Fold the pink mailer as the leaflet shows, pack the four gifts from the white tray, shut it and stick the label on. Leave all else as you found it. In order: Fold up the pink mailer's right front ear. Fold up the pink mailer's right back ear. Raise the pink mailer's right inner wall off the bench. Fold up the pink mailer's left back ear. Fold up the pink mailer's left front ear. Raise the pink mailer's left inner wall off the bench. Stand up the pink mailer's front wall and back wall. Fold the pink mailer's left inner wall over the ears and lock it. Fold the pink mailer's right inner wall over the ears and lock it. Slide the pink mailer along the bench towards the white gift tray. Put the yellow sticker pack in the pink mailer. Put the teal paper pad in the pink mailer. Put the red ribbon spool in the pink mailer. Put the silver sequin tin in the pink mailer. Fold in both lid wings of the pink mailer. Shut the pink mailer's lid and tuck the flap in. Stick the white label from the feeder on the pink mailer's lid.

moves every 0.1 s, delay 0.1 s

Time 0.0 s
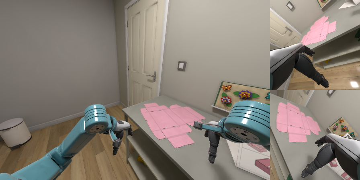C521 R575580315500600500553500585096t515488623i521606624m504606625e609551242 L489593331500600500447500415096t515512623i521394624m504394625e424596308 E532521

hold
E492501
E471504
E441508
E409513
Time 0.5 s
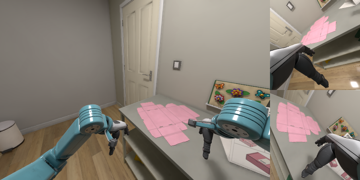C521 R565579323500600500543500590096t515488623i521606624m504606625e607551253 L478593329500600500457500410096t515512623i521394624m504394625e416595299 E526522

E381516
E362519
E352520
E353520
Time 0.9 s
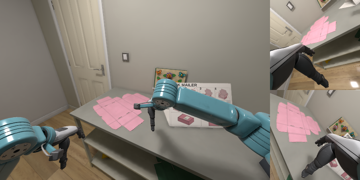C525 R513578341500600500496500600096t515488623i521606624m504606625e583549299 L433591306500600500504500400096t515512623i521394624m504394625e392594251 E498526

E365519
E387516
E417511
E451506
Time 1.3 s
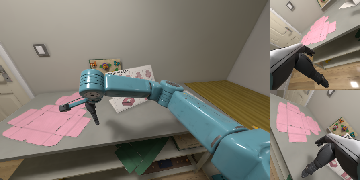C530 R445576327500600500439500579096t515488623i521606624m504606625e526547333 L400589252500600500561500421096t515512623i521394624m504394625e399592184 E463530

hold
hold
hold
hold
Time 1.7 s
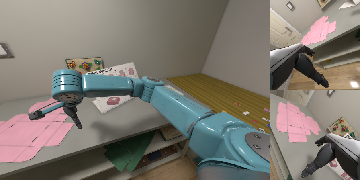C531 R437576322500600500433500574096t515488623i521606624m504606625e518547335 L399589244500600500567500426096t515512623i521394624m504394625e403592176 E458531

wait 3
Re496512497
Re493524494
Re492528492
Re491528490
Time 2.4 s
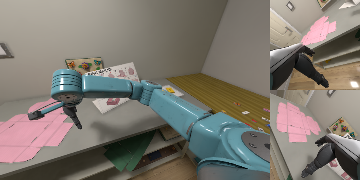C531 R437576322500600500433500574096t515488623i521606624m504606625e516555333 L399589244500600500567500426096t515512623i521394624m504394625e403592176 E458531

Re490527488
hold
hold
Re499503499
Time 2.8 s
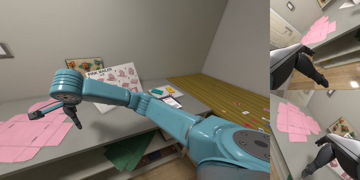C531 R437576322500600500433500574096t515488623i521606624m504606625e513562330 L399589244500600500567500426096t515512623i521394624m504394625e403592176 E458531

hold
hold
R500499500
R500494499e498500495 L500495500e500493497
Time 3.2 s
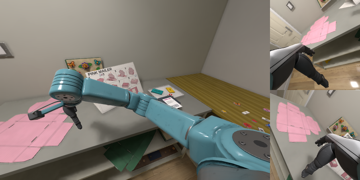C531 R438576322500600500433500574096t515488623i521606624m504606625e513563330 L399589244500600500567500426096t515512623i521394624m504394625e403592176 E458531

R500486499e497498489 L500487499e500483495
R501479499e497492486 L501478499e500475494
R501474499e498487486 L501474499e499471495
R500474500501500500500e497485486 L500474500e499471496
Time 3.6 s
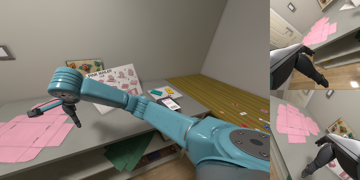C531 R436574324500600500433500574096t515488623i521606624m504606625e509565326 L397588246500600500567500426096t515512623i521394624m504394625e401588176 E458531

R500478500e498486487 L500477500e501474496
R500480501500500500500e499487487 L500479501e502475495
R499484501e500489486 L500484501e504477492
R499492501e500495487 L499491501e504483491
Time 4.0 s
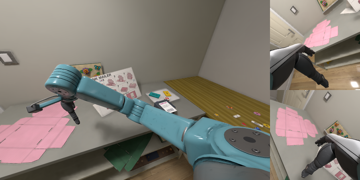C531 R433574327500600500433500574096t515488623i521606624m504606625e506569323 L394588249500600500567500426096t515512623i521394624m504394625e399586177 E458531

R499499500e499502491 Le502492494
L499501500
hold
R500499500500500500500 L500499500
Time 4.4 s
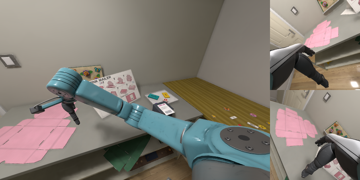C531 R432577328500600500433500574096t515488623i521606624m504606625e505573322 L393590250500600500567500426096t515512623i521394624m504394625e398588176 E458531

hold
B500501499
B502505496
B505512492
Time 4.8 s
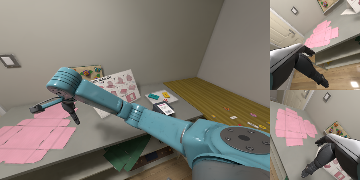C531 R432577328500600500433500574096t515488623i521606624m504606625e505573322 L393590250500600500567500426096t515512623i521394624m504394625e398588177 E458531

B508518488
B510523485
B512529481
B515534477
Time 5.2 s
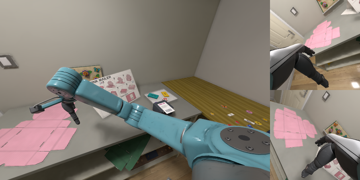C531 R432577328500600500433500574096t515488623i521606624m504606625e505573322 L393590250500600500567500426096t515512623i521394624m504394625e398588177 E458531

B517538474
R499500500 B519543471
B521547467
B523551465
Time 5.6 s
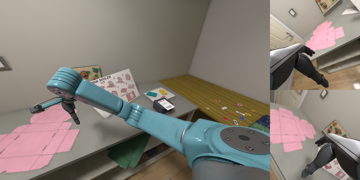C531 R432576328500600500433500574096t515488623i521606624m504606625e503573321 L393590250500600500567500426096t515512623i521394624m504394625e395588177 E458531

B524554463
B526557461
B527560459
B528562458
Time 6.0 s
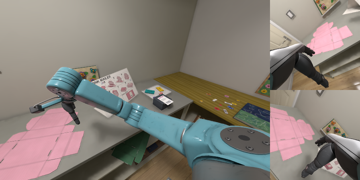C531 R432576328500600500433500574096t515488623i521606624m504606625e505573322 L393590250500600500567500426096t515512623i521394624m504394625e398588177 E458531

B529563457
B529563456
B529564455
B529564456
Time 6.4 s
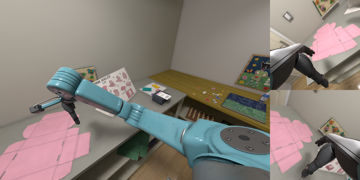C531 R432576328500600500433500574096t515488623i521606624m504606625e505573322 L393590250500600500567500426096t515512623i521394624m504394625e398588177 E458531

B529563457
B529561458
B528560458
B526558460
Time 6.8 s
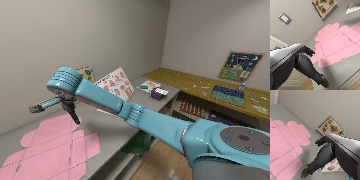C531 R432576328500600500433500574096t515488623i521606624m504606625e503573321 L393590250500600500567500426096t515512623i521394624m504394625e394588178 E458531

B525555462
B523552464
B521548467
B520544470
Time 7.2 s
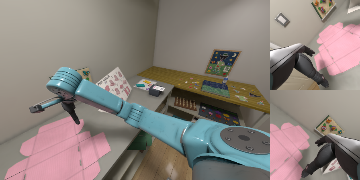C531 R432577328500600500433500574096t515488623i521606624m504606625e504573321 L393590250500600500567500426096t515512623i521394624m504394625e395588177 E458531

B518540473
B515535476
B513530480
B510525483
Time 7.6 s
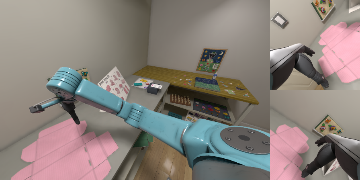C531 R432577328500600500433500574096t515488623i521606624m504606625e505573322 L393590250500600500567500426096t515512623i521394624m504394625e399588177 E458531

B508519487
B506513491
B503507495
hold
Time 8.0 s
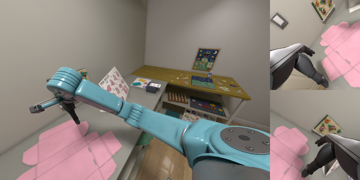C531 R432576328500600500433500574096t515488623i521606624m504606625e505573322 L393590250500600500567500426096t515512623i521394624m504394625e399588177 E458531

hold
hold
hold
hold
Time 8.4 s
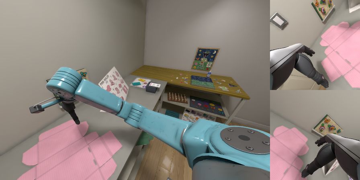C531 R432576328500600500433500574096t515488623i521606624m504606625e505573322 L393590250500600500567500426096t515512623i521394624m504394625e398588177 E458531

hold
E501501
E514505
E541514
E574525
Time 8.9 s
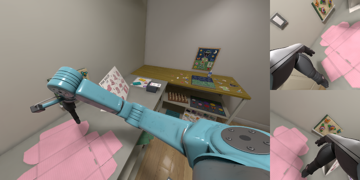C531 R435576331500600500435500576096t515488623i521606624m504606625e508572322 L394590254500600500565500424096t515512623i521394624m504394625e397587180 E460532

E602534
E616539
E613537
E592531
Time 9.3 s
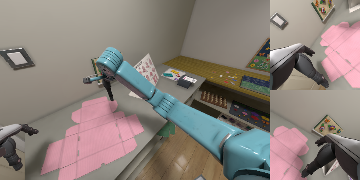C538 R477574349500600500467500595096t515488623i521606624m504606625e541570315 L410587292500600500533500405096t515512623i521394624m504394625e386585223 E481539

E558519
hold
hold
hold
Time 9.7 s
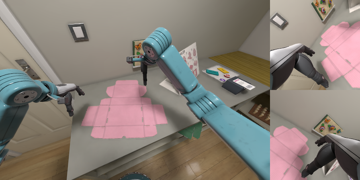C545 R516571353500600500499500600096t515488623i521606624m504606625e566568300 L435585320500600500501500400096t515512623i521394624m504394625e390583262 E500545

hold
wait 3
Ri499500500m500495500
Ri497500500m500471496
Ri495500500m501447477
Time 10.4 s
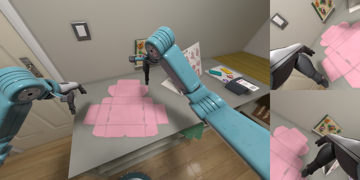C545 R517571353500600500500500600096t515488623i520606624m504596625e567568299 L436585320500600500500500400096t515512623i521394624m504394625e391583262 E500545

Ri495500500m502448460
Rm502469456
hold
Rm501498488
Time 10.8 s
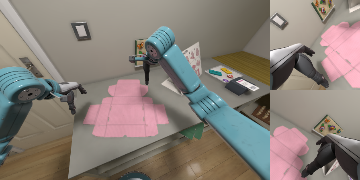C545 R517571353500600500500500600072t515488623i515605624m506544578e567568299 L436585320500600500500500400096t515512623i521394624m504394625e391583262 E500545

Rm500499496
hold
hold
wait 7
Re506495502
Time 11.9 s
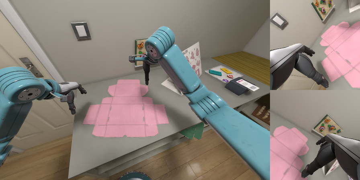C545 R517571353500600500500500600071t515488623i515605624m506543574e567568299 L436585320500600500500500400096t515512623i521394624m504394625e391583262 E500545

Re514487504
Re518481505
Re519478505
Re516480504
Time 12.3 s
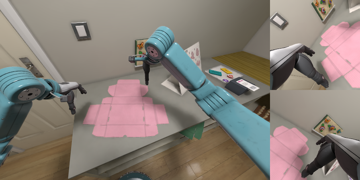C545 R517571353500600500500500600071t515488623i515605624m506543574e572563301 L436585320500600500500500400096t515512623i521394624m504394625e390583262 E500545

hold
hold
hold
hold
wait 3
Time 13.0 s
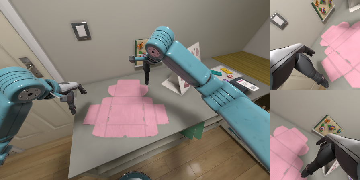C545 R517571353500600500500500600071t515488623i515605624m506543574e576558301 L436585320500600500500500400096t515512623i521394624m504394625e390583262 E500545

Lt500501499i500498499
Lt500508497i500491496m500495498
Lt499515492i500485491m500486492
Lt500520487i500479485m500484489
Lt501517486i500484487m500485488
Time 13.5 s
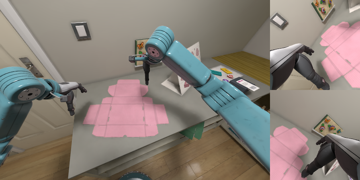C545 R517571353500600500500500600071t515488623i515605624m506543574e576558301 L436585320500600500500500400096t515526616i521381617m504382618e390583262 E500545

Lt499510491i500490491
Lt500504495i500495495m500492493
Li500498498m500495496
hold
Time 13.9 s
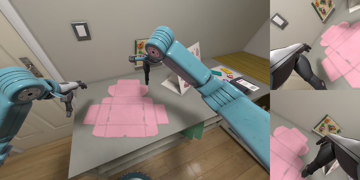C545 R517571353500600500500500600071t515488623i515605624m506543574e576558301 L436585320500600500500500400096t515536606i521371607m504371609e390583262 E500545

hold
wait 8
Le494494499
Le483480497
Le476470496
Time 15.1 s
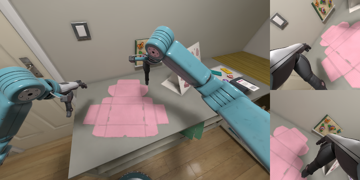C545 R517571352500600500500500600071t515488623i515605624m506543574e576558301 L436585320500600500500500400096t516536606i521370607m504370608e387579262 E500545

Le476466495
Le479465495
Le482466496
Le485469496
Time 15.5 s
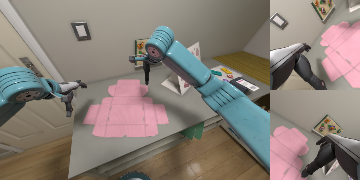C545 R517571353500600500500500600071t515488623i515605624m506543574e576558301 L436585320499600500500500400096t516536606i521370607m504370608e378564260 E500545

Le489471497
Le491473497
Le493475498
Le494478498
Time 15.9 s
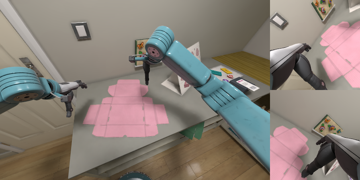C545 R517571353500600500500500600071t515488623i515605624m506543574e576558301 L436585320500600500500500400096t516536606i521370607m504370608e375555259 E500545

Le495480498
Le498485499
hold
hold
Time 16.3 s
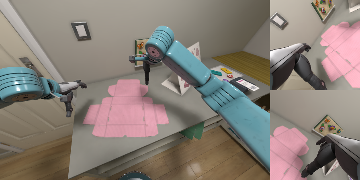C545 R517571353500600500500500600071t515488623i515605624m506543574e576558301 L436585320500600500500500400096t516536606i521370607m504370608e373547259 E500545

hold
hold
hold
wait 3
R502508492500492500500t500503501i500492502 L508506501500507500500t500497503i500503503m500503503
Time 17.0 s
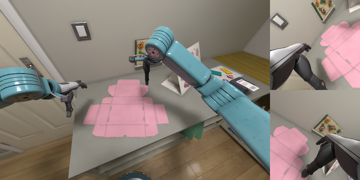C545 R517572353500600500500500600071t515488623i515605624m506543574e576558301 L436585320500600500500500400096t516536606i521370607m504370608e373547259 E500545

R505517484501484501500t500508502i500486502 L517511503500514500500t500492507i500508507m500508507
R507520481501482501500t500511501i500484497 L521513504500517500500t500488510i500512510m500512510
R506519481501482501500t500512500i500488493 L521514503500518500500t500490508i500512509m500512509
R505519481500481501500t500509498i500490486 L520514502500517500500t500492505i500506504m500505504
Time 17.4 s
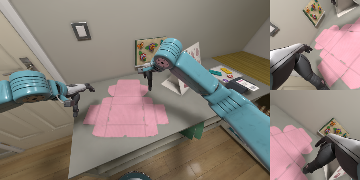C545 R519579345499600502475498597050t515499625i515587622m506543574e586566296 L444590322500600500477500403096t515526615i521381617m504381618e374550262 E500545

R506519481500481501500t500509493i501491486 L520513502501517500500t500497502m500501500
R506519482500482501500t500512486i500497493 L520513502501517499500t500500499i500506502m500502500
R506519482501482501500t500511484i500497495e524509484 L520514502500517499500t500507496i500502501m500502502
R506519481501482501500t499504491e524507483 L520514502500517500500t500501499m500502502e507505511
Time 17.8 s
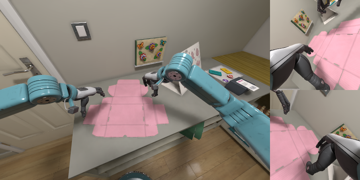C545 R522587337497600502449497586032t516514612i516579609m506543574e596571289 L453596323500600501453501412096t516524616i521387619m504384619e377553265 E500545

R506519481500482501500t500502496i500500499 L521513502500517500500t500496503i500498499m500499500
R506519481500481501500t500503499i500496499m500500499 L520512502500517500500t500487505i500506502m500503500
R506519482500481501500t501502498i500499500m500501500 L520514501500517500500t499500500i500499500m500501500
R506519482500482501500t500502499i500497499 L520514502500517500500t500500499i500497499m500499500
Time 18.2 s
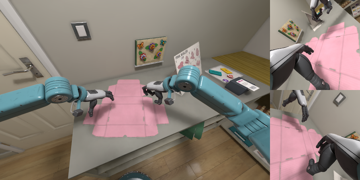C545 R524596329496600502427495568027t516517608i516576607m506543574e605574281 L462602323500600500431500427096t515518619i521389620m504386620e381556271 E500545

R506519482501482501500t500500499i500502500 L520514502500517500500t500495502i500501501m500502501
R505519481501482501500 L520513502501517499500t500501500i500499500m500499500
R505519481500481501500 L520513502501517499500
R506520482500481501500 L520513502500517500500m500499500
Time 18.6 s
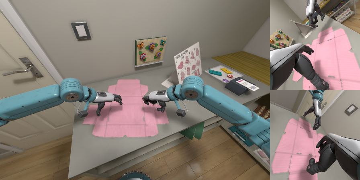C545 R526604320494600502411494546028t516517607i516577607m506544574e611575274 L470608324501600501415501447096t515519619i521386619m504385620e387560276 E500545

R506520482501482501500m500499500 L520513502500517500500
R506519481501482501500 L520513502500517500500
R506519482501482500500 L520514502500516500500
R506518483500482500500 L519513502501516500500
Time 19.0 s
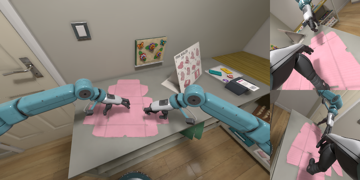C545 R529612312492600501402492520028t516517607i516577607m506543574e615576269 L479614325501600501404501470096t515521618i521385619m504385620e394563283 E500545

R505517484500484501500 L517511502501515500500
R503511489500489501500 L511507501500510500500
R501505495500495500500 L505503501
L501501501500501500500
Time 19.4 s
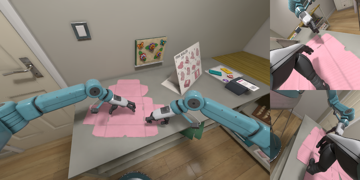C545 R530617308491600500400491503028t516517607i516577607m506543574e615577267 L484617326501600501401501485096t515521618i521385619m504385620e400565286 E500545

R500500500
hold
hold
R501507501 L501518500e502504499
R501515501 L502535501
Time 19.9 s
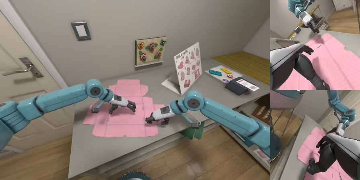C545 R530617308491600500400491503028t516517607i516577607m506543574e615577267 L484617326501600501401501486096t515521618i521385619m504385620e400565286 E500545

R501518500 L501535501
R501518500 L501526500
R501517500 L501517500500500501500
R501516500 L499514499
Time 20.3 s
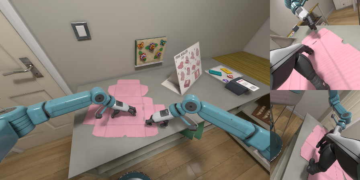C545 R531625308491600500400491503028t516517607i516577607m506543574e614580265 L486630327502600501401502486096t515521618i521385619m504384619e403571285 E500545

R501510501 L498514499499500503500t500499500
R501505502
hold
Lt501498501
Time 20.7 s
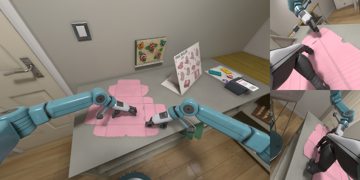C545 R531629308491600500400491503028t516517607i516577607m506543574e614581265 L486630327502600502401502485096t515522617i521385619m505384619e403571286 E500545

Lm499501503
hold
Lt501497501
Lm498501503
R500500502
Lt501497501
R500500502 L497515498
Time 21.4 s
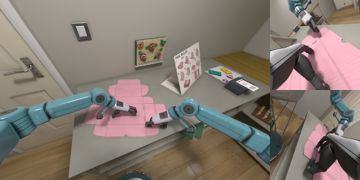C545 R531629308491600500400491503028t516517607i516577607m506543574e614581265 L486630327502600503401502486096t515522617i521385619m504384620e403571286 E500545

Lt502497501
Lm498503503
hold
R501504502500499500500 Lm499504503
R502510504 L497515498t503498501
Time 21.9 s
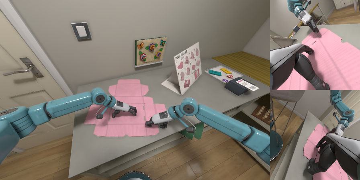C545 R531630309491600500400491503028t516517607i516577607m506543574e614581265 L486630327502600503401502486096t516521618i521385619m504383620e403571286 E500545

R502512504 Lm499505502
R500508502
R499504501 Lt503498501m499506502
hold
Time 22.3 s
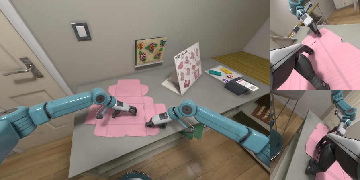C545 R532633309491600500400491502028t516517607i516577607m506543574e613582265 L486630327502600503401502486096t516521618i521385619m504383620e403571286 E500545

Lt503498501
Lm499506503
Lm500507503
R500501501
R500502501
Lm500508503
Rt500499500
Lm500508504
hold
Lm500509504
R498503501
R495503501
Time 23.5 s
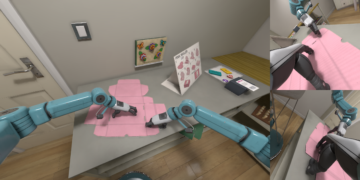C545 R531633309492600500400492502028t516517607i516577607m506543574e613582265 L486630327502600503401502486096t516521618i521385619m504383620e403571286 E500545

R493503501
R493503500 Lm500510504
R495501500t501499500
R496498500
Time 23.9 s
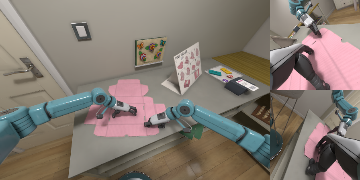C545 R530633309492600501400492502029t516516607i516577607m506543574e612583266 L486630327502600503401502486096t516521617i521385619m504384620e403571286 E500545

R496493500
R496489500t501501500 Lt503497502
R494487501500500499500 Lm499510503
R492486501500500496500t500502499
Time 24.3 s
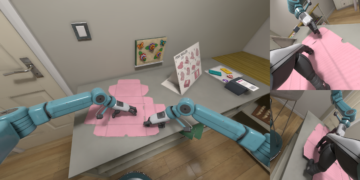C545 R528629309493600500400493502030t517515608i516577607m506543574e611582267 L486630327502600503401503486096t516523617i521385619m504385620e403571286 E500545

R490486501500500493500t499503499 Lt504496502
R489487501499500491500 Lt504495502
R489490501499500490500t498503498
R490494501500499491500t498503498 Lt504494502
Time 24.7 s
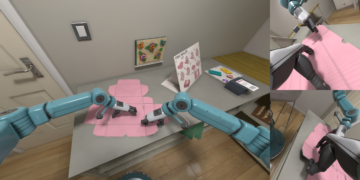C545 R525624309505600500400505503030t517515607i516577607m506543574e607580274 L486630327503600503401503486096t516523617i521385619m504386620e402571286 E500545

R497501501500499498500t498503498
R507510501500500508500t498503499 Lt504493503m499507504
R515517501500500515500
R518520501500500517500t498502499
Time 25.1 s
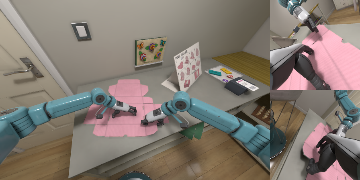C545 R528626309498600500400498502027t516518606i516577607m506543574e610581270 L486630327503600503401503486096t517523617i521385619m504386620e402571286 E500545

R512517502500500514500t499500500
R499511502500500510500t501499500 Lt504493503
R489504501500500507500t501498501 Lt504492502
R485498501500500506500 Lm500507503
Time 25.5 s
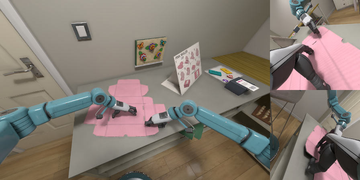C545 R529631309482598500402482502027t516518606i516577607m506543574e613583264 L486630327503600503401503486096t517523618i521385619m504385621e402571285 E500545

R487492501500500507500
R492488501500500509500
R492484501500500510500 Lm499508503
R487482501500500508500 Lt503494503
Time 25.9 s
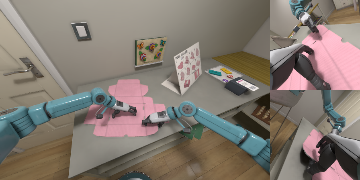C545 R523626309469595501405469502029t516516607i516577607m506543574e612585263 L486630327502600503401502486096t518521618i521385619m504384620e403571286 E500545

R480482501500500507500e495501506
R475485501500500506500 Lm499509503
R472492500500500504500
R470499500t500500499
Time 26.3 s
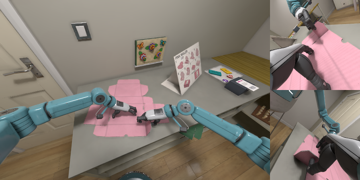C545 R514619309462592501408462502029t516516607i516577607m506543574e610585265 L486630327502600503401502486096t518522618i521385619m504385620e403571286 E500545

R471506501500500499500
R474513501500500497500
R480518501500500496500t500500499
R485520501500500496500
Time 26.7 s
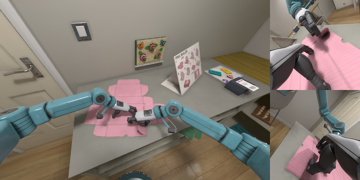C545 R502624309464593501407464501028t516517607i516577607m506543574e600590270 L486630327502600503401502486096t518522618i521385619m504385620e403571286 E500545

R491517501500500496500
R496511501 Lm500508504
R500495501500500498500
R505472501499500497500
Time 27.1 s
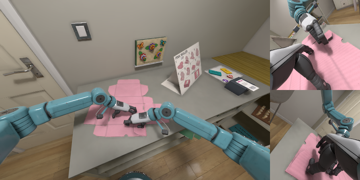C545 R499628309468595501405468501028t516517606i516577607m506543574e597591271 L486630327502600503401502486096t518522618i521385619m504385620e403571286 E500545

R511462495499501495500 Lt503493502
R515470483500501493500t500499500 Lm500508503
R516485471500500493500
R516500464499499494500
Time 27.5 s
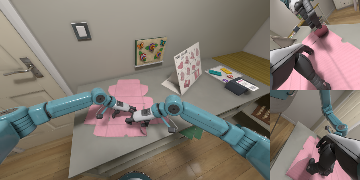C545 R505615302477597501403477502028t516517607i516577607m506543574e603585273 L486630327502600503401502486096t518521618i521385619m504384620e403571286 E500545

R513507470499499496500
R507505484
R503502495
hold
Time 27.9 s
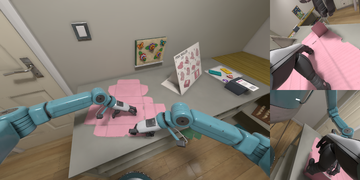C545 R509616293481598501402481502028t516517607i516577607m506543574e608585268 L486630327502600503401502486096t518521618i521385619m504384620e403571286 E500545

Lm499510503
hold
Lt503495502
R499509502
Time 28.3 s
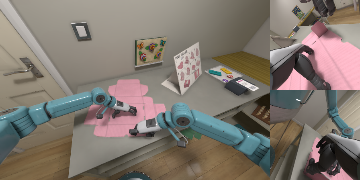C545 R509616293481598500402481502028t516517607i516577607m506543574e608585268 L486630327501600503401502486096t518521618i521385619m504384620e403571286 E500545

R499524504
R499526508
R500513514 Lm500510504
R500499518
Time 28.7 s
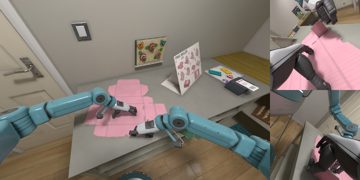C545 R509624296480598500402480501028t516517607i516577607m506543574e606587267 L486630327502600503401502486096t519521618i521385619m504384620e403571286 E500545

R500493518
R499490517t499500500 Lm500511504
R499488519
R499486523t497500500
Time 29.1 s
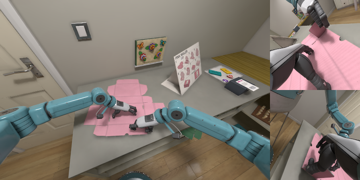C545 R509620302481598500402481502029t518516607i516577607m506543574e604585272 L486630328502600503401502485096t519521618i521385619m502385620e403571286 E500545

R500486526
R500488528t496501500 Lt501495503
R499491530 Lt501496502
R499496530t495501499 Lm505510503
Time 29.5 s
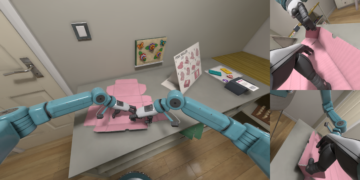C545 R509615313481598500402481502028t518517607i516577607m506543574e601582278 L486630328502600503401502484096t519521618i521385619m500385620e403571286 E500545

R500501528
R500504523t495500500 Lm506510503
R500505518
R500503506500499500500 Lm507510504
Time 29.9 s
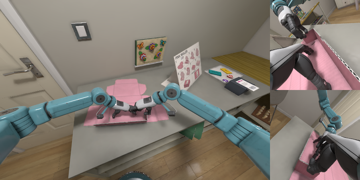C545 R508615322481598500402481502028t515517607i516577607m506543574e597581281 L486630328502600503401502484096t520521618i521385619m501385620e403571286 E500545

R500498489
R501494477t499499500 Lm507510504
R501492474 Lm507510503
R501498469t500499500
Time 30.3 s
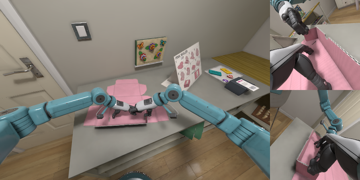C545 R509613316481598501402481501028t514517607i516577607m506543574e599581280 L486630328502600503401502484096t520522618i521385619m504385620e403571286 E500545

R500507459t501500500e516504483 Lm504509503
R512509463499500500500t502500500
R533501482499502499500t502500500 Lt499495502m502509503
R548496500499503498500
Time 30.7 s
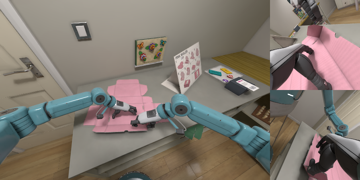C545 R513614301481598500402481502029t515516607i516577607m506543574e607582273 L486630328502600503401502484096t521522618i521385619m507385620e403571286 E500545

R551495509500502498500 Lm501508503
R540496521500502498500 Lt499494502
R522499538499503498500 Lm501508503
R509502550499503498500 Lt499494502m501508503
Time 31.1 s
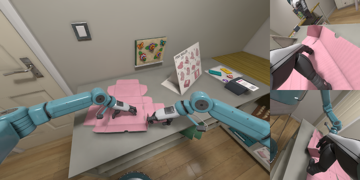C544 R532612310484599501402484507029t516516607i516577607m506543574e619574266 L486630328502600503401502484096t520522618i521385619m506385620e403571286 E500545

R503502555500503498500
R501502555500503498500 Lm500508503
R500503554500503498500
R500503554500503498500
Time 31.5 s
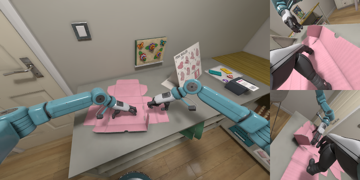C545 R533613333486599501402486511029t516516607i516577607m506543574e608575278 L486630327502600503401502485096t520522618i521385619m505385620e403571286 E500545

R500503554500503498500 Lt500494502m500508504
R500506553501503498500
R499513551501503498500 Lm500508504
R497524539500504497500
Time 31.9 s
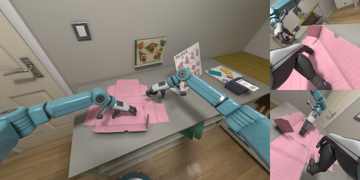C545 R533615355488599501402488515029t516516607i516577607m506543574e593572291 L486630327502600503401502485096t520521618i521385619m505385620e403571286 E500545

R495538521 Lt501495502m499508503
R495537508501502498500e485507502
R497523502
R499508502501501499500
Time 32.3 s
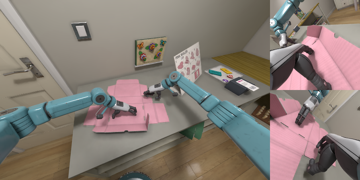C545 R532628360491600501402491518029t516516607i516577607m506543574e585574293 L486630327502600503401502485096t520522618i521385619m504385620e403571286 E500545

hold
R499502501
hold
R500501501
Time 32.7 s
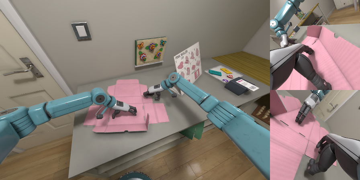C545 R532629360492600502402491518029t516516607i516577607m506543574e585574293 L486630327502600503401502486096t520522618i521385619m504385620e403571286 E500545

hold
R500502501
R498510503500499500500
R496516504 Lm499507503
R496514503500499500500
R497508502
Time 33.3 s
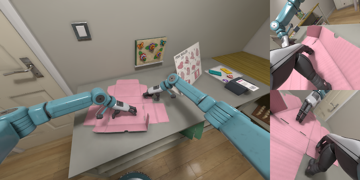C545 R531632361491600502402491517029t516516607i516577607m506543574e581575294 L486630327502600503401502486096t520522618i521385619m504385620e403571286 E500545

R496504501
R494504500
R492504499
R493503499
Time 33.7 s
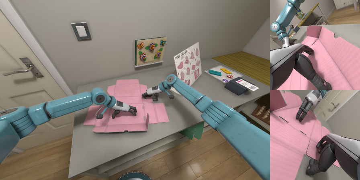C544 R529633361492600502402492517029t515516607i516577607m506543574e580575294 L486630327502600503401502486096t520522618i521385619m504385620e403571286 E500545

R495500499t501500500
R497496500 Lt501494503
R496491500 Lm500506503
R495487500t502502499
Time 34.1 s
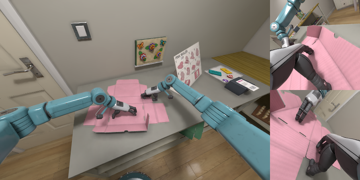C545 R527632361492600502402492517030t515515607i516577607m506543574e580575294 L486630327502600503401502486096t520522618i521385619m504386620e402571286 E500545

R493486500499500498500
R491486501498500495500
R488487501498500491500 Lm500505503
R487490500498500489500t502502499 Lt500493502
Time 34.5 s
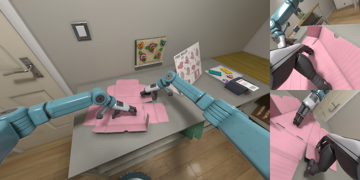C545 R526626361497600501401497517029t516516607i516577607m506543574e579571296 L486630327502600503401503485096t521522618i521385619m504386620e402571286 E500545

R488493500498500491500
R492497500498500494500t502502499 Lt498493502m500504503
R502506500500500503500t502502499
R512515500502500512500t502502499
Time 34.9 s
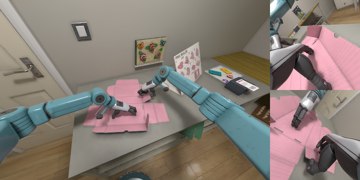C544 R523622361509600499402509517029t516516607i516577607m506543574e576568299 L486630327502600503401502485096t521522618i521385619m504385620e402571286 E500545

R517521500502500516500
R516520501502500515500
R506515502502501512500t499500500
R494508503502501509500t499498500
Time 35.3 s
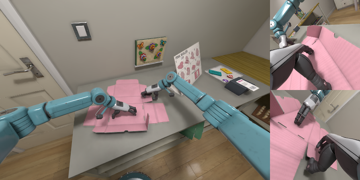C545 R529630361487599502402487516027t518518606i516577607m506543574e582576293 L486630327502600503401502485096t520521618i521385619m504385620e403571286 E500545

R486501502501500506500
R486496501501500505500t499499500 Lt499494502
R489491501501500507500t499499500
R492487501501500510500
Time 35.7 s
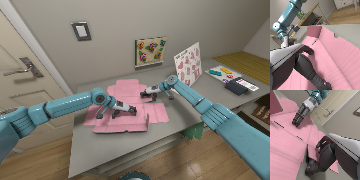C545 R524630361478598504404478516028t517517606i516577607m506543574e580577292 L486630327502600503401502485096t520521618i521385619m504385620e403571286 E500545

R490483501501500510500
R484482500501500508500e503500499
R477484500501500506500
R474488500501500504500
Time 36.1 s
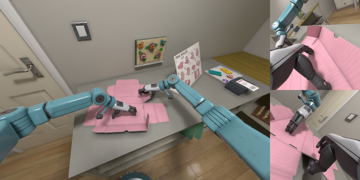C545 R517621361464593506408464516029t516516607i516577607m506543574e581578292 L486630327502600503401502485096t520521618i521385619m504385620e402571286 E500545

R471496500
R471503500 Lt499495502
R473511500499500499500
R476517500499500497500 Lm500505502
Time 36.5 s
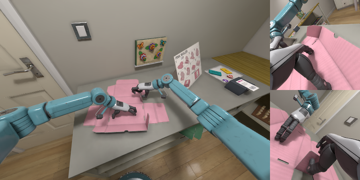C545 R506619360462592507409462515029t516516607i516577607m506543574e576579293 L486630327502600503401502485096t520521618i521385619m504385620e402571286 E500545

R482520501499500496500
R488519501500500496500
R494514501500500497500
R498505502500500498500
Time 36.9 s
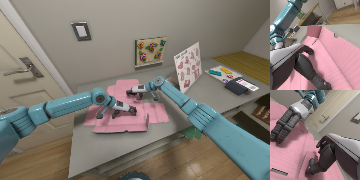C545 R498627360467594506407467515028t516517607i516577607m506543574e566579294 L486630327502600502401502485096t520521618i521385619m504385620e403571286 E500545

R503484502504500496500 Lm500505503
R507465502509500494500
R512466511511501492500
R514477522511501492500e510481509
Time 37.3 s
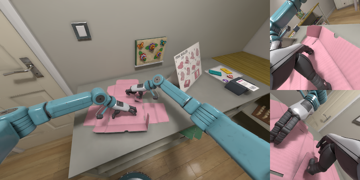C545 R499620360473595512405471514028t516517607i516577607m506543574e572577294 L486630327502600503401502485096t520521618i521385619m504385620e403571286 E500545

R515492532511500493500 Lt499495502
R515505535509500493500
R509508525506500495500
R503504512
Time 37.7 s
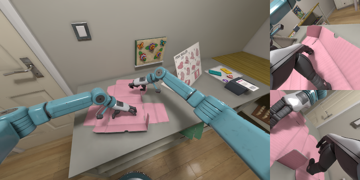C545 R506615372484595527403480510028t516517607i516577607m506543574e571571298 L486630327502600503401502485096t520521618i521385619m504385620e403571286 E500545

R501502504
Lm500505503
hold
hold
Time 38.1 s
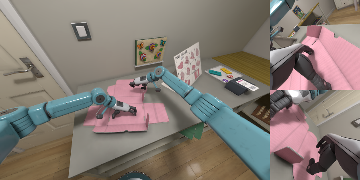C545 R507616375485594530402482510028t516517607i516577607m506543574e569569299 L486630327502600503401502485096t520521618i521385619m504385620e403571286 E500545

hold
R500502502
R500503502
hold
hold
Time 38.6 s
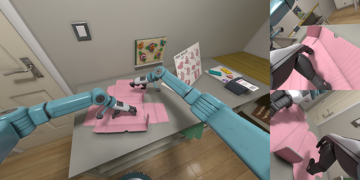C545 R507616375485594530402482510028t516517607i516577607m506543574e569569299 L486630327502600503401502485096t520521618i521385619m504385620e403571286 E500545

Lm500505504
hold
R500504501
R500517500 Lt499496503
R500528498499499500500
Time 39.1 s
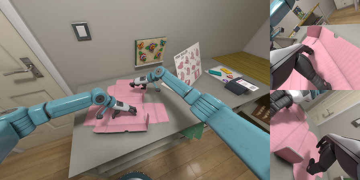C545 R507617375485594530402482510028t516517607i516577607m506543574e569570299 L486630327502600503401503485096t520521618i521385619m504385621e403571286 E500545

R500520492495497501500 Lm500504502
R501505486492497501500
R501496485492498501500 Lt498495501
R501493485493498501500 Lm500503502
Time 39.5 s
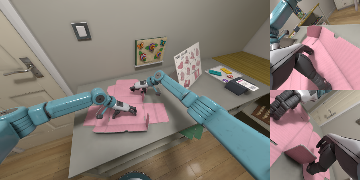C545 R507623370483596522402481508028t514517607i516577607m506543574e568572297 L486630327502600503401503485096t520522619i521385619m505386621e403571286 E500545

R500490484491497501500 L496516498498500504500t498495501
R500488482489496501500t504499500
R500487479489497501500 L496515500m497504502
R501488475490498500500t506499500 Lt500496501
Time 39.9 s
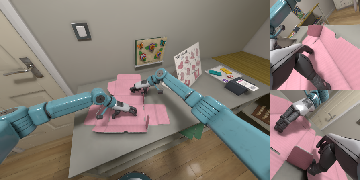C545 R507618363481598509402481505028t512517607i516577607m506543574e572571297 L486630327502600502401502486096t518521618i521385619m507384620e403571286 E500545

R501492473494499500500e523506494 Lt501496501m496505502
R501496473t507499500e527508490 Lt500496502
R501500473 L496515500m495505503
R501504476t506499500 Lt500496501m494506503
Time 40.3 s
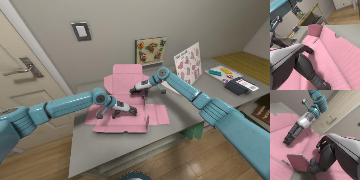C545 R508614351481598502402481505028t516517607i516577607m506543574e582574294 L486630327501600502401502486096t518521618i521385619m507384619e403571286 E500545

R500506481 Lt501496501
R500507489t503499500 Lm494506503
R500502505499500501500 Lm494506504
R499497520t501499500 Lm493506504
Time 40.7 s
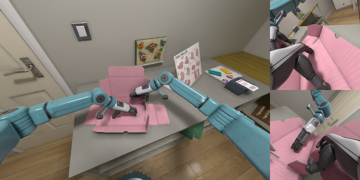C544 R508615345481598502402481505029t519516607i516577607m506543574e585576292 L486630327502600502401502487096t518521618i521385619m506384619e403571286 E500545

R498494528t500499500 Lm494507504
R498495531500500500500t499500500 Lm494507503
R498502539505502500500t498500500
R501509545509503499500 Lt502498502m496508503
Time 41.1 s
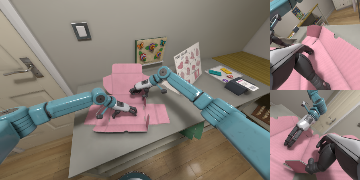C544 R507612357481598502402481505029t519516607i516577607m506543574e574570298 L486630327502600503401502487096t517520618i521385619m503384620e403571286 E500545

R518507532t498500500 Lt502498501
R537499514502500498500 Lt502498501m498508503
R548495505499499498500 Lt503498501
R548495500498498498500 Lm499507503
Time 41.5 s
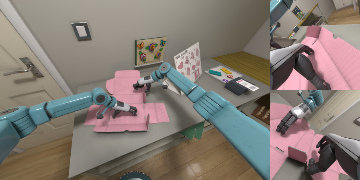C545 R515614367483598509402482505029t516516607i516577607m506543574e573567299 L486630327502600503401502486096t517521618i521385619m501384620e403571286 E500545

R543499489498498498500e537501490 Lm500507503
R537501476498499498500
R532503467498498498500 Lm500507503
R528503463498498498500 Lm501507503
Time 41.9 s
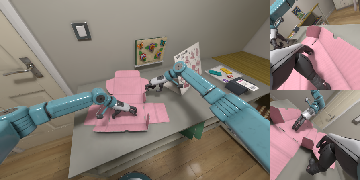C545 R536612359486599506401485503029t516516607i516577607m506543574e593569292 L486630327502600503401502486096t518521618i521385619m502385620e403571286 E500545

R527504461498498498500
R526506462497498498500
R523512465497498498500 Lm501507503
R518521469497498498500
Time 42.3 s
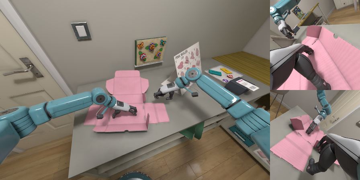C545 R546614344488599504401488501029t516516607i516577607m506543574e606572282 L486630327502600503401502486096t518521618i521385619m503385620e403571286 E500545

R508532481498498498500
R498537494498498499500
R496527500 Lm501507503
R498513501
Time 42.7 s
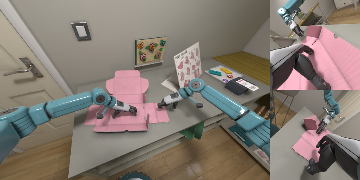C545 R550627335491600500400491498029t516516607i516577607m506543574e609577275 L486630327502600503401502485096t518521618i521385619m503384620e403571286 E500545

R499504501500500499500 Lm501508503
hold
Lt502498500
hold
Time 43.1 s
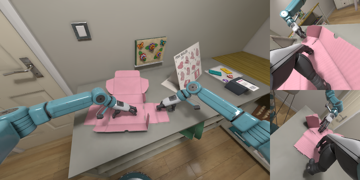C545 R550629335491600500400491498029t516516607i516577607m506543574e608577276 L486630327502600503401502485096t518521618i521385619m504384620e403571286 E500545

Lm501508503
Lt501498501
hold
R500500501
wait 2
Lm501509504
hold
R500505501
R501514500499501500500
R500516500e499502499
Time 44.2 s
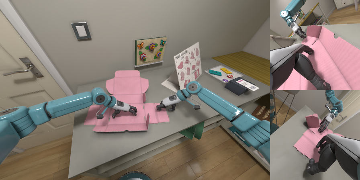C545 R550630335491600500400491499029t516516607i516577607m506543574e608578275 L486630327502600503401502485096t518521618i521385619m504384620e403571286 E500545

R499511501 Lm502509503
R496504501
R493504501
R491504500 Lm502510503
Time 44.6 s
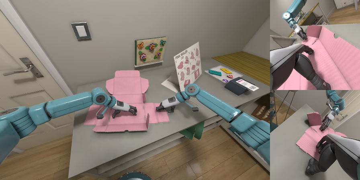C545 R550633335492600500400492500029t516516607i516577607m506543574e607578276 L486630328502600503401502485096t518521618i521385619m504384620e403571286 E500545

R492504500500500501500
R494502500
R496499500t500501500 Lm501510504
R496494500
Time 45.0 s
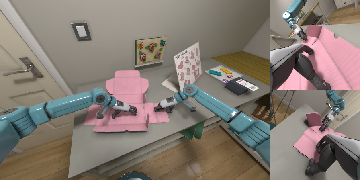C545 R548633335492600500400492500029t516516607i516577607m506543574e607578276 L486630327502600503401502485096t518522618i521385619m504385620e403571286 E500545

R495489500
R494486500500500499500
R491486501500500496500
R488487500499499491500t499503498
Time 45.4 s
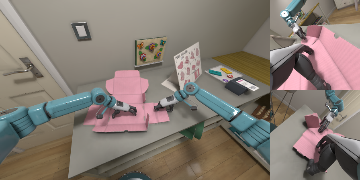C545 R547628335493600500400493500030t516515608i516577607m506543574e608576277 L486630327502600503401503485096t519522617i521385619m505385620e402571285 E500545

R485488500499499486500
R483490500500500483500 Lt500496502m500508504
R483492500500500482500t499504497 Lm500507504
R490497500
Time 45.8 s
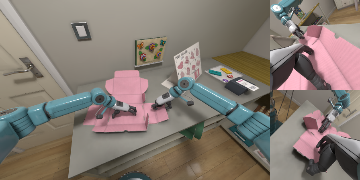C545 R543623335515599500401515500030t516515608i516577607m506543574e603572284 L486630327503600503401503485096t519523617i521385619m504387620e402571285 E500545

R503505501500500503500t499504497 Lt501495502
R514512501499500514500 Lt502494502m500505503
R519515501499499518500
R518516502500499519500t500501499 Lm500504503
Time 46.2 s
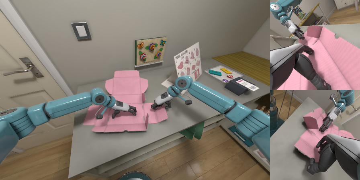C545 R545624335512599500401512500027t515518606i516577607m506543574e605573282 L486630327503600503401503485096t519523617i521385619m504387621e402571285 E500545

R516517502500500519500t501498500 Lt502494502
R507514501500501516500t501497501 Lm500504502
R493508501500501510500
R484502501500500505500t500498501
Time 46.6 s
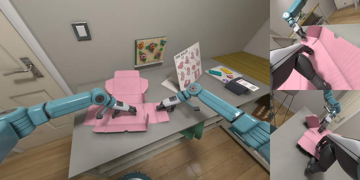C545 R549631335483599500401483500027t516518606i516577607m506543574e608579274 L486630327502600503401503485096t519522618i521385619m504386621e402571285 E500545

R484497501500500504500
R487490500500500504500
R490480501500500505500e503494502 Lm500504503
R490472501500500505500
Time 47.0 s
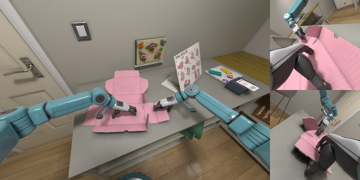C545 R543629335477597500403477500028t516517607i516577607m506543574e607580275 L486630327502600503401502485096t520522618i521385619m504385620e403571286 E500545

R487469501499500506500
R482469501499500507500
R477470500500500507500
R472472500500500507500
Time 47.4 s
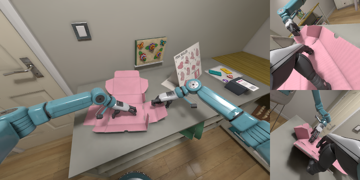C545 R535614334468595500405468500029t516516607i516577607m506543574e607578276 L486630327502600503401502485096t519521618i521385619m504385620e403571286 E500545

R469475500500500509500t500500499 Lt501495502
R465479500500500510500 Lm500504502
R462484500500500509500
R461490500500500509500
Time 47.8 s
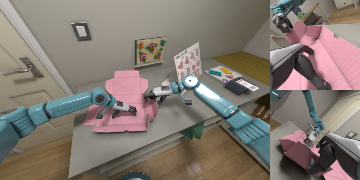C545 R523604334457590500410457500029t516516607i516577607m506543574e604579279 L486630327502600503401502485096t519521618i521385619m504385620e403571286 E500545

R462496500500500510500e481509506 Lm500503503
R468500500499500509500
R476503500499500506500
R490496502500500504500
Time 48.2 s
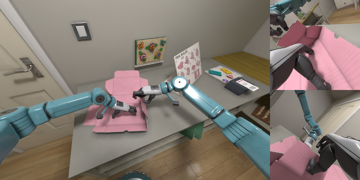C545 R505601333445583499417445500028t516517607i516577607m506543574e594584282 L486630327502600503401502485096t519521618i521385619m504385620e403571286 E500545

R510481505
R522470508t499500500
R524468508
R519476506
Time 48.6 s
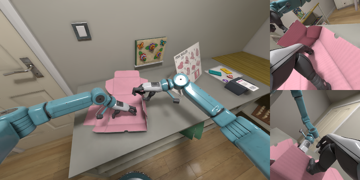C545 R510592335443582500418443500028t516517607i516577607m506543574e598580283 L486630327502600503401502485096t519521618i521385619m504385620e403571286 E500545

R511488504
R504497503t501500500 Lt502495502
R501500502
hold
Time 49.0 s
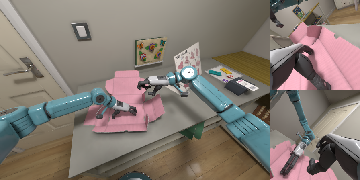C545 R514586336443582500418443500028t516517607i516577607m506543574e599578283 L486630327502600503401502485096t519521618i521385619m504385620e403571286 E500545

Lm499503502
Lt501496502
hold
hold
R500502502 Lm500502502
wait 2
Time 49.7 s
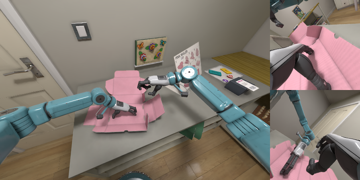C545 R514587336443582500418443500028t516517607i516577607m506543574e599578283 L486630327502600503401502485096t519522618i521385619m504385620e403571286 E500545

hold
Rt500499502i500502502m500501501
Rt501490509i500512504m499505511
Rt501475512i501533505m498527534 Lm500501502
Rt500461506i504543500m498564538
Rt498458492i505537495m499577520
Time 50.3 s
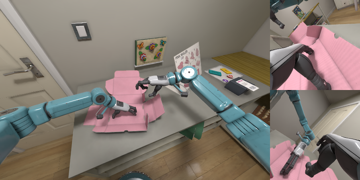C545 R514587336443582500418443500063t517500618i516601614m505557600e599578283 L486630327502600503401502485096t519521618i521385619m504385620e403571286 E500545

Rm500556501
Rt499486490i502508496m500526493
Rm500511495
Rt500498497
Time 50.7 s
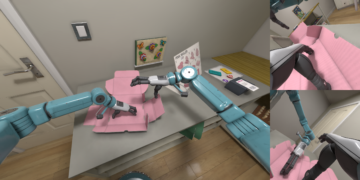C545 R514587336443582500418443500096t516464607i521629607m504627610e599578283 L486630327502600503401502485096t519521618i521385619m504385620e403571286 E500545

R496504503500500496500t500507506i500494505m500496505
R488510505499500490500t500512510i500488510m500489510
R482513507499500485500t500512509i500488510m500488510
R481514508499500483500t500509506i500488509m500487509 Lm500500502
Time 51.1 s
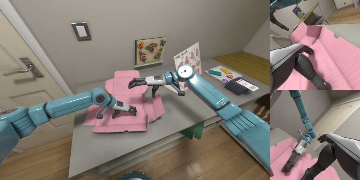C545 R510590337454589499411454500096t515474615i521620616m504620618e596575287 L486630327502600503401502485096t519521618i521385619m504385620e403571286 E500545

R481515508499500483500i500487508m500488507
R482515508499501483500t500503501i500493504m500494503
R482515507500501483500t500503501i500494503m500495502
R483516507500500483500t500505502
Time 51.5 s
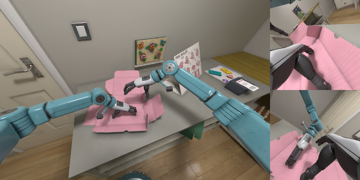C545 R503597340478598498402478501096t516480619i521609623m504609624e586569295 L486630327502600503401502485096t519521618i521385619m504385620e403571286 E500545

R485519506499500485500t500505503i500497502m500499501e475486514 Lt501496501
R486523506500500486500t500507502i500491503m500495501
R489530505500500490500t500499500i500499500m500500501
R492540504t500502501i500501499m500499500 Lt502497501
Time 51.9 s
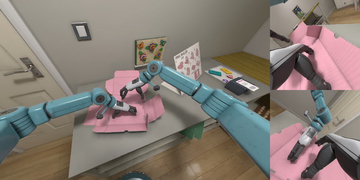C545 R497607342498600497400498501096t516486621i521600626m504606625e575565300 L486630327502600503401502485096t519520618i521385619m504384620e403571286 E500545

R496547503t500500501i500507498m500502500
R499549502 Lm500501502
R500542501
R500531500
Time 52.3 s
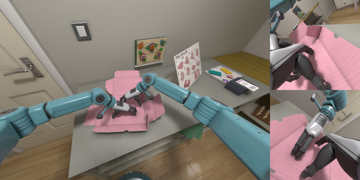C545 R496624343499600497400499501096t516486622i521605624m504607625e571572297 L486630327502600503401502485096t519520618i521385619m504384620e403571286 E500545

R500519501 Lt501498501m500502502
R501510501
R501510501
Lt502498501
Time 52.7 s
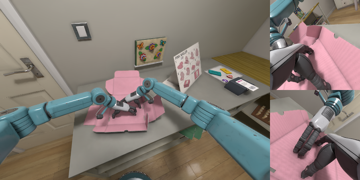C544 R496629343497600498400497501096t516486622i521606624m505606624e570575296 L486630328502600503401502485096t519521618i521385619m504385620e403571286 E500545

Rt499501500m499502500
hold
Rm498503501 Lt502498501
L497504498497500503500t504504500i500497498m501497499
L498485499498498502500t504505499i500497497m501496498
Rt499502501 L494466500499497501500t498505499m502497498
L485455501t495502498m500499498
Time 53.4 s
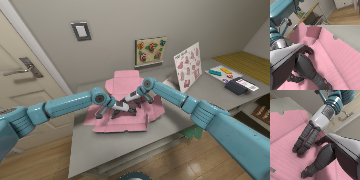C545 R495629343497600498400497501096t515486622i521606624m504609624e570575295 L485625326501600502401501483096t522525618i521383617m504382619e400568285 E500545

Rm499500501 L477459500t495501498
R502509499t499501500 L473464500499500500500t498502497e478477492
Rm499499501 L477474500t498500498
Rm500499501 L487487500t498500499
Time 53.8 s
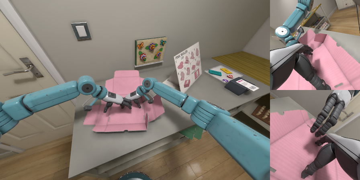C545 R496629343497600498400497501096t515487623i521606624m503609625e570575296 L476610326501600502402501482096t517525616i521382616m504381618e393560283 E500545

Rm500498501 L495496501
hold
hold
Rm500497501 L500501501
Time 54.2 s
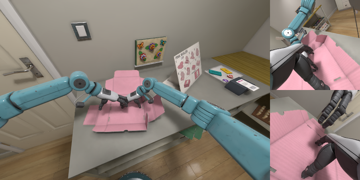C545 R496629343497600498400497501096t515486622i521606624m503609624e570575296 L473606326500600501402501482096t515525615i521382616m504381618e391558282 E500545

Rt500501500
hold
Rm501496501
L500502502
hold
Rt500502501
R502509499499500498500t500503501m500495502
Rt500504501
Rt500505501m500495502
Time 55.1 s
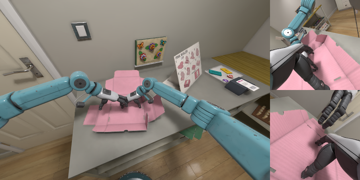C545 R495629343497600498400497501096t515486622i521606624m504609624e570575296 L473606326500600501402501482096t515525615i521382616m504381618e391558282 E500545

Rm500494502 Lt500499501i499501501m500507502
Rt501506501 Lt500495504i497505505m499533501
Rm500493502 Lt500491506i495510506m500564481
Rt500505501 Lt501489506i496512506m502563459
Rt500504501m500492502 Li497508503m503537462
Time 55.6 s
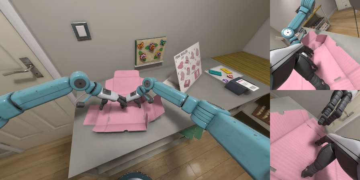C545 R496629343498600498400498501096t516488622i521606624m504610624e570575296 L473606326500600501402501482096t515521619i518386620m503418617e391558282 E500545

Rt500503500m500491502 Lt500495502m502512476
Rt500503501 Lm500503491
Rm500491502 Lm500501495
Rt500504501
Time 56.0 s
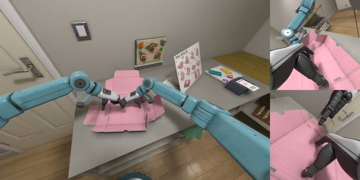C545 R495629343497600498400497501096t516487622i521606624m504609624e569575296 L473606326500600501402501482072t515513623i515394623m506456577e391558282 E500545

Rm500491502
L498501503500500499500t500492501i500510502
Rt499504501m501490502 L491501510501499496500t500486502i500516502
L485502517501499494500t500485500i500517496
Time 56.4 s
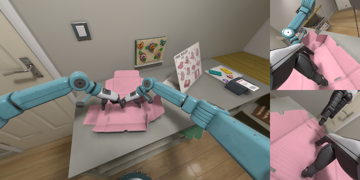C545 R495629343497600498400497501096t516487622i521606624m504609624e569575296 L471606328503600502402503482060t515505624i515404625m506456574e390559281 E500545

R502513499499500497500 L482502520501499493500t500488494i500513490
R503516498499500496500 L482502520501498492500t500489487i501512483
R503517498m500490503 L481502521502498492500t501489484i500505491
L481503521502499492500t500495491i500503493
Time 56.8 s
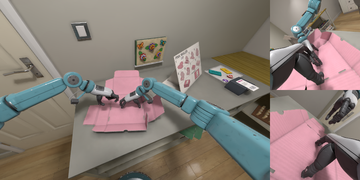C544 R495629343497600499400497501096t516487622i521606624m505608624e569575296 L465607335513599503403513480036t516490616i516421612m506456574e388560279 E500545

Rm500490503 L482503521501499492500i499499500
L482503521501499492500t499496499i500504499m500501499
L482503521502499493500t500498497i500501498m500501500
L482504521502498493500t500497500i501503499m500500499
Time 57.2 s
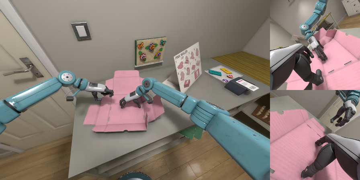C544 R495629343497600499400497501096t516486622i521606624m505608624e569575296 L457607345526596507406527479029t515484609i516423609m506457574e389564277 E500545

Rm499490503 L482505522501498492500t500492499i501508497m500500497
Rt498505501 L483507521501499492500t500500499i500499500m500500501
Rm499490504 L485510521502499493500m500500501
L487514520501499495500
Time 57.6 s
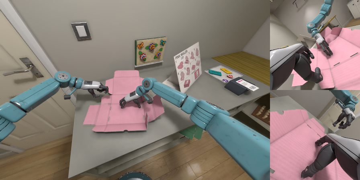C544 R495629343497600499400497501096t516486622i521606624m504608624e569575296 L450609353536593509410537478024t515481607i516426607m506457573e392567279 E500545

L490519519500499497500
L493521518
L496522515
L497520512
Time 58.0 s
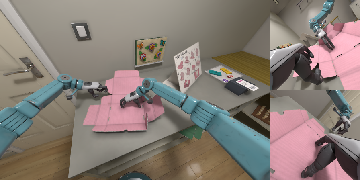C544 R495629343497600499400497501096t516487622i521606624m504608625e569575296 L447618361540591510412541477029t515483607i516422608m506456574e402571285 E500545

L498513508
L499506504
L499503502
hold
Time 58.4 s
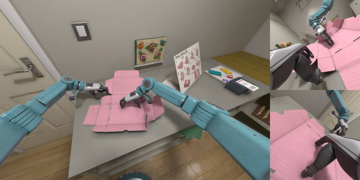C544 R495629343497600499400497501096t516487622i521606624m504608625e569575296 L446621362540591510412541477029t515483607i516422608m506456574e405571288 E500545

Rm499490502
hold
Rt498505501
hold
hold
L499502502
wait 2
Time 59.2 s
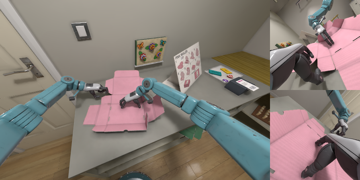C544 R495629343497600499400497501096t515487622i521606624m504608624e569575296 L446621362539591510411541477029t515483607i516422608m506456574e405571288 E500545

L500501502
Rt498505501
hold
Rm500490503
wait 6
Rt497505501 L500508503500499500500
L500515504500498500500
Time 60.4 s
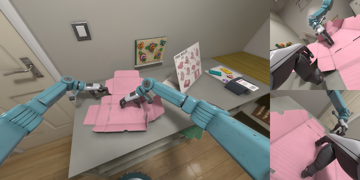C544 R495629343497600499400497501096t515487622i521606624m504608625e569575296 L446622363539591510412541477029t515483607i516422608m506456574e406571288 E500545

L500518504500498500500
L501517504500498500500
L507511503
L513505503
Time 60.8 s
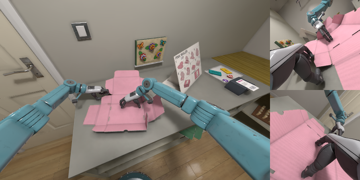C544 R495629343497600499400497501096t515487622i521606624m504608624e569575296 L447628363539591511412541475029t515483607i516422608m506456574e409573289 E500545

L514499501499500501500e496498498
L513493498499500503500
Rm499491503 L510485493498500506500
L510480489497500507500t501500500
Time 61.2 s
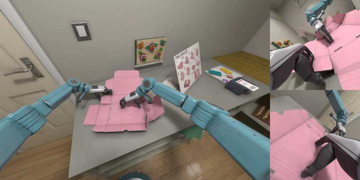C544 R495629343497600499400497501096t515487622i521606624m504607625e569575296 L453625362534593510410536474029t515484607i516422608m506456574e405572287 E500545

L513479490499500503500
L517482493501500497500
Rt498505501 L522487497501500494500
L526491501501500495500t500499499
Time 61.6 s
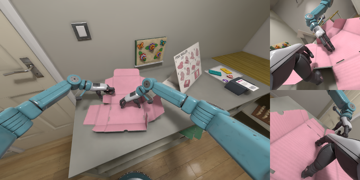C544 R495629343497600499400497501096t515487622i521606624m504607625e569575296 L459617358534594510410535474029t516484607i516422608m506456574e400570284 E500545

L529497504
Rm500491503 L529504507
L527512510499500501500
L524518511499500503500e523501514
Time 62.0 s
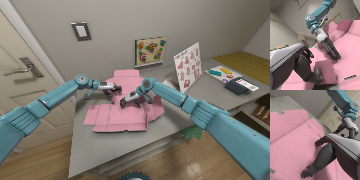C544 R495629343497600499400497501096t515487622i521606624m504608625e569575296 L473617360536593510411538474028t516483607i516422608m506456574e406573287 E500545

L518520511499500504500
L511519509499500504500
L505514506499500503500
L502505503t500501500
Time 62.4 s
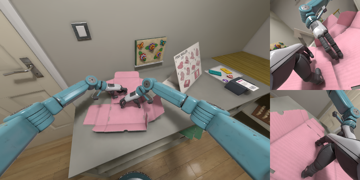C544 R495629343497600499400497501096t515487622i521606624m504608625e569575296 L478624363531595509409533474028t516483606i516422608m506456574e415573292 E500545

L497485497500501500500
L493465490500502499500
L490456484500503498500
L488459479500504498500e468483489
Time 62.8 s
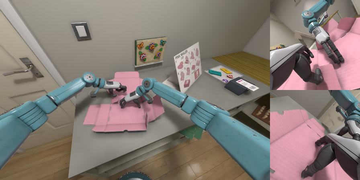C544 R495629343497600499400497501096t515487622i521606624m504608625e569575296 L476612359532594509409534476029t516483607i516422608m506456574e406569289 E500545

L483474471500504498500e465487481
L478489462499504498500
L475498458499504498500
L475500457500504498500
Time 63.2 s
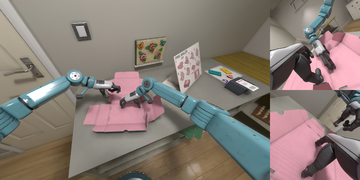C544 R495629343497600499400497501096t515487622i521606624m504608625e569575296 L467604343535593507409536481029t516483607i516422608m506456574e390565278 E500545

L476502457500504498500
L476502457499504498500
Rm499491502 L475502457499504499500e474487463
L476504458499504499500e476483464
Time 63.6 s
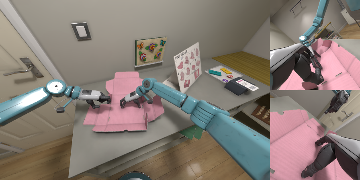C544 R495629343497600499400497501096t515487622i521606624m504608625e569575296 L458604326537593506408538486029t516483607i516422608m506456574e380563266 E500545

L479514461499504498500
L483525464499504498500
L487533470500504498500
L491535476500503499500
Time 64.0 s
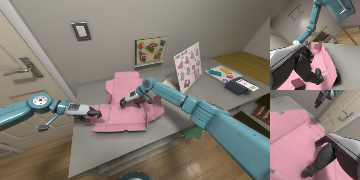C544 R495629343497600499400497501096t515487622i521606624m504608624e569575296 L450613307540592504409540492029t516483607i516422608m506456574e372558249 E500545

L495525486
Rm500491503 L498512495
hold
hold
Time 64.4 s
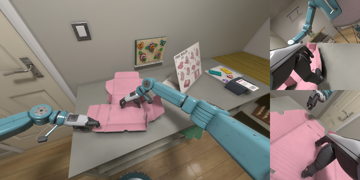C544 R495629343497600499400497501096t515487622i521606624m504608624e569575296 L448619302540592503409540493029t516483607i516422608m506456574e371559247 E500545

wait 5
Rt499504500
hold
Rm499491503
Rm499491504 L500502502
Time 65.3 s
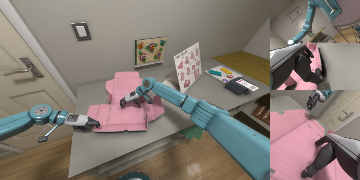C544 R495629343497600499400497501096t515487622i521606624m504608624e569575296 L448619302540592503409540493029t516483607i516422608m506456574e371559247 E500545

Rt498505501 L500507502
Rt499501501m500496501 L501513501
Rt500502501i500498500m500497500 L502516501
Rt501505502i500496501m500496500 L503517501
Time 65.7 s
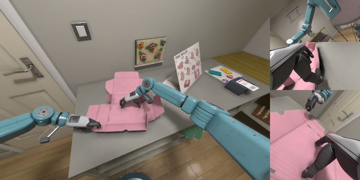C545 R495629343497600499400497501096t514486622i521605625m504608624e569575296 L449624302540592503409540493029t516483607i516422608m506456574e372562248 E500545

Rt501505501i500498500m500497501 L508512501
Rt501504501m500498502 L513506501
Rt501503501 L514499504
L513494507500500502500
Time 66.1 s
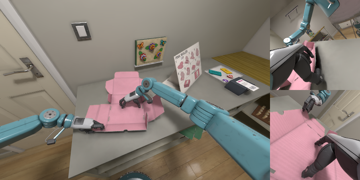C545 R495629343498600499400498501096t515487622i521601626m504609623e569575296 L453627302540592503409540493029t516483607i516422608m506456574e374564249 E500545

L511487513499500505500
Ri500502499 L509482519499500508500e503491519
Ri500503499m500498501 L510481519
Ri500504499 L515483515500500498500t499500500
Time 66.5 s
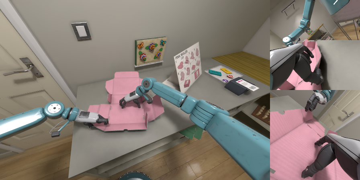C545 R495629343498600499400498501096t515487622i521601626m504608624e569575296 L458620309532595503406532492029t517484607i516422608m506456574e376563257 E500545

L521487511500500494500
Rt501501501m500498502 L525490507500500495500
Ri500503499 L528495503500500497500
Rm500498502 L530501498
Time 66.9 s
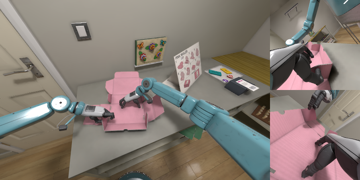C545 R495629343498600499400498501096t515487623i521605625m504609623e569575296 L469615311538592503408539493029t516484607i516422608m506456574e379566262 E500545

L529509494500500501500
L525514492500500503500t500499500
Rt501500500 L519517491500500504500
L514518491500500504500
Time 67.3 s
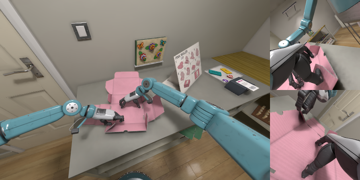C545 R495629343498600499400498501096t515487623i521606624m504609623e569575296 L479620308535594503407535493029t516483607i516422608m506456574e384570266 E500545

L508514494500500503500e504501506
Rt500501500 L503507498e501499503
Ri500499500 L498487504499500502500e498492503
Rt500503501 L494467509499500503500e495483506
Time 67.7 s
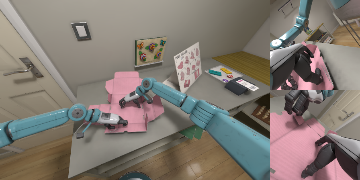C545 R495629343498600499400498501096t515487622i521606624m504609623e569575296 L481621306532595502405532493028t516483607i516422608m506456574e384569268 E500545

Rt500504502i500498501m500497502 L489457514500500504500e493477507
Rt501505502 L485458516499500504500
Rt501507502i500497501m500496502 L475471520499500504500
Rt501505502i500498501m500497502 L464488525499500504500
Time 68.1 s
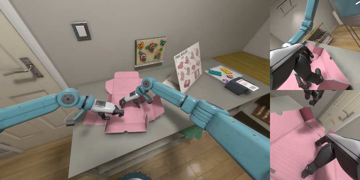C545 R495629343498600499400498501096t515488623i521604625m504609623e569575296 L474604313526597502404526492028t516483607i516422608m506456574e381560270 E500545

Rt501503501i501500500 L459499527499500504500
Rt501502501m500497502 L458503528499500504500
Rt500501500i500501499 L458504528500500504500
Rm500498501 L457505527500500504500
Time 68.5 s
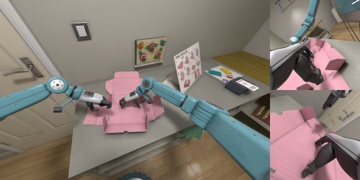C545 R495629343498600499400498501096t515488623i521604625m504609623e569575296 L458604322521598501403521492028t516483607i516422608m506456574e380558268 E500545

Ri500501499 L459512523500500504500e500497501
R505516498t501500500i500501500 L461522517499500505500e501499501
Ri500501500 L465532510499500505500
Ri500501500m500498502 L470539504500500505500
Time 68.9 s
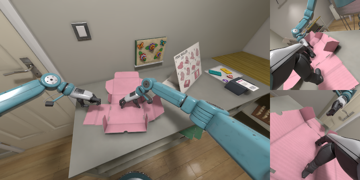C545 R495629343498600499400498501096t515488623i521606624m504609623e569575296 L440611331515599501401515492028t516483607i516422608m506456574e380558268 E500545

L474541501500500504500
L477539500500500504500
L484528500
L492514501500500502500
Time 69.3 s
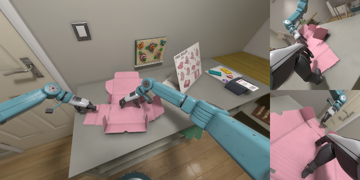C545 R495629343498600499400498501096t515488623i521606624m504609623e569575296 L428628331510600501401510493028t516483607i516422608m506456574e381563267 E500545

L497505502
hold
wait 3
L500500501
hold
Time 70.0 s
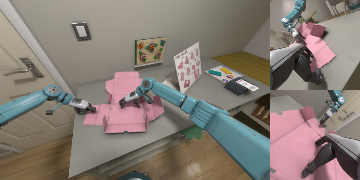C545 R495629343498600499400498501096t515488623i521606624m504609623e569575296 L428629331508600501401509493028t516483607i516422608m506456574e381564267 E500545

hold
hold
L500507501
L500512501
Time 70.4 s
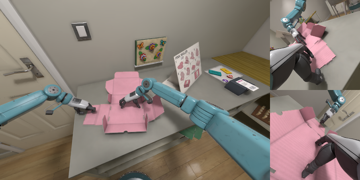C545 R495629343498600499400498501096t515488623i521606624m504609623e569575296 L428630331508600501401508492028t516483607i516422608m506456574e381564267 E500545

L501511502
L502507502
hold
hold
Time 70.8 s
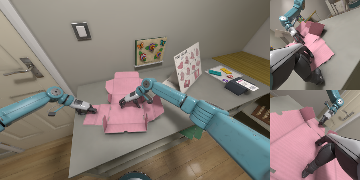C545 R495629343498600499400498501096t515488623i521606624m504609623e569575296 L428633331508600501401509493028t516483607i516422608m506456574e382565268 E500545

hold
L500502501
L500503501
hold
Lt500501500
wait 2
L503502502t501501500
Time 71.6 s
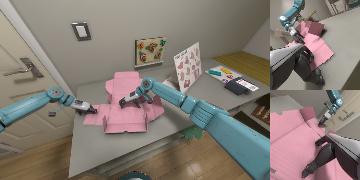C545 R495629343498600499400498501096t515488623i521606624m504609623e569575296 L428633331508600501401508493029t516483607i516422608m506456574e382566268 E500545

L507503502
L508503501
L507502501
L505499501
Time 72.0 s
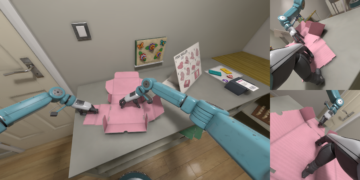C544 R495629343498600499400498501096t515488623i521606624m504609623e569575296 L430633331508600501401508492029t516484607i516422608m506456574e383566268 E500545

L504495501e498495501
L504490501
L504488501t500498499
L506487502499500502500
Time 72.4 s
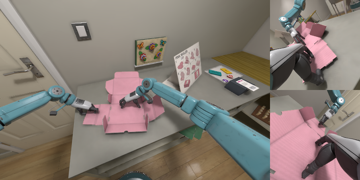C545 R495629343498600499400498501096t514487622i521606624m504608623e569575296 L431629331508600501401508492031t517485607i516422608m506456574e382564268 E500545

L509486502499500506500t499497499
L513488502499500511500
L515489502498500516500
L517491502498500518500t498496498
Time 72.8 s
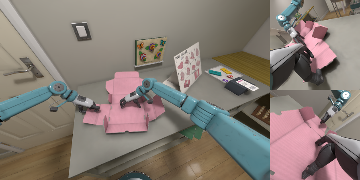C544 R495629344497600500400497501096t514486622i521606624m504607623e569575296 L434624331492600499401492492031t517485608i516422608m506456574e383560271 E500545

L515494503499501516500
Rt502505502i500498501m500499502 L503501502500501504500
Rt502510503i500495502m500497502 L490508502500500490500
Rt501512503i500494502 L482513501501500483500t498497498
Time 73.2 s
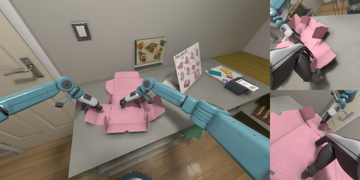C544 R495629344497600499400497501096t514486622i521605624m504607623e569575296 L435623331485599498401485492028t516483607i516422608m506456574e383559273 E500545

Rt501510503i500496501 L480515501501500482500
Rt501508502i500498500m500498502 L481517501501500482500t500502501
Rt501506502i500501500 L487517501502500482500t501503501
Rt501504502m500499502 L500512502502500487500e502509497
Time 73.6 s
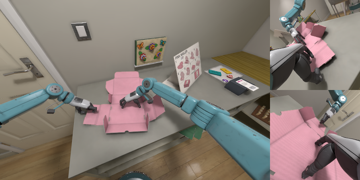C545 R495629344498600499400498501096t514486622i521604625m504607623e569575296 L429630331512599501401512493028t515482606i516422608m506456574e382565267 E500545

Rt501503501i500501500 L512506502501500493500
Ri500501500 L517500503500500495500
Rt501502501i500502499 L515495502500500495500
L511486501500500496500
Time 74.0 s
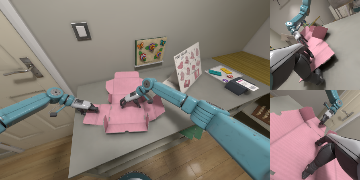C545 R495629343497600499400497501096t514486622i521604625m504607623e569575296 L434630331521598502403521493029t516484607i516422608m506456574e383566268 E500545

Rm500500502 L509476501500500496500
Rt501502501 L511470502500500494500
L516469502500500493500
L521469502500500493500
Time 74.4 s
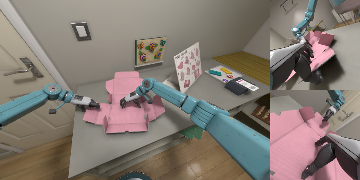C545 R495629343497600499400497501096t514486622i521603625m504607623e569575296 L440617331530595502405530493029t516484607i516422608m506456574e381564267 E500545

L525470502500500493500e499493503
Rt501502501 L529473503500500492500
L533477503501500491500
L536483503501500491500
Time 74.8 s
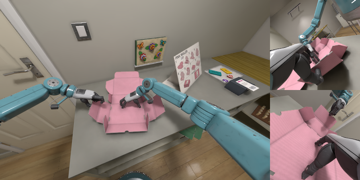C545 R495629343497600499400497501096t514486622i521603625m504607623e569575296 L453605332541591503409541493029t516484607i516422608m506456574e382563269 E500545

Ri500504499 L538487503500500490500
L538493503500500490500
L536498503501500491500t501499500e512511509
L529502502501500493500
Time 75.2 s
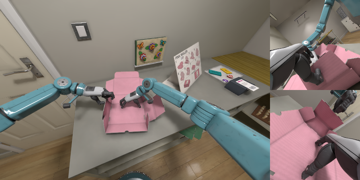C545 R495629343497600499400497501096t514485622i521606624m504607623e569575296 L468601332551586504415552494029t516484607i516422608m506456574e385566272 E500545

L520502502500499495500
L507493502497493498500
L497483501494487502500
Ri500499500 L494481499493484504500
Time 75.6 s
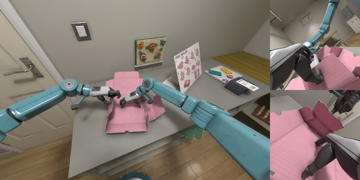C545 R495629343497600499400497501096t514485622i521607624m504607623e569575296 L475598333555583506418555486028t517483607i516422608m506456574e388568273 E500545

L497484497493484504500t499500500
Rt501503501 L502491494493484503500
Rt501504501i500499500m500499501 L505497492493484503500
Rt501506502i500499501m500499502 L509502490493486503500
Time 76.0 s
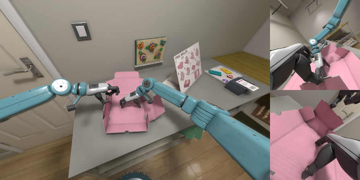C545 R495629343497600499400497501096t514486622i521605624m504607623e569575296 L475593330547588510422547459028t515483607i516422608m506456574e380556269 E500545

Rt501508502i500497501m500498502 L511506490493487503500t501501500
Rt501511503i500496501m500497502 L509506492495491501500
Rt501510503 L505504496498495500500
Rt501507502i500499500m500497502
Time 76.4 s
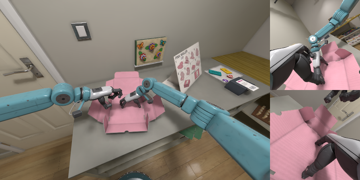C545 R495629344498600499400498501096t514487622i521603625m504608623e569575296 L478594326544589510427542446029t516484607i516422608m506456574e379552270 E500545

Rt501505502i500501500m500498502
Rt501504501i500502500
Rt501503501i500502500m500499502
hold
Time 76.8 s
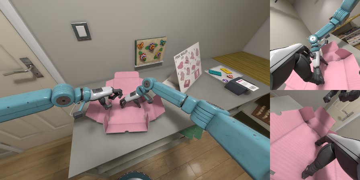C545 R495629343498600499400498501096t514486622i521605625m504608623e569575296 L478594326544589511427542445029t516484607i516422608m506456574e379553270 E500545

hold
Li505506504m500504502
Lm500499507
Li504506503m499497509
Rt501503501 Li501507503m499496509
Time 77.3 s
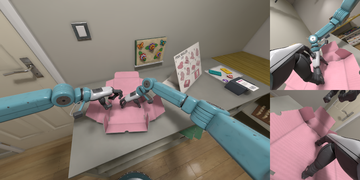C545 R495629343497600499400497501096t514486622i521605624m504607623e569575296 L478594326544589511427542445026t516484607i520426611m506459577e379553270 E500545

Ri500501500 Li500507502m500495509
Li500505502m500494509
Li500501503m500494509
Rt501502501 Lm500493509
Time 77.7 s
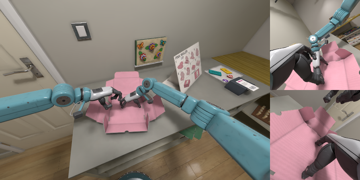C545 R495629343497600499400497501096t514486622i521605625m504607623e569575296 L478594326544589511427542445026t516484607i521434614m505451590e379553270 E500545

Li500498503m500492508
Li500497503m500491508
Ri500502499 Li500496503m500490508
Li500496503m500490507
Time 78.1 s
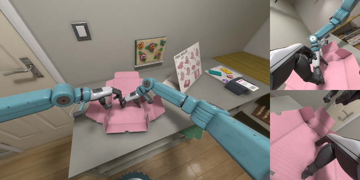C545 R495629343497600499400497501096t514486622i521604625m504607623e569575296 L478594326544589511427542445031t516484607i521432618m505443600e379553270 E500545

L501502500499499500500i500496503m500489506
L506509492497495501500i500496502m499488506e502513498
L512515485495490502500i500495502m499488505e505525496
L514518481495487503500i500495502m500488504e508532495
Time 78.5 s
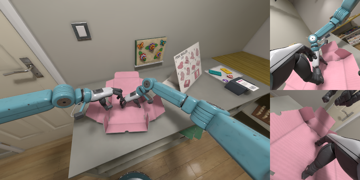C545 R495629343497600499400497501096t514486622i521603625m504607623e569575296 L479595324543590510429540442041t516484607i521426622m505429609e380555270 E500545

L516520479495485503500m500491504
Rt501502501 L517521478494484503500i500496502m500494503
L517521478494484503500i500496502m500495503
L514524476496487502500i500495501m500496503
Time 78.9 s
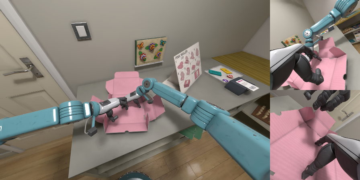C545 R495629343497600499400497501096t514486622i521603625m504607623e569575296 L487605313535593511443530423051t516484607i521419625m504416615e387574268 E500545

L510529474497492501500i500494501m500496503
L505534476i500494501m500496503
L502538484m500496503
L500535492500500501500i500495500m500496503e502511487
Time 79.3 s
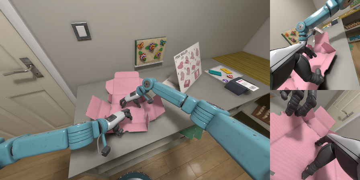C545 R495629343497600499400497501096t514486622i521603625m504607623e569575296 L491616303533594511451527417057t516484607i521413626m504411618e391583263 E500545

L500527500i500495500m500496502
L500517509498500501500i500495500m500495502
L499508519495501502500i500496500m500495502
L499501521493502503500i500495500m500495502
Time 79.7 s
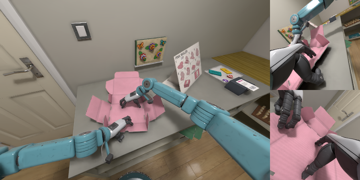C544 R495629344497600499400497501096t514486622i521603625m504607623e569575296 L491628303532594509451525416064t516484607i521406626m504404622e392585262 E500545

L500497515490503504500i500495499m500495502
L500496508488503504500i500494499m500495502
L500495507488503504500i500493498m500495501
L500495508488503504500i500495499m500496501
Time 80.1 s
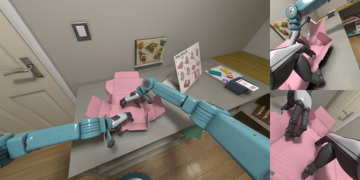C545 R495629343497600499400497501096t514486622i521603625m504607623e569575296 L490627308527596496447511416070t516484607i521400626m504398624e394581269 E500545

L500494511486504504500i500497499
L500493514484505503500
L500493516485505502500
L500494516488504502500e510485519
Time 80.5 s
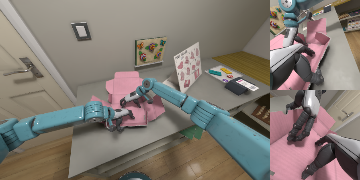C545 R495629343497600499400497501096t514486622i521603625m504607623e569575296 L490624311520594472441489420075t517484607i521394624m504394625e398573281 E500545

L500496517491503502500
L500499516491503503500
L500503510490504505500
L500507506492504505500
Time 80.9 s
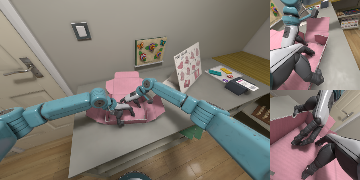C544 R495629344497600500400497501096t514486622i521603625m504607623e569575296 L490622316516590459438477425076t517485607i521394624m504394625e402570286 E500545

L500509503495503503500
L499511501496501502500m499498500
L499512500m498495500
Lm496494500
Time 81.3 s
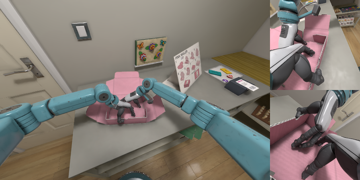C544 R495629344497600500400497501096t513486622i521603625m504607623e569575296 L491623317511587453437470429075t517485607i521394624m506397625e406570289 E500545

L499511499497501503500m495494500
Lm493494500
Lm493494500
hold
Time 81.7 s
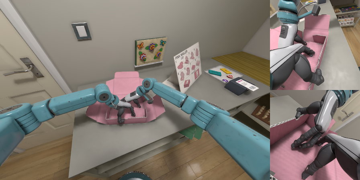C544 R495629344497600500400497501096t513486622i521603625m504607623e569575296 L491623317511588453436470429074t517485607i521394624m504397625e406570289 E500545

R503505500496503497500t502499500i501506498m500503500
R503484504493509498500t502490495i501515492m500511495e506489505
R502463509493514500500t505481489i500522486m500519488e510481508
R502449511494516502500t501480486i500520485m500515489e512478508
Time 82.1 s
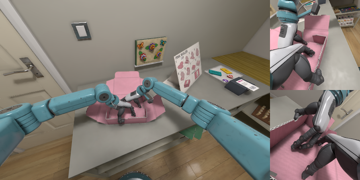C545 R496627343498600495400498507096t515484621i521609623m504611623e571574296 L491623317511588453436471429075t517485607i521394624m503397624e406570288 E500545

R505457510493516503500t499487488i500513489m500511491e512483505
R506473508493516503500i500507493m500506494
R506486507493516503500 L497512498
R506492505493517504500
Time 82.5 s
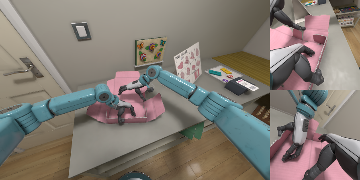C545 R497609347492599487405496531096t515464607i521629608m504628610e576567299 L491623317511588453436471429075t517485607i521394624m503395624e406570288 E500545

R505495504493517504500
R505496504494516503500
R504496504494516503500
R505497504493517504500
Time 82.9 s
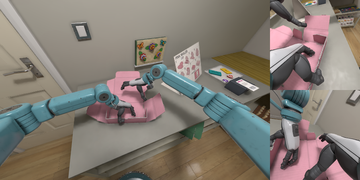C545 R500606348482596480418496557096t515464606i521630607m504630608e582568297 L491623317511588454436471429075t517485607i521394624m503395624e406570288 E500545

R506497504493517504500
R507497504494516503500
R506496504494516503500
R506497504493517504500
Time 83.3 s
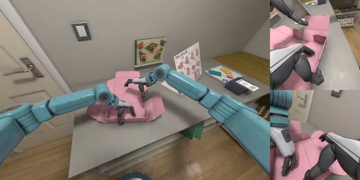C545 R502604350471593477435498576096t515464606i521630607m504630608e586569295 L491623317511588454436471429075t517485607i521394624m503395624e406570288 E500545

R506497504493517504500
R506497504494516503500e509499497
R507497504494516503500
R507497504493516504500
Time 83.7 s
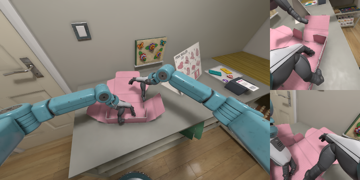C545 R504601351460589477456503590096t515464606i521630607m504630608e590569294 L491623317511588454436471429075t517485607i521394624m503395624e406570288 E500545

R507498504493517504500
R506497504494517503500
R506497504494516503500
R506497504493516504500
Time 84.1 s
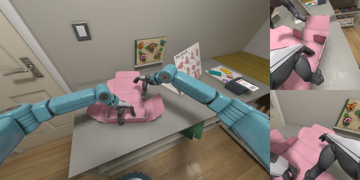C545 R506600352450584480479511597096t515464606i521630607m504630608e592570292 L491623317511588454436471429075t517485607i521394624m503395624e406570288 E500545

R507498504493517503500
R507497503494517503500
R506497503494516503500
R506497503494515503500
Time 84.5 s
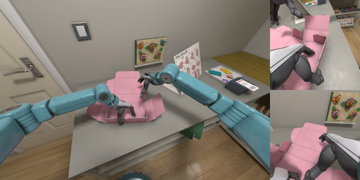C545 R509598354441580486503519598096t515464606i521630607m504630608e593571291 L491623317511588454436471429075t517485607i521394624m503395624e406570288 E500545

R504498503495512503500
R502500502497507502500
hold
hold
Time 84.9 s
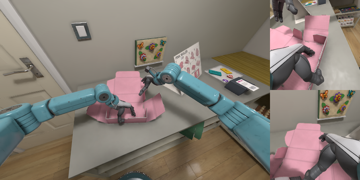C545 R510597354437577490517526595096t515464606i521630607m504630608e593572291 L491623317511588454436471429075t517485607i521394624m503395624e406570288 E500545

R502517501500501500500e503503497
R505533500500502500500
R506539499500502500500
R505537499500502500500
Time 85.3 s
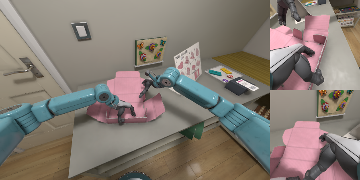C545 R512605354437577492519526595096t515464606i521630607m504630608e594575288 L491623317511588454436471429075t517485607i521394624m503395624e406570288 E500545

R504530500500502500500
R503522499500502500500
R500515493
R498509487
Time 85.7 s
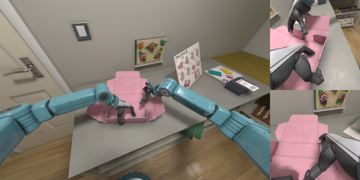C545 R513617353436577493521526594096t515464606i521630607m504630608e594580284 L491623317511588454436471429075t517485607i521394624m503395624e406570288 E500545

R499503487498500500500
R500498490496500501500
R499494490495500502500
R499491488496501502500
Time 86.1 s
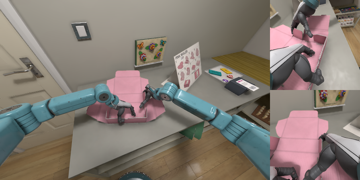C545 R513617348436576492521528594096t515464606i522631606m504630608e596581283 L491623317511588454436471429075t517485607i521394624m503395624e406570288 E500545

R498492485499502502500i499497502
R497495483502502502500i498496503
R496498481504502501500i498495503e508505491
R497502480506503500500i497494504e507507489
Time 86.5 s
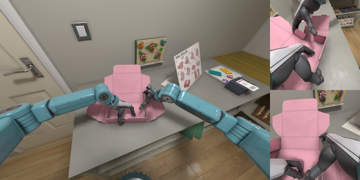C545 R512613341433574494523528593096t515464606i523633605m504630608e599582280 L491623317511588454436471429075t517485607i521394624m503395624e406570288 E500545

R498506480507503500500
R498509480508503500500i496494504
R498513483509503500500i496493504
R498515486510503500500i495493505
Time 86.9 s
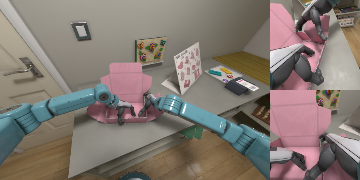C545 R511614334434575505527517595096t515464606i523632605m504630608e601585275 L491623317511588454436471429075t517485607i521394624m503395624e406570288 E500545

R497516490509502498500i495493505
R497516494509502497500i494493505
R498514498507502497500i494492505
R498513499505502498500
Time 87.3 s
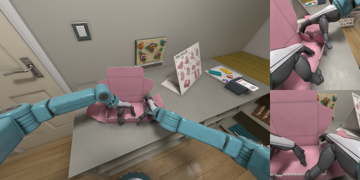C545 R510618330436574521530499595096t515463606i523631606m504630608e600592267 L491623317511588454436471429075t517485607i521394624m503395624e406570288 E500545

R498512500503502499500 Lm503498502
Ri495493504 Lm504500503
Lm504501503
Lm502500502
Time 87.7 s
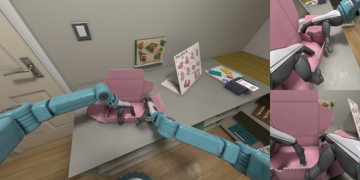C545 R510620330438574528532492594096t516463606i522630607m504630608e599594265 L491623318511588454436471429074t517484607i521394624m506396625e406570288 E500545

R500508501498500500500 Lm499497502
Rt498501501 Lm495495501
Lm496494501
Lt500501502m496495500
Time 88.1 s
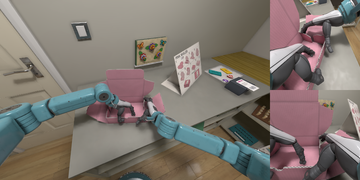C545 R510620330438574528532491594096t516464606i522630607m504630608e599595265 L491623318511588454437471428074t517484607i521394624m506396626e406570289 E500545

Ri494493504 Lt501507511m498496500
Lt500518516
Rt498500500 Lt500525513m498498500
Lt498520505m499498500
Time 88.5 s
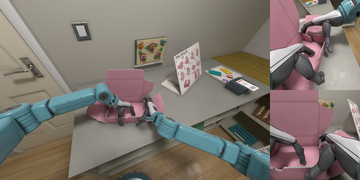C545 R510620330438574528532491594096t515464606i521630607m504630608e599595265 L491623318511588454436471429091t517501624i521394624m506396625e406570288 E500545

hold
Lt499504499m498497500
hold
Lm497496501
hold
L499510496t500497501i500503501m498505501
L500505499t500491501i500509501m499511501
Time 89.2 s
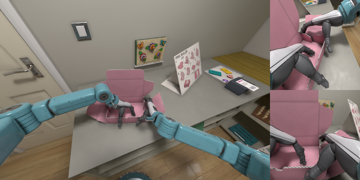C545 R510620330438574528532491594096t515464606i521630607m504630608e599595265 L491623318511588453436470429096t516512623i521395624m505396624e406570289 E500545

Rt499500499 L501498501t500489501i500511501m499514501
L501487501t499489501i500512500m499514501
L499477501499500500500t499488500i500511500m500512500
Rt499501500 L490472501503501498500t500488500i500511500m500512500
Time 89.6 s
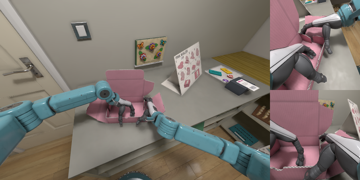C545 R510620330438574528532491594096t515463605i521630607m504630608e599595264 L491617317510587451437468430072t515498625i521410625m504412625e406567290 E500545

Rt499501501 L481471501507502496500t500489500i500512500m500512500
L477474501511503494500t500489500i500510500m500505500
Rt499502501 L476480501513504493500t500496500i500505500m500504500
Ri495493503 L476485503514505492500t500497500i500503500e469491476
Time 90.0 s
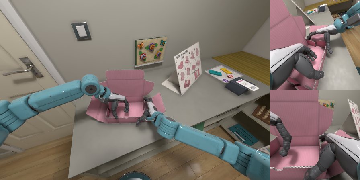C545 R510620330438574528532491594096t515463605i521630607m504630608e599595264 L482606318515592465432484429048t515486625i521423626m504422625e394563283 E500545

Rt499502501 L475487505514505491500t500497500
L474489506514505491500t500495499i500505499m500502499
Rt499502502i495493504 L474491507514504491500t500498500i500501500m499500500
L473492509514504491500i500499500
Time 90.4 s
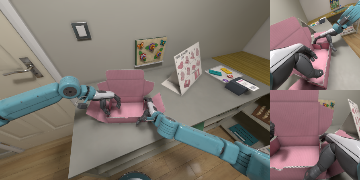C545 R510620330438574528532491594096t515463605i521630606m504630608e599594265 L471601321526595484426509433042t515482624i521426625m504425625e382560271 E500545

L473492509515504491500m500499500
L473493509515505491500
Ri495493505 L473493509514505492500
L473493509514504492500
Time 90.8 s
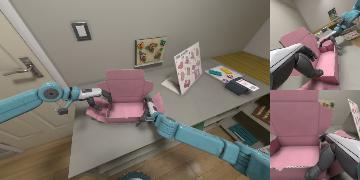C545 R510620330438574528532491594096t515464606i521630606m504630608e599594265 L460597325538592503425533443044t515483625i521424625m504424625e375557259 E500545

L473494509515504491500
L473495509515505491500
L473496510515505492500
L474500510514505491500
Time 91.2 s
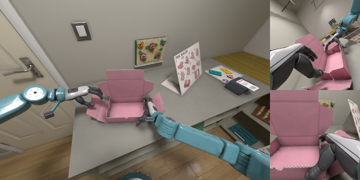C545 R510620330438574528532491594096t515464606i521630607m504630608e599595264 L448594330550584520427553457044t515483625i521424625m504424625e372559250 E500545

L473505510513505490500
Rt498501501 L470514511511504487500e512533495
L467522512509504485500e521544501
Ri496493504 L467527512507504485500e528546509
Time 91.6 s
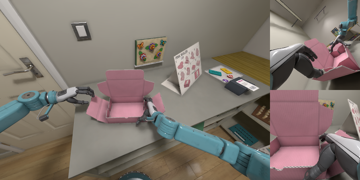C545 R510620330438574528532491594096t515464606i521630607m504630608e599595265 L436599335566569529437573472044t515483625i521424625m504424625e377572249 E500545

L473526510506503487500e530539516
L485518506503502492500e522524513
L495509503501502497500e512511508
hold
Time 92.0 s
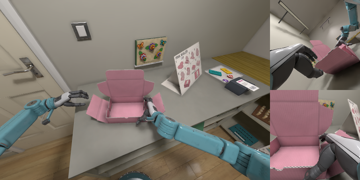C545 R510620330438574528532491594096t515464607i521630607m504630608e599595264 L428606337576557530447582479044t515483625i521424625m504424625e387584253 E500545

hold
hold
hold
Rt499501500 L499511501
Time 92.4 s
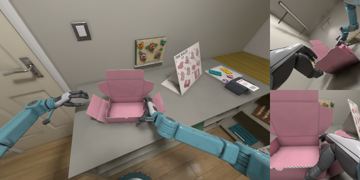C545 R510620330438574528532491594096t515464607i521630607m504630608e599595264 L428606337576557530447582479044t515483625i521424625m504424625e387584254 E500545

L498522500500499500500e513512504
L504527501e515515504
Ri495493504 L510524501e512511504
L512511501
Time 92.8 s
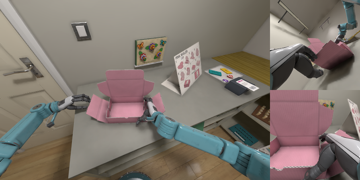C545 R510620330438574528532491594096t515463606i521630607m504630608e599595264 L430616337576557531447582478044t515483625i521424625m504424625e392589255 E500545

L512497501499501501500
L516486502498503506500
L522480503496506511500
L526479503495507513500
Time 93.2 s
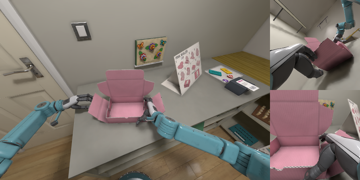C545 R510620330438574528532491594096t515463606i521630607m504630608e599595265 L437611338572564525439576479044t515483625i521424625m504424625e390587255 E500545

L528482504496507513500
Rt499502502 L529487504496507513500
L530490504496507513500
L531494504497508513500m500500501
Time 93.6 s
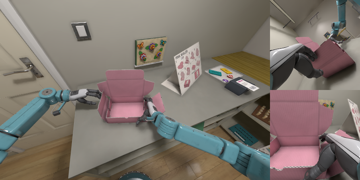C545 R510620330438574528532491594096t515464606i521630607m504630608e599595264 L449605339560579514423561482044t515483625i521424625m504424625e389581262 E500545

L531498504498508513500
L530503504498507513500e510490525
L528506504498507513500
L521511504498508514500
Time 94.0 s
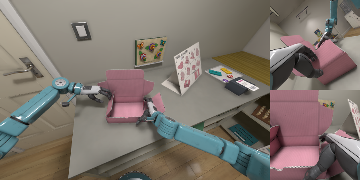C545 R510620330438574528532491594096t515464607i521630607m504630608e599595265 L460606340546589506412546488043t515483625i521426625m504424626e392578270 E500545

L514516503499509514500i500497501
L506518502499505514500i500497501m500499500
L501518501499502514500
L498516501499500514500i500500499
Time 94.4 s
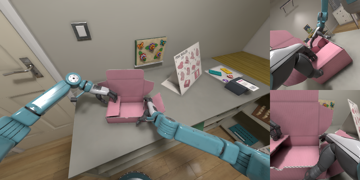C545 R510620330438574528532491594096t515464607i521630607m504630608e599595265 L464613341524597501403524497045t515483625i521423626m504422626e398575279 E500545

Rt499501500 L497513501499500514500m500502499
Ri494492504 L496511500500500514500i500501500
L496509500500500514500
Ri494492505 L497507500499500510500m500503500
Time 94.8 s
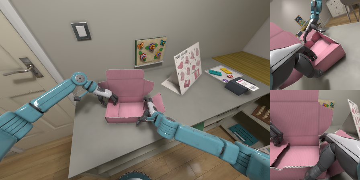C545 R510620330438574528532491594096t515463606i521629607m504630608e599595265 L462617340504600501400504497045t515483625i521423626m504422625e399572282 E500545

L498504501499500505500i500501500
hold
Ri494493504
Rt500501501 Lm500503500
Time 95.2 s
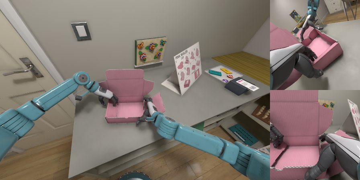C545 R510620330438574528532491594096t515464606i521630607m504630608e599595264 L461618340500600500400500497044t515483625i521424626m504423625e400572283 E500545

hold
Lt500497500m500501500
Rt499501501 L499503501t500495500m501500500
L499505501t500495500m501500500
L500506501t500495500m500500499
L500506501t500495500m499500500
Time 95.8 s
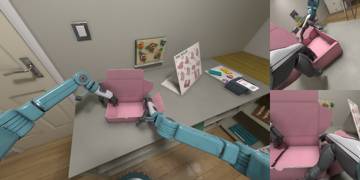C545 R510620330438574528532491594096t515464606i521630607m504630608e599595264 L461619341500600500400500497040t515478625i521424626m505423625e400572283 E500545

L500506501t500495500
L500506502t500496500
L500506502t500496500
L500506501t500496500
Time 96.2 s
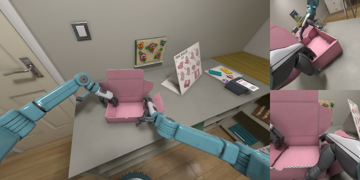C545 R510620330438574528532491594096t516464606i521630607m504630608e599595264 L461621341500600500400500497034t515472625i521423626m504423625e401573283 E500545

L499507501t500496500
Ri494493503 L499507502t500496500
L499506502t500496500
L500505501t500496500
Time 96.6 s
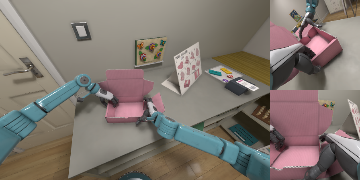C545 R510620330438574528532491594096t516464606i521630607m504630608e599595264 L461623341500600500400500497030t516468625i521423626m504423625e401573283 E500545

Rt498501500 L500504501t500496500
Ri495493504 Lt499496500
Lt499496500
Lt500498500
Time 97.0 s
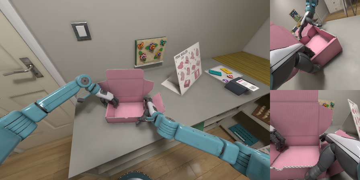C545 R510620330438574528532491594096t515463606i521630606m504630608e599595265 L461623341500600500400500497026t515464625i521423626m504423625e402574283 E500545

R500505501 Lt501493497i500506499m501503499
R500499500 Lt502485494i499512498m501506499
R499490500498500500500e501495508 Lt502478490i499516497m500508498
R496481499500496499500t500501501i496494504 Lt502481491
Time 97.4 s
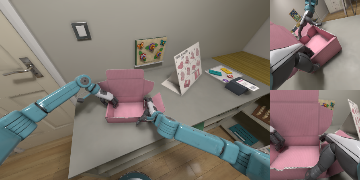C545 R510618329439574527532492594096t514464606i517626609m504630608e599594266 L461624341500600500400500497018t515460623i521427625m504426625e402574282 E500545

R493476498501492498500t501500501i499498502 Lt502482492i500514497m500506498
R492476497503489497500t501499500i503504498
R491479496504487496500i505506496
R490482496504487496500 Lt502486494m500503500
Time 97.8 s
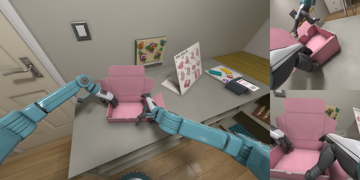C545 R506608328439576521517487598096t515464607i519627609m504630608e600589271 L461623341500600500400500497009t516455621i521432624m504430623e402574283 E500545

R491484496504488496500 Lt502487495m500503500
R494490498503492498500 Li499510498
R497496499501497499500 Lt502486494m500504499
R499499500 Li499511497
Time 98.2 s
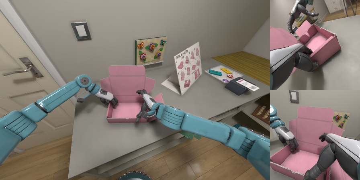C545 R504604326439578517505482598096t515464606i521629607m504630608e601586274 L461623341500600500400500497008t515455622i521432624m504431624e402574283 E500545

hold
hold
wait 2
R500500499
R500499498
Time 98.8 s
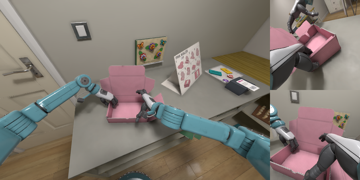C545 R504603327439578517505482598096t515464606i521629607m504630608e601585274 L461624341500600500400500497008t515455622i520432624m504431624e402574283 E500545

hold
R500500500
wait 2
Rt501502502i500497503m500499501
Rt501509508i500489510m500494506
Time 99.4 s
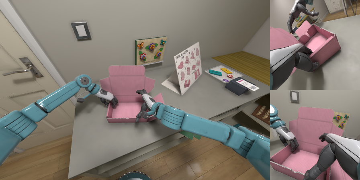C545 R504603326439578517505482598096t515464607i521629607m504630608e601586274 L461624341500600500400500497008t515455622i520432624m504431624e402574283 E500545

Rt503515512i500484514m500490510
Rt499520513i500480513m500481514
Rt501515509m500486510
Rt502510505i500491504m500487507
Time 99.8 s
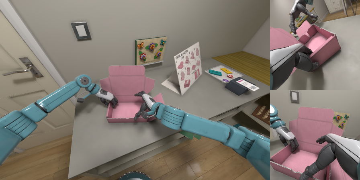C545 R504603326439578517505482598096t516483621i521608623m504613622e601586274 L461624341500600500400500497008t515455622i520432624m504431624e402574283 E500545

Rt500505502
Ri500499501
R499500500500498500500t498503501i500492502m500496501
R496500500502493498500t499508501i500491501m500494500e504491505
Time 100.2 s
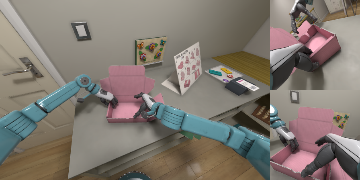C545 R503603326439578516504482598096t516488623i521604625m504606625e601585274 L461624341500600500400500497008t515455622i520432624m504431624e402574283 E500545

R493499500504487496500t499509501i500495500
R491498501506484495500i500500499m500495500
R490498501506484495500t500505500i500497499m500494500
R490499500505484495500t500505500i500495500 Lt503487494i500511497m500504499
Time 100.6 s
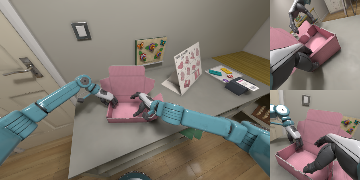C545 R500603326442581510481475595085t515498624i521597625m504599625e603580278 L461624341500600500400500497008t515455622i520432624m504431624e402574283 E500545

R490498500505484494500t500505500i500495500m500495500
R490498500505484494500t500505500i500494500m500495500
R489498500505483495500t500505500m500495500
R490499500505483495500t500505500i500495500m500495500
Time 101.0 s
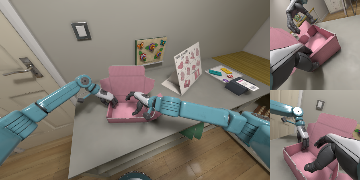C545 R495602326448585502456471585072t515504624i521589625m504592625e602573284 L461624341500600500400500497007t516455622i521433624m504432624e402574283 E500545

R490498500505484495500t500505500i500495500m500495500e496477516
R490498500505484495500t500505500i500495500m500495500e494475517
R489498499506484495500t500505500i500495500m500495500e492475517
R489499499506484495500t500504500i500495500m500495500
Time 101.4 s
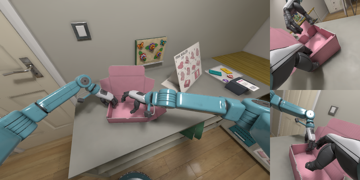C545 R491602325454589498435469569060t515510624i521583625m504586625e599562291 L461624341500600500400500497005t516453621i521434624m504433623e402574283 E500545

R490499500505484495500t500504500i500495500m500495500 Lt502488496
R490498500505484495500t500504500i500495500m500495500
R490498499505484494500t500504500i500495500m500495500 Li500510497
R489498499505484494500t500504500i500495500m500495500 Lt502487495i500511497m500504499
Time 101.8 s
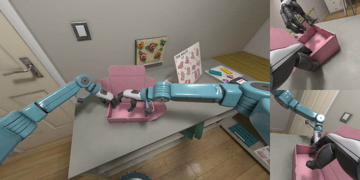C545 R487601325461592495420469552050t515514624i521578625m504581625e595553296 L461623341500600500400500497005t516453622i521434624m504433623e402574283 E500545

R490499500505484495500t500504500i500495500m500495500
R490500500505484495500t500504500i500495500m500495500
R490500500506484495500t500504500i500495500m500495500 Li499512497m500505499
R489499499506483495500t500504500i500495500m500495500
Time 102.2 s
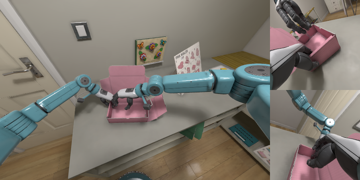C545 R483601325472596495407474525038t515519624i521571625m504574625e585543302 L461624341500600500400500497004t516453623i521434624m504433624e402574283 E500545

R489500498505483494500t500504500i500495500m500495500
R490501498505484494500t500504500i501495500m500495500 Lt502486494i500513496m500505498
R490501499505484495500t500504500i501495500m500495500
R486502499505485496500t500504500i500495500m500495500e476503504
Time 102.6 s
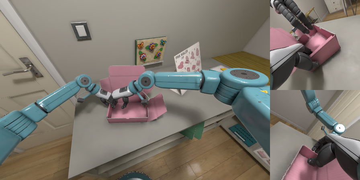C545 R479601325480598496402480503029t515523624i521566625m504568625e579546303 L461624341500600500400500497004t516453623i521434624m504433624e402574283 E500545

R480505498504488497500t500505500i500495500m500495500
R471511499503493498500t500505500i500495500m500495500
R465516499501498499500t500505500i500495500m500495500
R474512499t500505500i500495500m500495500
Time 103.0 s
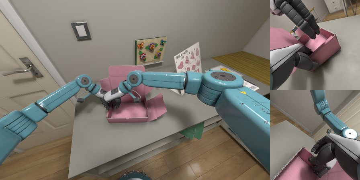C545 R467606324484599498402484487016t515529624i521559625m504561625e563550304 L461624341500600500400500497004t516453623i522435624m504434624e402574283 E500545

R488505499t500505500i500495500m500495500
R498501500t500505500i500494500m500495500
R500501500t500505500i500495500m500495500 L500500500m501506498
Rt500505500m500495500
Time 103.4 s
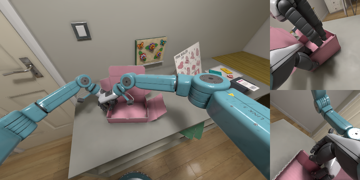C545 R464607324484599498402484488004t515535624i521553626m504555625e560551304 L461624341500600500400500497004t516453623i522435624m504434624e402574283 E500545

Rt500505500m500495500
R501500500t500505500
R503504500500501500500t500505500i500499500
R505508501t500508498i499494498m500497499
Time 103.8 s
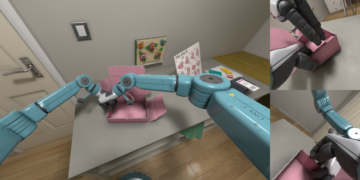C545 R464608324484599498402484488000t515540625i521552626m504550625e560552304 L461624341500600500400500497004t516454623i522435624m505434624e402574283 E500545

R504509501500501500500t501516493i498488495m500495497
R502507501t501515494i499489495
R500506500t502510496i500493497m500498499 L500501500
R500507500t501503499i500497499m501500500e499500500 L500503500
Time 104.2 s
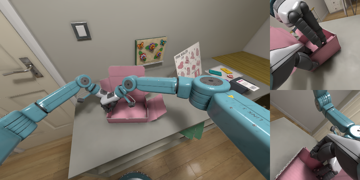C545 R465611324484599498402484489000t514543624i521550625m504548624e561553304 L461624341500600500400500497004t516454623i522435624m505434624e402574283 E500545

R501510499t501501499i500499499m500501500 L500504500
R501512500 L500505500
R501515500i500499500 L500507500
R502517500 L500508500
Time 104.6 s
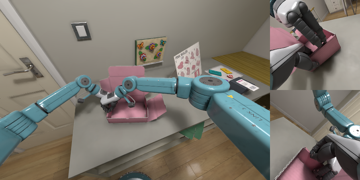C545 R465611325483598498402483490000t514540624i521549625m504549624e561554304 L461624342500600500400500496004t516454623i522435624m505434624e402574283 E500545

Rm500500501 Lm500506497
Ri500501500
Rt500504499
hold
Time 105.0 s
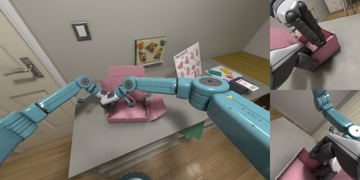C544 R465611325482598498402482490000t514539624i521548625m504548624e560554304 L461625342500600500400500496004t516454623i522435624m505434623e402574283 E500545

Rt500503499
Ri501502501
R502516500 L500501502500500500500
hold
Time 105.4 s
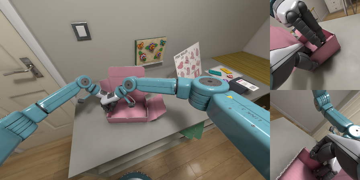C544 R465611325482598498402482490000t514539624i522548625m504548624e561554304 L461624342500600500400500497004t516454623i522435624m505434623e402574283 E500545

hold
Ri500502500
hold
L500501501
hold
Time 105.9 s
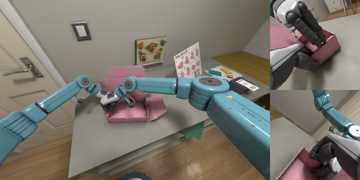C545 R465611325483598498402482490000t514539624i522548624m504547624e561554304 L461624342500600500400500497004t516454623i522435624m505434623e402574283 E500545

hold
Li499511497m500507497
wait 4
R504507499t500501499i501504501m500504501 Lt501492497i499507498m500504498
R507497500t500492500i502513503m500513502 Lt500499500i500501500m500501500
R517484501500501500500t500480500i501522502m499522501 Lt500501500i500499500m500499500
R529472504501503502500t500477501i500525501m500524501 Lt500502500i500499500m500498500
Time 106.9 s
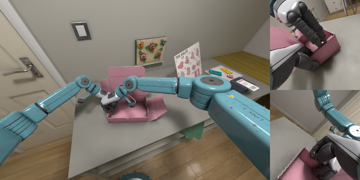C545 R467610324484599498402484490005t514536624i523557626m504556625e565551304 L461624341500600500400500497006t516455623i522434625m504433624e402574282 E500545

R541475506500505503500i499517499m500516500e546483497 Lt500502500i500498500m500498500
R548484508500506503500t501493500i499508499e550489492 Lt500502500i500497500m500497500
R552490509500507503500e552496487 Lt500511500i500494500m500494500
R553492508500507504500i499500500e551500483 L500498500t500515501m500495501
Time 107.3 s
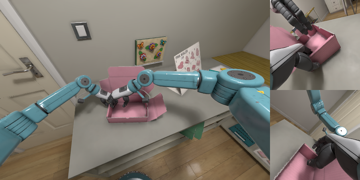C545 R485601327480598501402480497044t514517624i522577626m504575626e586546301 L461625341500600500400500496012t516457623i522431625m504430624e402574282 E500545

R553494508500506504500e548502479 L500482500t500514501i500498500m500498501
R553496508499506504500e544504476 L502466499i500501500m500501501
R553497508499507504500t500501501i500499500e540505474 L509462496500498503500i500503500m500503500
R553497509500507504500e537505473 L519468493500495506500i500504500m500504500
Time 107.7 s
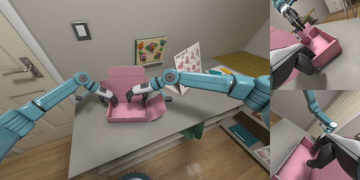C545 R508598331473596503404473507045t515517624i521577626m504576626e606548291 L462615341500600501400500496029t516472624i522428625m504427625e400570284 E500545

R553498509500506503500t500501500e533505472 L531479491501492509500i500504500m500504500
R552499509500506503500e529505471 L538492489501490510500t500501500m500504501
R550501509500507505500e525506472 L534510490501491509500
R547505508501507507500e521509473 L525526492501494506500m500501500
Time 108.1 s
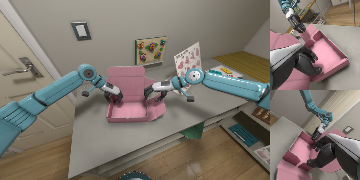C545 R531597335468595506407468517043t515518624i521577626m504576626e619550278 L474608337486599501402486484026t515473624i522432625m504432625e406568289 E500545

R537508507502505511500 L514539496501497503500
R527510505504504515500 L506542499
R523512505505504517500 L501529499
R521513505505504517500e502529481 L500510500
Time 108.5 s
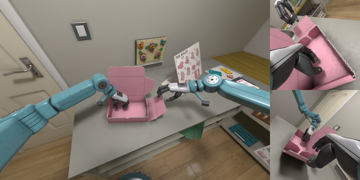C545 R544599337455588512414453522043t515518624i521577626m504576626e624556270 L480622335481598501404482479026t515474624i522432625m504433625e409573288 E500545

R520513505505504516500e498532482
R518513504504504515500e494530485
R512509502503503510500e495521490
R505505501e497511495
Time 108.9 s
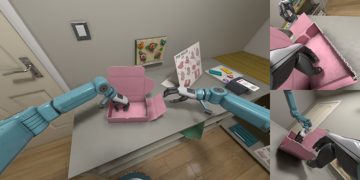C545 R553604340436574521430432523043t515518624i521577626m504576626e623568262 L480624335482598502404482480026t515474624i522432625m504433625e410574287 E500545

R501502501500500501500e498504499
hold
hold
hold
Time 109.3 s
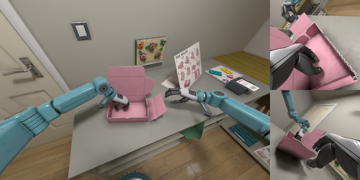C545 R554605340433571522433429523043t515518624i521577626m504576626e622571261 L480624335482598502404482480026t515474624i522432625m504433625e410574287 E500545

hold
hold
L500500499
hold
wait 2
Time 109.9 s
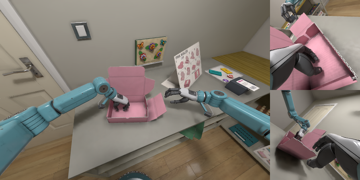C545 R554605340433571522433429523043t515518624i521577626m504576626e622571261 L480624335482598502404482480026t515474624i522432625m504433625e410574287 E500545

R501511501 L500504500
R502522502e490517500 L500508501
R497526501e486522499 L500510501
R491523500e486520499 L500509501
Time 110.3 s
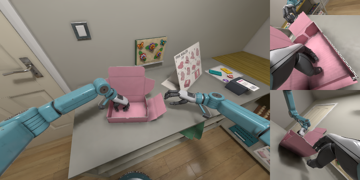C545 R554612341433571522433429523043t515518624i521577626m504576626e619577261 L480627335482598502404482480026t515474624i522433625m504433625e410575287 E500545

R488511499e491512500 L500506500
R487499500e497505500
R483487501499497496500e499497505 Li500497502
R477480502498494493500 Li500496502
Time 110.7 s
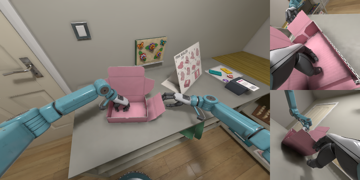C545 R548613341434572521431431522043t515518624i521577626m504576626e616580263 L480627336482598502404483480024t515474624i521436624m504433625e410576287 E500545

R473479502498493491500 Li499495502
R471483502498493491500 Li500494502
R470487502498493491500m500501500 Li500493502
R468491502498492491500 Li500492502
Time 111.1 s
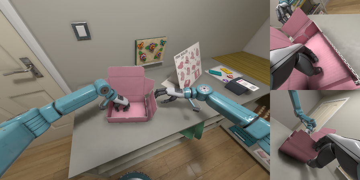C545 R536606341443581512420441516043t515518624i521577626m504576625e614575272 L480627336483598502404483480024t515474624i521437625m504433625e410576287 E500545

R468495502498492491500 Li500491502
R469499502499493491500m501501500e483490525 Li500490502
R470504502499493491500e481490524
R472507502499492490500 Li500489502
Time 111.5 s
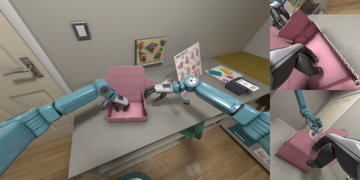C545 R523605341454588504412453507043t515518624i521575626m505577625e606570282 L480627336483598502404483480024t515474624i521436625m504433625e410576287 E500545

R479512503499492489500i500501500 Li501489502
R486516503500492487500i500503500m499499500 Li501488502
R494518502500495486500i500504500 Li501487502
R499517501500498486500
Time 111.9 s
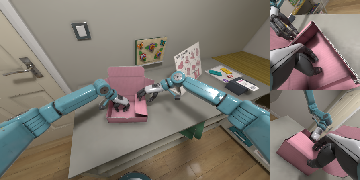C545 R517610342468595499405468498043t515518624i521575625m504577625e599568289 L480627336482598502404483480024t515474624i521435625m504433625e410576287 E500545

R502515501500500486500i500501500
R503513501501500486500i500499500 Li500489502
R504511500501500486500
R503509500500500486500
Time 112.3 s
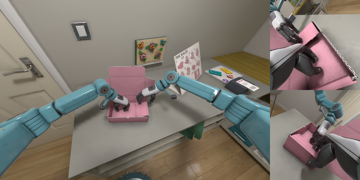C545 R519617342491600500400491497044t515518624i521576625m504577625e594564294 L480627336483599502403484480026t515474624i521432625m504433625e410576287 E500545

R502506501500500490500m501498500
hold
Li501492501
Li501493501
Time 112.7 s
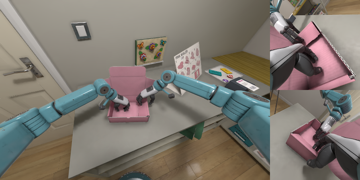C545 R520618342500600501400500497043t515518624i521576625m504577625e592562295 L480627336483599502403484480027t515473624i521430626m504433625e410576287 E500545

Rm500498499
Li501495501
R501502500t500503500i500497500m500499500
R501503500t500505500i500499500m499500500 Li500496501
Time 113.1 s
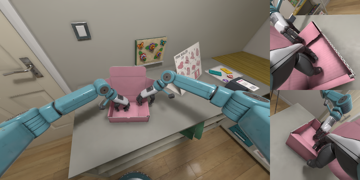C545 R520618342499600501400499497043t515518624i521576625m504576625e593562295 L480627336483599502403484480027t515474624i522430626m504433625e410576287 E500545

R501504501
R500505501t500504500 Li500497501
R500506501t500504500
R500506502t500504500m501500500 Li500498501
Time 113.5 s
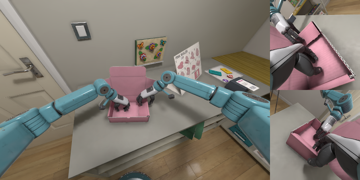C545 R520619342499600500400499497037t515524624i521575625m504577625e592563295 L480627336483599502403484480027t515474624i521430626m504433625e410576287 E500545

R500506502t500504500
R500506501t500504500 Li500498500
R501506501t500504500 Li500499500
R501506501t500504500
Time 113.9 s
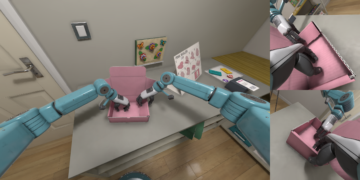C545 R520621343499600500400499497033t515528624i521576625m505577625e592564295 L480627336483599502403484480027t515474624i521431626m504433625e410576287 E500545

R500506502t500503500
R500506502t500503500 Li501500500
R500506501t500502499i500497500m500499500e499498501
Rt500504498i500495499m500498500e500498501 Li501501500
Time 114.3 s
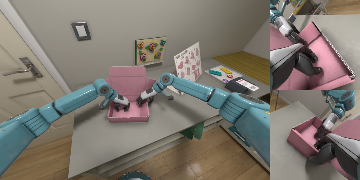C545 R520623343499600500400499497030t516531624i521576625m505577625e591564295 L480627336483599502403484480026t515474624i521431625m504433625e410576287 E500545

R500502501t500504499
Rt500505499i499495500m500498500 Li500500501
Rt500505499i499495500 Li500500501
Rt500505498i499494499m500498499
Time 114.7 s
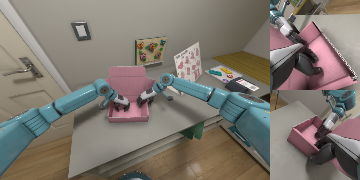C545 R520623343499600500400499497026t516533624i521574625m505575625e591564295 L480627336483599502403484480026t515474624i521433625m504433625e410576287 E500545

Rt500506498i500493498m500497499
Rt501506498i500493498 L497503499499500501500t500497500i500503500m500503500
Rt501507498i500493499 L497491498499502499500t500495500i500505500m500504500
Rt501507498i500493499m500498500 L497476497499504497500i500506500m500504500
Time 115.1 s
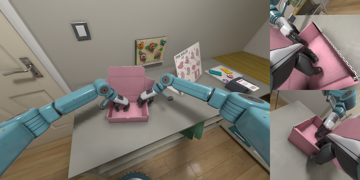C545 R520624343500600500400500497020t515536622i521571624m505573624e591564295 L480627335483599501403484480023t516472624i521435626m504434625e410576287 E500545

Rt501508498 L499460497500505494500t500496500i500506500m500504500
Rt501509498i500492499m500497500 L503454495499507492500t500496500i500506500m500504500
Rt501510497i499491498 L513457492499508490500t499496500i500506500m500504500
Rt501512496i499489497m500496499 L526466490499508489500t499496500i500506500m500504500
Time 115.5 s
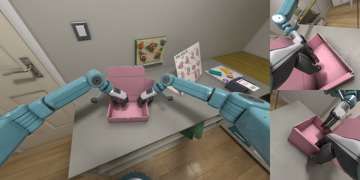C545 R520623343499600500400500497019t516537623i521570625m505572625e591564295 L481610334493600502401494489011t516467624i521443626m504439625e407571287 E500545

Rt501513496i499488497m500495499 L537481489499508490500t500496500i500506500m500504500
Rt502514495 L544494489499508491500t500495500m500504500
Rt502515495i500488497 L547501489499507491500t500495500m500505500
Rt502517494i500487497m500495499 L547504489499506492500t500495500m500505500
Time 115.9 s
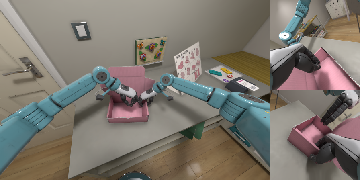C545 R520623343499600500400499497017t515537623i521569625m505570625e591564295 L501603328510600500401510502000t515461625i521449626m505445625e416573291 E500545

Rt502518493i500486496m500495498 L545509492499504495500t500496500m500505500e529507507
L539513496500502497500t501491497i499506497m500502499
Ri499486496m500494498 L524509499t502481492i498513494m500505497
L510504499t501490496i499508497m500501499
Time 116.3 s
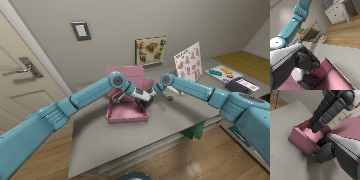C545 R520623343499600500400499497010t515542622i522566624m505568623e591564295 L516606325515599499401515506000t515458624i521449626m504449625e425575293 E500545

R500500500t502512495 L502501500t501498499i500503499m500499500
hold
Rt502513495 Lt501498499i500503499
Rm500496499 L500500500
hold
Lt501498499
hold
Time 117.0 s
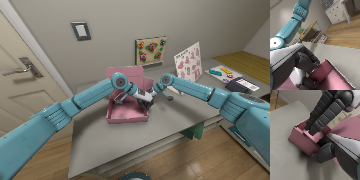C545 R520623343499600500400499497008t515542622i521565624m505566623e591564295 L518607326515599499401515506000t514458623i522449626m504448624e428576293 E500545

hold
Li500502499
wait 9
Li499503499
Ri500489497m500495498
L499504501500498500500
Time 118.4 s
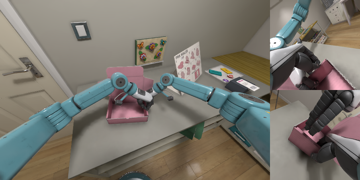C545 R520623343499600500400499497007t515543622i521564624m505566623e591564295 L518607326515599499401515506000t514458623i522449625m504448624e427576293 E500545

L497508501500497500500
Rt502511496i499490497m500496499 L497509501500497500500
L499507500
R500501500 L500507500
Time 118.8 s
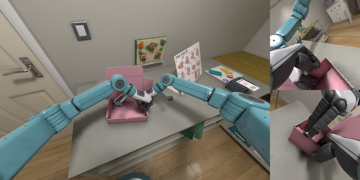C545 R520623343499600500400500497005t515544622i521563624m504564623e591564295 L517609326515599500401515503000t514458623i521449625m504448624e426577292 E500545

R500503500t502512495i499489496m500495498 L500507500
R500504500 L500509500i500502499
R500504500 L500511500
R500506500 L499514500
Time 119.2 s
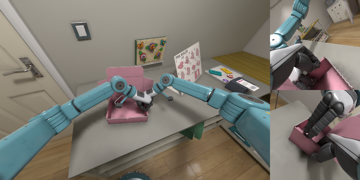C545 R520624343499600501400499497004t515544622i520563624m504564623e591564295 L517611327516599500401516502000t514459624i521451625m504448624e427578292 E500545

R500507500 L498516500
L498516500
Lt501497499
R500506500499500499500 Li500499501
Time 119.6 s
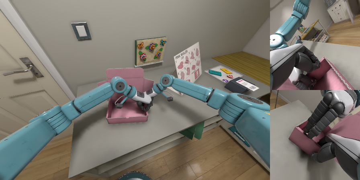C544 R520625343499600501400499497004t515544622i520563624m504564623e591565295 L518611327517598500402517502000t514460624i521452624m504449624e427579292 E500545

hold
L498515500
L497508500
L495499500
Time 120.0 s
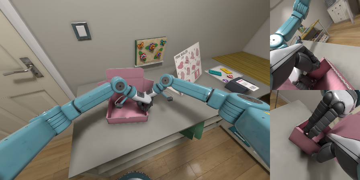C545 R520625343500600500400500497004t515544622i520562624m504564623e591565295 L517611327517599500401517502000t514460624i521451625m504448624e426579292 E500545

R500504500 L484488500499499502500t501497499i501499500
R501502500 L471477501500497502500
R501500500 L459480502500496503500i500501499
R501498500 L451491501499495504500t501498499
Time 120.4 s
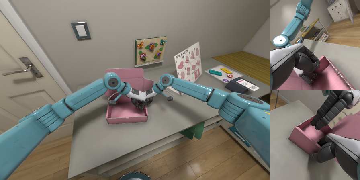C545 R520624343500600500400500497004t515544622i520563624m504564623e591564295 L505604326513599500401513499000t514459623i522449625m504448624e417575291 E500545

R502498497 L449497499499494504500
R503499494 L451499495499493504500
R507500489500499500500 L455498489499493504500t501498500
R511500484 L459498484499493504500t501497500e463489477
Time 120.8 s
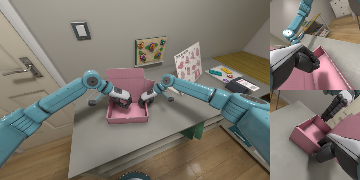C545 R521624340500600500400500497004t515544622i520563624m504564623e594564293 L484603324508600500401508488000t514459623i522449625m504448624e401573282 E500545

R513500481500499500500t502511496 L461499480499493504500i499502500
R513500481500498500500 L461499479499493503500
R510500485 L459499484499493503500
R506500490 L459498490499494504500
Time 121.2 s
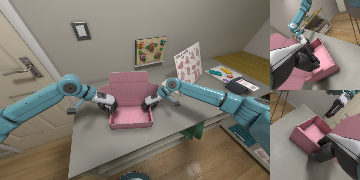C545 R526624333500600500400500495005t515543622i520563624m504564623e600564290 L469603317503600500402503479000t514458624i521449626m504448624e389569273 E500545

R503500495 L471499494499496503500
L486500498
L496501500
R500501500
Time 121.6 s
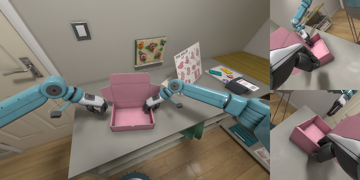C545 R527624331500600500400500495004t515543622i520563624m504564623e603564288 L458602314500600500403500474000t514458624i521449626m504448624e381564265 E500545

L500500500
hold
L500500500
B500498501
B500494502
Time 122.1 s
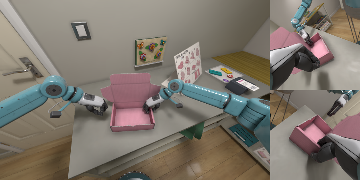C545 R528624331500600500400500495005t515543622i520563624m504564623e603564288 L458602314500600499403500474000t514458624i521449626m504448624e381564265 E500545

Li500503499 B500489504
B500483506
B499478509
B499473510
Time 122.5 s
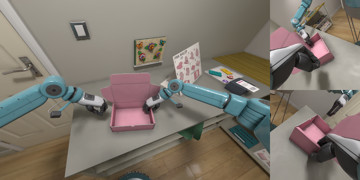C545 R528624331500600500400500495005t515543622i520563624m504564623e602564288 L458602314500600499403500474000t514458624i522449626m504448624e380564265 E500545

B499468512
B500464514
B500460515
B500456517
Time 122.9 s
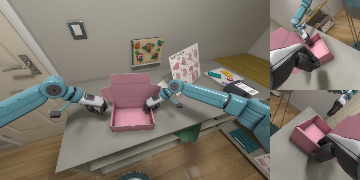C545 R527624331500600500400500495005t515543622i520563624m504564623e601564288 L458602314500600499403500474000t514458624i522449626m504448624e379564266 E500545

B499452518
Lt501497499 B499448520
B500444521
B500441522
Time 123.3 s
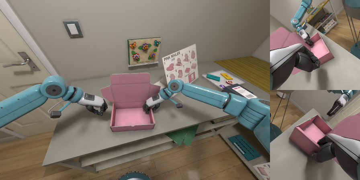C545 R528624331500600500400500495005t515543622i520563624m504564623e603564288 L458602314500600499403500474000t514458624i522449626m504448624e381564265 E500545

B500439523
Rt501511496i500489497m500495498 B500436525
B499434526
B499432526
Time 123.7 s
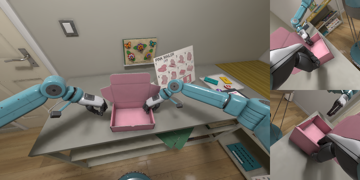C545 R528624331500600500400500495005t515543622i521562624m504564623e600564287 L458602314500600499403500474000t514458624i522449626m504448624e378564266 E500545

B500431526
B500429527
Rt501513495i500489496m500494497 B500428527
Lt502496499 B500428527
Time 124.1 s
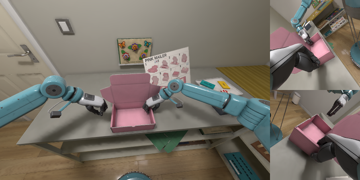C545 R528624331500600500400500495005t515543623i521562624m504563623e600564287 L458602314500600499403500474000t514458624i522449626m504448624e377564266 E500545

B500429527
B500429527
Lt501497499 B500429527
B500430527
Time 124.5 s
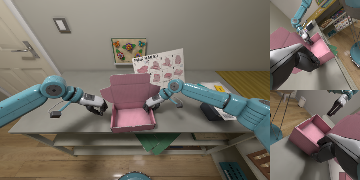C545 R527624331500600500400500495004t515543623i521562624m504563623e603564288 L458602314500600499403500474000t514458624i522449626m504448624e381564265 E500545

B500431526
B500433526
B500436525
B499438524
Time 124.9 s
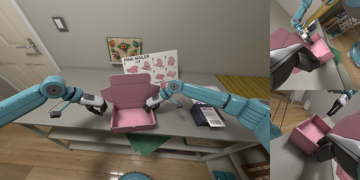C545 R527624331500600500400500495004t515543623i521562624m504563623e600564287 L458602314500600499403500474000t514458624i522449626m504448624e377564266 E500545

B499441522
B500444521
B500447520
B499450519
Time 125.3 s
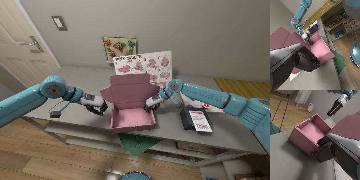C545 R527624331500600500400500495004t515543623i521562624m504563623e603564288 L458602314500600499403500474000t514458624i522449626m504448624e381564265 E500545

B499454518
B500459516
B500463514
B499467512
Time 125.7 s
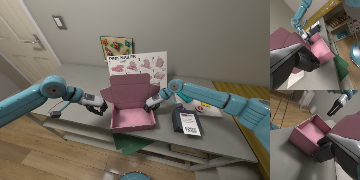C545 R527624331500600500400500495004t515543623i521562624m504563623e603564288 L458602314500600499403500474000t514458624i522449626m504448624e381564265 E500545

B499472511
B500477509
B500482507
B500487505
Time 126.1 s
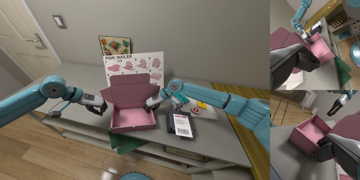C545 R527624331500600500400500495004t515543623i521562624m504563623e603564288 L458602314500600499403500474000t514458624i522449626m504448624e381564265 E500545

B500492503
hold
hold
Li500502499
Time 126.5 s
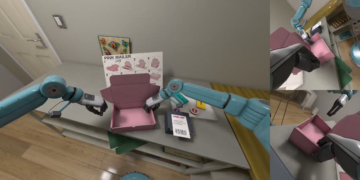C545 R527624331500600500400500495004t515543623i521562624m504563623e603564288 L458602314500600499403500474000t514458624i522449626m504448624e381564265 E500545

hold
Lt501498499
hold
R500499500
Li499502499
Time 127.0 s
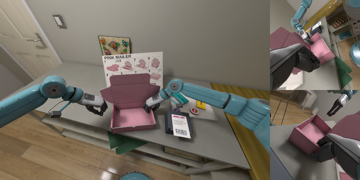C545 R527624331500600500400500495004t515543623i521562624m504563623e603564288 L458602314500600499403500474000t514458623i522449625m504448624e381564265 E500545

hold
hold
R492500508500503500500 L484500511500502500500t501500500i500499500m500498501
R484500517500507500500 L469500522500504500500t501509501i501490501m500490501
R481500521500508500500 L462500527500505500500t501520501i501482501m500484500
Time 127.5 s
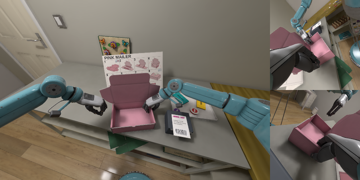C545 R525624334500600500400500498004t515543623i521562624m504564623e599564290 L453602318500600499403500476000t514459623i521448625m504447625e380563265 E500545

R483500519500508500500 L463500526500505500500t500522500i500482500m500481500
R490500511t503513495i499488495 L465499525501504500500t500515500i499484499m500486500
R496500504 L469499522501504500500i499491499
L480500514
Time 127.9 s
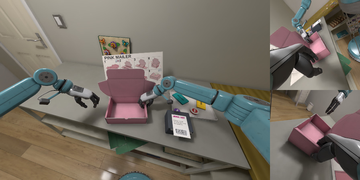C545 R520624340500600499400501507004t515543623i521562624m504563623e594565293 L439602327501600500402501482036t515479624i522429626m504428625e380562265 E500545

L491500507500501501500
hold
hold
hold
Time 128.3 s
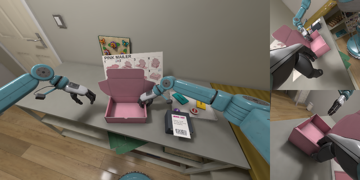C545 R519624340500600500400500507004t515543623i521562624m504563623e594565293 L434602332500600500401500485042t515482624i521425625m504425625e381562267 E500545

Rt501507498i500494498m500497499
Rt500501500i500499500m500499500
Rt500499500i500501500m500501500
Rt500499500i500502500m500502500
Rt500498500i500502500m500502500
Rt500497500i500502500m500503500
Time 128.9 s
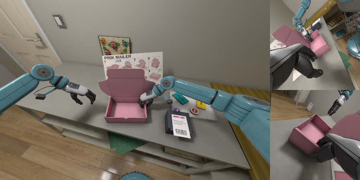C545 R519624340500600500400500507009t515541623i521564624m504565623e594565293 L434602331500600500401500485042t515482624i521425625m504425625e381562267 E500545

Rt500484500i500509500m500510501
Rt500478501i500516501m500516502
Rt500475501i500520501m500519502
Rt500478501i500520501m500520501
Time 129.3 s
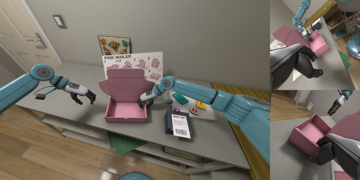C545 R519624340500600500400500507038t515524624i521576625m504578625e594565293 L434602331500600500401500485042t515482624i521425625m504425625e381562267 E500545

Rt500480500i500519500m500519500
Rt501482500i500515500m500519500
Rt501482499i500510500
Rt500487499i500507499
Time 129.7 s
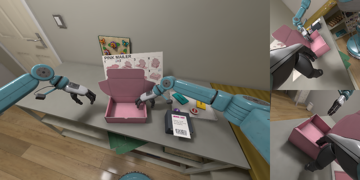C545 R519624340500600500400500507088t515498625i522601626m504603626e594565293 L434602331500600500401500485042t515482624i521425625m504425625e381562267 E500545

hold
hold
hold
hold
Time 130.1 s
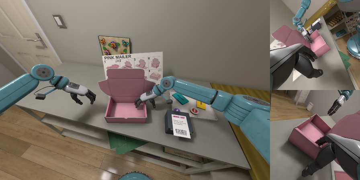C545 R519624340500600500400500507096t515489623i522605624m504606626e594565293 L434602331500600500401500485042t515482624i521425625m504425625e381562267 E500545

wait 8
R500492500500503500500
R500480500500509500500
R501469500500514500500
R503463499500517500500
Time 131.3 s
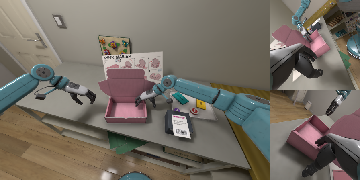C545 R519618340500600500401500515096t515489623i522605624m504606626e598561293 L434602331500600500401500485042t515482624i521425625m504425625e381562267 E500545

R508464496500518500500e520478495
R515471493500519500500e524480490
R524480490500519500500e528486484 L500500500
R532488486500519501500e532491477
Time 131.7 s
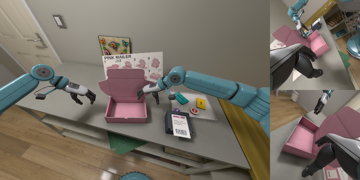C545 R524604338501600500409500542096t515489623i522605624m504606626e608553288 L434602332500600500401500485042t515482624i521425625m504425625e381562267 E500545

R537494485499519501500
R539496487499518500500
R541498492500518500500
R542499498500519500500
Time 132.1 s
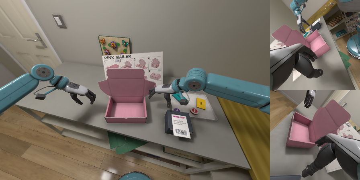C545 R540601332500600500424500565096t515489623i522605624m504606626e621550276 L434602332500600500401500485042t515482624i521425625m504425625e381562267 E500545

R543500503499519500500
R543501507499519499500
R543500509500519499500
R543500510500518500500
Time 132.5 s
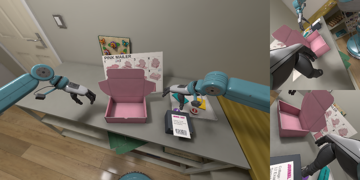C545 R559601334500600500446500584096t515489623i522605624m504606626e628549265 L434602331500600500401500485042t515482624i521425625m504425625e381562267 E500545

R543501510500518500500
R543501511500519500500
R543500510500519500500e507493486
R543501510500519499500e505492490
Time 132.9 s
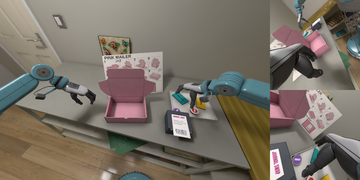C545 R576601338500600500468500595096t515489623i522605624m504606626e631547260 L434602331500600500401500485042t515482624i521425625m504425625e381562267 E500545

R543500510500519499500e504496491
R543501510500518500500e503499492
R543501510500518500500e502498495
R543500510500519499500
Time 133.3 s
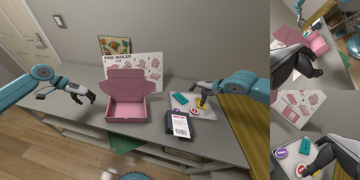C545 R597602343499600500499500600096t515489623i522605624m504606626e633545255 L434602332500600500401500485042t515482624i521425625m504425625e381562267 E500545

R542500510500519499500
R541502510500519500500
R534509508501518500500
R521520505501517499500
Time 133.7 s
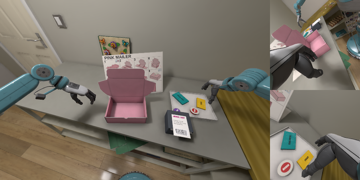C545 R613602346500600499525501597096t515489623i522605624m504606626e633545255 L434602332500600500401500485042t515482624i521425625m504425625e381562267 E500545

R511521503500513499500
R504513501500507500500
R501504500500503500500
R500501500
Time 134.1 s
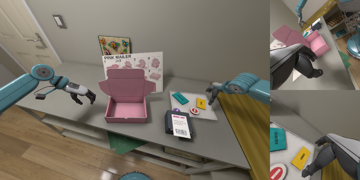C545 R620609348500600500543500590096t515489623i522605624m504606626e632548257 L434602331500600500401500485042t515482624i521425625m504425625e381562267 E500545

hold
R500500500
hold
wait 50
R499502500500493500500t500510501i499491501m500494500
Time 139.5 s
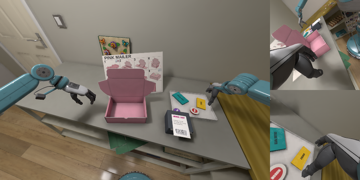C545 R620609348500600500543500590096t515489623i522605624m504606626e632548257 L434602332500600500401500485042t515482624i521425625m504425625e381562267 E500545

R499504500500486500500t500515501i499485501m500489500
R500505500500483500500t500510501i500487501m500489500
R499505500500482500500t500506500i500495500m500489500
R499505500500482500500t500503500i500498500m500495500
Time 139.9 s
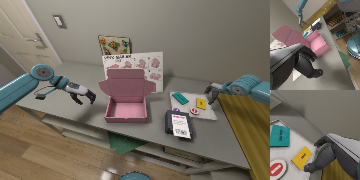C545 R619611348500600500524500597077t515501624i521591626m504595625e633548255 L434602332500600500401500485042t515482624i521425625m504425625e381562267 E500545

R499504500500483500500t500502500i500501500m500501500
R499504500500483500500t500506500i500497500m501500500
R499505500500482500500t500501500i500499500m500498500
R499505500500482500500
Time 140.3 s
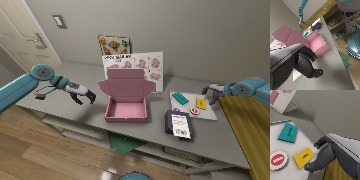C545 R619613348500600500498500600070t515506624i521589626m504593626e633548255 L434602332500600500401500485042t515482624i521425625m504425625e381562267 E500545

R499504500500483500500t500498500m500498500
R499504500500483500500
R498505500500482500500
R498505500500482500500
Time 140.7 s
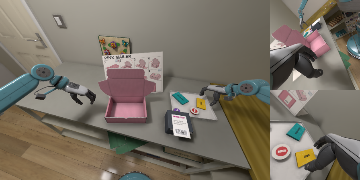C545 R618615348500600500472500596070t515504624i521589626m504590626e632549257 L434602332500600500401500485042t515482624i521425625m504425625e381562267 E500545

R499505500500483500500e496502508
R499504500500483500500
R499504500500482500500
R499505500500482500500
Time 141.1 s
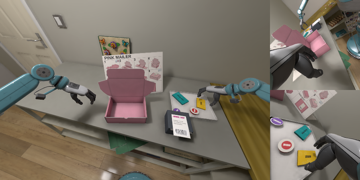C545 R618617348500600500448500586070t515504624i521589626m504590626e630551261 L434602332500600500401500485042t515482624i521425625m504425625e381562267 E500545

R499505501500482500500
R499504500500483500500
R499505500500483499500
R499505500500482499500
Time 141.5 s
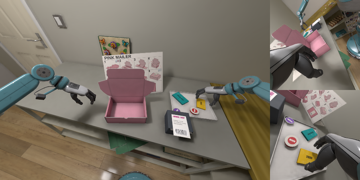C545 R617619348500600500428500569070t515504624i521589626m504590626e626555267 L434602332500600500401500485042t515482624i521425625m504425625e381562267 E500545

R499505500500482500500
R499504500500483500500
R499505501500484500500
R499508500500490500500
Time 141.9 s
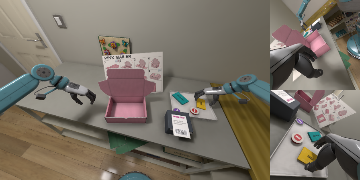C545 R617621348500600500414500551070t515504624i521589626m504590626e622557273 L434602332500600500401500485042t515482624i521425625m504425625e381562267 E500545

R499512500
R500513499
R500512500
R500508501
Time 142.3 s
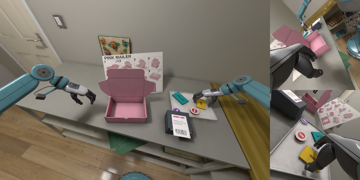C545 R616626348500600500410500543070t515504624i521589626m504590626e617560278 L434602332500600500401500485042t515482624i521425625m504425625e381562267 E500545

hold
R500501500
hold
hold
hold
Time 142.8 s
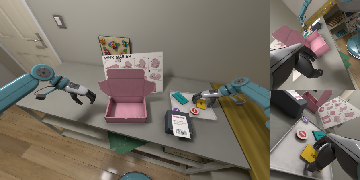C545 R616628348500600500410500543070t515504624i521589626m504590626e616560278 L434602332500600500401500485042t515482624i521425625m504425625e381562267 E500545

Rt500505500i500496500m500495500
hold
Rt500505500i500496500m500495500
Rt500505500i500496500m500495500
Rt500505500i500496500m500495500
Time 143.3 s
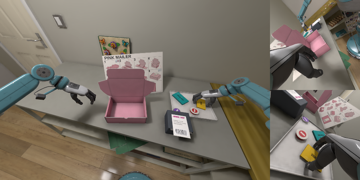C545 R616628348500600500410500543059t515510624i521584626m504584626e616560278 L434602332500600500401500485042t515482624i521425625m504425625e381562267 E500545

Ri500496500m500495500
Rt500504500i500495500m500495500
Rt500504500i500495500m500495500
Rt500499500i500495500m500499500
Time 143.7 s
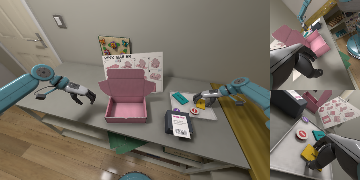C545 R616628348500600500410500543051t515513624i521579626m504579626e616560278 L434602332500600500401500485042t515482624i521425625m504425625e381562267 E500545

Rt500502500i500499500
Rt500507499i500497499m500498499
Rt501513499i500495499m500496499
hold
Ri500493499m500495499
hold
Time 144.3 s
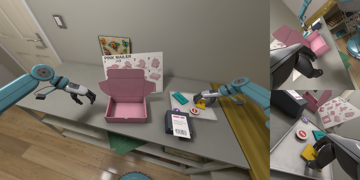C545 R616628348500600500410500543049t515514624i521578625m504578625e616560278 L434602332500600500401500485042t515482624i521425625m504425625e381562267 E500545

hold
R500488500500502500500
R500475500500504500500
R501462500500507500500e520480482
R498454499500509500500e522475480
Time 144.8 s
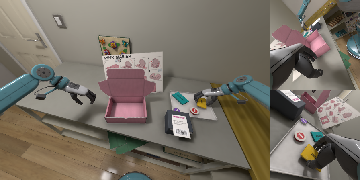C545 R616620348500600500411500547048t515514624i521578625m504578625e622555273 L434602332500600500401500485042t515482624i521425625m504425625e381562267 E500545

R488454497500511500500
R477461494500512500500
R464476491500512501500
R454490489500511501500
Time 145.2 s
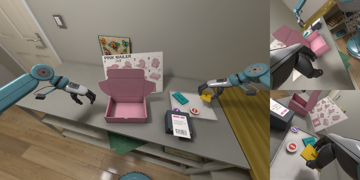C545 R612604347501600500419501559048t515514624i521578625m504578625e628548265 L434602331500600500401500485042t515482624i521425625m504425625e381562267 E500545

R450498488500510501500
R449499488500509501500
R449500488500509501500
R450500488500510501500
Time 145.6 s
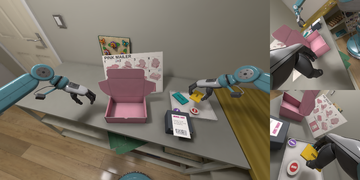C545 R591601342501600500429500571048t515514624i521578625m504578625e632546259 L434602331500600500401500485042t515482624i521425625m504425625e381562267 E500545

R450500488500510501500e496498509
R450500488500510501500
R450499488500509501500
R450500488499509500500
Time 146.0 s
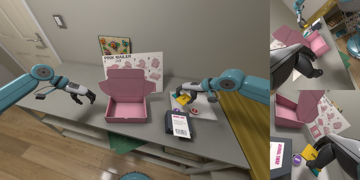C545 R566601336500600501442500581048t515514624i521578625m504578625e629547265 L434602332500600500401500485042t515482624i521425625m504425625e381562267 E500545

R450500489499510500500
R450500491500510501500
R450500493500510501500
R450500496500510500500
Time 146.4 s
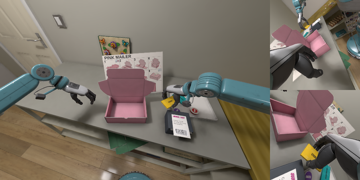C545 R545601332500600500454500589048t515514624i521578625m504578625e619552278 L434602332500600500401500485042t515482624i521425625m504425625e381562267 E500545

R449500500500510500500e459509538
R449500502500510500500e454507536
R449500502500510500500e450508532
R449500502500510500500e447508527
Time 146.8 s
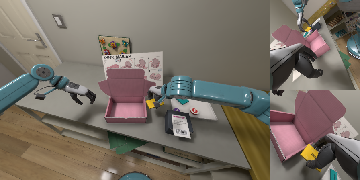C545 R522601332500600500467500595048t515514624i521578625m504578625e599556293 L434602331500600500401500485042t515482624i521425625m504425625e381562267 E500545

R450501503500509500500e445506523
R450500503501509500500e444504519
R449500503501510500500e443503514
R449500502500510500500e441502509
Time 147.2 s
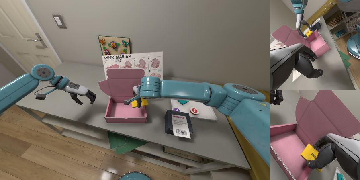C545 R500601333500600500482500598048t515514624i521578625m504578625e575558301 L434602331500600500401500485042t515482624i521425625m504425625e381562267 E500545

R450504502500510501500e442502503
R453511502501509501500e446505498
R466526502501506500500e460511494
R480541501e477518491
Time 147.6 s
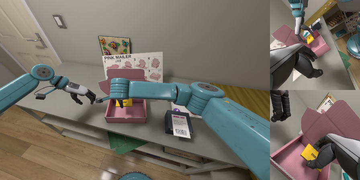C545 R480605334500600500496500600048t515514624i521578625m504578625e553561301 L434602332500600500401500485042t515482624i521425625m504425625e381562267 E500545

R492546501e490521491
R498543500500500501500e497520491 L500500500
R500533500e499516493
R501522500e499510496
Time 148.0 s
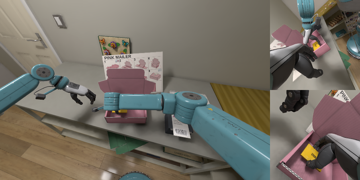C545 R476621334500600500497500600048t515514624i521578625m504578625e549567298 L434602332500600500401500485042t515482624i521425625m504425625e381562267 E500545

R501512500
R501505500t500512499i500494500
hold
hold
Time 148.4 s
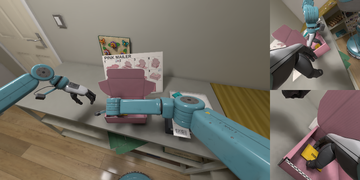C545 R476628334500600500497500600048t515514624i521578625m504578625e549570297 L434602332500600500401500485042t515482624i521425625m504425625e381562267 E500545

R500500500t500506500i500497500m500498500
Rt500499500i500500499m500499500
Ri500501500m500501500
Rt500499500i500502500m500502500
Rt500498500i500502500m500503500
Rt500497500i500503500m500503500
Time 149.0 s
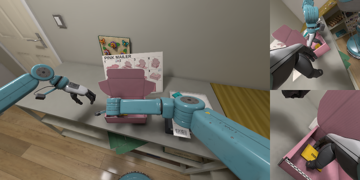C545 R476628334500600500497500600052t515512625i521580625m504579626e549570297 L434602332500600500401500485042t515482624i521425625m504425625e381562267 E500545

Rt500492500i500508500m500508500
Rt500488500i500513500m500513500
Rt500488500i500513500m500513500
hold
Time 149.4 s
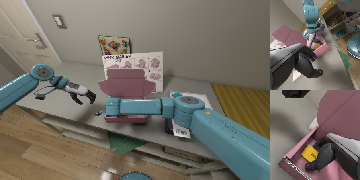C545 R476628334500600500497500600073t515502625i521591626m504590626e549570297 L434602332500600500401500485042t515482624i521425625m504425625e381562267 E500545

hold
hold
hold
hold
R500492500500502500500
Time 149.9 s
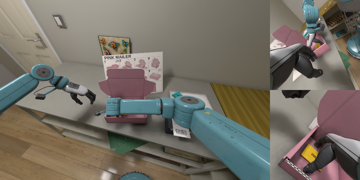C545 R476628334500600500497500600084t515497625i521596625m504596626e549570297 L434602332500600500401500485042t515482624i521425625m504425625e381562267 E500545

R500479500500505500500
R501465500500508500500
R502455499500510500500e495478508
R511454499500512499500e501470511
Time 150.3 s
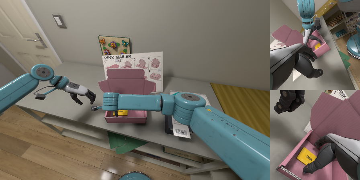C545 R477614334499600500508500600084t515497625i521596625m504596626e548564299 L434602332500600500401500485042t515482624i521425625m504425625e381562267 E500545

R527463498500513499500e515469512
R541476498500513500500e529476511
R549489498499513500500e537489506
R552497498499512499500e540498502
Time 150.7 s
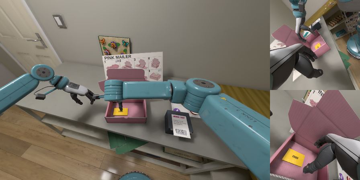C545 R492602333499600500527500596084t515497625i521596625m504596626e559555303 L434602332500600500401500485042t515482624i521425625m504425625e381562267 E500545

R553500497500512499500e542490501
R553500497500512500500e542479501
R553499497499511500500e541476498
R553499497499511499500e542481494
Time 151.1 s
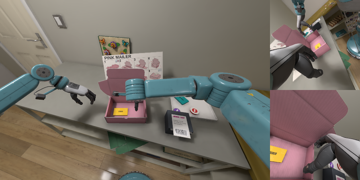C545 R515602332499600501543500590084t515497625i521596625m504596626e577548303 L434602332500600500401500485042t515482624i521425625m504425625e381562267 E500545

R553499497499511499500e541490490
R552500499499512500500e540495487
R552499503500512500500e538496485
R551499510500512499500e535496484
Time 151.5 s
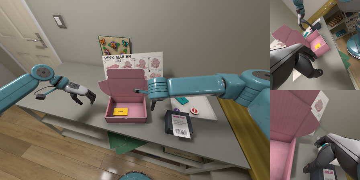C545 R538601332499600500558500581084t515497625i521596625m504596626e595544298 L434602332500600500401500485042t515482624i521425625m504425625e381562267 E500545

R549500517499511499500e530497484
R546501523499511500500e523497486
R544501527500511500500
R544501529501511499500
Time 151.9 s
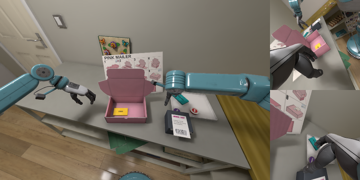C545 R558602341499600499571501570084t515497625i521596625m504596626e606543291 L434602332500600500401500485042t515482624i521425625m504425625e381562267 E500545

R544501529501512499500
R543501529500512500500
R543501529500511500500e504497497
R538508526501511500500
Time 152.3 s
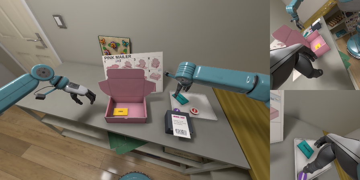C545 R575602352500600499581501558084t515497625i521596625m504596626e609544289 L434602332500600500401500485042t515482624i521425625m504425625e381562267 E500545

R529519520501511499500
R518523512500509499500
R508514506501505500500
R503505502501502500500
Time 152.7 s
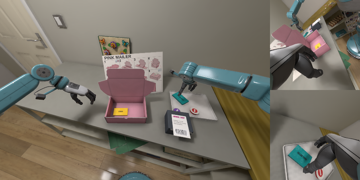C545 R587609360500600500589500546084t515497625i521596625m504596626e607547290 L434602332500600500401500485042t515482624i521425625m504425625e381562267 E500545

hold
hold
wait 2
R499500499
hold
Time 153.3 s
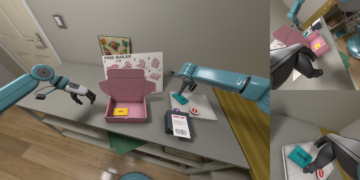C545 R587610360500600500589500545084t515497625i521596625m504596626e607547290 L434602332500600500401500485042t515482624i521425625m504425625e381562267 E500545

hold
hold
R498512503t500501500i500499500
R496523505t500505501i500496501m500498500
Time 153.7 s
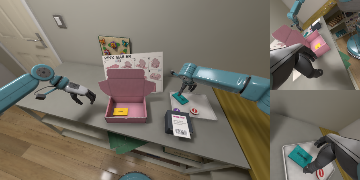C545 R586612360500600500589500545084t515497625i521596625m504596626e606548291 L434602332500600500401500485042t515482624i521425625m504425625e381562267 E500545

R496528506t500501500i500499500m500500499
R496526506i500501500
R498522504t500498499m500501500
R499516501
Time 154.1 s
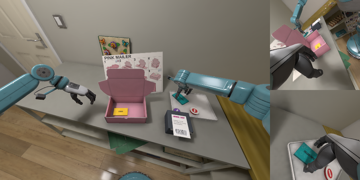C545 R585623362500600500589500545082t515498625i521595626m504596625e602554293 L434602332500600500401500485042t515482624i521425625m504425625e381562267 E500545

R500513500
R500512500
R500508500
hold
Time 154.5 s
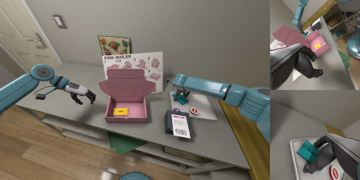C545 R585628362500600500589500545083t515498624i521596626m504596625e600556293 L434602332500600500401500485042t515482624i521425625m504425625e381562267 E500545

hold
R500500500
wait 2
Rt500506500i500496500m500495500
hold
Rt500506500m500495500
Rt500505500i500496500m500495500
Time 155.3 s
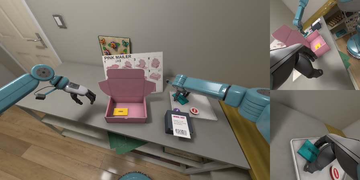C545 R585628362500600500589500545074t515503624i521592626m504592625e600556293 L434602332500600500401500485042t515482624i521425625m504425625e381562267 E500545

Rt500505500m500495500
Rt500505500i500496500m500495500
Rt500505500i500496500m500495500
Rt500505500i500496500m500495500
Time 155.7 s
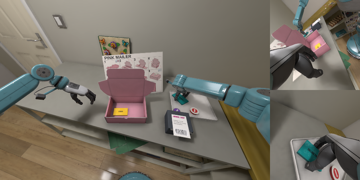C545 R585628362500600500589500545064t515508624i521588626m504586625e600556293 L434602332500600500401500485042t515482624i521425625m504425625e381562267 E500545

Rt500505500i500496500m500495500
Rt500499500i500496500m499500500
Ri500496500m500501500
Rt500504500i500499500m500499500
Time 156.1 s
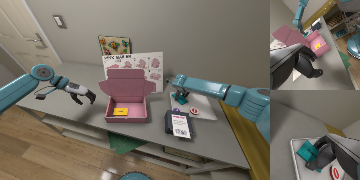C545 R585628362500600500589500545060t516509624i521584626m504584626e600556293 L434602332500600500401500485042t515482624i521425625m504425625e381562267 E500545

Rt500510500i500498500m500497500
Rt500514499i500496499m500495499
Rt500511499i500494499
Rt500511499i500493500m500495499
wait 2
R500487500500498500500
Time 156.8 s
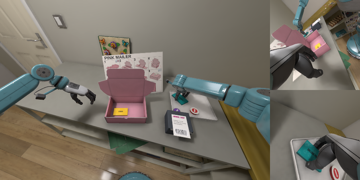C545 R585628362500600500589500545058t515511624i521584626m504584625e600556293 L434602332500600500401500485042t515482624i521425625m504425625e381562267 E500545

R500473500500494500500
R500460500500491500500
R498453498500489500500e517475494
R489454492500487500500
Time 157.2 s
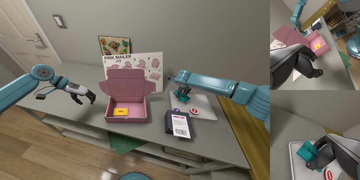C545 R584615362500600500584500554058t515511624i521584626m504584625e607548290 L434602332500600500401500485042t515482624i521425625m504425625e381562267 E500545

R478462484499485500500
R468477476499486500500
R461491470500487500500
R458498469500488500500e498498502
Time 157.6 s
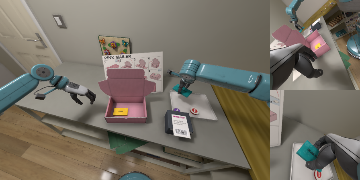C545 R574601354500600500571500570058t515511624i521584626m504584625e611544288 L434602332500600500401500485042t515482624i521425625m504425625e381562267 E500545

R458500469499488500500e494499505
R458501468499488500500e491501507
R458501468499489501500e487502509
R456500472500489501500
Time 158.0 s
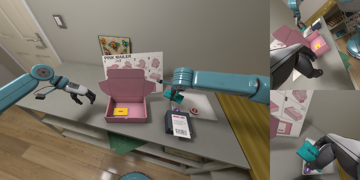C545 R555601340500600500557499582058t515511624i521584626m504584625e607544291 L434602331500600500401500485042t515482624i521425625m504425625e381562267 E500545

R454500476500488500500
R451500484499487500500
R449500493499488500500e464501519
R447500499500488500500e461499518
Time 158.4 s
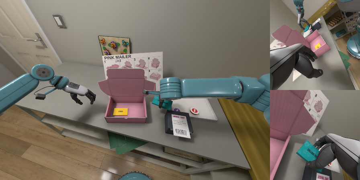C545 R538601332500600500543500590058t515511624i521584626m504584625e598546296 L434602332500600500401500485042t515482624i521425625m504425625e381562267 E500545

R447500502500488500500e460500515
R448500503500488501500e460501512
R448500503500488501500e460501510
R448499503500488500500e459499508
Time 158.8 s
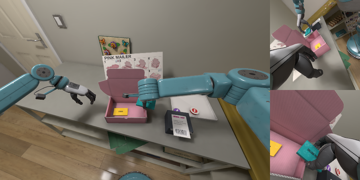C545 R515601332500600500526500596058t515511624i521584626m504584625e581546303 L434602332500600500401500485042t515482624i521425625m504425625e381562267 E500545

R448499503500488500500t501511499e459500505
R448501503500488501500e460501502
R449506503500488501500e461504499
R458519503501490501500e467514496
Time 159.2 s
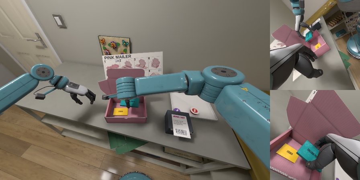C545 R489601333500600499506501600058t516511624i521584626m504584625e558546305 L434602332500600500401500485042t515482624i521425625m504425625e381562267 E500545

R470534502501493501500e476531493
R485543501e487545489
R495544500e496548486
R501536500e500534488
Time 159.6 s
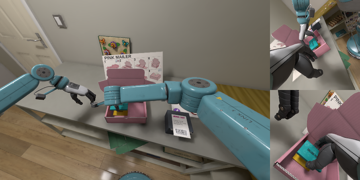C545 R478616334500600500498500600058t516511624i521584626m504584625e551562300 L434602331500600500401500485042t515482624i521425625m504425625e381562267 E500545

R502524500e500519493
R501512500e500510496
R501506500e500507497
Re500504498
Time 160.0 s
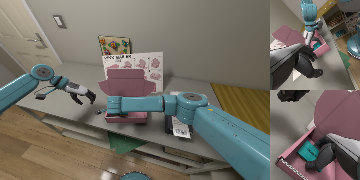C545 R478625334500600500498500600058t516511624i521584626m504584625e551568298 L434602332500600500401500485042t515482624i521425625m504425625e381562267 E500545

R500500500
hold
hold
Rt500505500i500497500m500497500
Rt499500500i500499500m500499500
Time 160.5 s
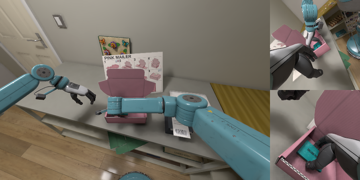C545 R478626334500600500498500600058t516511624i521584626m504584625e551569298 L434602332500600500401500485042t515482624i521425625m504425625e381562267 E500545

Rt500499500i500501500m500501500
Rt500499500i500502500m500502500
Rt500499500i500503500m500503500
Rt500498500i500503500m500503500
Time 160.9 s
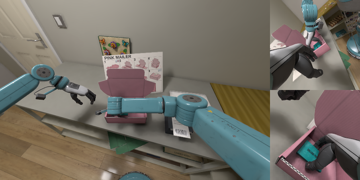C545 R478626334500600500498500600061t515509624i521585626m504585625e551569298 L434602332500600500401500485042t515482624i521425625m504425625e381562267 E500545

Rt500494500i500505500m500505500
Ri500503500
Ri500502500
hold
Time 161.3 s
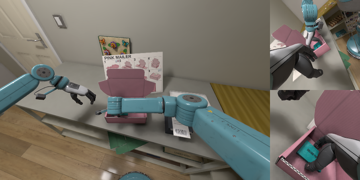C545 R478626334500600500498500600072t515503624i521590626m504591625e551569298 L434602332500600500401500485042t515482624i521425625m504425625e381562267 E500545

hold
hold
R500492500500498500500
R500478500500496500500
R502464500500493500500
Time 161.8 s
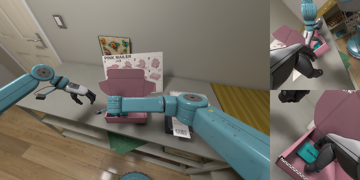C545 R478623334500600500496500600072t515503624i521590626m504591625e551568298 L434602332500600500401500485042t515482624i521425625m504425625e381562267 E500545

R506455500500491500500
R517458499500490499500e526477510
R533470498500489499500e542482507
R545482498499489500500e554489501
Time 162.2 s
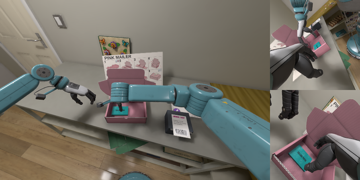C545 R486604334500600501480499598072t515503624i521590626m504591625e564558303 L434602332500600500401500485042t515482624i521425625m504425625e381562267 E500545

R551492497499490500500e559494494
R553498497500490500500e559496488
R553499497500491500500e558496483
R553499497499491500500e556494479
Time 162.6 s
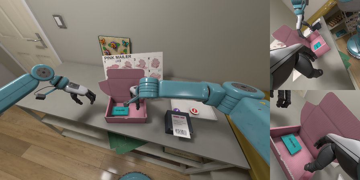C545 R508602332500600501466499594072t515503624i521590626m504591625e590556298 L434602332500600500401500485042t515482624i521425625m504425625e381562267 E500545

R553499497499491500500e554492474
R553499497499491500500
R552499497500491499500
R552499498500491499500
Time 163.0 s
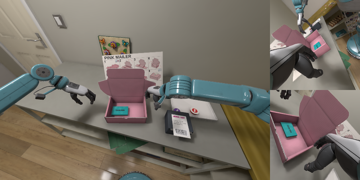C545 R528601331500600500455500589072t515503624i521590626m504591625e607553289 L434602332500600500401500485042t515482624i521425625m504425625e381562267 E500545

R553499500499491500500
R553500502499490500500
R553501504500490500500
R553501505500491500500
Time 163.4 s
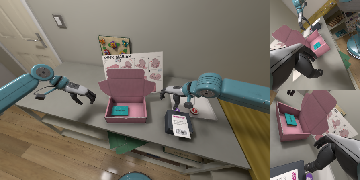C545 R551601331500600500442500582072t515503624i521590626m504591625e624549272 L434602332500600500401500485042t515482624i521425625m504425625e381562267 E500545

R553501505500491500500
R552501506500490499500
R552501506500490499500
R552501505500491500500e507493484
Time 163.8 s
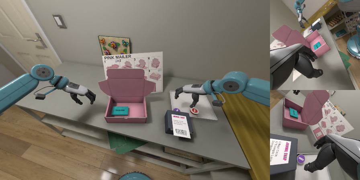C545 R577601334500600500430500572072t515503624i521590626m504591625e633545257 L434602331500600500401500485042t515482624i521425625m504425625e381562267 E500545

R553501505500491500500
R547507505500490499500
R535521503500489499500
R521523503500491500500
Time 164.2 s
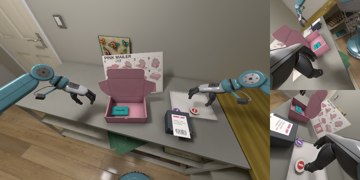C545 R596604336500600500422500563072t515503624i521590626m504591625e634544255 L434602332500600500401500485042t515482624i521425625m504425625e381562267 E500545

R510514501
R504505500500499499500
hold
hold
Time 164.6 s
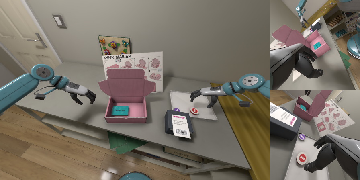C545 R600609336500600500418500558072t515503624i521590626m504591625e633547256 L434602332500600500401500485042t515482624i521425625m504425625e381562267 E500545

hold
hold
R499511498
R498523495
R498528494
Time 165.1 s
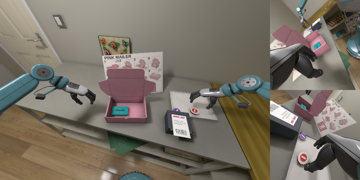C545 R600614335500600500418500558072t515503624i521590626m504591625e633548256 L434602332500600500401500485042t515482624i521425625m504425625e381562267 E500545

R498527494
R499522496
R500517499
R500514500
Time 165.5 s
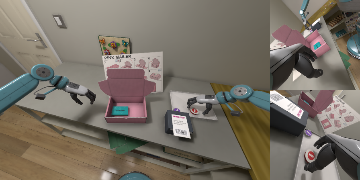C545 R599623333500600500418500558072t515503624i521590626m504591625e632550256 L434602332500600500401500485042t515482624i521425625m504425625e381562267 E500545

R499512500
R500508500
R500504500
hold
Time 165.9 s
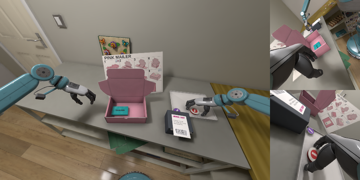C545 R599628333500600500418500558072t515503624i521590626m504591625e631553257 L434602332500600500401500485042t515482624i521425625m504425625e381562267 E500545

hold
R500500500t500503500i500499500m500497500
R500499500t500505500i500496500m500495500
Rt500505500
Rt500505500i500497500m500495500
Rt500505500i500496500m500495500
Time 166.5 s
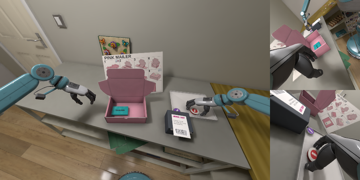C545 R599627333500600500418500558064t516507624i521587626m504586625e631552257 L434602331500600500401500485042t515482624i521425625m504425625e381562267 E500545

Rt500505500m500495500
Rt499504500i500496500m500495500
Rt499504500i500496500m500495500
Rt500504500i500495500m500495500
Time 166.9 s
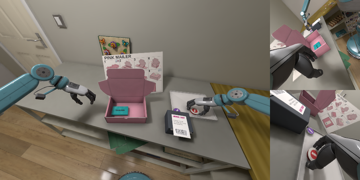C545 R599627333500600500418500558054t515512624i521583626m504581625e631552257 L434602332500600500401500485042t515482624i521425625m504425625e381562267 E500545

Rt500504500i500495500m500495500
Rt500504500i500495500m500495500
Rt500499500i500494500m500500499
Ri500494500m500501500
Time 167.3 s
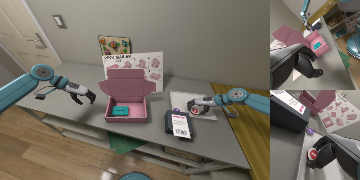C545 R599627333500600500418500558045t515515625i521577626m504576626e631552257 L434602332500600500401500485042t515482624i521425625m504425625e381562267 E500545

Ri500494500
Rt500505499i500498499m500498500
R500495500500499500500t501510499i500497499m500497499
R500485500t501514499i499495499m500496499
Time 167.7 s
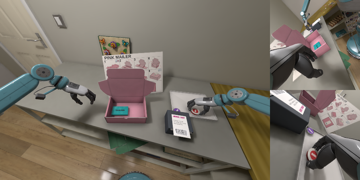C545 R599627333500600500418500558045t515515624i521573626m504576625e631552257 L434602332500600500401500485042t515482624i521425625m504425625e381562267 E500545

R500472500500498500500t501511499
R500459500500497500500t501511499i499492499m500496500e505482494
R495453499500497500500m500495499
R484456499500497500500t500510499
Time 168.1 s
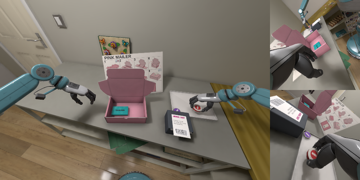C545 R599613333500600500416500555042t515517624i521574626m504575625e633546255 L434602331500600500401500485042t515482624i521425625m504425625e381562267 E500545

R472466499500497500500
R459481498499496500500
R451493498499496501500
R449498497500497501500
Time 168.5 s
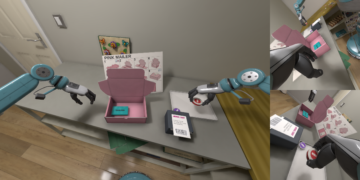C545 R585601333501600500414501550042t515516624i521573626m504575625e632545258 L434602331500600500401500485042t515482624i521425625m504425625e381562267 E500545

R449500497500497500500
R449500497500497500500
R449500497500497501500e487500524
R449500498500497501500e484501526
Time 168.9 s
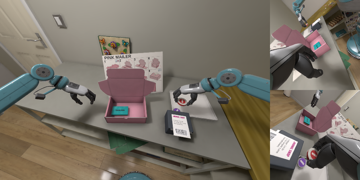C545 R562601331500600500411500547042t515516624i521573626m504575625e627546268 L434602331500600500401500485042t515482624i521425625m504425625e381562267 E500545

R449500499500497500500e480503529
R449500502500497500500
R449500506501497500500
R450500509501497501500
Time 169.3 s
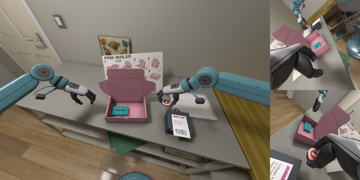C545 R540601332500600500409501542042t515516624i521573626m504575625e617548281 L434602332500600500401500485042t515482624i521425625m504425625e381562267 E500545

R451500511500497501500
R451500513500497500500
R451501513500497500500e460501527
R452505513500497500500e458501524
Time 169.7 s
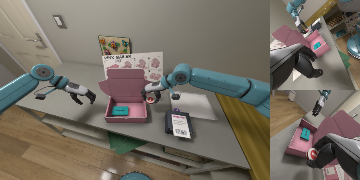C545 R521601336500600500408500539042t515516624i521573626m504575625e605550291 L434602332500600500401500485042t515482624i521425625m504425625e381562267 E500545

R458515512501497500500e461507518
R471531508
R484542504
R495546501
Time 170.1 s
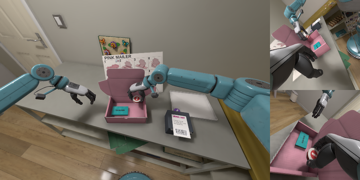C545 R503608341501600500406501535042t515516624i521573626m504575625e589553299 L434602332500600500401500485042t515482624i521425625m504425625e381562267 E500545

R500541500
R500530500
R500518500
R501509500
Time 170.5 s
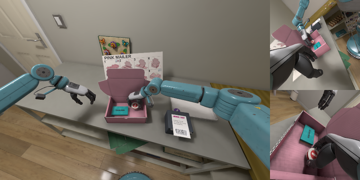C545 R502626341500600500406500535042t515516624i521573626m504575625e584563298 L434602332500600500401500485042t515482624i521425625m504425625e381562267 E500545

hold
R500501500
hold
hold
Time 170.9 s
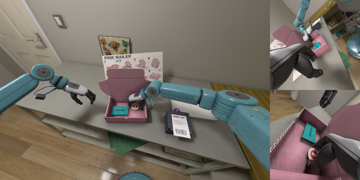C545 R502627341500600500406500535042t515516624i521573626m504575625e584564297 L434602332500600500401500485042t515482624i521425625m504425625e381562267 E500545

Rt499509499i500494499m501497500
Rt500504500i500497500m500499500
Rt500499500i500501500m500501500
hold
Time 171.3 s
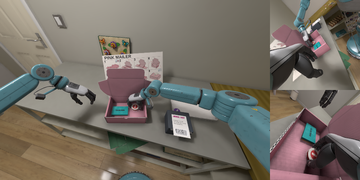C545 R502627341500600500406500535044t514515625i521574626m504575625e584564297 L434602332500600500401500485042t515482624i521425625m504425625e381562267 E500545

Rt501498500i500502500m500502500
Ri500502500m500502500
Rt500496500i500505500m500504500
Rt500494500i500508500m500506500
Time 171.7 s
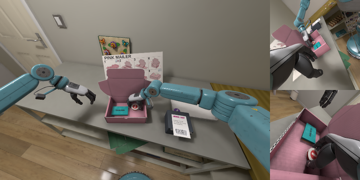C545 R502627341500600500406500535049t515513625i521577626m504578625e584564297 L434602332500600500401500485042t515482624i521425625m504425625e381562267 E500545

Rt500496500
Rt500499500
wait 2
R500499500
R500489500500499500500
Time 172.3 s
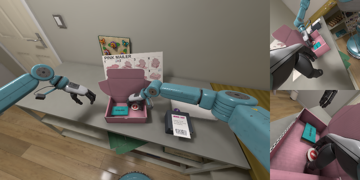C545 R502627341500600500406500535058t515510625i521583626m504583625e584564297 L434602332500600500401500485042t515482624i521425625m504425625e381562267 E500545

R500475500500498500500e504485504
R501462500500497500500e507478505
R503454499500496500500e508476504
R514457496500495500500e517479499
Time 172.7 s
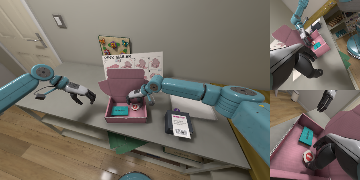C545 R502618341500600500406500533058t515510625i521583626m504583625e586558299 L434602331500600500401500485042t515482624i521425625m504425625e381562267 E500545

R528465492499494500500e527483493
R539478489499495500500e534490486
R546490488500495500500e538495480
R549497487500495500500e538498477
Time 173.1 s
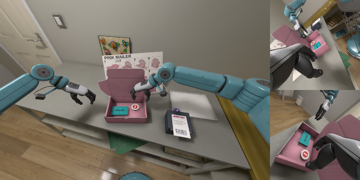C545 R513602338500600500403500526058t515510625i521583626m504583625e597551296 L434602331500600500401500485042t515482624i521425625m504425625e381562267 E500545

R549499487499496500500e536499475
R549499489499496500500e533498474
R550498491499496500500
R550498494499496500500
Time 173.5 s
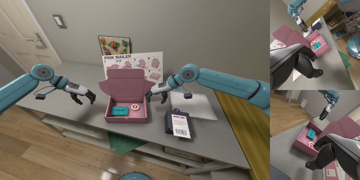C545 R537601332500600501402500518058t515510625i521583626m504583625e616550282 L434602331500600500401500485042t515482624i521425625m504425625e381562267 E500545

R550499498500495500500
R551500501500495499500
R550502503499496499500
R546511504499496500500
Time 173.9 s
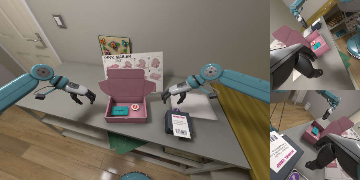C545 R556601331500600501401500512058t515510625i521583626m504583625e623549274 L434602331500600500401500485042t515482624i521425625m504425625e381562267 E500545

R540522504500495500500e504503493
R527534503500495499500
R512540501500495499500
R502531500
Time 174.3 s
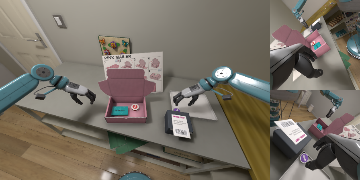C545 R573612333500600500400500504058t515510625i521583626m504583625e624553271 L434602332500600500401500485042t515482624i521425625m504425625e381562267 E500545

R500515500
R500505500501499500500
hold
hold
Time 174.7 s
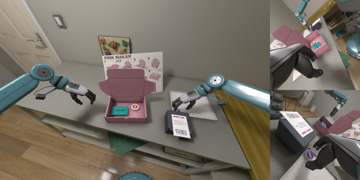C545 R574618333500600500400500502058t515510625i521583626m504583625e623555272 L434602332500600500401500485042t515482624i521425625m504425625e381562267 E500545

R500504500
R500508500
R500510500
R500510500
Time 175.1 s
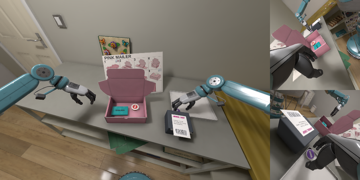C545 R574621333500600500400500502058t515510625i521583626m504583625e623556272 L434602332500600500401500485042t515482624i521425625m504425625e381562267 E500545

R500510499
R500509499
R500506500
hold
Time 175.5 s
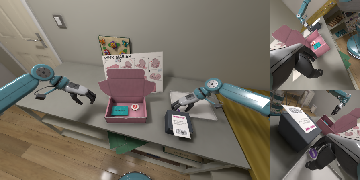C545 R574625333500600500400500502058t515510625i521583626m504583625e622558272 L434602332500600500401500485042t515482624i521425625m504425625e381562267 E500545

hold
R504501500m500501500
R507500500
R509500500
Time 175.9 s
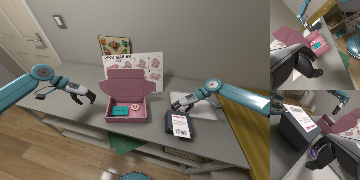C545 R575625333500600500400500502058t515510625i521583626m504584625e622558271 L434602332500600500401500485042t515482624i521425625m504425625e381562267 E500545

R509500500
R509500500
R508500500m501500501
R505500500m500500501
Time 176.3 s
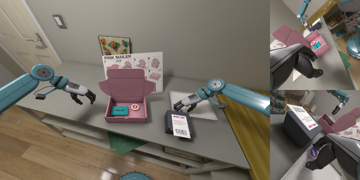C545 R579625333500600500400500502058t515510625i521583626m504584625e623558271 L434602332500600500401500485042t515482624i521425625m504425625e381562267 E500545

Rm500499500
hold
hold
R500501500
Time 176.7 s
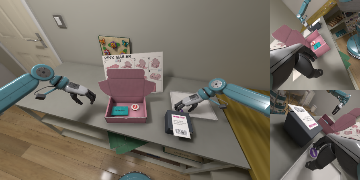C545 R579625333500600500400500502058t515510625i521583626m504583625e623558270 L434602332500600500401500485042t515482624i521425625m504425625e381562267 E500545

hold
R500501500m500501500
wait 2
R499500501
R497498502
R494499502
R492501501
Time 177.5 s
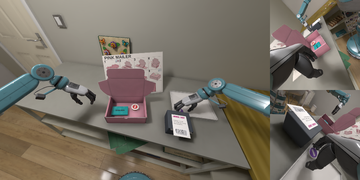C545 R578624333500600500400500502058t515510625i521583626m504584625e623558271 L434602332500600500401500485042t515482624i521425625m504425625e381562267 E500545

R494505500e498499503
R498508500
R500507500
R500505500
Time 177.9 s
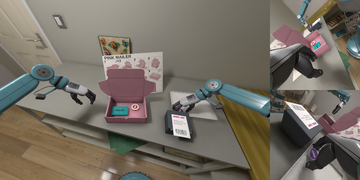C545 R577627333500600500400500502058t515510625i521583626m504583625e622558272 L434602332500600500401500485042t515482624i521425625m504425625e381562267 E500545

hold
hold
Rt500503500i500499500m500498501
Rt500505500i500496500m500495501
Rm500495500
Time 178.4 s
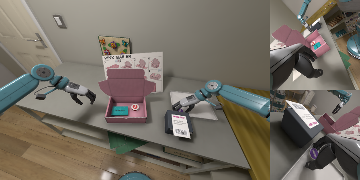C545 R577628333500600500400500502054t515512625i521582626m504581626e622558272 L434602332500600500401500485042t515482624i521425625m504425625e381562267 E500545

Rt500504500i500496500m500494500
Rt500504500i500494500m500494500
Rt500504500m500494500
Rt500504500i500494500m500494500
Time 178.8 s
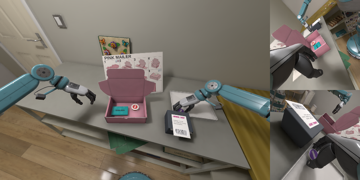C545 R577628333500600500400500502043t515517625i521576626m504573626e622558272 L434602332500600500401500485042t515482624i521425625m504425625e381562267 E500545

Rt500504500i500493500m500494500
Rt500499500i500493500m500499500
Ri500493499m500500499
Rt500504499i500497499m500497499
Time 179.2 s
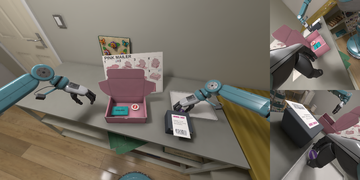C545 R577628333500600500400500502039t515516625i521569626m504571626e622558272 L434602332500600500401500485042t515482624i521425625m504425625e381562267 E500545

Rt501510499i500496499m500496499
Rt501512498m500496499
hold
Rt500510499i500496499
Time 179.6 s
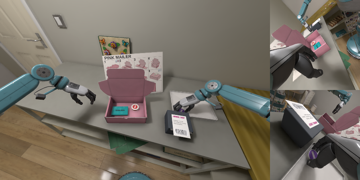C545 R577628333500600500400500502037t515518624i521569626m504570625e622558272 L434602332500600500401500485042t515482624i521425625m504425625e381562267 E500545

Rt500509499i500495499
hold
R500498500
R500489500500501500500
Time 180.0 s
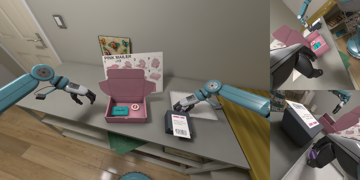C545 R577628333500600500400500502037t515518624i521569626m504570625e622558272 L434602332500600500401500485042t515482624i521425625m504425625e381562267 E500545

R500476500
R500462500500502500500
R498454499
R488454499500502500500
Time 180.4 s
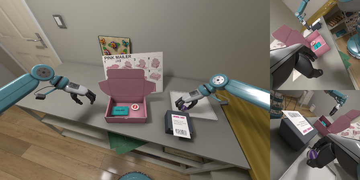C545 R577615333500600501400500504037t515518624i521569626m504570625e624555271 L434602332500600500401500485042t515482624i521425625m504425625e381562267 E500545

R476461498499503500500e502484502
R463476497499503500500
R454490495500503500500
R449498495
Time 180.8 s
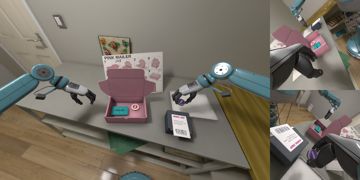C545 R565601332500600500400500508037t515518624i521569626m504570625e625549272 L434602332500600500401500485042t515482624i521425625m504425625e381562267 E500545

R449500495500502501500
R449500495500503501500
R449500495500503500500e481500521
R449500495500502500500e478498523
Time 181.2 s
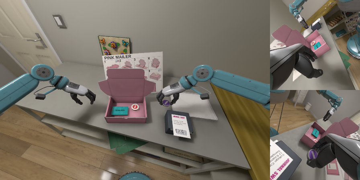C545 R542601330500600500401500512037t515518624i521569626m504570625e618550279 L434602332500600500401500485042t515482624i521425625m504425625e381562267 E500545

R450500495500502500500
R450500495500502501500
R450500495500503501500
R451505494500503500500
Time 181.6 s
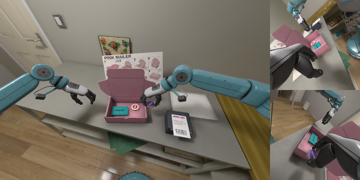C545 R520601328500600500401500515037t515518624i521569626m504570625e608550289 L434602332500600500401500485042t515482624i521425625m504425625e381562267 E500545

R454512495500502500500e467504518
R466526497t501510499m500495499
R480539498501501501500t501511498i499494498
R492545499t501512498i499493498
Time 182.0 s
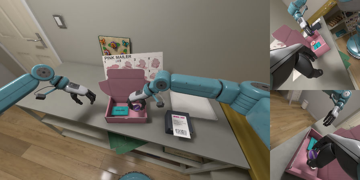C545 R502612326500600500402500518037t516518625i521569626m504570626e592556297 L434602332500600500401500485042t515482624i521425625m504425625e381562267 E500545

R499543500m500495498
R501533500
R500522500t500512498
R500511500
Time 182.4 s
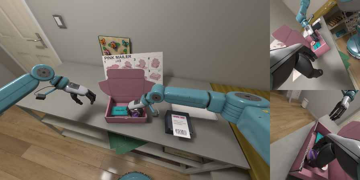C545 R502627326500600500402500518036t516518624i521569625m504570625e590564295 L434602332500600500401500485042t515482624i521425625m504425625e381562267 E500545

R500504500
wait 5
R500499500
hold
hold
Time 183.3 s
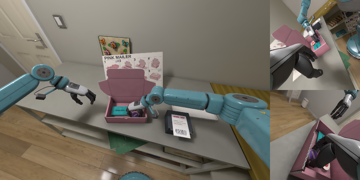C545 R502628326500600500402500518036t516518624i521569625m504570625e590565295 L434602332500600500401500485042t515482624i521425625m504425625e381562267 E500545

hold
Rt500506499i500497499m500497499 L502497500505504499500t500505500i500495500m500494500
Rt499500500i500499500m500499500 L504495501510507498500t500511500i500489500m500489500
Rt500499500i500501500m500501500 L504494501512509497500t500516500i500485500m500484500
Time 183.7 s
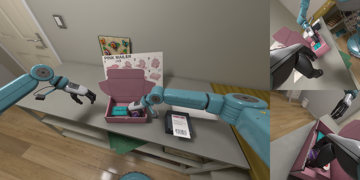C545 R502628326500600500402500518037t515517624i521569625m504570625e590565295 L434602332501600505401502488047t515484624i521422625m504422625e381562267 E500545

R500498499t500499500i500502500m500502500 L504494501511509497500t501518500i500483500m500483500
R499489499505496501500t500499500i500503500m500503500e504492502 L504493501511508497500t501514500i500487500m500487500
R497478499510493502500t500498500i500503500m500503500 L504494501511508497500
R496471498512491502500t500493500i500510500m500510500 L504494501512509497500
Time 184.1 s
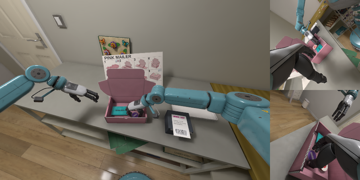C545 R501624326499600505401498515041t515516625i521572625m504573625e591563295 L437599333507597521400507502086t515504624i521403625m504403625e379562264 E500545

R497468498513489503500t500488500i500515500m500514500 L504494501512509497500
R499468498514489503500t500485500i500518500m500518500 L504494501511508497500
R501469499515489503500t500483500i500517500m501517500 L505494501511508498500
R506473501514489503500t500490500i500512500 L504494501511509498500
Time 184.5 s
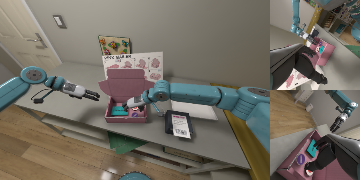C545 R500609326491596528400492496078t515499625i521593626m504593626e597556295 L439595334516591538402509518089t515506624i521401625m504402625e378563261 E500545

R511476503514489503500 L504494501512509497500
R517480504514489503500 L504495502512508497500
R522482505514489503500m500501500 L504495502511508497500
R527485507514489503500e528489482 L504495502511509497500
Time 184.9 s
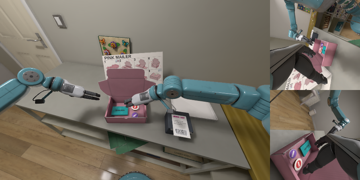C545 R507599328481587545403490477088t515495625i521599626m504598626e606552290 L441592335525582551406509532089t515506624i521401625m504402625e377564259 E500545

R530487508514490503500e528490480 L504495502511509497500
R531488508515490503500 L503495501511508498500e499500497
R531489509515489503500 L504495501512508498500e499500497
R531488509514488503500 L504494502512509497500
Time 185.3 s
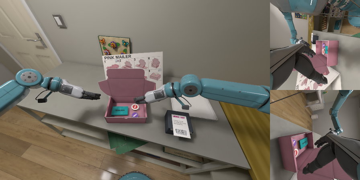C545 R520593332468574559408493460088t515495625i521599626m504598626e618549280 L443590336535571560411506545089t515506624i521401625m504402625e377565258 E500545

R531488509514489503500 L504495502511509497500
R529488509514490503500 L503495503511508497500
R526490508513490502500 L503496502510507498500
R517494505509493501500 L502497501506505499500
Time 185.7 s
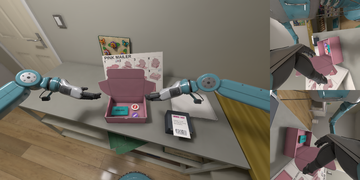C545 R531588336457562566415497447088t515495625i521599626m504598626e623552273 L445587337545560566417502556089t515506624i521401625m504402625e378567257 E500545

R508498502504497501500 L501499501503502499500
R502499501
hold
hold
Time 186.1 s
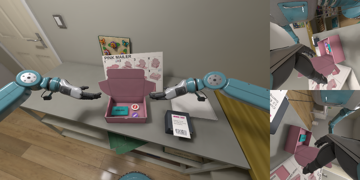C545 R534586337453557567417499443088t515495625i521599626m504598626e625553270 L445587338548557567419500558089t515506624i521401625m504402625e379568257 E500545

hold
R494502510 L506501509
R488503520 L512503519
R486503525 L515504525
R487503524 L515503524
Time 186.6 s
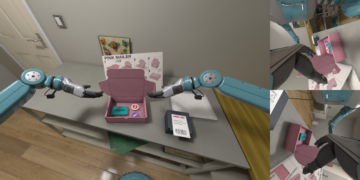C545 R531587342453557567418499443088t515495625i521599626m504598626e620555276 L449588343548557567419500558089t515506624i521401625m504402625e383571264 E500545

R488503522e483501519 L514502521
R488503520 L512502520
R492501514 L508502513
R497501506 L503501506
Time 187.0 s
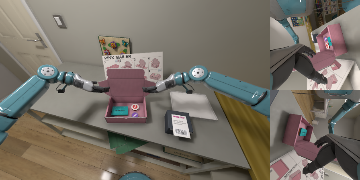C545 R526588351453557567418499443088t515495625i521599626m504598626e614556282 L454588352548557567419500558089t515506624i521401625m504402625e389572271 E500545

L501500501
hold
hold
hold
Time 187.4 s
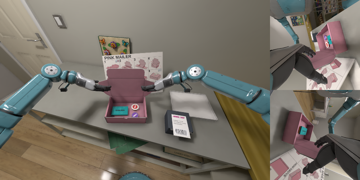C545 R525588352453557567417499443088t515495625i521599626m504598626e613556283 L455589353548557567419500558089t515506624i521401625m504402625e390572272 E500545

R499500500500501500500t500501500i500498500m500498500 L501500499500498500500t500497500i500503500m500503500
R497500500501503500500t500503500i500495500m500496500 L502500499500497500500t500495500i500505500m500505500
R496499499501503500500t500503500m500496500 L503500500500497500500t500495500i500505500m500505500
R497500499500503500500t500503500i500496500m500495500 L503500500500497500500t499495500i500505500m500505500
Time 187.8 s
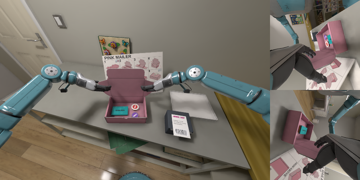C545 R524588352456557569416500446082t515498625i521594626m504595626e614556283 L456589353545557568417500555080t516501624i521406625m504406625e390573272 E500545

R497500500500504500500t500503500i500496500m500495500 L503500499500496500500t499495500i500505500m500505500
R497500500500504500500i500496500m500495500 L503500499500496500500t500495500i500505500m500505500
R497500499500503500500t500503500i500496500m500495500 L503500499500497500500t500496500i500505500m500505500
R497500499500504500500i500496500m500495500 L503500499500496500500t500496500i500505500m500505500
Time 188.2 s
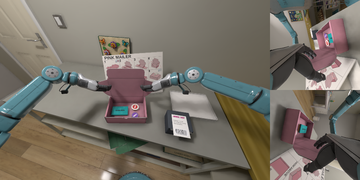C545 R523588352459557571413500450074t515500625i521590626m504590626e614555283 L457589353542557571414500551069t515496624i521411625m504411625e389573271 E500545

R496500498500508499500t500502500i500496500m500495500 L504500498500492500500t500496500i500505500m500505500e493497494
R495500496500512499500t500502500i500496500m500495500 L505500496499488500500t500496500i500505500m500505500
R494500494500513500500i500496500m500495500 L506500495500487500500t500496500i500505500m500505500
R493500494499513501500t500502500i500496500m500495500 L507500494500487500500t500501500i500505500m500505500
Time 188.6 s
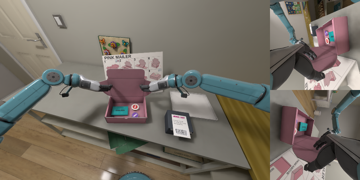C545 R521588351472557577406501465066t515503625i521585626m505583626e615548283 L458589352530558576407500537059t515492624i521419625m504418625e386572267 E500545

R492500494499513501500t500498500i500496500m500495500e498510500 L507500495500487500500t500501500i500505500m500505500
R492500495500513500500i500495500m500495500 L507500495500487500500i500505500m500505500
R493500495500512500500i500495500m500495500 L507500495500488500500t500499500i500505500m500505500
R494500495500511500500t500501500i500495500m499495500 L506500494500490500500i500505500m500505500
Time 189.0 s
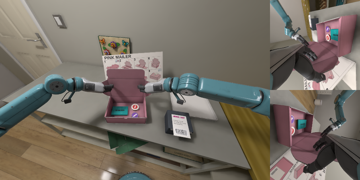C545 R519588349486558581402500482067t515496624i521579626m505577626e613554283 L460589350515558580402499518059t515498624i521425625m505424625e384571265 E500545

R495500496500509500500i500495500m499494500 L506500494500492500500i500505500m500505500
R495499496500509500500i500495500m500494500 L506500495500492499500i500505500m500505500
R495500495500509500500t500504501i500494500m500494500 L506500495500492500500t500497500i500505500m499505500
R494500495500509500500i500494500m500494500 L506500495500492500500i500505500m499505500
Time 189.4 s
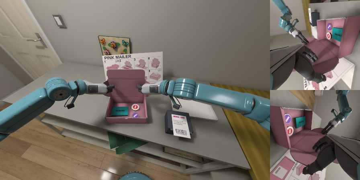C545 R518588347497557582400500496062t516494624i521573626m504570626e610560284 L462589347505557582400500506053t515499624i521431625m504430625e385573264 E500545

R494499496500506500500i500494500m500494500 L506499496500494500500i500505500m500505500
R494499497t500504501i500494500m500494500 L506500497i500505500m500505500
R494500497i500494500m500494500 L507500497i500505500m500505500
R494500497i500494500m500494500 L506500497i500505500m500505500
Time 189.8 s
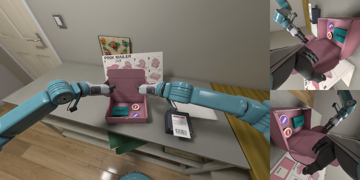C545 R516588345501557582400500501055t516493624i521565626m504563626e608563285 L464588346500557582400500501046t515498624i521437625m504436625e386576264 E500545

R494500497i500494500m500494500 L506500498i500505500m500505500
R494500498i500494500m500494500 L506500498i500505500m500505500
R494500498i500494500m500494500 L506500497i500505500m500505500
R495500497i500494500m500494500 L506500497i500506500m500505500
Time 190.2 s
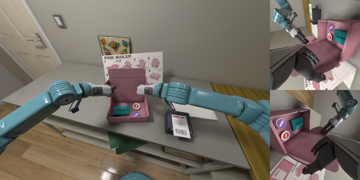C545 R513588344501557582400500501047t516494624i521558626m504555626e606564286 L466588344501557582400500501039t515497624i521443626m504442625e388577265 E500545

R497500498i500493499m500495499 Li500506500m500505500
Rt499505501i500497499m500498499 Li500505500m500505500
Rt500515502i500493497m500497498 L501500500t500488501i500504498m500502499
Rt500524502i499490495m500495497 Lt501479499i499509495m500503497
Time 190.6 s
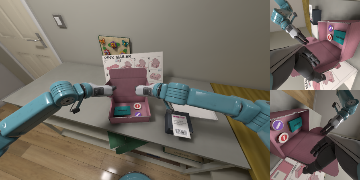C545 R512588344501557582400500501038t516498625i521551624m504551625e605564286 L467588344500557582400500501032t515496624i521450625m504448625e388578265 E500545

Rt500525500i499489494m501494496 Lt501471497i499512493m501505496
Rt500520499i499492496m501495498 Lt501478497i499508495
Rt501520496i500493498m501492499 Lt501480496i499510497m501509499
R499500499t501520495i499492499 Lt500490498i499506499m500509499
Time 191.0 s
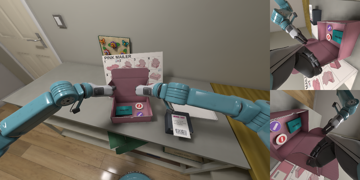C545 R513588344501557582400500501008t516519625i519540619m505545622e605564286 L467588344501557582400500501003t516474623i520460620m505452622e388578265 E500545

Rt501517495 Lt500489497i499508497m500508498
Rt500514496i499491496 Lt501487497i499508496
Rt500515496 Lt502480495
Li499506497m500503499
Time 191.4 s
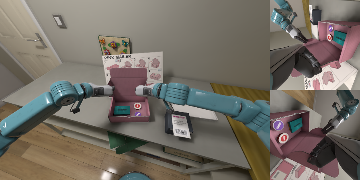C545 R512588343501557582400500501000t516524624i520539621m505539621e605564286 L467588344500557582400500501000t516475623i520462621m505457623e388578265 E500545

Ri499492495 L500500500t502480494
Li499507496
Ri499491495
R501500500 L505500500m500504498
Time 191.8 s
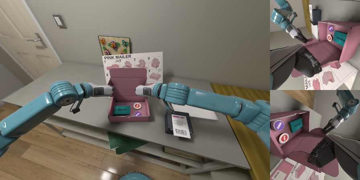C545 R512588343501557582400500501000t516524624i520539621m505539621e605564286 L467588344500557582400500501000t516473623i520461621m505457623e388578265 E500545

R505500500 L514500500
R506502496 L517502496
R504505489 L510506489t501482495i499509495
R501508483 L503509483
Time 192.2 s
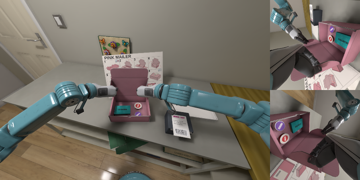C545 R514589341501557582400500501000t516524624i520539621m505539621e607565284 L472589342500557582400500501000t516472623i520460622m506459623e391580266 E500545

R499511482i499490494 L500511482i498511494m499502498
R500513483t501515496 L501512483
R500514484 L501514484
R500516485t502515496 L501516485
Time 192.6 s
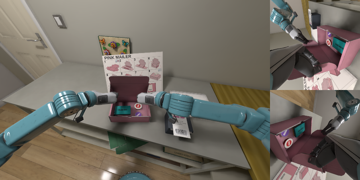C545 R514594334501557582400500501000t515525624i520539621m505539621e608569281 L472593335500557582400500501000t516473623i520460622m505459622e390583261 E500545

R500517486 L500517486t502482495m500500501
R500518488 L500518487
R499519489 L501518488
R501518491i498488493 L500518490
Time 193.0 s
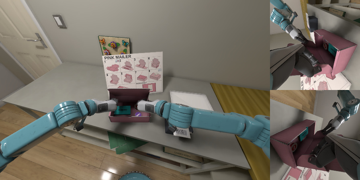C545 R515601329501557582400500501000t515525623i520539621m505539621e609574277 L472600329500557582400500500000t515473623i520460622m505458623e389585255 E500545

R503516493 L497516492
R504513495 L496512494
Rt503513497 L498508497t504482495m500502499
R501504499 L499504499
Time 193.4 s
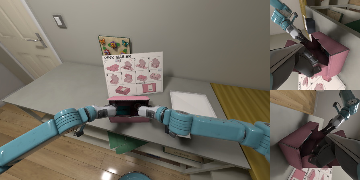C545 R516605327501557582400500501000t515525623i520538621m505539621e610577274 L471605327500557582400500501000t515472623i520460622m505458623e388586251 E500545

hold
Lt505482495i498512493
Ri498488492
hold
Rt502507499i499494497
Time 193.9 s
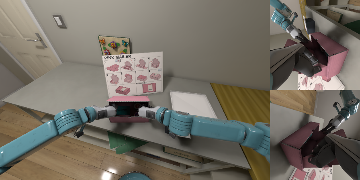C545 R516606327501557582400500501000t515525623i520538621m505539621e610577274 L471605327500557582400500501000t515472623i520459622m505458623e387586251 E500545

Rt500501500i500501500 Li498513492
Rt500499500i500501501m500501500
Rt500499500m501502500
Rt500498500i500502501m501503501
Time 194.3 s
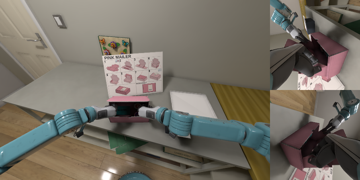C545 R516606327501557582400500501002t515523624i520540622m506540621e610577274 L471605327500557582400500501000t515472623i520459622m505458623e387586251 E500545

Ri501503501m501505501
Rt501494500i501517503m503518503
Rt501489500i501528503m501524503
Rt501483500i500528503m500529503
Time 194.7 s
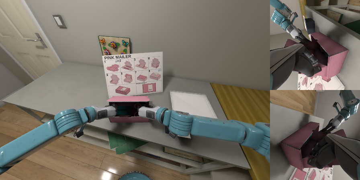C545 R516606327501557582400500501024t515516624i521555624m508556624e610577274 L471605327500557582400500501000t515472623i520459622m505458623e387586251 E500545

Rt500483500i501522501m499523501
Rt500485500i500523500m498520500
Rt500487500i500522500m497519500 Lt505483495i498514491
Rt500487499i499519500m497520500
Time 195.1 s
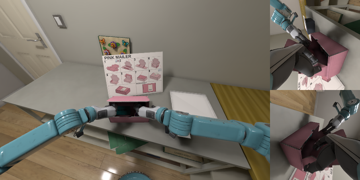C545 R516606327501557582400500501074t515496624i521586626m506585626e610577274 L471605327500557582400500501000t515472623i520459622m505458623e387586251 E500545

Ri500518499m498520500
Ri500513498m499515499
Ri500508499
hold
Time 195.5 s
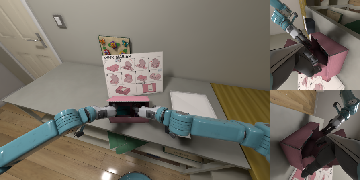C545 R516606327501557582400500501096t515487623i521605624m504606625e610577274 L471605327500557582400500501000t516472623i520459622m505458623e387586251 E500545

Ri500501500
hold
hold
R500494494496500500500
R500485483489500500500 Lt506483495i498515491
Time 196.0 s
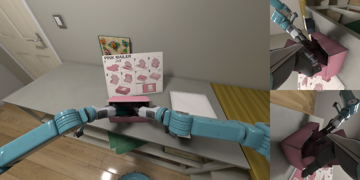C545 R516605325501559581400500501096t515487623i521606624m504606625e610576274 L471605327500557582400500501000t516472623i520459622m505458623e387586251 E500545

R505481479483500500500
R513484481481500500500
R524489488481500500500
R534494495481500499500
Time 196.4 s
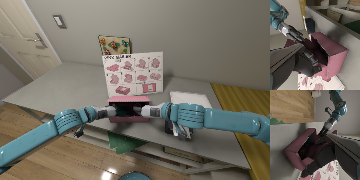C545 R520599318501576565400500501096t515487623i521606624m504606625e613569277 L471605327500557582400500501000t516472623i520459622m505458623e387586251 E500545

R536494501482502500500
R529490506484505501500e516474491
R518487507487509500500e506481500
R508485508490514499500
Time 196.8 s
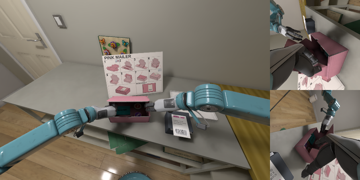C545 R533596318503589545400501505096t515487623i521606624m504606625e622556272 L471605327500557582400500501000t516472623i520459622m505458623e387586251 E500545

R502483509492516499500
R500482510492517500500
R500482511492517500500 Li498516490m500501499
R500481511492517500500m500500501
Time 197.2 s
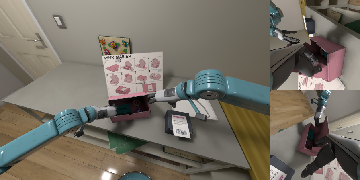C545 R535588321514595529405504532096t515487623i521606624m504606625e619552278 L471605327500557582400500501000t517472623i520459622m505459623e387586251 E500545

R499481510492516499500
R498482510492516499500
R497484510492517500500
R494487508492517500500
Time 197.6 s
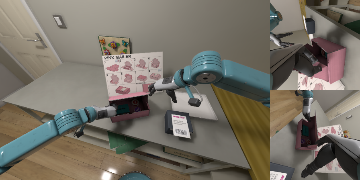C545 R535581325519597515414509551096t515487623i521605624m504606626e614549284 L471605327500557582400500500000t517472623i520459622m505458623e388586251 E500545

R490490506493516499500m500500499 Lt505484495i497518489
R486494505493516499500
R483496504492516499500
R481498502492516499500
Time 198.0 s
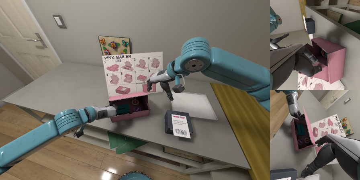C545 R529577326522598496432518571096t515487623i521605624m504606625e603545293 L471605327500557582400500500000t517472623i520459622m505458623e387586251 E500545

R481498502493517499500
R481499502493517500500e476493513
R480499502492516500500
R480499501492516500500
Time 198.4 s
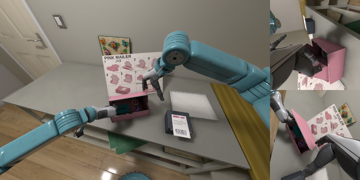C545 R520577327519596479451528583096t515487623i521605624m504606625e592543299 L471605327500557582400500500000t517472623i520459622m505458623e387586251 E500545

R480499502492516499500
R481499502492516499500
R481499501493516500500
R481499501493517500500e477494506 Lt504484496i497517489m499500500
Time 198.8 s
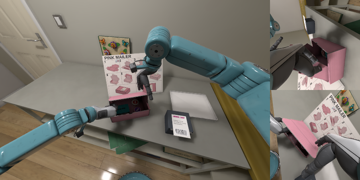C545 R512576327513592464473539588096t515487623i521605624m504606625e580541303 L471605327500557582400500500000t517472623i520459622m505458623e388586251 E500545

R481500501492517500500e478488505
R481501501492516499500e481486503
R480505499494514500500e480488503 Lm500498501
R476513495496510500500e480496502
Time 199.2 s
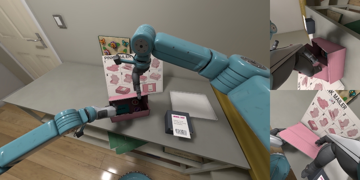C545 R504576326505588452492548587096t515487623i521605624m504606625e573537305 L471605327500557582400500500000t517472624i520459622m504458623e388586251 E500545

R476519492497506500500e480505502 Lt504485496i497516490m501503498
R481519492
R488514494
R494508496
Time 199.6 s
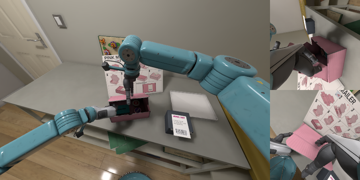C545 R495584323501586449499551586096t515487623i521605624m504606625e565538305 L471605327500557582400500500000t517472624i520459622m505459623e387586251 E500545

R498504498
Rm500500501
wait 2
Lt502492498i498508495m500501499
Lt499500500i500501500m500501500
Lt500501500i500499500m500499500
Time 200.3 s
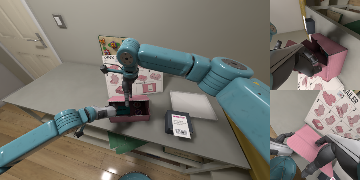C545 R494584323501586449499551586096t515487623i521605624m504606626e564539305 L471605327500557582400500501000t516473624i521459622m504458623e387586251 E500545

Lt500501500i500499500m500498500
Lt501502500i500497501m500497500
Lt501502500m500497500
Rm500500499 Lt500507500i501480503m500486502
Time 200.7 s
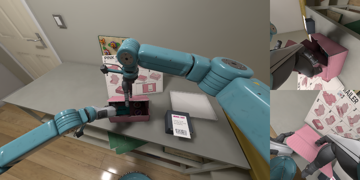C545 R494585322501586449499551586096t515487623i521605624m504606626e564539305 L471605327500557582400500501004t517476624i520459622m505455623e387586251 E500545

Lt499511500i501467502m500480502
Lt499514500i500468500m500477502
Lt499516500i500479500m500480501
Lt500514501i500483501m500481501
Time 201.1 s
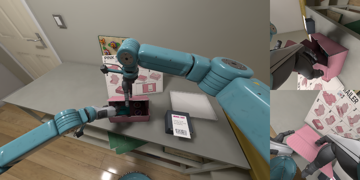C545 R494585322501586449499551586096t515487623i521605624m504606625e564539305 L471605327500557582400500501047t516490624i521425624m504431625e387586251 E500545

Lt500508500m500484500
Lt500502500
Rm501501501 Lt500498500
Lt500496500
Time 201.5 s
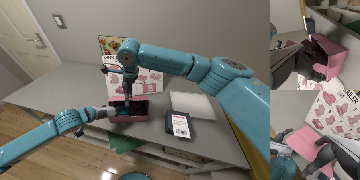C545 R494584322501586449499551586096t515487623i521605624m504607625e564539305 L471605327500557582400500501067t515497624i521414625m504415625e387586251 E500545

Lt500495500
Rm500499500 L500495494496500500500
L500486484489500499500t500497500
L495481479484500499500
L487483481482500500500
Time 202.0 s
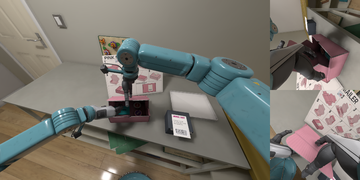C545 R494584322501586449499551586096t515487623i521605624m505606625e564539305 L471603323501563577400500501063t516493624i521414625m504415625e386584252 E500545

Rm499500500 L476488487481500501500
L466494494481500500500
L463497504481500500500
L468498514482500500500
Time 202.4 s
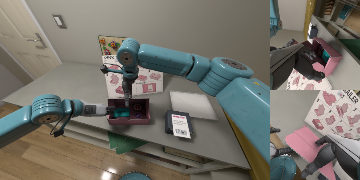C545 R494584322501586449499551586096t515487623i521605624m504606625e564539305 L459598317501584554400500501062t516492624i521414625m504415625e377567253 E500545

Rt500501500 L479499526482499500500
L489501537482499500500
R500503498 L496502544482499500500
R500506494502500500500 L498502547482499500500
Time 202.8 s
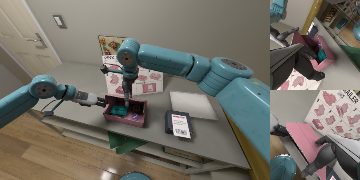C545 R494585322501586449499551586096t516488623i521607624m504606625e564539306 L452598326501594533400501500063t516492624i521414625m504414625e381568262 E500545

R500509492504500500500 L499502547482499501500m499502500
R501511491505500500500t497502501i500495502 L500503546482499501500
R501512490505500500500i501491503 L511504541485498501500m498508500
R500513489506499500500t494506502i502489505 L528506532491496501500m498508500
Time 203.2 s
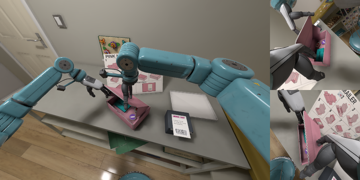C545 R494587321500589455500545589096t519484622i519613621m503608625e566540305 L452600344501600506400501501065t516492624i521414625m505410625e398568283 E500545

R499512490506498501500t493508502i503489505m502498501 L542510524495496501500
R499511491506498502500t494509502i503489504 L548511521496496501500m500499500
R499511492506498501500t498504501i504492503 L550511519496496501500m501497500
R499511493506499501500t502499500i504498501 L549512518497496500500i500497500
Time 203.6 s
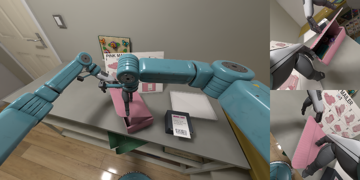C545 R494592317501594466500534594096t513491623i519599626m504606626e567542305 L470603356501600493400500497060t516492624i521416626m503417625e423563298 E500545

R499509495504499501500t502497499i504503499m500501499 L542518511498496500500
Rt502498500i502504499 L532528501i499500500
R500501499500500500500i501505499 L520528495i500501500
Ri500506498 L509517496500499500500
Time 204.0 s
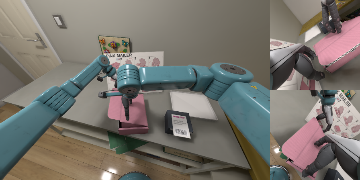C545 R494595315500596471499529596096t515488623i523599626m504607625e568543305 L486611359502599490400501493063t516492624i521414625m504415625e435565300 E500545

Ri500506498 L501514498
Ri500506498 L499514499
Ri500507498
Ri500505498 Li500498501
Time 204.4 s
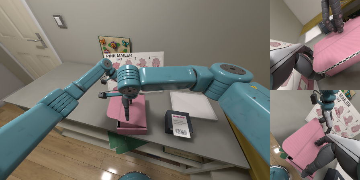C545 R494595315500596472499528596096t515488623i522604625m504607625e568543306 L488612359504599490400503492061t516492624i521416625m504415625e436565300 E500545

Ri499504499 Li500497501
hold
Li500496501
R500501503
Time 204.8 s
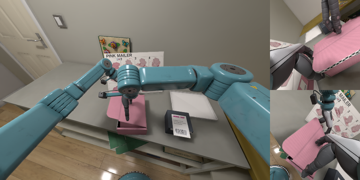C545 R494595315500596471499529596096t515488623i521608623m504607625e568543306 L488612359504599490400504492061t516492624i521417625m504415625e435565300 E500545

Li500495500
Ri500499500 Li500495500
hold
Ri500499501 Li500495501
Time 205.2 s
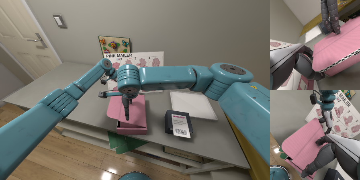C545 R494595316500596472499528596096t515488623i521608623m504607625e568543306 L488612359504599490400504492062t516492624i521415625m504415625e435565300 E500545

hold
Ri501498501
hold
Ri501497501
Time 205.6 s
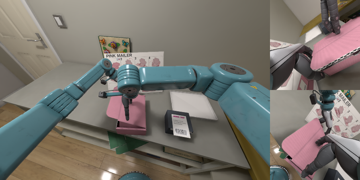C545 R494595316500596472500528596096t515488623i521607623m504607625e568543306 L488612359505599490400504492063t516492624i522413626m504415625e435565300 E500545

Li499499500
hold
Ri501497500
Ri501496501 Li499500500
Ri501496501
Ri501495502 Li499501500
Ri501494502
Ri501493502 Li499502501
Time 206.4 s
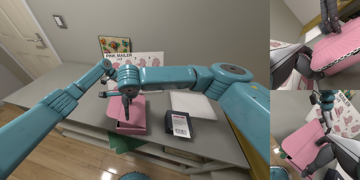C545 R494595316500596472499528596096t515488623i521603624m504607625e568543306 L488612359505599490400504492063t516492624i521413625m504415625e435565300 E500545

hold
R500500502497500500500i500495501 L498510499
R500499503494500500500i500496501 L497508499i499502501
R500498503492499500500i500496501 L493507498499496504500
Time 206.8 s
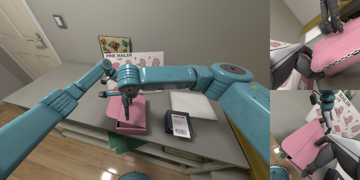C545 R494594316500595469500531595096t515488623i521597626m504607625e568543305 L488612359504599490400503492063t516492624i521413625m504415625e435565300 E500545

R499498502492499500500i500498500 L487507497499491504500e479507494
R498498501494500500500i500499500 L482507496500487503500i500504500
R498499500495500500500i500501500 L479507494500485502500t500499500i499500500
R499499500495500500500i500507499 L478507491499483503500t500495500i500502500m500502500
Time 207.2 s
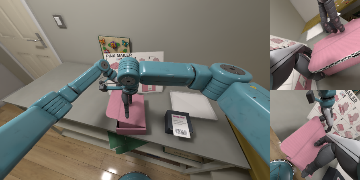C545 R494593316500592460499540592096t515488623i521594627m504607625e567543305 L484612357504599490402502479063t516492624i521412626m504415625e424569296 E500545

R499499500495500500500i500508499 L477507490499482503500t500491500i500504500m500503500
R499499500495500500500i500510497 L478507488500482502500t500493500
R498499500496500500500i500508497 L478507486500482502500t500498500m500500499
R498499499497500500500i500505498 L479507485499483502500t500502500m500499500
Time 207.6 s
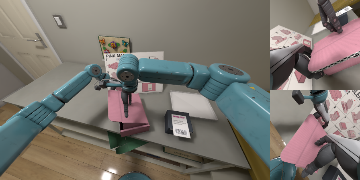C545 R493592315500589454499546589096t515488623i521602625m504607625e566544305 L476612354506599491410502457056t516485624i522411625m504417625e413573290 E500545

R499499499497500500500i500504499 L481507485499484502500t500504500
R499500499i500503499e498496500 L485507486499486502500i499503500m500499500
L488507488499488502500t500503500m500499500
L491507492498492502500t500503500i499502500
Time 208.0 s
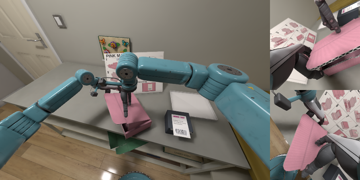C545 R492592315500587450499550587096t515488623i521606624m504607625e565543305 L469612348508599493423502436059t515488624i522412625m504416625e401576281 E500545

L495507496
L497507498
hold
hold
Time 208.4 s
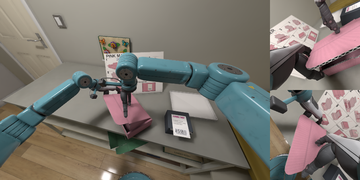C545 R492592315500587450499550587096t515488623i521606624m504607625e565543305 L468612346509599493426502433062t515490624i522411625m504415625e400576280 E500545

Lt500501500
hold
R499500499
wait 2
Lm500499500
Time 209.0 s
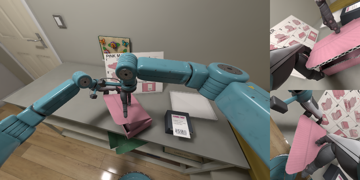C545 R492592314500587450499550587096t515488623i521606624m504607625e565543305 L468612346509599493426502433062t515491624i522411625m504415625e400576280 E500545

hold
R500501501 L497507498499498502500
Ri501499500 L493507494499494502500
R500501502500499499500 L489507490499489502500
R499500503 L487507486499485502500
R499500503500498500500 L487507484498482502500
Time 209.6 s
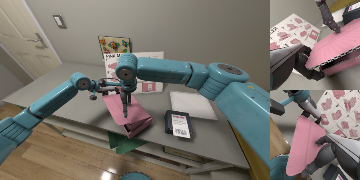C545 R492592315501587451499549587096t515488623i522605624m504607625e565543305 L466612345510599494432502427062t515491624i522411625m504415625e398577277 E500545

R500500503 L488507483498481502500
R500501503500499500500i499501500 L489507482498481502500
R500501503500498500500 L491507481498481502500
R500500503 L493507480498481502500
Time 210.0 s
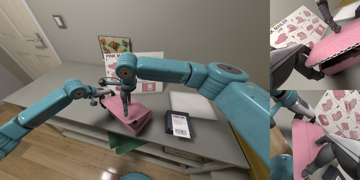C545 R492592316502587451497549587096t515488623i521606624m504607625e564543305 L462612337512599497457502410063t515491624i522411625m504415625e392579269 E500545

R501500504500499500500 L495507480498482502500e496505491
R501500504500498500500 L496507480497482502500
R501501504 L498507480497481502500
R500500504500499500500 L500507480497481502500
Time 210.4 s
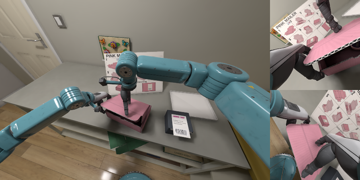C545 R493592317504587451494549587096t515488623i521606624m504607625e565543305 L460612330512599500482502402063t515491624i522411625m504415625e391581265 E500545

R501500503500498500500 L501507481497482502500
R501500503 L502506482498484501500
R501501503500499500500 L503506485498487501500
R500501503 L503506489497490501500
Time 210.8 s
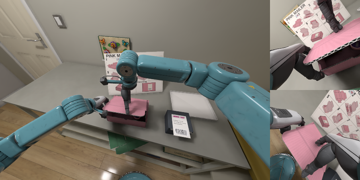C545 R493592318505587451492549587096t515488623i521606624m504607625e565543305 L461612323512599504507503400063t515491624i522411625m504415625e395586264 E500545

L501506493497493501500
L500506495
hold
hold
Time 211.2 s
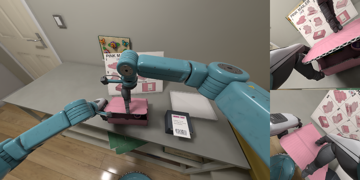C545 R493592319505587451492549587096t515488623i521606624m504607625e565543305 L462612321512599504515502401063t515491624i522410625m504415625e397588264 E500545

Rm500499501
hold
R500500501
R501500504499499500500 L500506501497499501500t500501500i499503500m500499500
R501501507499498500500m499499500 L500506503497498501500t500503500i499502500m500498500
R501501508500498500500 L501506505497498501500t500504500i499500501m500497500
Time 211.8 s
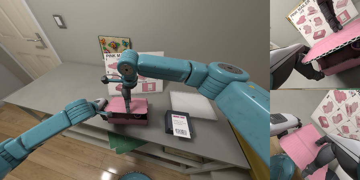C545 R494592320505587451491550586096t515488623i521606624m504606626e565543306 L462612322511599504516502401063t515492624i522412625m504414625e398588265 E500545

R501501508m500501500 L500505505497498501500t500504500
R500500506500499500500 L497500503
L491494502
L478488505t501501500
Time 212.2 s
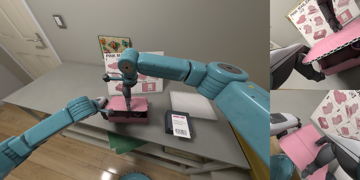C545 R494592322506587451489550586096t515487623i521606624m504607626e564542305 L461611323511599502517500402069t515495624i521411626m504412625e398587266 E500545

L469484508500502501500
L475488508500508501500
R500501500 L487494508500515501500t500499500e480481493
L494496510501518501500
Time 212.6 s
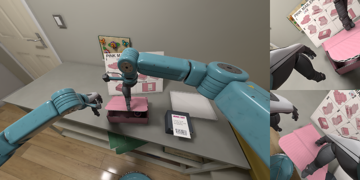C545 R494592322506587451489550586096t515488623i521606624m504607626e564542305 L452606327510600501505500400069t515495624i521411626m504412625e389580263 E500545

L496497510501518501500
R500500496502501500500 L497498511501518501500
R499499493503503500500 L498497512501518501500
R498499492504503500500 L498497512501518501500
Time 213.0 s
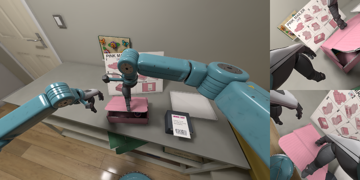C545 R494592321505588453491548587096t515488623i521606624m504607626e565542305 L450605331508600500478502402068t515495624i521411626m504412625e385575263 E500545

R498499492504503500500 L498497512501518501500
R498499494505504501500 L498498512500518501500
R498500497506505501500 L498498513501519501500
R498501498506505500500 L498497513501519501500
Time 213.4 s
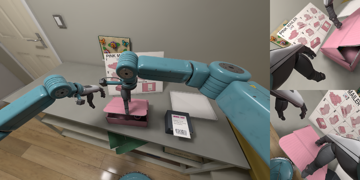C545 R493591319502591458495542591096t515487623i521606624m504607626e565542305 L449604336506600499455502411068t515495624i521411626m504412625e385572265 E500545

R497501498506505500500 L498497513501518501500
R497501498506505500500 L498497512501518501500
R498500498505505500500 L498498512501518502500
R499500499503503500500 L498498513501518502500
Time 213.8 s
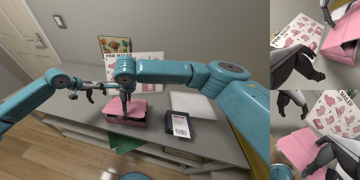C545 R492591318499594467503533594096t515487623i521606624m504607626e565541305 L448602342504600499430502429068t515495624i521411626m504412625e387570271 E500545

Rt501502500 L499497513501518501500
L499497512501518501500
L499498511501518502500
L501499511501519502500
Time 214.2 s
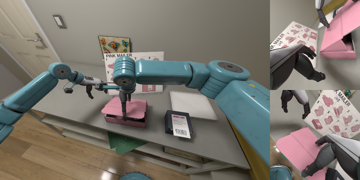C545 R491592318499595468504532595096t515488623i521606624m504607626e564541305 L448601348502600499413501450068t515495624i521411626m504412625e392569277 E500545

L503499512501519501500
L509499515500518501500
L516501519499516501500
L530504521498515500500
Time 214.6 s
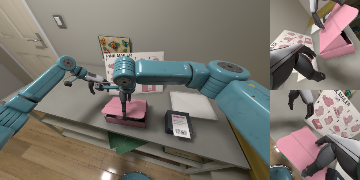C545 R491592318499595468504532595096t516489623i521606624m504607626e565541305 L452601354500600499403500476068t515495624i521411626m504412625e402566287 E500545

L541507522497514500500
Rt500502500 L544508521497512500500
L540507519497510500500
Rt500502500 L526505513498507500500
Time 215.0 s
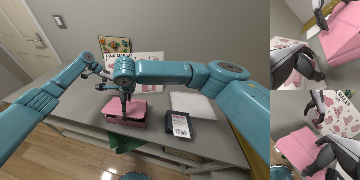C545 R491592318499595468504532595096t516490623i521606624m504607626e564541305 L467604362501600494400500493068t515495624i521411626m504412625e420562298 E500545

Rt501502500 L511503506
L502502502
hold
hold
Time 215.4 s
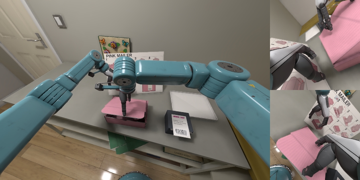C545 R491592318499595468504532595096t516491623i521606624m504607626e564541305 L473605364500600493400500497068t515495624i521411626m504412625e432557302 E500545

hold
hold
Rt499501500
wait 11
L514501484501505499500
L528503469501509498500
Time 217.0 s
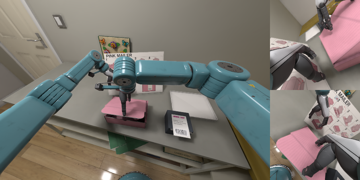C545 R491592318499595468504533594096t516491622i521606624m504607626e564541305 L473605364500600493400500497068t515495624i521411626m504412625e432557302 E500545

L530509465501509498500e486524489
L525514471500507498500
L514517483500505498500
L505516495500502499500
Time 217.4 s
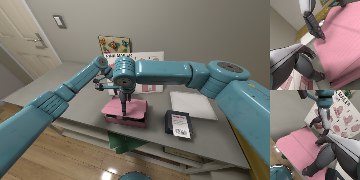C545 R491592318499595468504532595096t516492622i521606624m504607626e564541305 L484608351502600494400502509068t515495624i521411626m504412625e427567298 E500545

R501501504500497500500 L499511503500497499500
R503501508500494500500 L497505506499494499500
R504500509501493500500 L496500508500493500500
R504500508501494500500 L497499508500494500500
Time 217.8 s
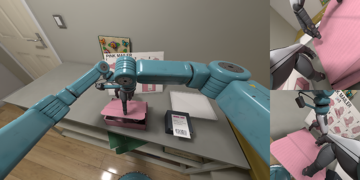C545 R492592320501595468498533595096t516492622i521606624m504607626e566541305 L485613351503600494400504505068t515495624i521411626m504412625e427569297 E500545

R501500500501498500500 L498499505500496500500
R497501491501502500500
R495501487502505500500e496497501
R496501487502505500500
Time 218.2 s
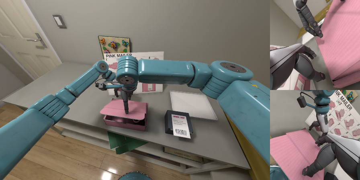C545 R492592319501595469497531595096t515492622i521606624m504607626e565541305 L484612353504600494400504500068t515495624i521411626m504412625e426569297 E500545

R497502491502504500500 L500500500
R497503495502503500500
R497504496501503500500
R497504497501503500500
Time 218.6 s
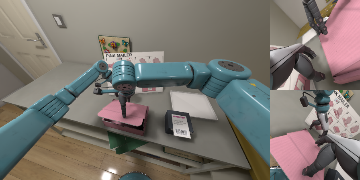C545 R491592316499596472503528596096t515492622i521606624m504607626e564541305 L484612353503600495400504500068t515495624i521411626m504412625e426569297 E500545

R498503498501502500500
hold
hold
hold
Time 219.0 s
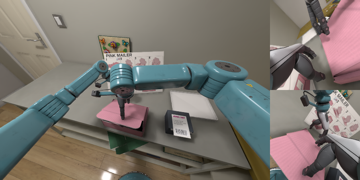C545 R490593315498596472505528596096t515492622i521606624m504607626e563541305 L484612353503600494400504500068t515495624i521411626m504412625e426569297 E500545

hold
Rt501501500
hold
hold
hold
Rt501500501
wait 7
R499503498503500499500 L501502503500499501500
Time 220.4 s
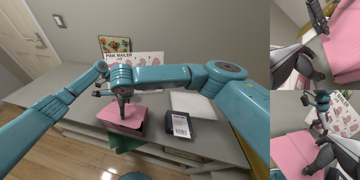C545 R490593315498596473505528596096t516492623i521606624m504607626e563541305 L484612353503600494400504500068t515495624i521411626m504412625e426569297 E500545

R499506496506500498500 L503504506
R499508495507500498500 L504504507499499501500
R499506497506500499500 L503505507499498502500
R501497504501500500500t500501500 L503505507499498502500
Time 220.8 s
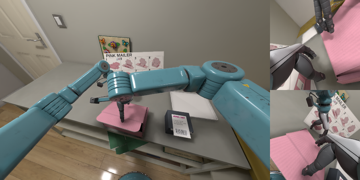C545 R490596314501598481506519598096t516491623i521606624m504607626e561542305 L485614356502600493400502498068t515495624i521411626m504412625e430568298 E500545

R503487511496500501500 L503504506
R505480517494500501500 L503502504500499501500
R506478520494500502500
R506477522496500502500
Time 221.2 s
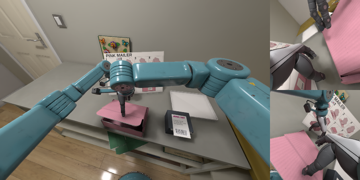C545 R491588320499596474505526596096t516492623i521606624m504607626e564539305 L486615357500600493400500497068t515495624i521411626m504412625e433566299 E500545

R506478523497500501500t499499500
R506481522498500500500t499497500
R506485519498500500500t499496500
R504491513
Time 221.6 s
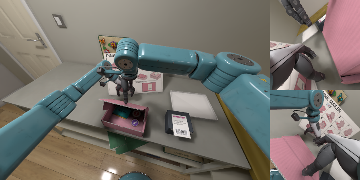C545 R494580329498595470505530595096t515489623i521606624m504607626e565535305 L486615357500600493400500497068t515495624i521411626m504412625e433567299 E500545

R502496506
Re502496499
hold
hold
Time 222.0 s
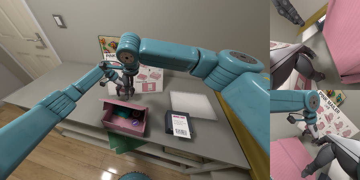C545 R494579331498595470505530595096t515488623i521606624m504607626e566534305 L486615358500600493400500497068t515495624i521411626m504412625e433567299 E500545

hold
R498493499497503501500
R496486498493507501500
R495487495491509501500
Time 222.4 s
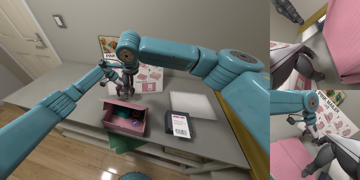C545 R494576330495594465509535593096t515488623i521606624m504607626e564533305 L486615358500600493400500497068t515495624i521411626m504412625e433567299 E500545

R494492492490510501500e490493500
R494496491489511501500e492490499
R494498489490510501500e493493499
R492502479494506501500
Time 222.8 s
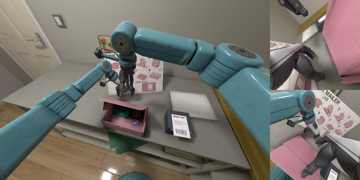C545 R491574326488587453522549584096t515488623i521606624m504607626e561530305 L486615358500600493400500497068t515495624i521411626m504412625e433566299 E500545

R490507470497502501500
R491513475
R495519485500500500500
R497520489
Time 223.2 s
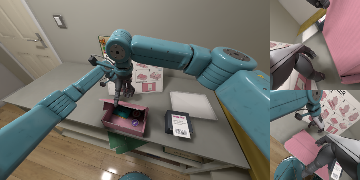C545 R487579316486586451524551583096t515488623i521606624m504607626e560534305 L486615358500600493400500497068t515495624i521411626m504412625e434567299 E500545

R497518487
R496517487502500500500
R496516488504500499500
R497515489506500498500
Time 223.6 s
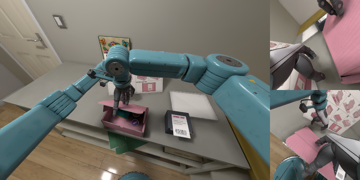C545 R486587311486588454524548584096t515488623i521606624m504607626e559537305 L486615358500600493400500497068t515495624i521411626m504412625e433567299 E500545

R497514490509500497500m500499499
R497514490511500497500
R498513492510499497500e493497500
R501509502506497498500
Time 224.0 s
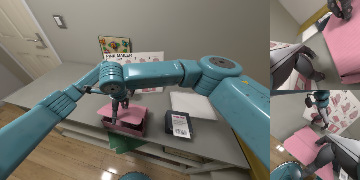C545 R485593307491594467525534590096t515487623i521606624m504606625e556537305 L486615358500600493400500497068t515495624i521411626m504412625e433567299 E500545

R504503512502494499500
R506501516500492500500
R506500516500492500500 L500500500
R506500515500492500500m500500501
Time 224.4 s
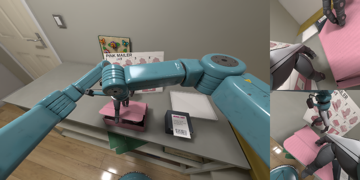C545 R487593313495595468516532593096t515487623i521606624m504606625e559537305 L486615358500600493400500497068t515495624i521411626m504412625e433567299 E500545

R506500516500492501500
R506501516500492500500
R505501514500493500500t500502500
R503501509t500502501
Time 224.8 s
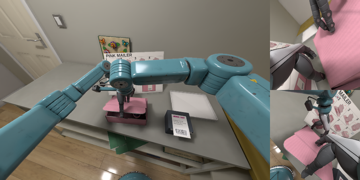C545 R490593319499595468505532595096t515487623i521606624m504606625e562537305 L486615358500600493400500497068t515495624i521411626m504412625e433567299 E500545

R501501504499498500500
hold
Rm500501500 Lt501500500
hold
Rt500503501
R500500500 Lt501500500
R501499499499502500500t500504501 L502501499502502500500
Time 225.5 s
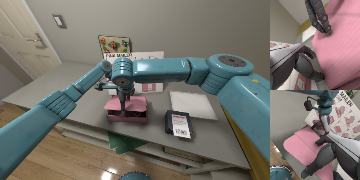C545 R490593320499595467503533594096t515487623i521606624m504607625e563537305 L486615358500600493400500497068t515495624i521411626m504412625e433567299 E500545

R501498499498503500500 L504502498504503500500
R501500501m500499500
R500503504501501500500 Lt501500500
R500506507506500500500t500501500m500498500
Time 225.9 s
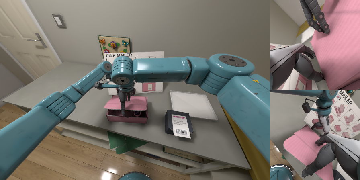C545 R490593320498594466506534594096t515488623i521606624m504607625e563537305 L487615357500600497400500500069t515495624i521411626m504412625e432568299 E500545

R501509509511500500500
R501509507515501499500t501506501
R501508505516501499500t501508502e497496500 Lt504500500i502500499
R501506504515501499500t501510503m500501500 Lt506500500
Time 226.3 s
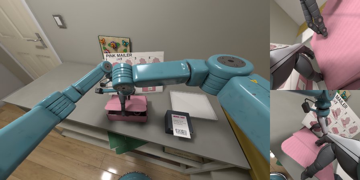C545 R490596322499598482506518598096t515484621i521606624m504606625e562536306 L487615358500600497400500499069t511495624i518411626m504412625e433567299 E500545

R501504503515501499500t501512503 Lt507500500
R501504503515501499500t501515504 Lt508500501
R501505503515501499500t500515504 Lt509500501i504500500
R502506505514501499500
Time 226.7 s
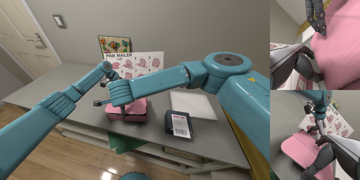C545 R490597322500600502506498600096t516484621i521606624m504607625e560536306 L486615358500600497400500499068t511495624i518411625m504412625e433567299 E500545

R502508507513501499500t500513503 Lt510500501i504500501
R502509510511501499500t500511503 Lt511500500i505500501
R501509510507501499500 Li504500501
R500508512t501504500 Li503500500
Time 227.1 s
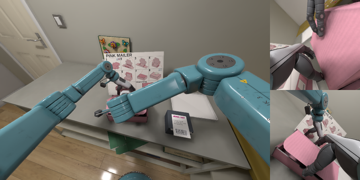C545 R491599324501599517506483598096t514490623i521606624m504607625e558537305 L487615358500600497400500499069t516496625i521412625m504412625e433567299 E500545

R500508512t501502500 Lt504498500
R501506509
Rt502501500 Lt502498500
R500501502 Lt501498500i499500500
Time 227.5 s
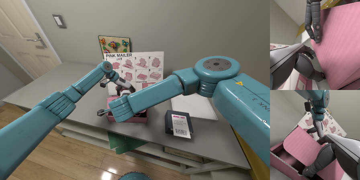C545 R491602328502598519506481598096t514490622i521606624m504607625e558539305 L487615357500600497400500500069t519496624i524412625m504412625e433568298 E500545

Re499497500
Lt500498500i499500500
Li499500500
Lt500498501i499500500
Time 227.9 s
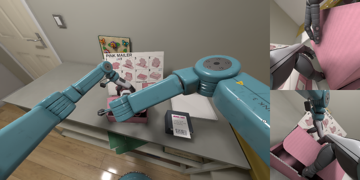C545 R491603329502598520506480598096t515491622i521606624m504607625e558538305 L487615357500600497400500500069t518495624i523411625m504412625e433568299 E500545

Lt500499501i499500500
hold
Lt500499500
Lt500501500i500501500
Lt500497500i500504500m500502500
Lt500493500i500506500m500503500
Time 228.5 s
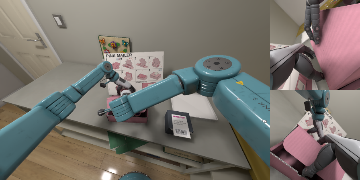C545 R491602329502598520506480598096t516491622i521606624m504607625e558538305 L487615357500600496400500499068t515495625i521412625m504412625e432568299 E500545

Lt500491500i500506500
Lt500494500i500503500m500501500
Lt500498500i500501500
Lt500502500i500499500m500499500
Lt500503500i500498500
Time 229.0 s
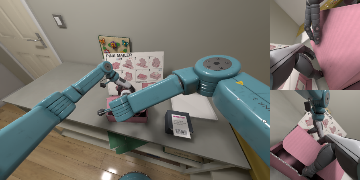C545 R491602329502598520506480598096t516491622i521606624m504607625e558538305 L487615357500600496400500499058t515488625i520416625m504414625e432568299 E500545

Lt500504500i501498500m500498500
R500500500 Li501498500
R500493497499499500500 Lt500503500i501498500
R501484493498499500500 Lt500504499i500496500m500498500
R501478492495499500500 Lt500505499i500495500m500497500
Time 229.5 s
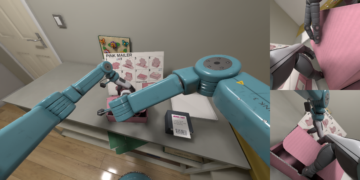C545 R491600328501598519506481598096t516491622i521606624m504607625e559536305 L487615357500600496400500499064t515492625i521414625m504412625e432568298 E500545

R500478494492499501500 Lt501505500
R500478496489500501500 Lt501503500i501497500
R500479497487500500500t499501500e506486499
R500484499490500500500t499498501
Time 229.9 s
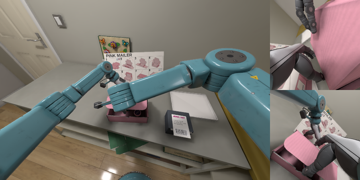C545 R491591325500600505505495600096t516492623i521606624m504607625e562531305 L487616357500600496400500499072t515497624i521409625m504410625e432568298 E500545

R499491500t499496500
R500498500499500500500 Li500501500
hold
Rt500499500
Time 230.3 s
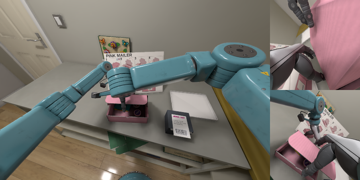C545 R491588324500600499505501600096t515488623i521606624m504607625e562530305 L487616357500600496400500499072t515497624i521409625m504410625e432568298 E500545

hold
hold
R499489495507500500500t500507502i500498501m500498500
R499479490514500500500t500510501i500493501m500492500
R499476488517500499500i500488501m500488500
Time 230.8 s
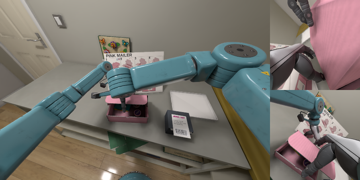C545 R491584323500600506505494600096t515491624i521605624m504605625e561527304 L487616357500600496400500499072t515497624i521410625m504410625e432568298 E500545

R500478490515500499500t500505500i500489500m500488500
R500485496507500500500t500505500m500495500
R500493503497500500500i501499499m500497500
R500499509489500500500t500505500
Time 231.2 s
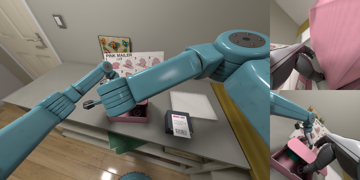C545 R491576321501598521505479598078t515500624i521592625m504593625e559523304 L487616357500600496400500499072t515497624i521410625m504410625e433568299 E500545

R501503511485500501500t500502500e511504501
R501505512483500501500m500499500e510505501
R501505512483500501500e507506501
R500505512483500501500
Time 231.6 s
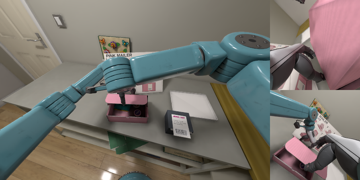C545 R491578325500600499505501600075t516502624i521592625m504592625e563525304 L487616357500600496400500499072t515497624i521410625m504410625e432568298 E500545

R501506512484500501500
R501505512485500501500
R501505511486500501500
R500503507491500501500
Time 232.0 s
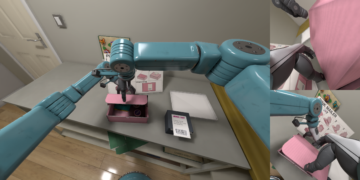C545 R491580329499597475505525597075t516502624i521592625m504592625e563529305 L487616357500600496400500499072t515497624i521410625m504410625e432568298 E500545

R500502503496500500500
hold
hold
hold
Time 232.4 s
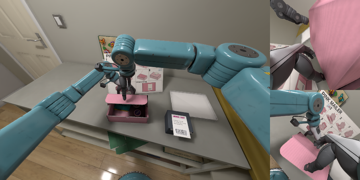C545 R491581330498595469505531595075t516502624i521592625m504592625e563530305 L487616357500600496400500499072t515497624i521410625m504410625e432568299 E500545

hold
R501505502 L501500500498499500500
R501510503502500500500 L501500500496499500500
R501512501505500500500
R500512496509500500500
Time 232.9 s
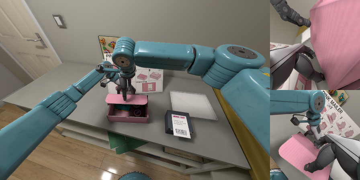C545 R491584331499596471505529596075t516502624i521592625m504592625e563532305 L487616357500600493400500499072t515497624i521410625m504410625e434567299 E500545

R500514494512500499500
R500517494514500499500
R500518495514500499500e498502500
R500517497513500499500
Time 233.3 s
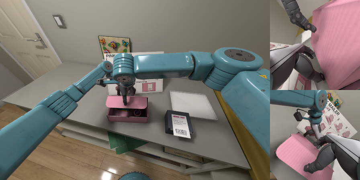C545 R491589329500599486505514599077t515500624i521592625m504592625e564533305 L487616357500600493400500499072t515497624i521410625m504410625e434567299 E500545

R499517499511500500500t500503501
R500518502508500500500t500504501 Li500499500
R500517505506500500500t500506501
R500517505505500500500t500508501
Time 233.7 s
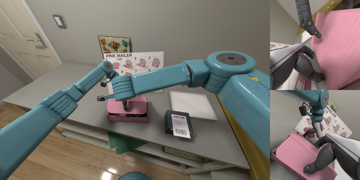C545 R491597330500600503505497600080t515497624i521592625m504592625e562536305 L487616357500600493400500498072t514497624i521409625m504410625e434567299 E500545

R500517503505500500500t501509501 Lt501501500
R500516501506500499500t501510501
R500516497508500499500t501511501 Lt502501500i501500500
R500514496509500500500e493506500
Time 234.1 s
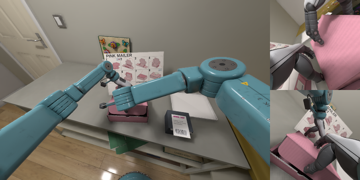C545 R491604330501599511505489599078t514498624i521592625m504592625e560541305 L487616357500600493400500498072t514497624i520409625m504410625e434567299 E500545

R500509497507500500500t502510501 Li502500500
R500504500t502510501
Lt503501501
R501501502 Li502499500
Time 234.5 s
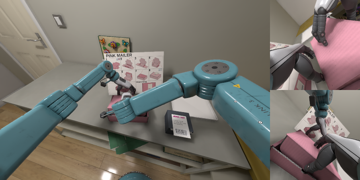C545 R491607329500598518504482598075t515502624i521592625m504592625e559541305 L487615357500600493400500498072t514497624i521410625m504410625e434566299 E500545

hold
Lt503500500
R501501502501501499500t502505500i500502500m500502500 Lt503502500i501500500
R501504501502500499500m500503500 Lt502502500i501499500m500499500
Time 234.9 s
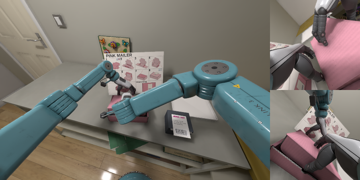C545 R491607329501598519504481598075t515502625i522592625m504592625e559541305 L487615357500600493400500498073t514497625i521409625m504410625e434566299 E500545

R500506500503500500500t502504501 Lt501503500i500498500m500498500
R499506496498500500500t501503501m500501500 Li500497500m500497500
R498504494492500500500 L500500500t501502499i500496500
R498504496488500500500t501504501 L500496505500499500500
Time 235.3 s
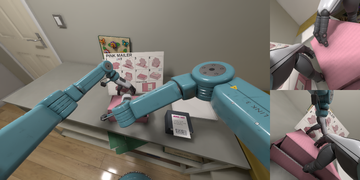C545 R491609328501598520504480598080t516501625i522595625m504596625e558543305 L487615357500600493400500498076t514499625i521409625m504408625e434566299 E500545

R500507498485500501500i499498501m500496501 L500491511m500499500
R500507500485500501500t500502500m500495501 L500485510
R500506501487500500500t500501500m500494501 L500483505
R500505501490500500500t499501500i500497500m500497501 L499482502
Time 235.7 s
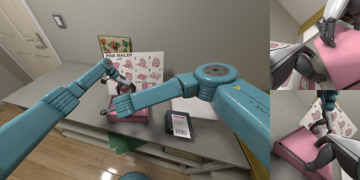C545 R491611326500600500504500600077t516503625i521594626m504596625e561544305 L487611360500600493400500498079t515500624i521406625m504406625e437562301 E500545

R500503500493500501500t499496499i500500499m500499500e503499500 L499484501
R501504499495500500500 L500490500
R501505499496500500500 L500496500
Ri500501500m500499501
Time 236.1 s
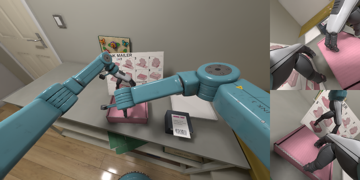C545 R491611327500600494504506600079t516500624i521593625m504595624e561543305 L487605361500600493400500497079t515500624i521406625m504406625e436560302 E500545

hold
Ri501501501m500498502
hold
Ri501502500
Re504518498
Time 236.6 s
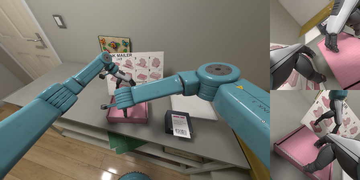C545 R491610327500600494504506600080t515499624i521594626m504595625e561543305 L487605361500600493400500497079t515500624i521406625m504406625e436560302 E500545

Re506534496
Ri499500500e506540493
Re504540491
Ri500499500e501538489
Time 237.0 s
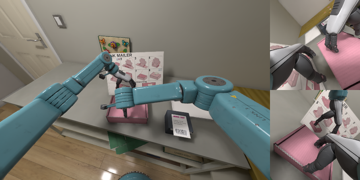C545 R491610327500600494504506600080t515499624i521595625m504595625e563557303 L487605361500600493400500497079t515500624i521406625m504406625e436560302 E500545

Ri500499500e499539487
Re497538484
Re496531486
hold
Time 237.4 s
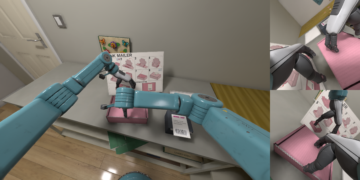C545 R491611327499600494504506600080t515499624i521594625m504595625e562572298 L487605361500600493400500498079t515500624i521406625m504406625e436560302 E500545

hold
Rm501498502
hold
Rt500501500m500498501 Lt500498500m500501500
R505496499501499500500t500507500i500494500m500493500 L495489500501497500500t500492500i500506500m500506500
R512480499508499500500t500513500i500489500m500489500 L488470498502494500500t500487500i500511500m500512500
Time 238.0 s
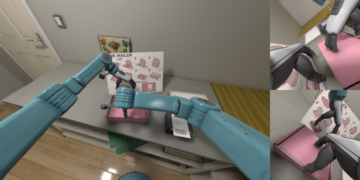C545 R491610327500600494504506600080t516500624i521594625m504595626e562572297 L487605361500600493400500497079t515500624i521406625m504406625e436560302 E500545

R520470501514500500500t500513500i500489500m500489499 L482466487503493499500t500494500i500511500m500512500
R527474500515500499500t500512500i500489500m500488500 L478476472503492499500t500495500i500504500m500505500e449511483
R534484500515499499500t499511500i500488500m500488500 L476490462502492500500t500500501e446515476
R540492501516499500500t499510500i500488500m500489500 L477497456502493500500t500492500i500504500m500501500
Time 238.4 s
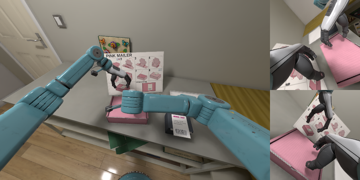C545 R501600327500599515503485599049t516515624i521580626m504579626e574569298 L479593353501600498401501486058t515490624i521416625m504418625e414564295 E500545

R543497501516500500500t500503500i500495500m500494500 L484500464501495500500t500499500i500502500m500502500
R543499500515500499500t500502500i500496500m500497500 L492500482t500495500i500504500
R534500500512500499500t500499500e535496488 Lt500501500i500501500
R518500501t500505499i500494499m500497499
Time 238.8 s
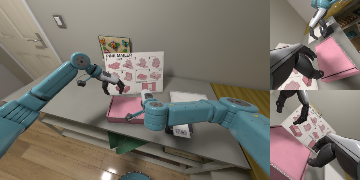C545 R519598328500593537502463593034t515521624i521571626m505571626e593568292 L473592341501600500402501480051t515486624i521420626m504419625e404567288 E500545

R506500501502500499500t500501500i500499500m500499500 L500501501500500500500
R501500500t500504500i500498500m500499500
R500500500500500500500t500500501i500502500m500501500
hold
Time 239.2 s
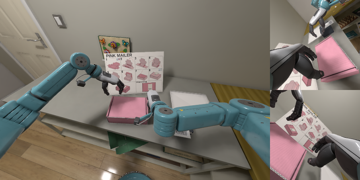C545 R522598328501591541502459591029t515524624i521568625m505569625e594568291 L473592341501600500402501480052t515487624i521420626m504420625e405567288 E500545

Rt500499500
B496501497
B486504490
B472509480
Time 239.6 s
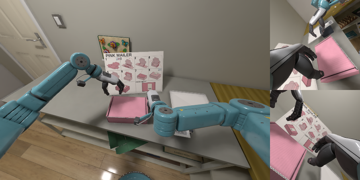C545 R522598328500592540502460592031t515523624i521570625m505570625e594568291 L473593341501600500402501480052t515487624i521420626m504420625e405567287 E500545

B460514471
R499499497 B452517465
B448518463
B450517464
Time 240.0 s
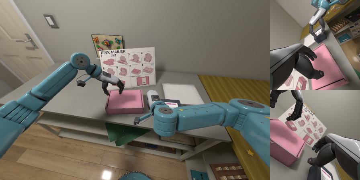C545 R522598328500591540502460591031t515523624i521570625m505570625e594568291 L473593341501600500402501480052t515487624i521420626m504420625e405567288 E500545

B456515468
B467511475
B480507485
hold
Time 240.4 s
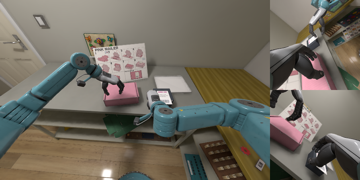C544 R522598328500591541502459591031t515523624i521570625m505570625e594568292 L473592342501600501402501480052t515487624i521420626m504420625e405568289 E500545

hold
hold
hold
hold
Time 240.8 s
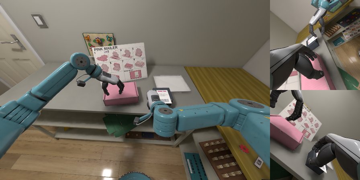C545 R522598328501591540502460591031t515523624i521570625m505570625e594568291 L473593341501600500402501480052t515487624i521420626m504420625e405567288 E500545

R500500500
hold
hold
R514500499507500500500
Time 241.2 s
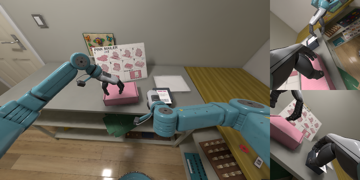C545 R522598328500591541502459591031t515523624i521570625m505570625e594568291 L473593341501600500402501480052t515487624i521420626m504420625e405567288 E500545

R528499499514500500500
R534499499517499500500
R534499499517499499500e533496477
R533500499517500499500e531495476
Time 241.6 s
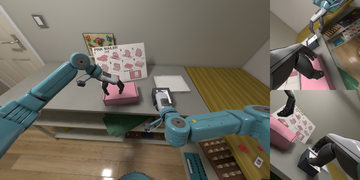C545 R535597329500580560501440580031t515523624i521570625m505570625e608567283 L473593341501600500402501480052t515487624i521420626m504420625e405567288 E500545

R532500499517500500500e528496475
R531501499516500500500
R527502500514500500500
R516502500509499500500
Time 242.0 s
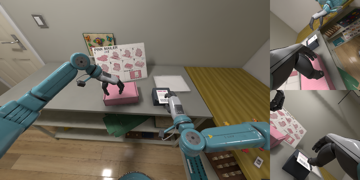C545 R548597329501563577501423563031t515523624i521570625m505570625e618566272 L473593341501600500402501480052t515487624i521420626m504420625e405567288 E500545

R507501499504499500500
R502500500502500500500
hold
hold
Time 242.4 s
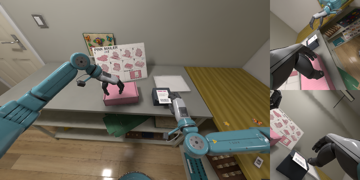C545 R550597329500560580500420560031t515523624i521570625m505570625e620566270 L473593341501600500402501480052t515487624i521420626m504420625e405567288 E500545

hold
R499520501506500500500
R499539503512500500500e484525503
R498539510511500500500
R498527519507499500500
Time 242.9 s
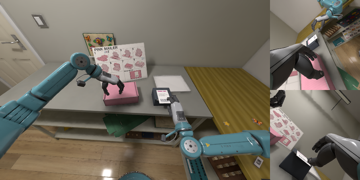C545 R550605330500553585500415553031t515523624i521570625m505570625e616571271 L473593341501600500402501480052t515487624i521420626m504420625e405567288 E500545

R499515521503500500500
R500506517
R500501510500500500500
R501500504
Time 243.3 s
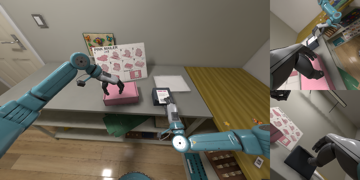C545 R549612338500547588500412547031t515523624i521570625m505570625e612576273 L473592341501600500402501480052t515487624i521420626m504420625e405567288 E500545

R501500501
hold
hold
Rt500505500i500496500m500495500
hold
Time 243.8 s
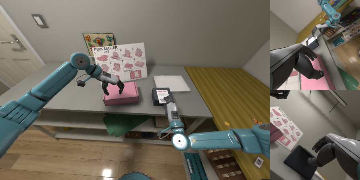C545 R549612339500547588500412547029t515524624i521569625m505569625e612575273 L473592341501600500402501480052t515487624i521420626m504420625e405567288 E500545

Rt500505500i500496500m500495500
Rt500505500i500496500m500495500
Rt500504500i500496500m500495500
Rt500504500i500496500m500495500
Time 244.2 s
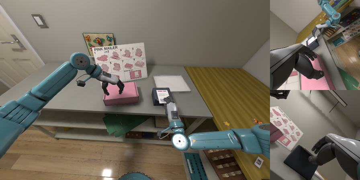C545 R549612339500547588500412547017t515531624i521563625m505562625e612575273 L473592341501600500402501480052t515487624i521420626m504420625e405567288 E500545

Rt500504500i500496500m500495500
Rt500504500i500496500m500495500
Rt500504500i500496500m500495500
Rt500505500i500495500m500495500
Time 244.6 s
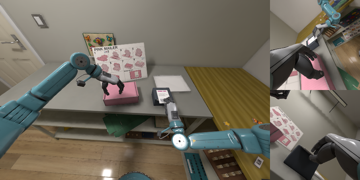C545 R549612339500547588500412547008t515535624i521559625m505557625e612575273 L473592341501600500402501480052t515487624i521420626m504420625e405567288 E500545

Rt500505500i500495500m500495500
Rt500505500i500495500m500496500
Rt500501500i500495500m499500500
Rt500505498i500498499m500498498
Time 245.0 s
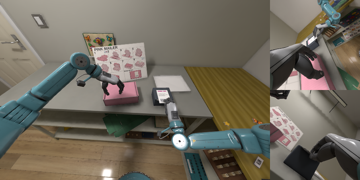C545 R549612339500547588500412547001t515538625i521553626m504553626e612575273 L473592341501600500402501480052t515487624i521420626m504420625e405567288 E500545

Rt501510496i500496497m500496497
Rt501514494i499494496m500495497
Rt501512496
Rm500494497
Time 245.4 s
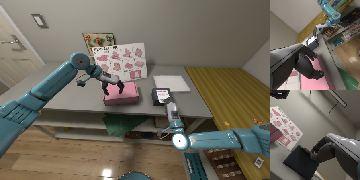C545 R549612339500547589500411547000t515541624i521553624m504554625e612575273 L473592341501600500402501480052t515487624i521420626m504420625e405567288 E500545

R500501500
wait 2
R500497497 L493500498500498500500
R500491494 L486500496500497500500
R500479491e508489499 L483500495500497500500
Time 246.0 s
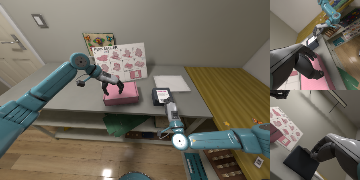C545 R549611339500547588500412547000t515541624i520553624m503554625e612575273 L472592341501600500402501479052t515487624i521420626m504420625e404567287 E500545

R500467489e511485499 L483499494500496500500
R498459494e511482500 L483499495500496500500
R494456500e507483503 L484501496500496500500
R482461503500499500500e496490512 L484500495500496500500
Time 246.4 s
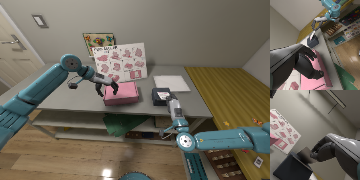C545 R549597336500547588500412547000t515542624i520553624m504552624e616568273 L463593339501600500404501472052t515487624i521420626m504420625e396568282 E500545

R468472504500498501500e482501520 L483500495500497500500
R457486505500498502500e469510525 L483500495500497500500
R453497505500498502500e461515525 L484500496500497500500
R452502504500498502500e458516523 L490500497500498500500
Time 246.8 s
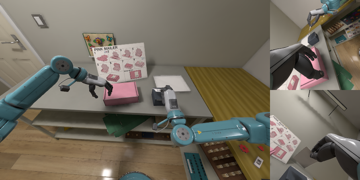C545 R537587337497547588500412547000t515542624i520553624m504552624e609569280 L457593337501600501405501468052t515487624i521420626m504420625e392567278 E500545

R452502505500498502500e457515519
R451503505500498501500e456513516
R451502504500498501500e456511513
R451502504500497502500t500509496m501496498e457509510
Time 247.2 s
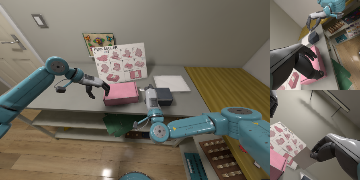C545 R515588339494547588501412547000t515542624i520553624m504552624e590575289 L455592336501600501406501466052t515487624i521420626m504420625e390567276 E500545

R452502504500497502500e457508507
R454502504500498502500e458506505
R458502503500498502500e462504503
R473501502
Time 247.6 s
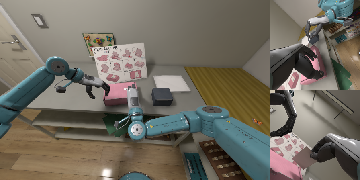C545 R494589341490547588502412547000t515542623i520553624m504552624e571579293 L455593336501600501406501466052t515487624i521420626m504420625e390567276 E500545

R489501501
R497500500
R499500500
hold
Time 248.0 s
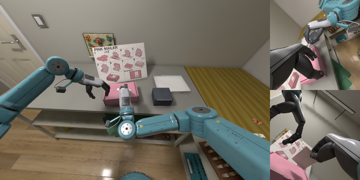C545 R486589342489547588503412547000t515541623i520553624m504552624e564580293 L455592336501600501406501466052t515487624i521420626m504420625e390567276 E500545

hold
B501500500
B510501500
B525503500
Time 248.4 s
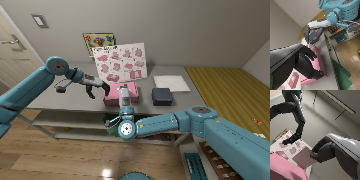C544 R486589342488547588503412547000t515541623i520553624m504552624e564580294 L455592336501600501406501466052t515487624i521420626m504420625e390567277 E500545

B538505500
B543506500
L500500501 B539506500
B527504500
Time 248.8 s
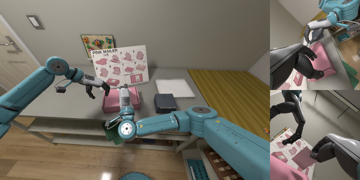C545 R487589342488547587502412548000t515541623i520553624m504552624e564580292 L455593336501600501406501466052t515487624i521420626m504420625e390567276 E500545

B511501500
hold
Rt499509497i500493498m500496499
hold
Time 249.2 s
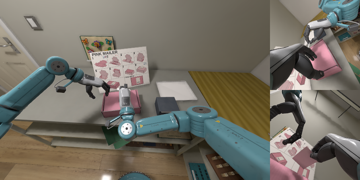C545 R487589342488547588503412547000t515541623i520553624m504552625e564580293 L455592336501600501406501466052t515487624i521420626m504420625e390567277 E500545

hold
hold
hold
R498509500500499500500 L504501512
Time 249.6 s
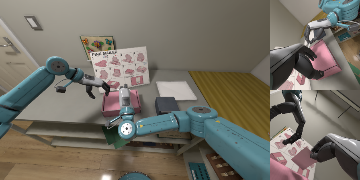C545 R487589342488547588503412547000t515541624i521552625m504551625e564580293 L455592336501600501406501466052t515487624i521420626m504420625e390567277 E500545

R497519500 L509503525
R499521500 L512504529
R500518498 L513504528500499500500
R500516495 L516506524
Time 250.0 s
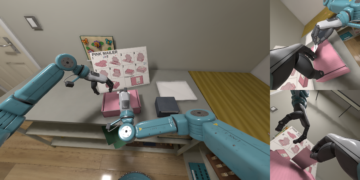C545 R486596342488547587502412547000t515541624i521552625m504551625e564582291 L459594346501600500406501466052t515487624i521420626m504420625e396567282 E500545

R501515493e499505497 L520509520
R502515493e499504497 L524511514
R501515494 L526512509
R501516494 L527512504
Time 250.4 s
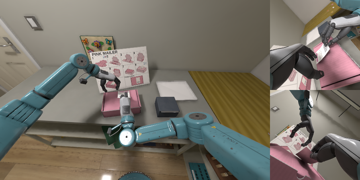C545 R486603339488547588502412547000t515541624i521552625m504551625e563586288 L469598354501600500406501466052t515487624i521420626m504420625e408568290 E500545

R501515495 L526515500
R500509497 L517524495
L506532491
L501527493
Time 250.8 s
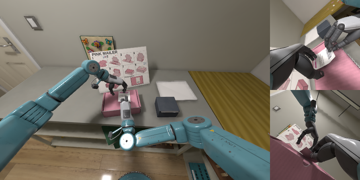C545 R486607337487547588502412547000t515541624i521552625m504551625e562588286 L477607353501600500406501466052t515487624i521420626m504420625e412571291 E500545

R500500500 L500516498
L499509500
Rt499511496i500496498m501495497 Li500499500
Lt500499500
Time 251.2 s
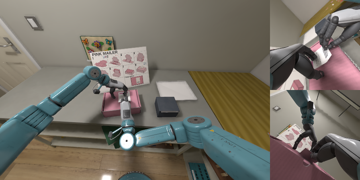C545 R486608337488547587502412547000t515540624i521551624m504552625e562588287 L477611352502600501406502466052t515487624i521421625m504420625e412574289 E500545

Li500498500
R500500500t500508497i500497499m500496498
Rt500503499i500499499m500499499 Lt499499500
Rt500499500i500501500m500501500
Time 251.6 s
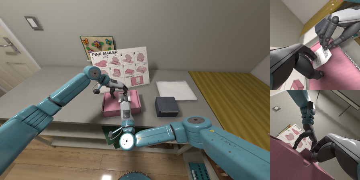C545 R486608337488547587502412547000t515540624i521552624m505553625e562588287 L477611352502600501406502466052t515487624i521421625m504420625e412574289 E500545

Rt500498500i500501500m500501500
Rt500498500i500502500m500502500 Li501498501m500499501
Rt500498500i500503500m500503500
Rt500495500i500506501m500507500 Li500497501
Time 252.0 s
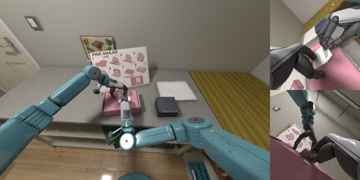C545 R486608337488547587502412547001t514537624i521553624m505554625e562588287 L477611352502600501406502466052t516487624i521421625m504420625e412574289 E500545

Rt501493500i500507501m500508500 L499508499
Rt501492500i500506501
Rt501494500i500504500
Rm499501500 Lt499499500
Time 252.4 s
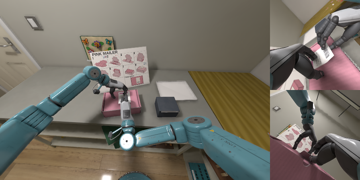C545 R486608337488547588502412547018t514528624i521561625m505563625e563588287 L477611352502600501406503465052t515487624i521421626m504420625e412575289 E500545

Rt502498500
Rt502500500 Li501496500
hold
Rt502502500
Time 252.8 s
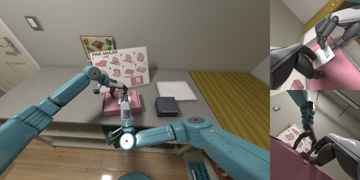C545 R486608337488547588502412547020t515527624i521562625m504563625e563588287 L477611352502600501406503465052t515487624i521420626m504420625e412575289 E500545

R500500500
R500500497t502502500 Li500497500m499499500
R501499493t502502500
R501498488t501503500
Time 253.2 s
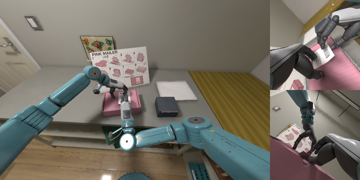C545 R487607336488547588502412547019t517528625i521562625m504563625e563588286 L477611352502600501406502466053t516487624i522417625m504420625e412575289 E500545

R502498485 Lt498498500
R502497483t499503499e506510490 Li499501500m500499501
R503496483t499501500e507514486 Li499502500
R502498488t499500500e506511488 Lt497499500
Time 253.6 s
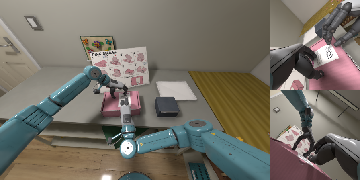C545 R488606329487547587502412548016t516531624i521562625m504563625e565592283 L477611352502600501406502466054t516487624i521417625m504419625e412574289 E500545

R501499495t499500500e503507492 Li500503500
R500500500e502504496 Li500503500
Li500503500m501500502
Li500503500
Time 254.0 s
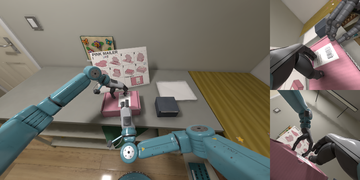C545 R488605327488547587502412547016t516531624i521562625m504563625e566594281 L477611352502600501406502465052t515487624i521419625m504420625e412574289 E500545

hold
R501500501t500496500i500504500m500503500 L498507500t497502500i500498500m500496501
R509495501t500491500i500510500m500509500 L499500499497504505500i500497500
R518489500t500486500i500514500m500514500 L501493496496507508500t498503500i500497500m500495501
R523487501t500486500i500514500m500514500 L504491483497505509500t501502500
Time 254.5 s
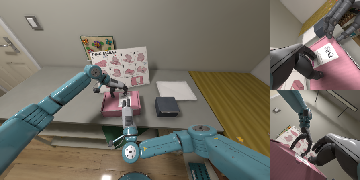C545 R491604327488547587502412547028t515525624i521569625m504569625e568594280 L477610352498600500405498469055t513488624i521418625m504417626e413574290 E500545

R524487502e525491504 L505494472498502508500t502501500m500499500
R524488503499500499500e525489505 L502503478498500505500m500501499
R524489505498500498500e524489504 L501510492m500502499
R524490508498501498500e524489502 L500509499t501500500
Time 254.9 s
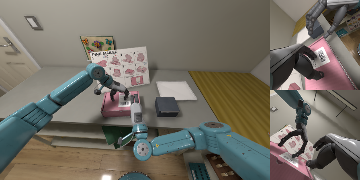C545 R502598328488549587501413549051t515514624i521580625m504580625e581589282 L478610343489599497405488472057t514489624i521418625m504417625e412573290 E500545

R524490509498501498500e523488501
R523492509497501498500e524488500 L499499500
R523492509497500498500e524488500 L499493497i501499500
R524491509498500498500e524487499 L501493483
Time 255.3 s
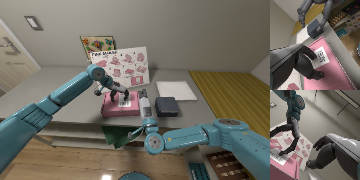C545 R513594332490552585498415552051t515514624i521580625m504580625e591584283 L478609342489599497405488472057t515489624i521418625m504417625e412572290 E500545

R524491508498501498500e523486498 L502498470
R524491508498501498500e522485497 L502506476
R523492509498501498500e522485496 L501511491
R523492509498501499500e521485495 L500509499
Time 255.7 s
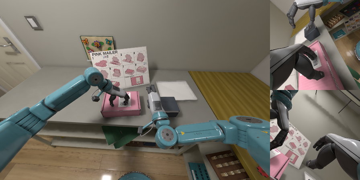C545 R522590335492555583497416555051t515514624i521580625m504580625e599579282 L479610334488599497405488472057t515489624i522417625m504417625e408574287 E500545

R521492508498500499500 Li499500500
R513495505498500499500 L499504500i499499500
R505499503 Lm500499501
Lm500498501
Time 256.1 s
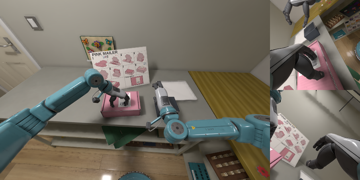C545 R529588338493557582496418557051t515514624i521580625m504580625e607573280 L479611334489599497405489472056t515489624i521418625m504418625e408575286 E500545

R501500501
Li500498500
hold
L499501500t500503500i500496500m500495501
L497484500i500495500m500494501
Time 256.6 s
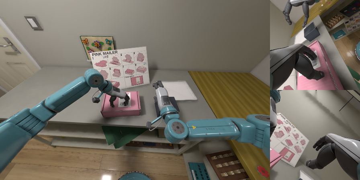C545 R530588338493557582496418557051t515514624i521580625m504580625e607573280 L479610334489599497405489472056t515489624i521418625m504418625e408575286 E500545

L494466500m500494501
L482462501i500499500m500499500
L468469500i500501500m500501499
L460474500m500502499
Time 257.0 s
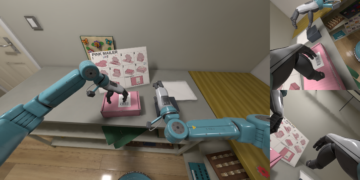C545 R529588338493557582496418557051t515514624i521580625m504580625e607573280 L473598334489599497405488472064t515492624i521413625m504413626e402569286 E500545

L459476500e475483490
L460478500
L464480500
L476487500
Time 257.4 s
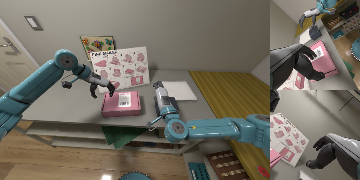C545 R530588338493557582496418557051t515514624i521580625m504580625e607573280 L458589333489599497405488472063t515492624i521414625m504414625e394563283 E500545

L489495500
hold
L500500501
hold
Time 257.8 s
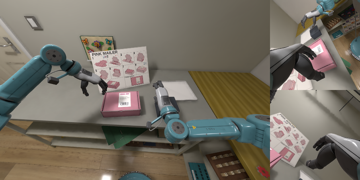C545 R530588338493557582496418557051t515514624i521580625m504580625e607573280 L451585333489599497405488472063t515492624i521414625m504414625e391561280 E500545

L500500500
hold
hold
hold
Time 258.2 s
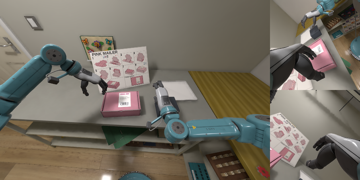C545 R530588338493557582496418557051t515514624i521580625m504580625e607573280 L451585334489599497405488472063t515492624i521414625m504414625e391561281 E500545

hold
hold
hold
hold
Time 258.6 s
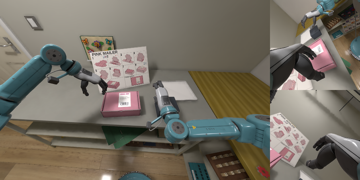C545 R530588338493557582496418557051t515514624i521580625m504580625e607573280 L451585333488599497405488472063t515492624i521414625m504414625e391561281 E500545

done
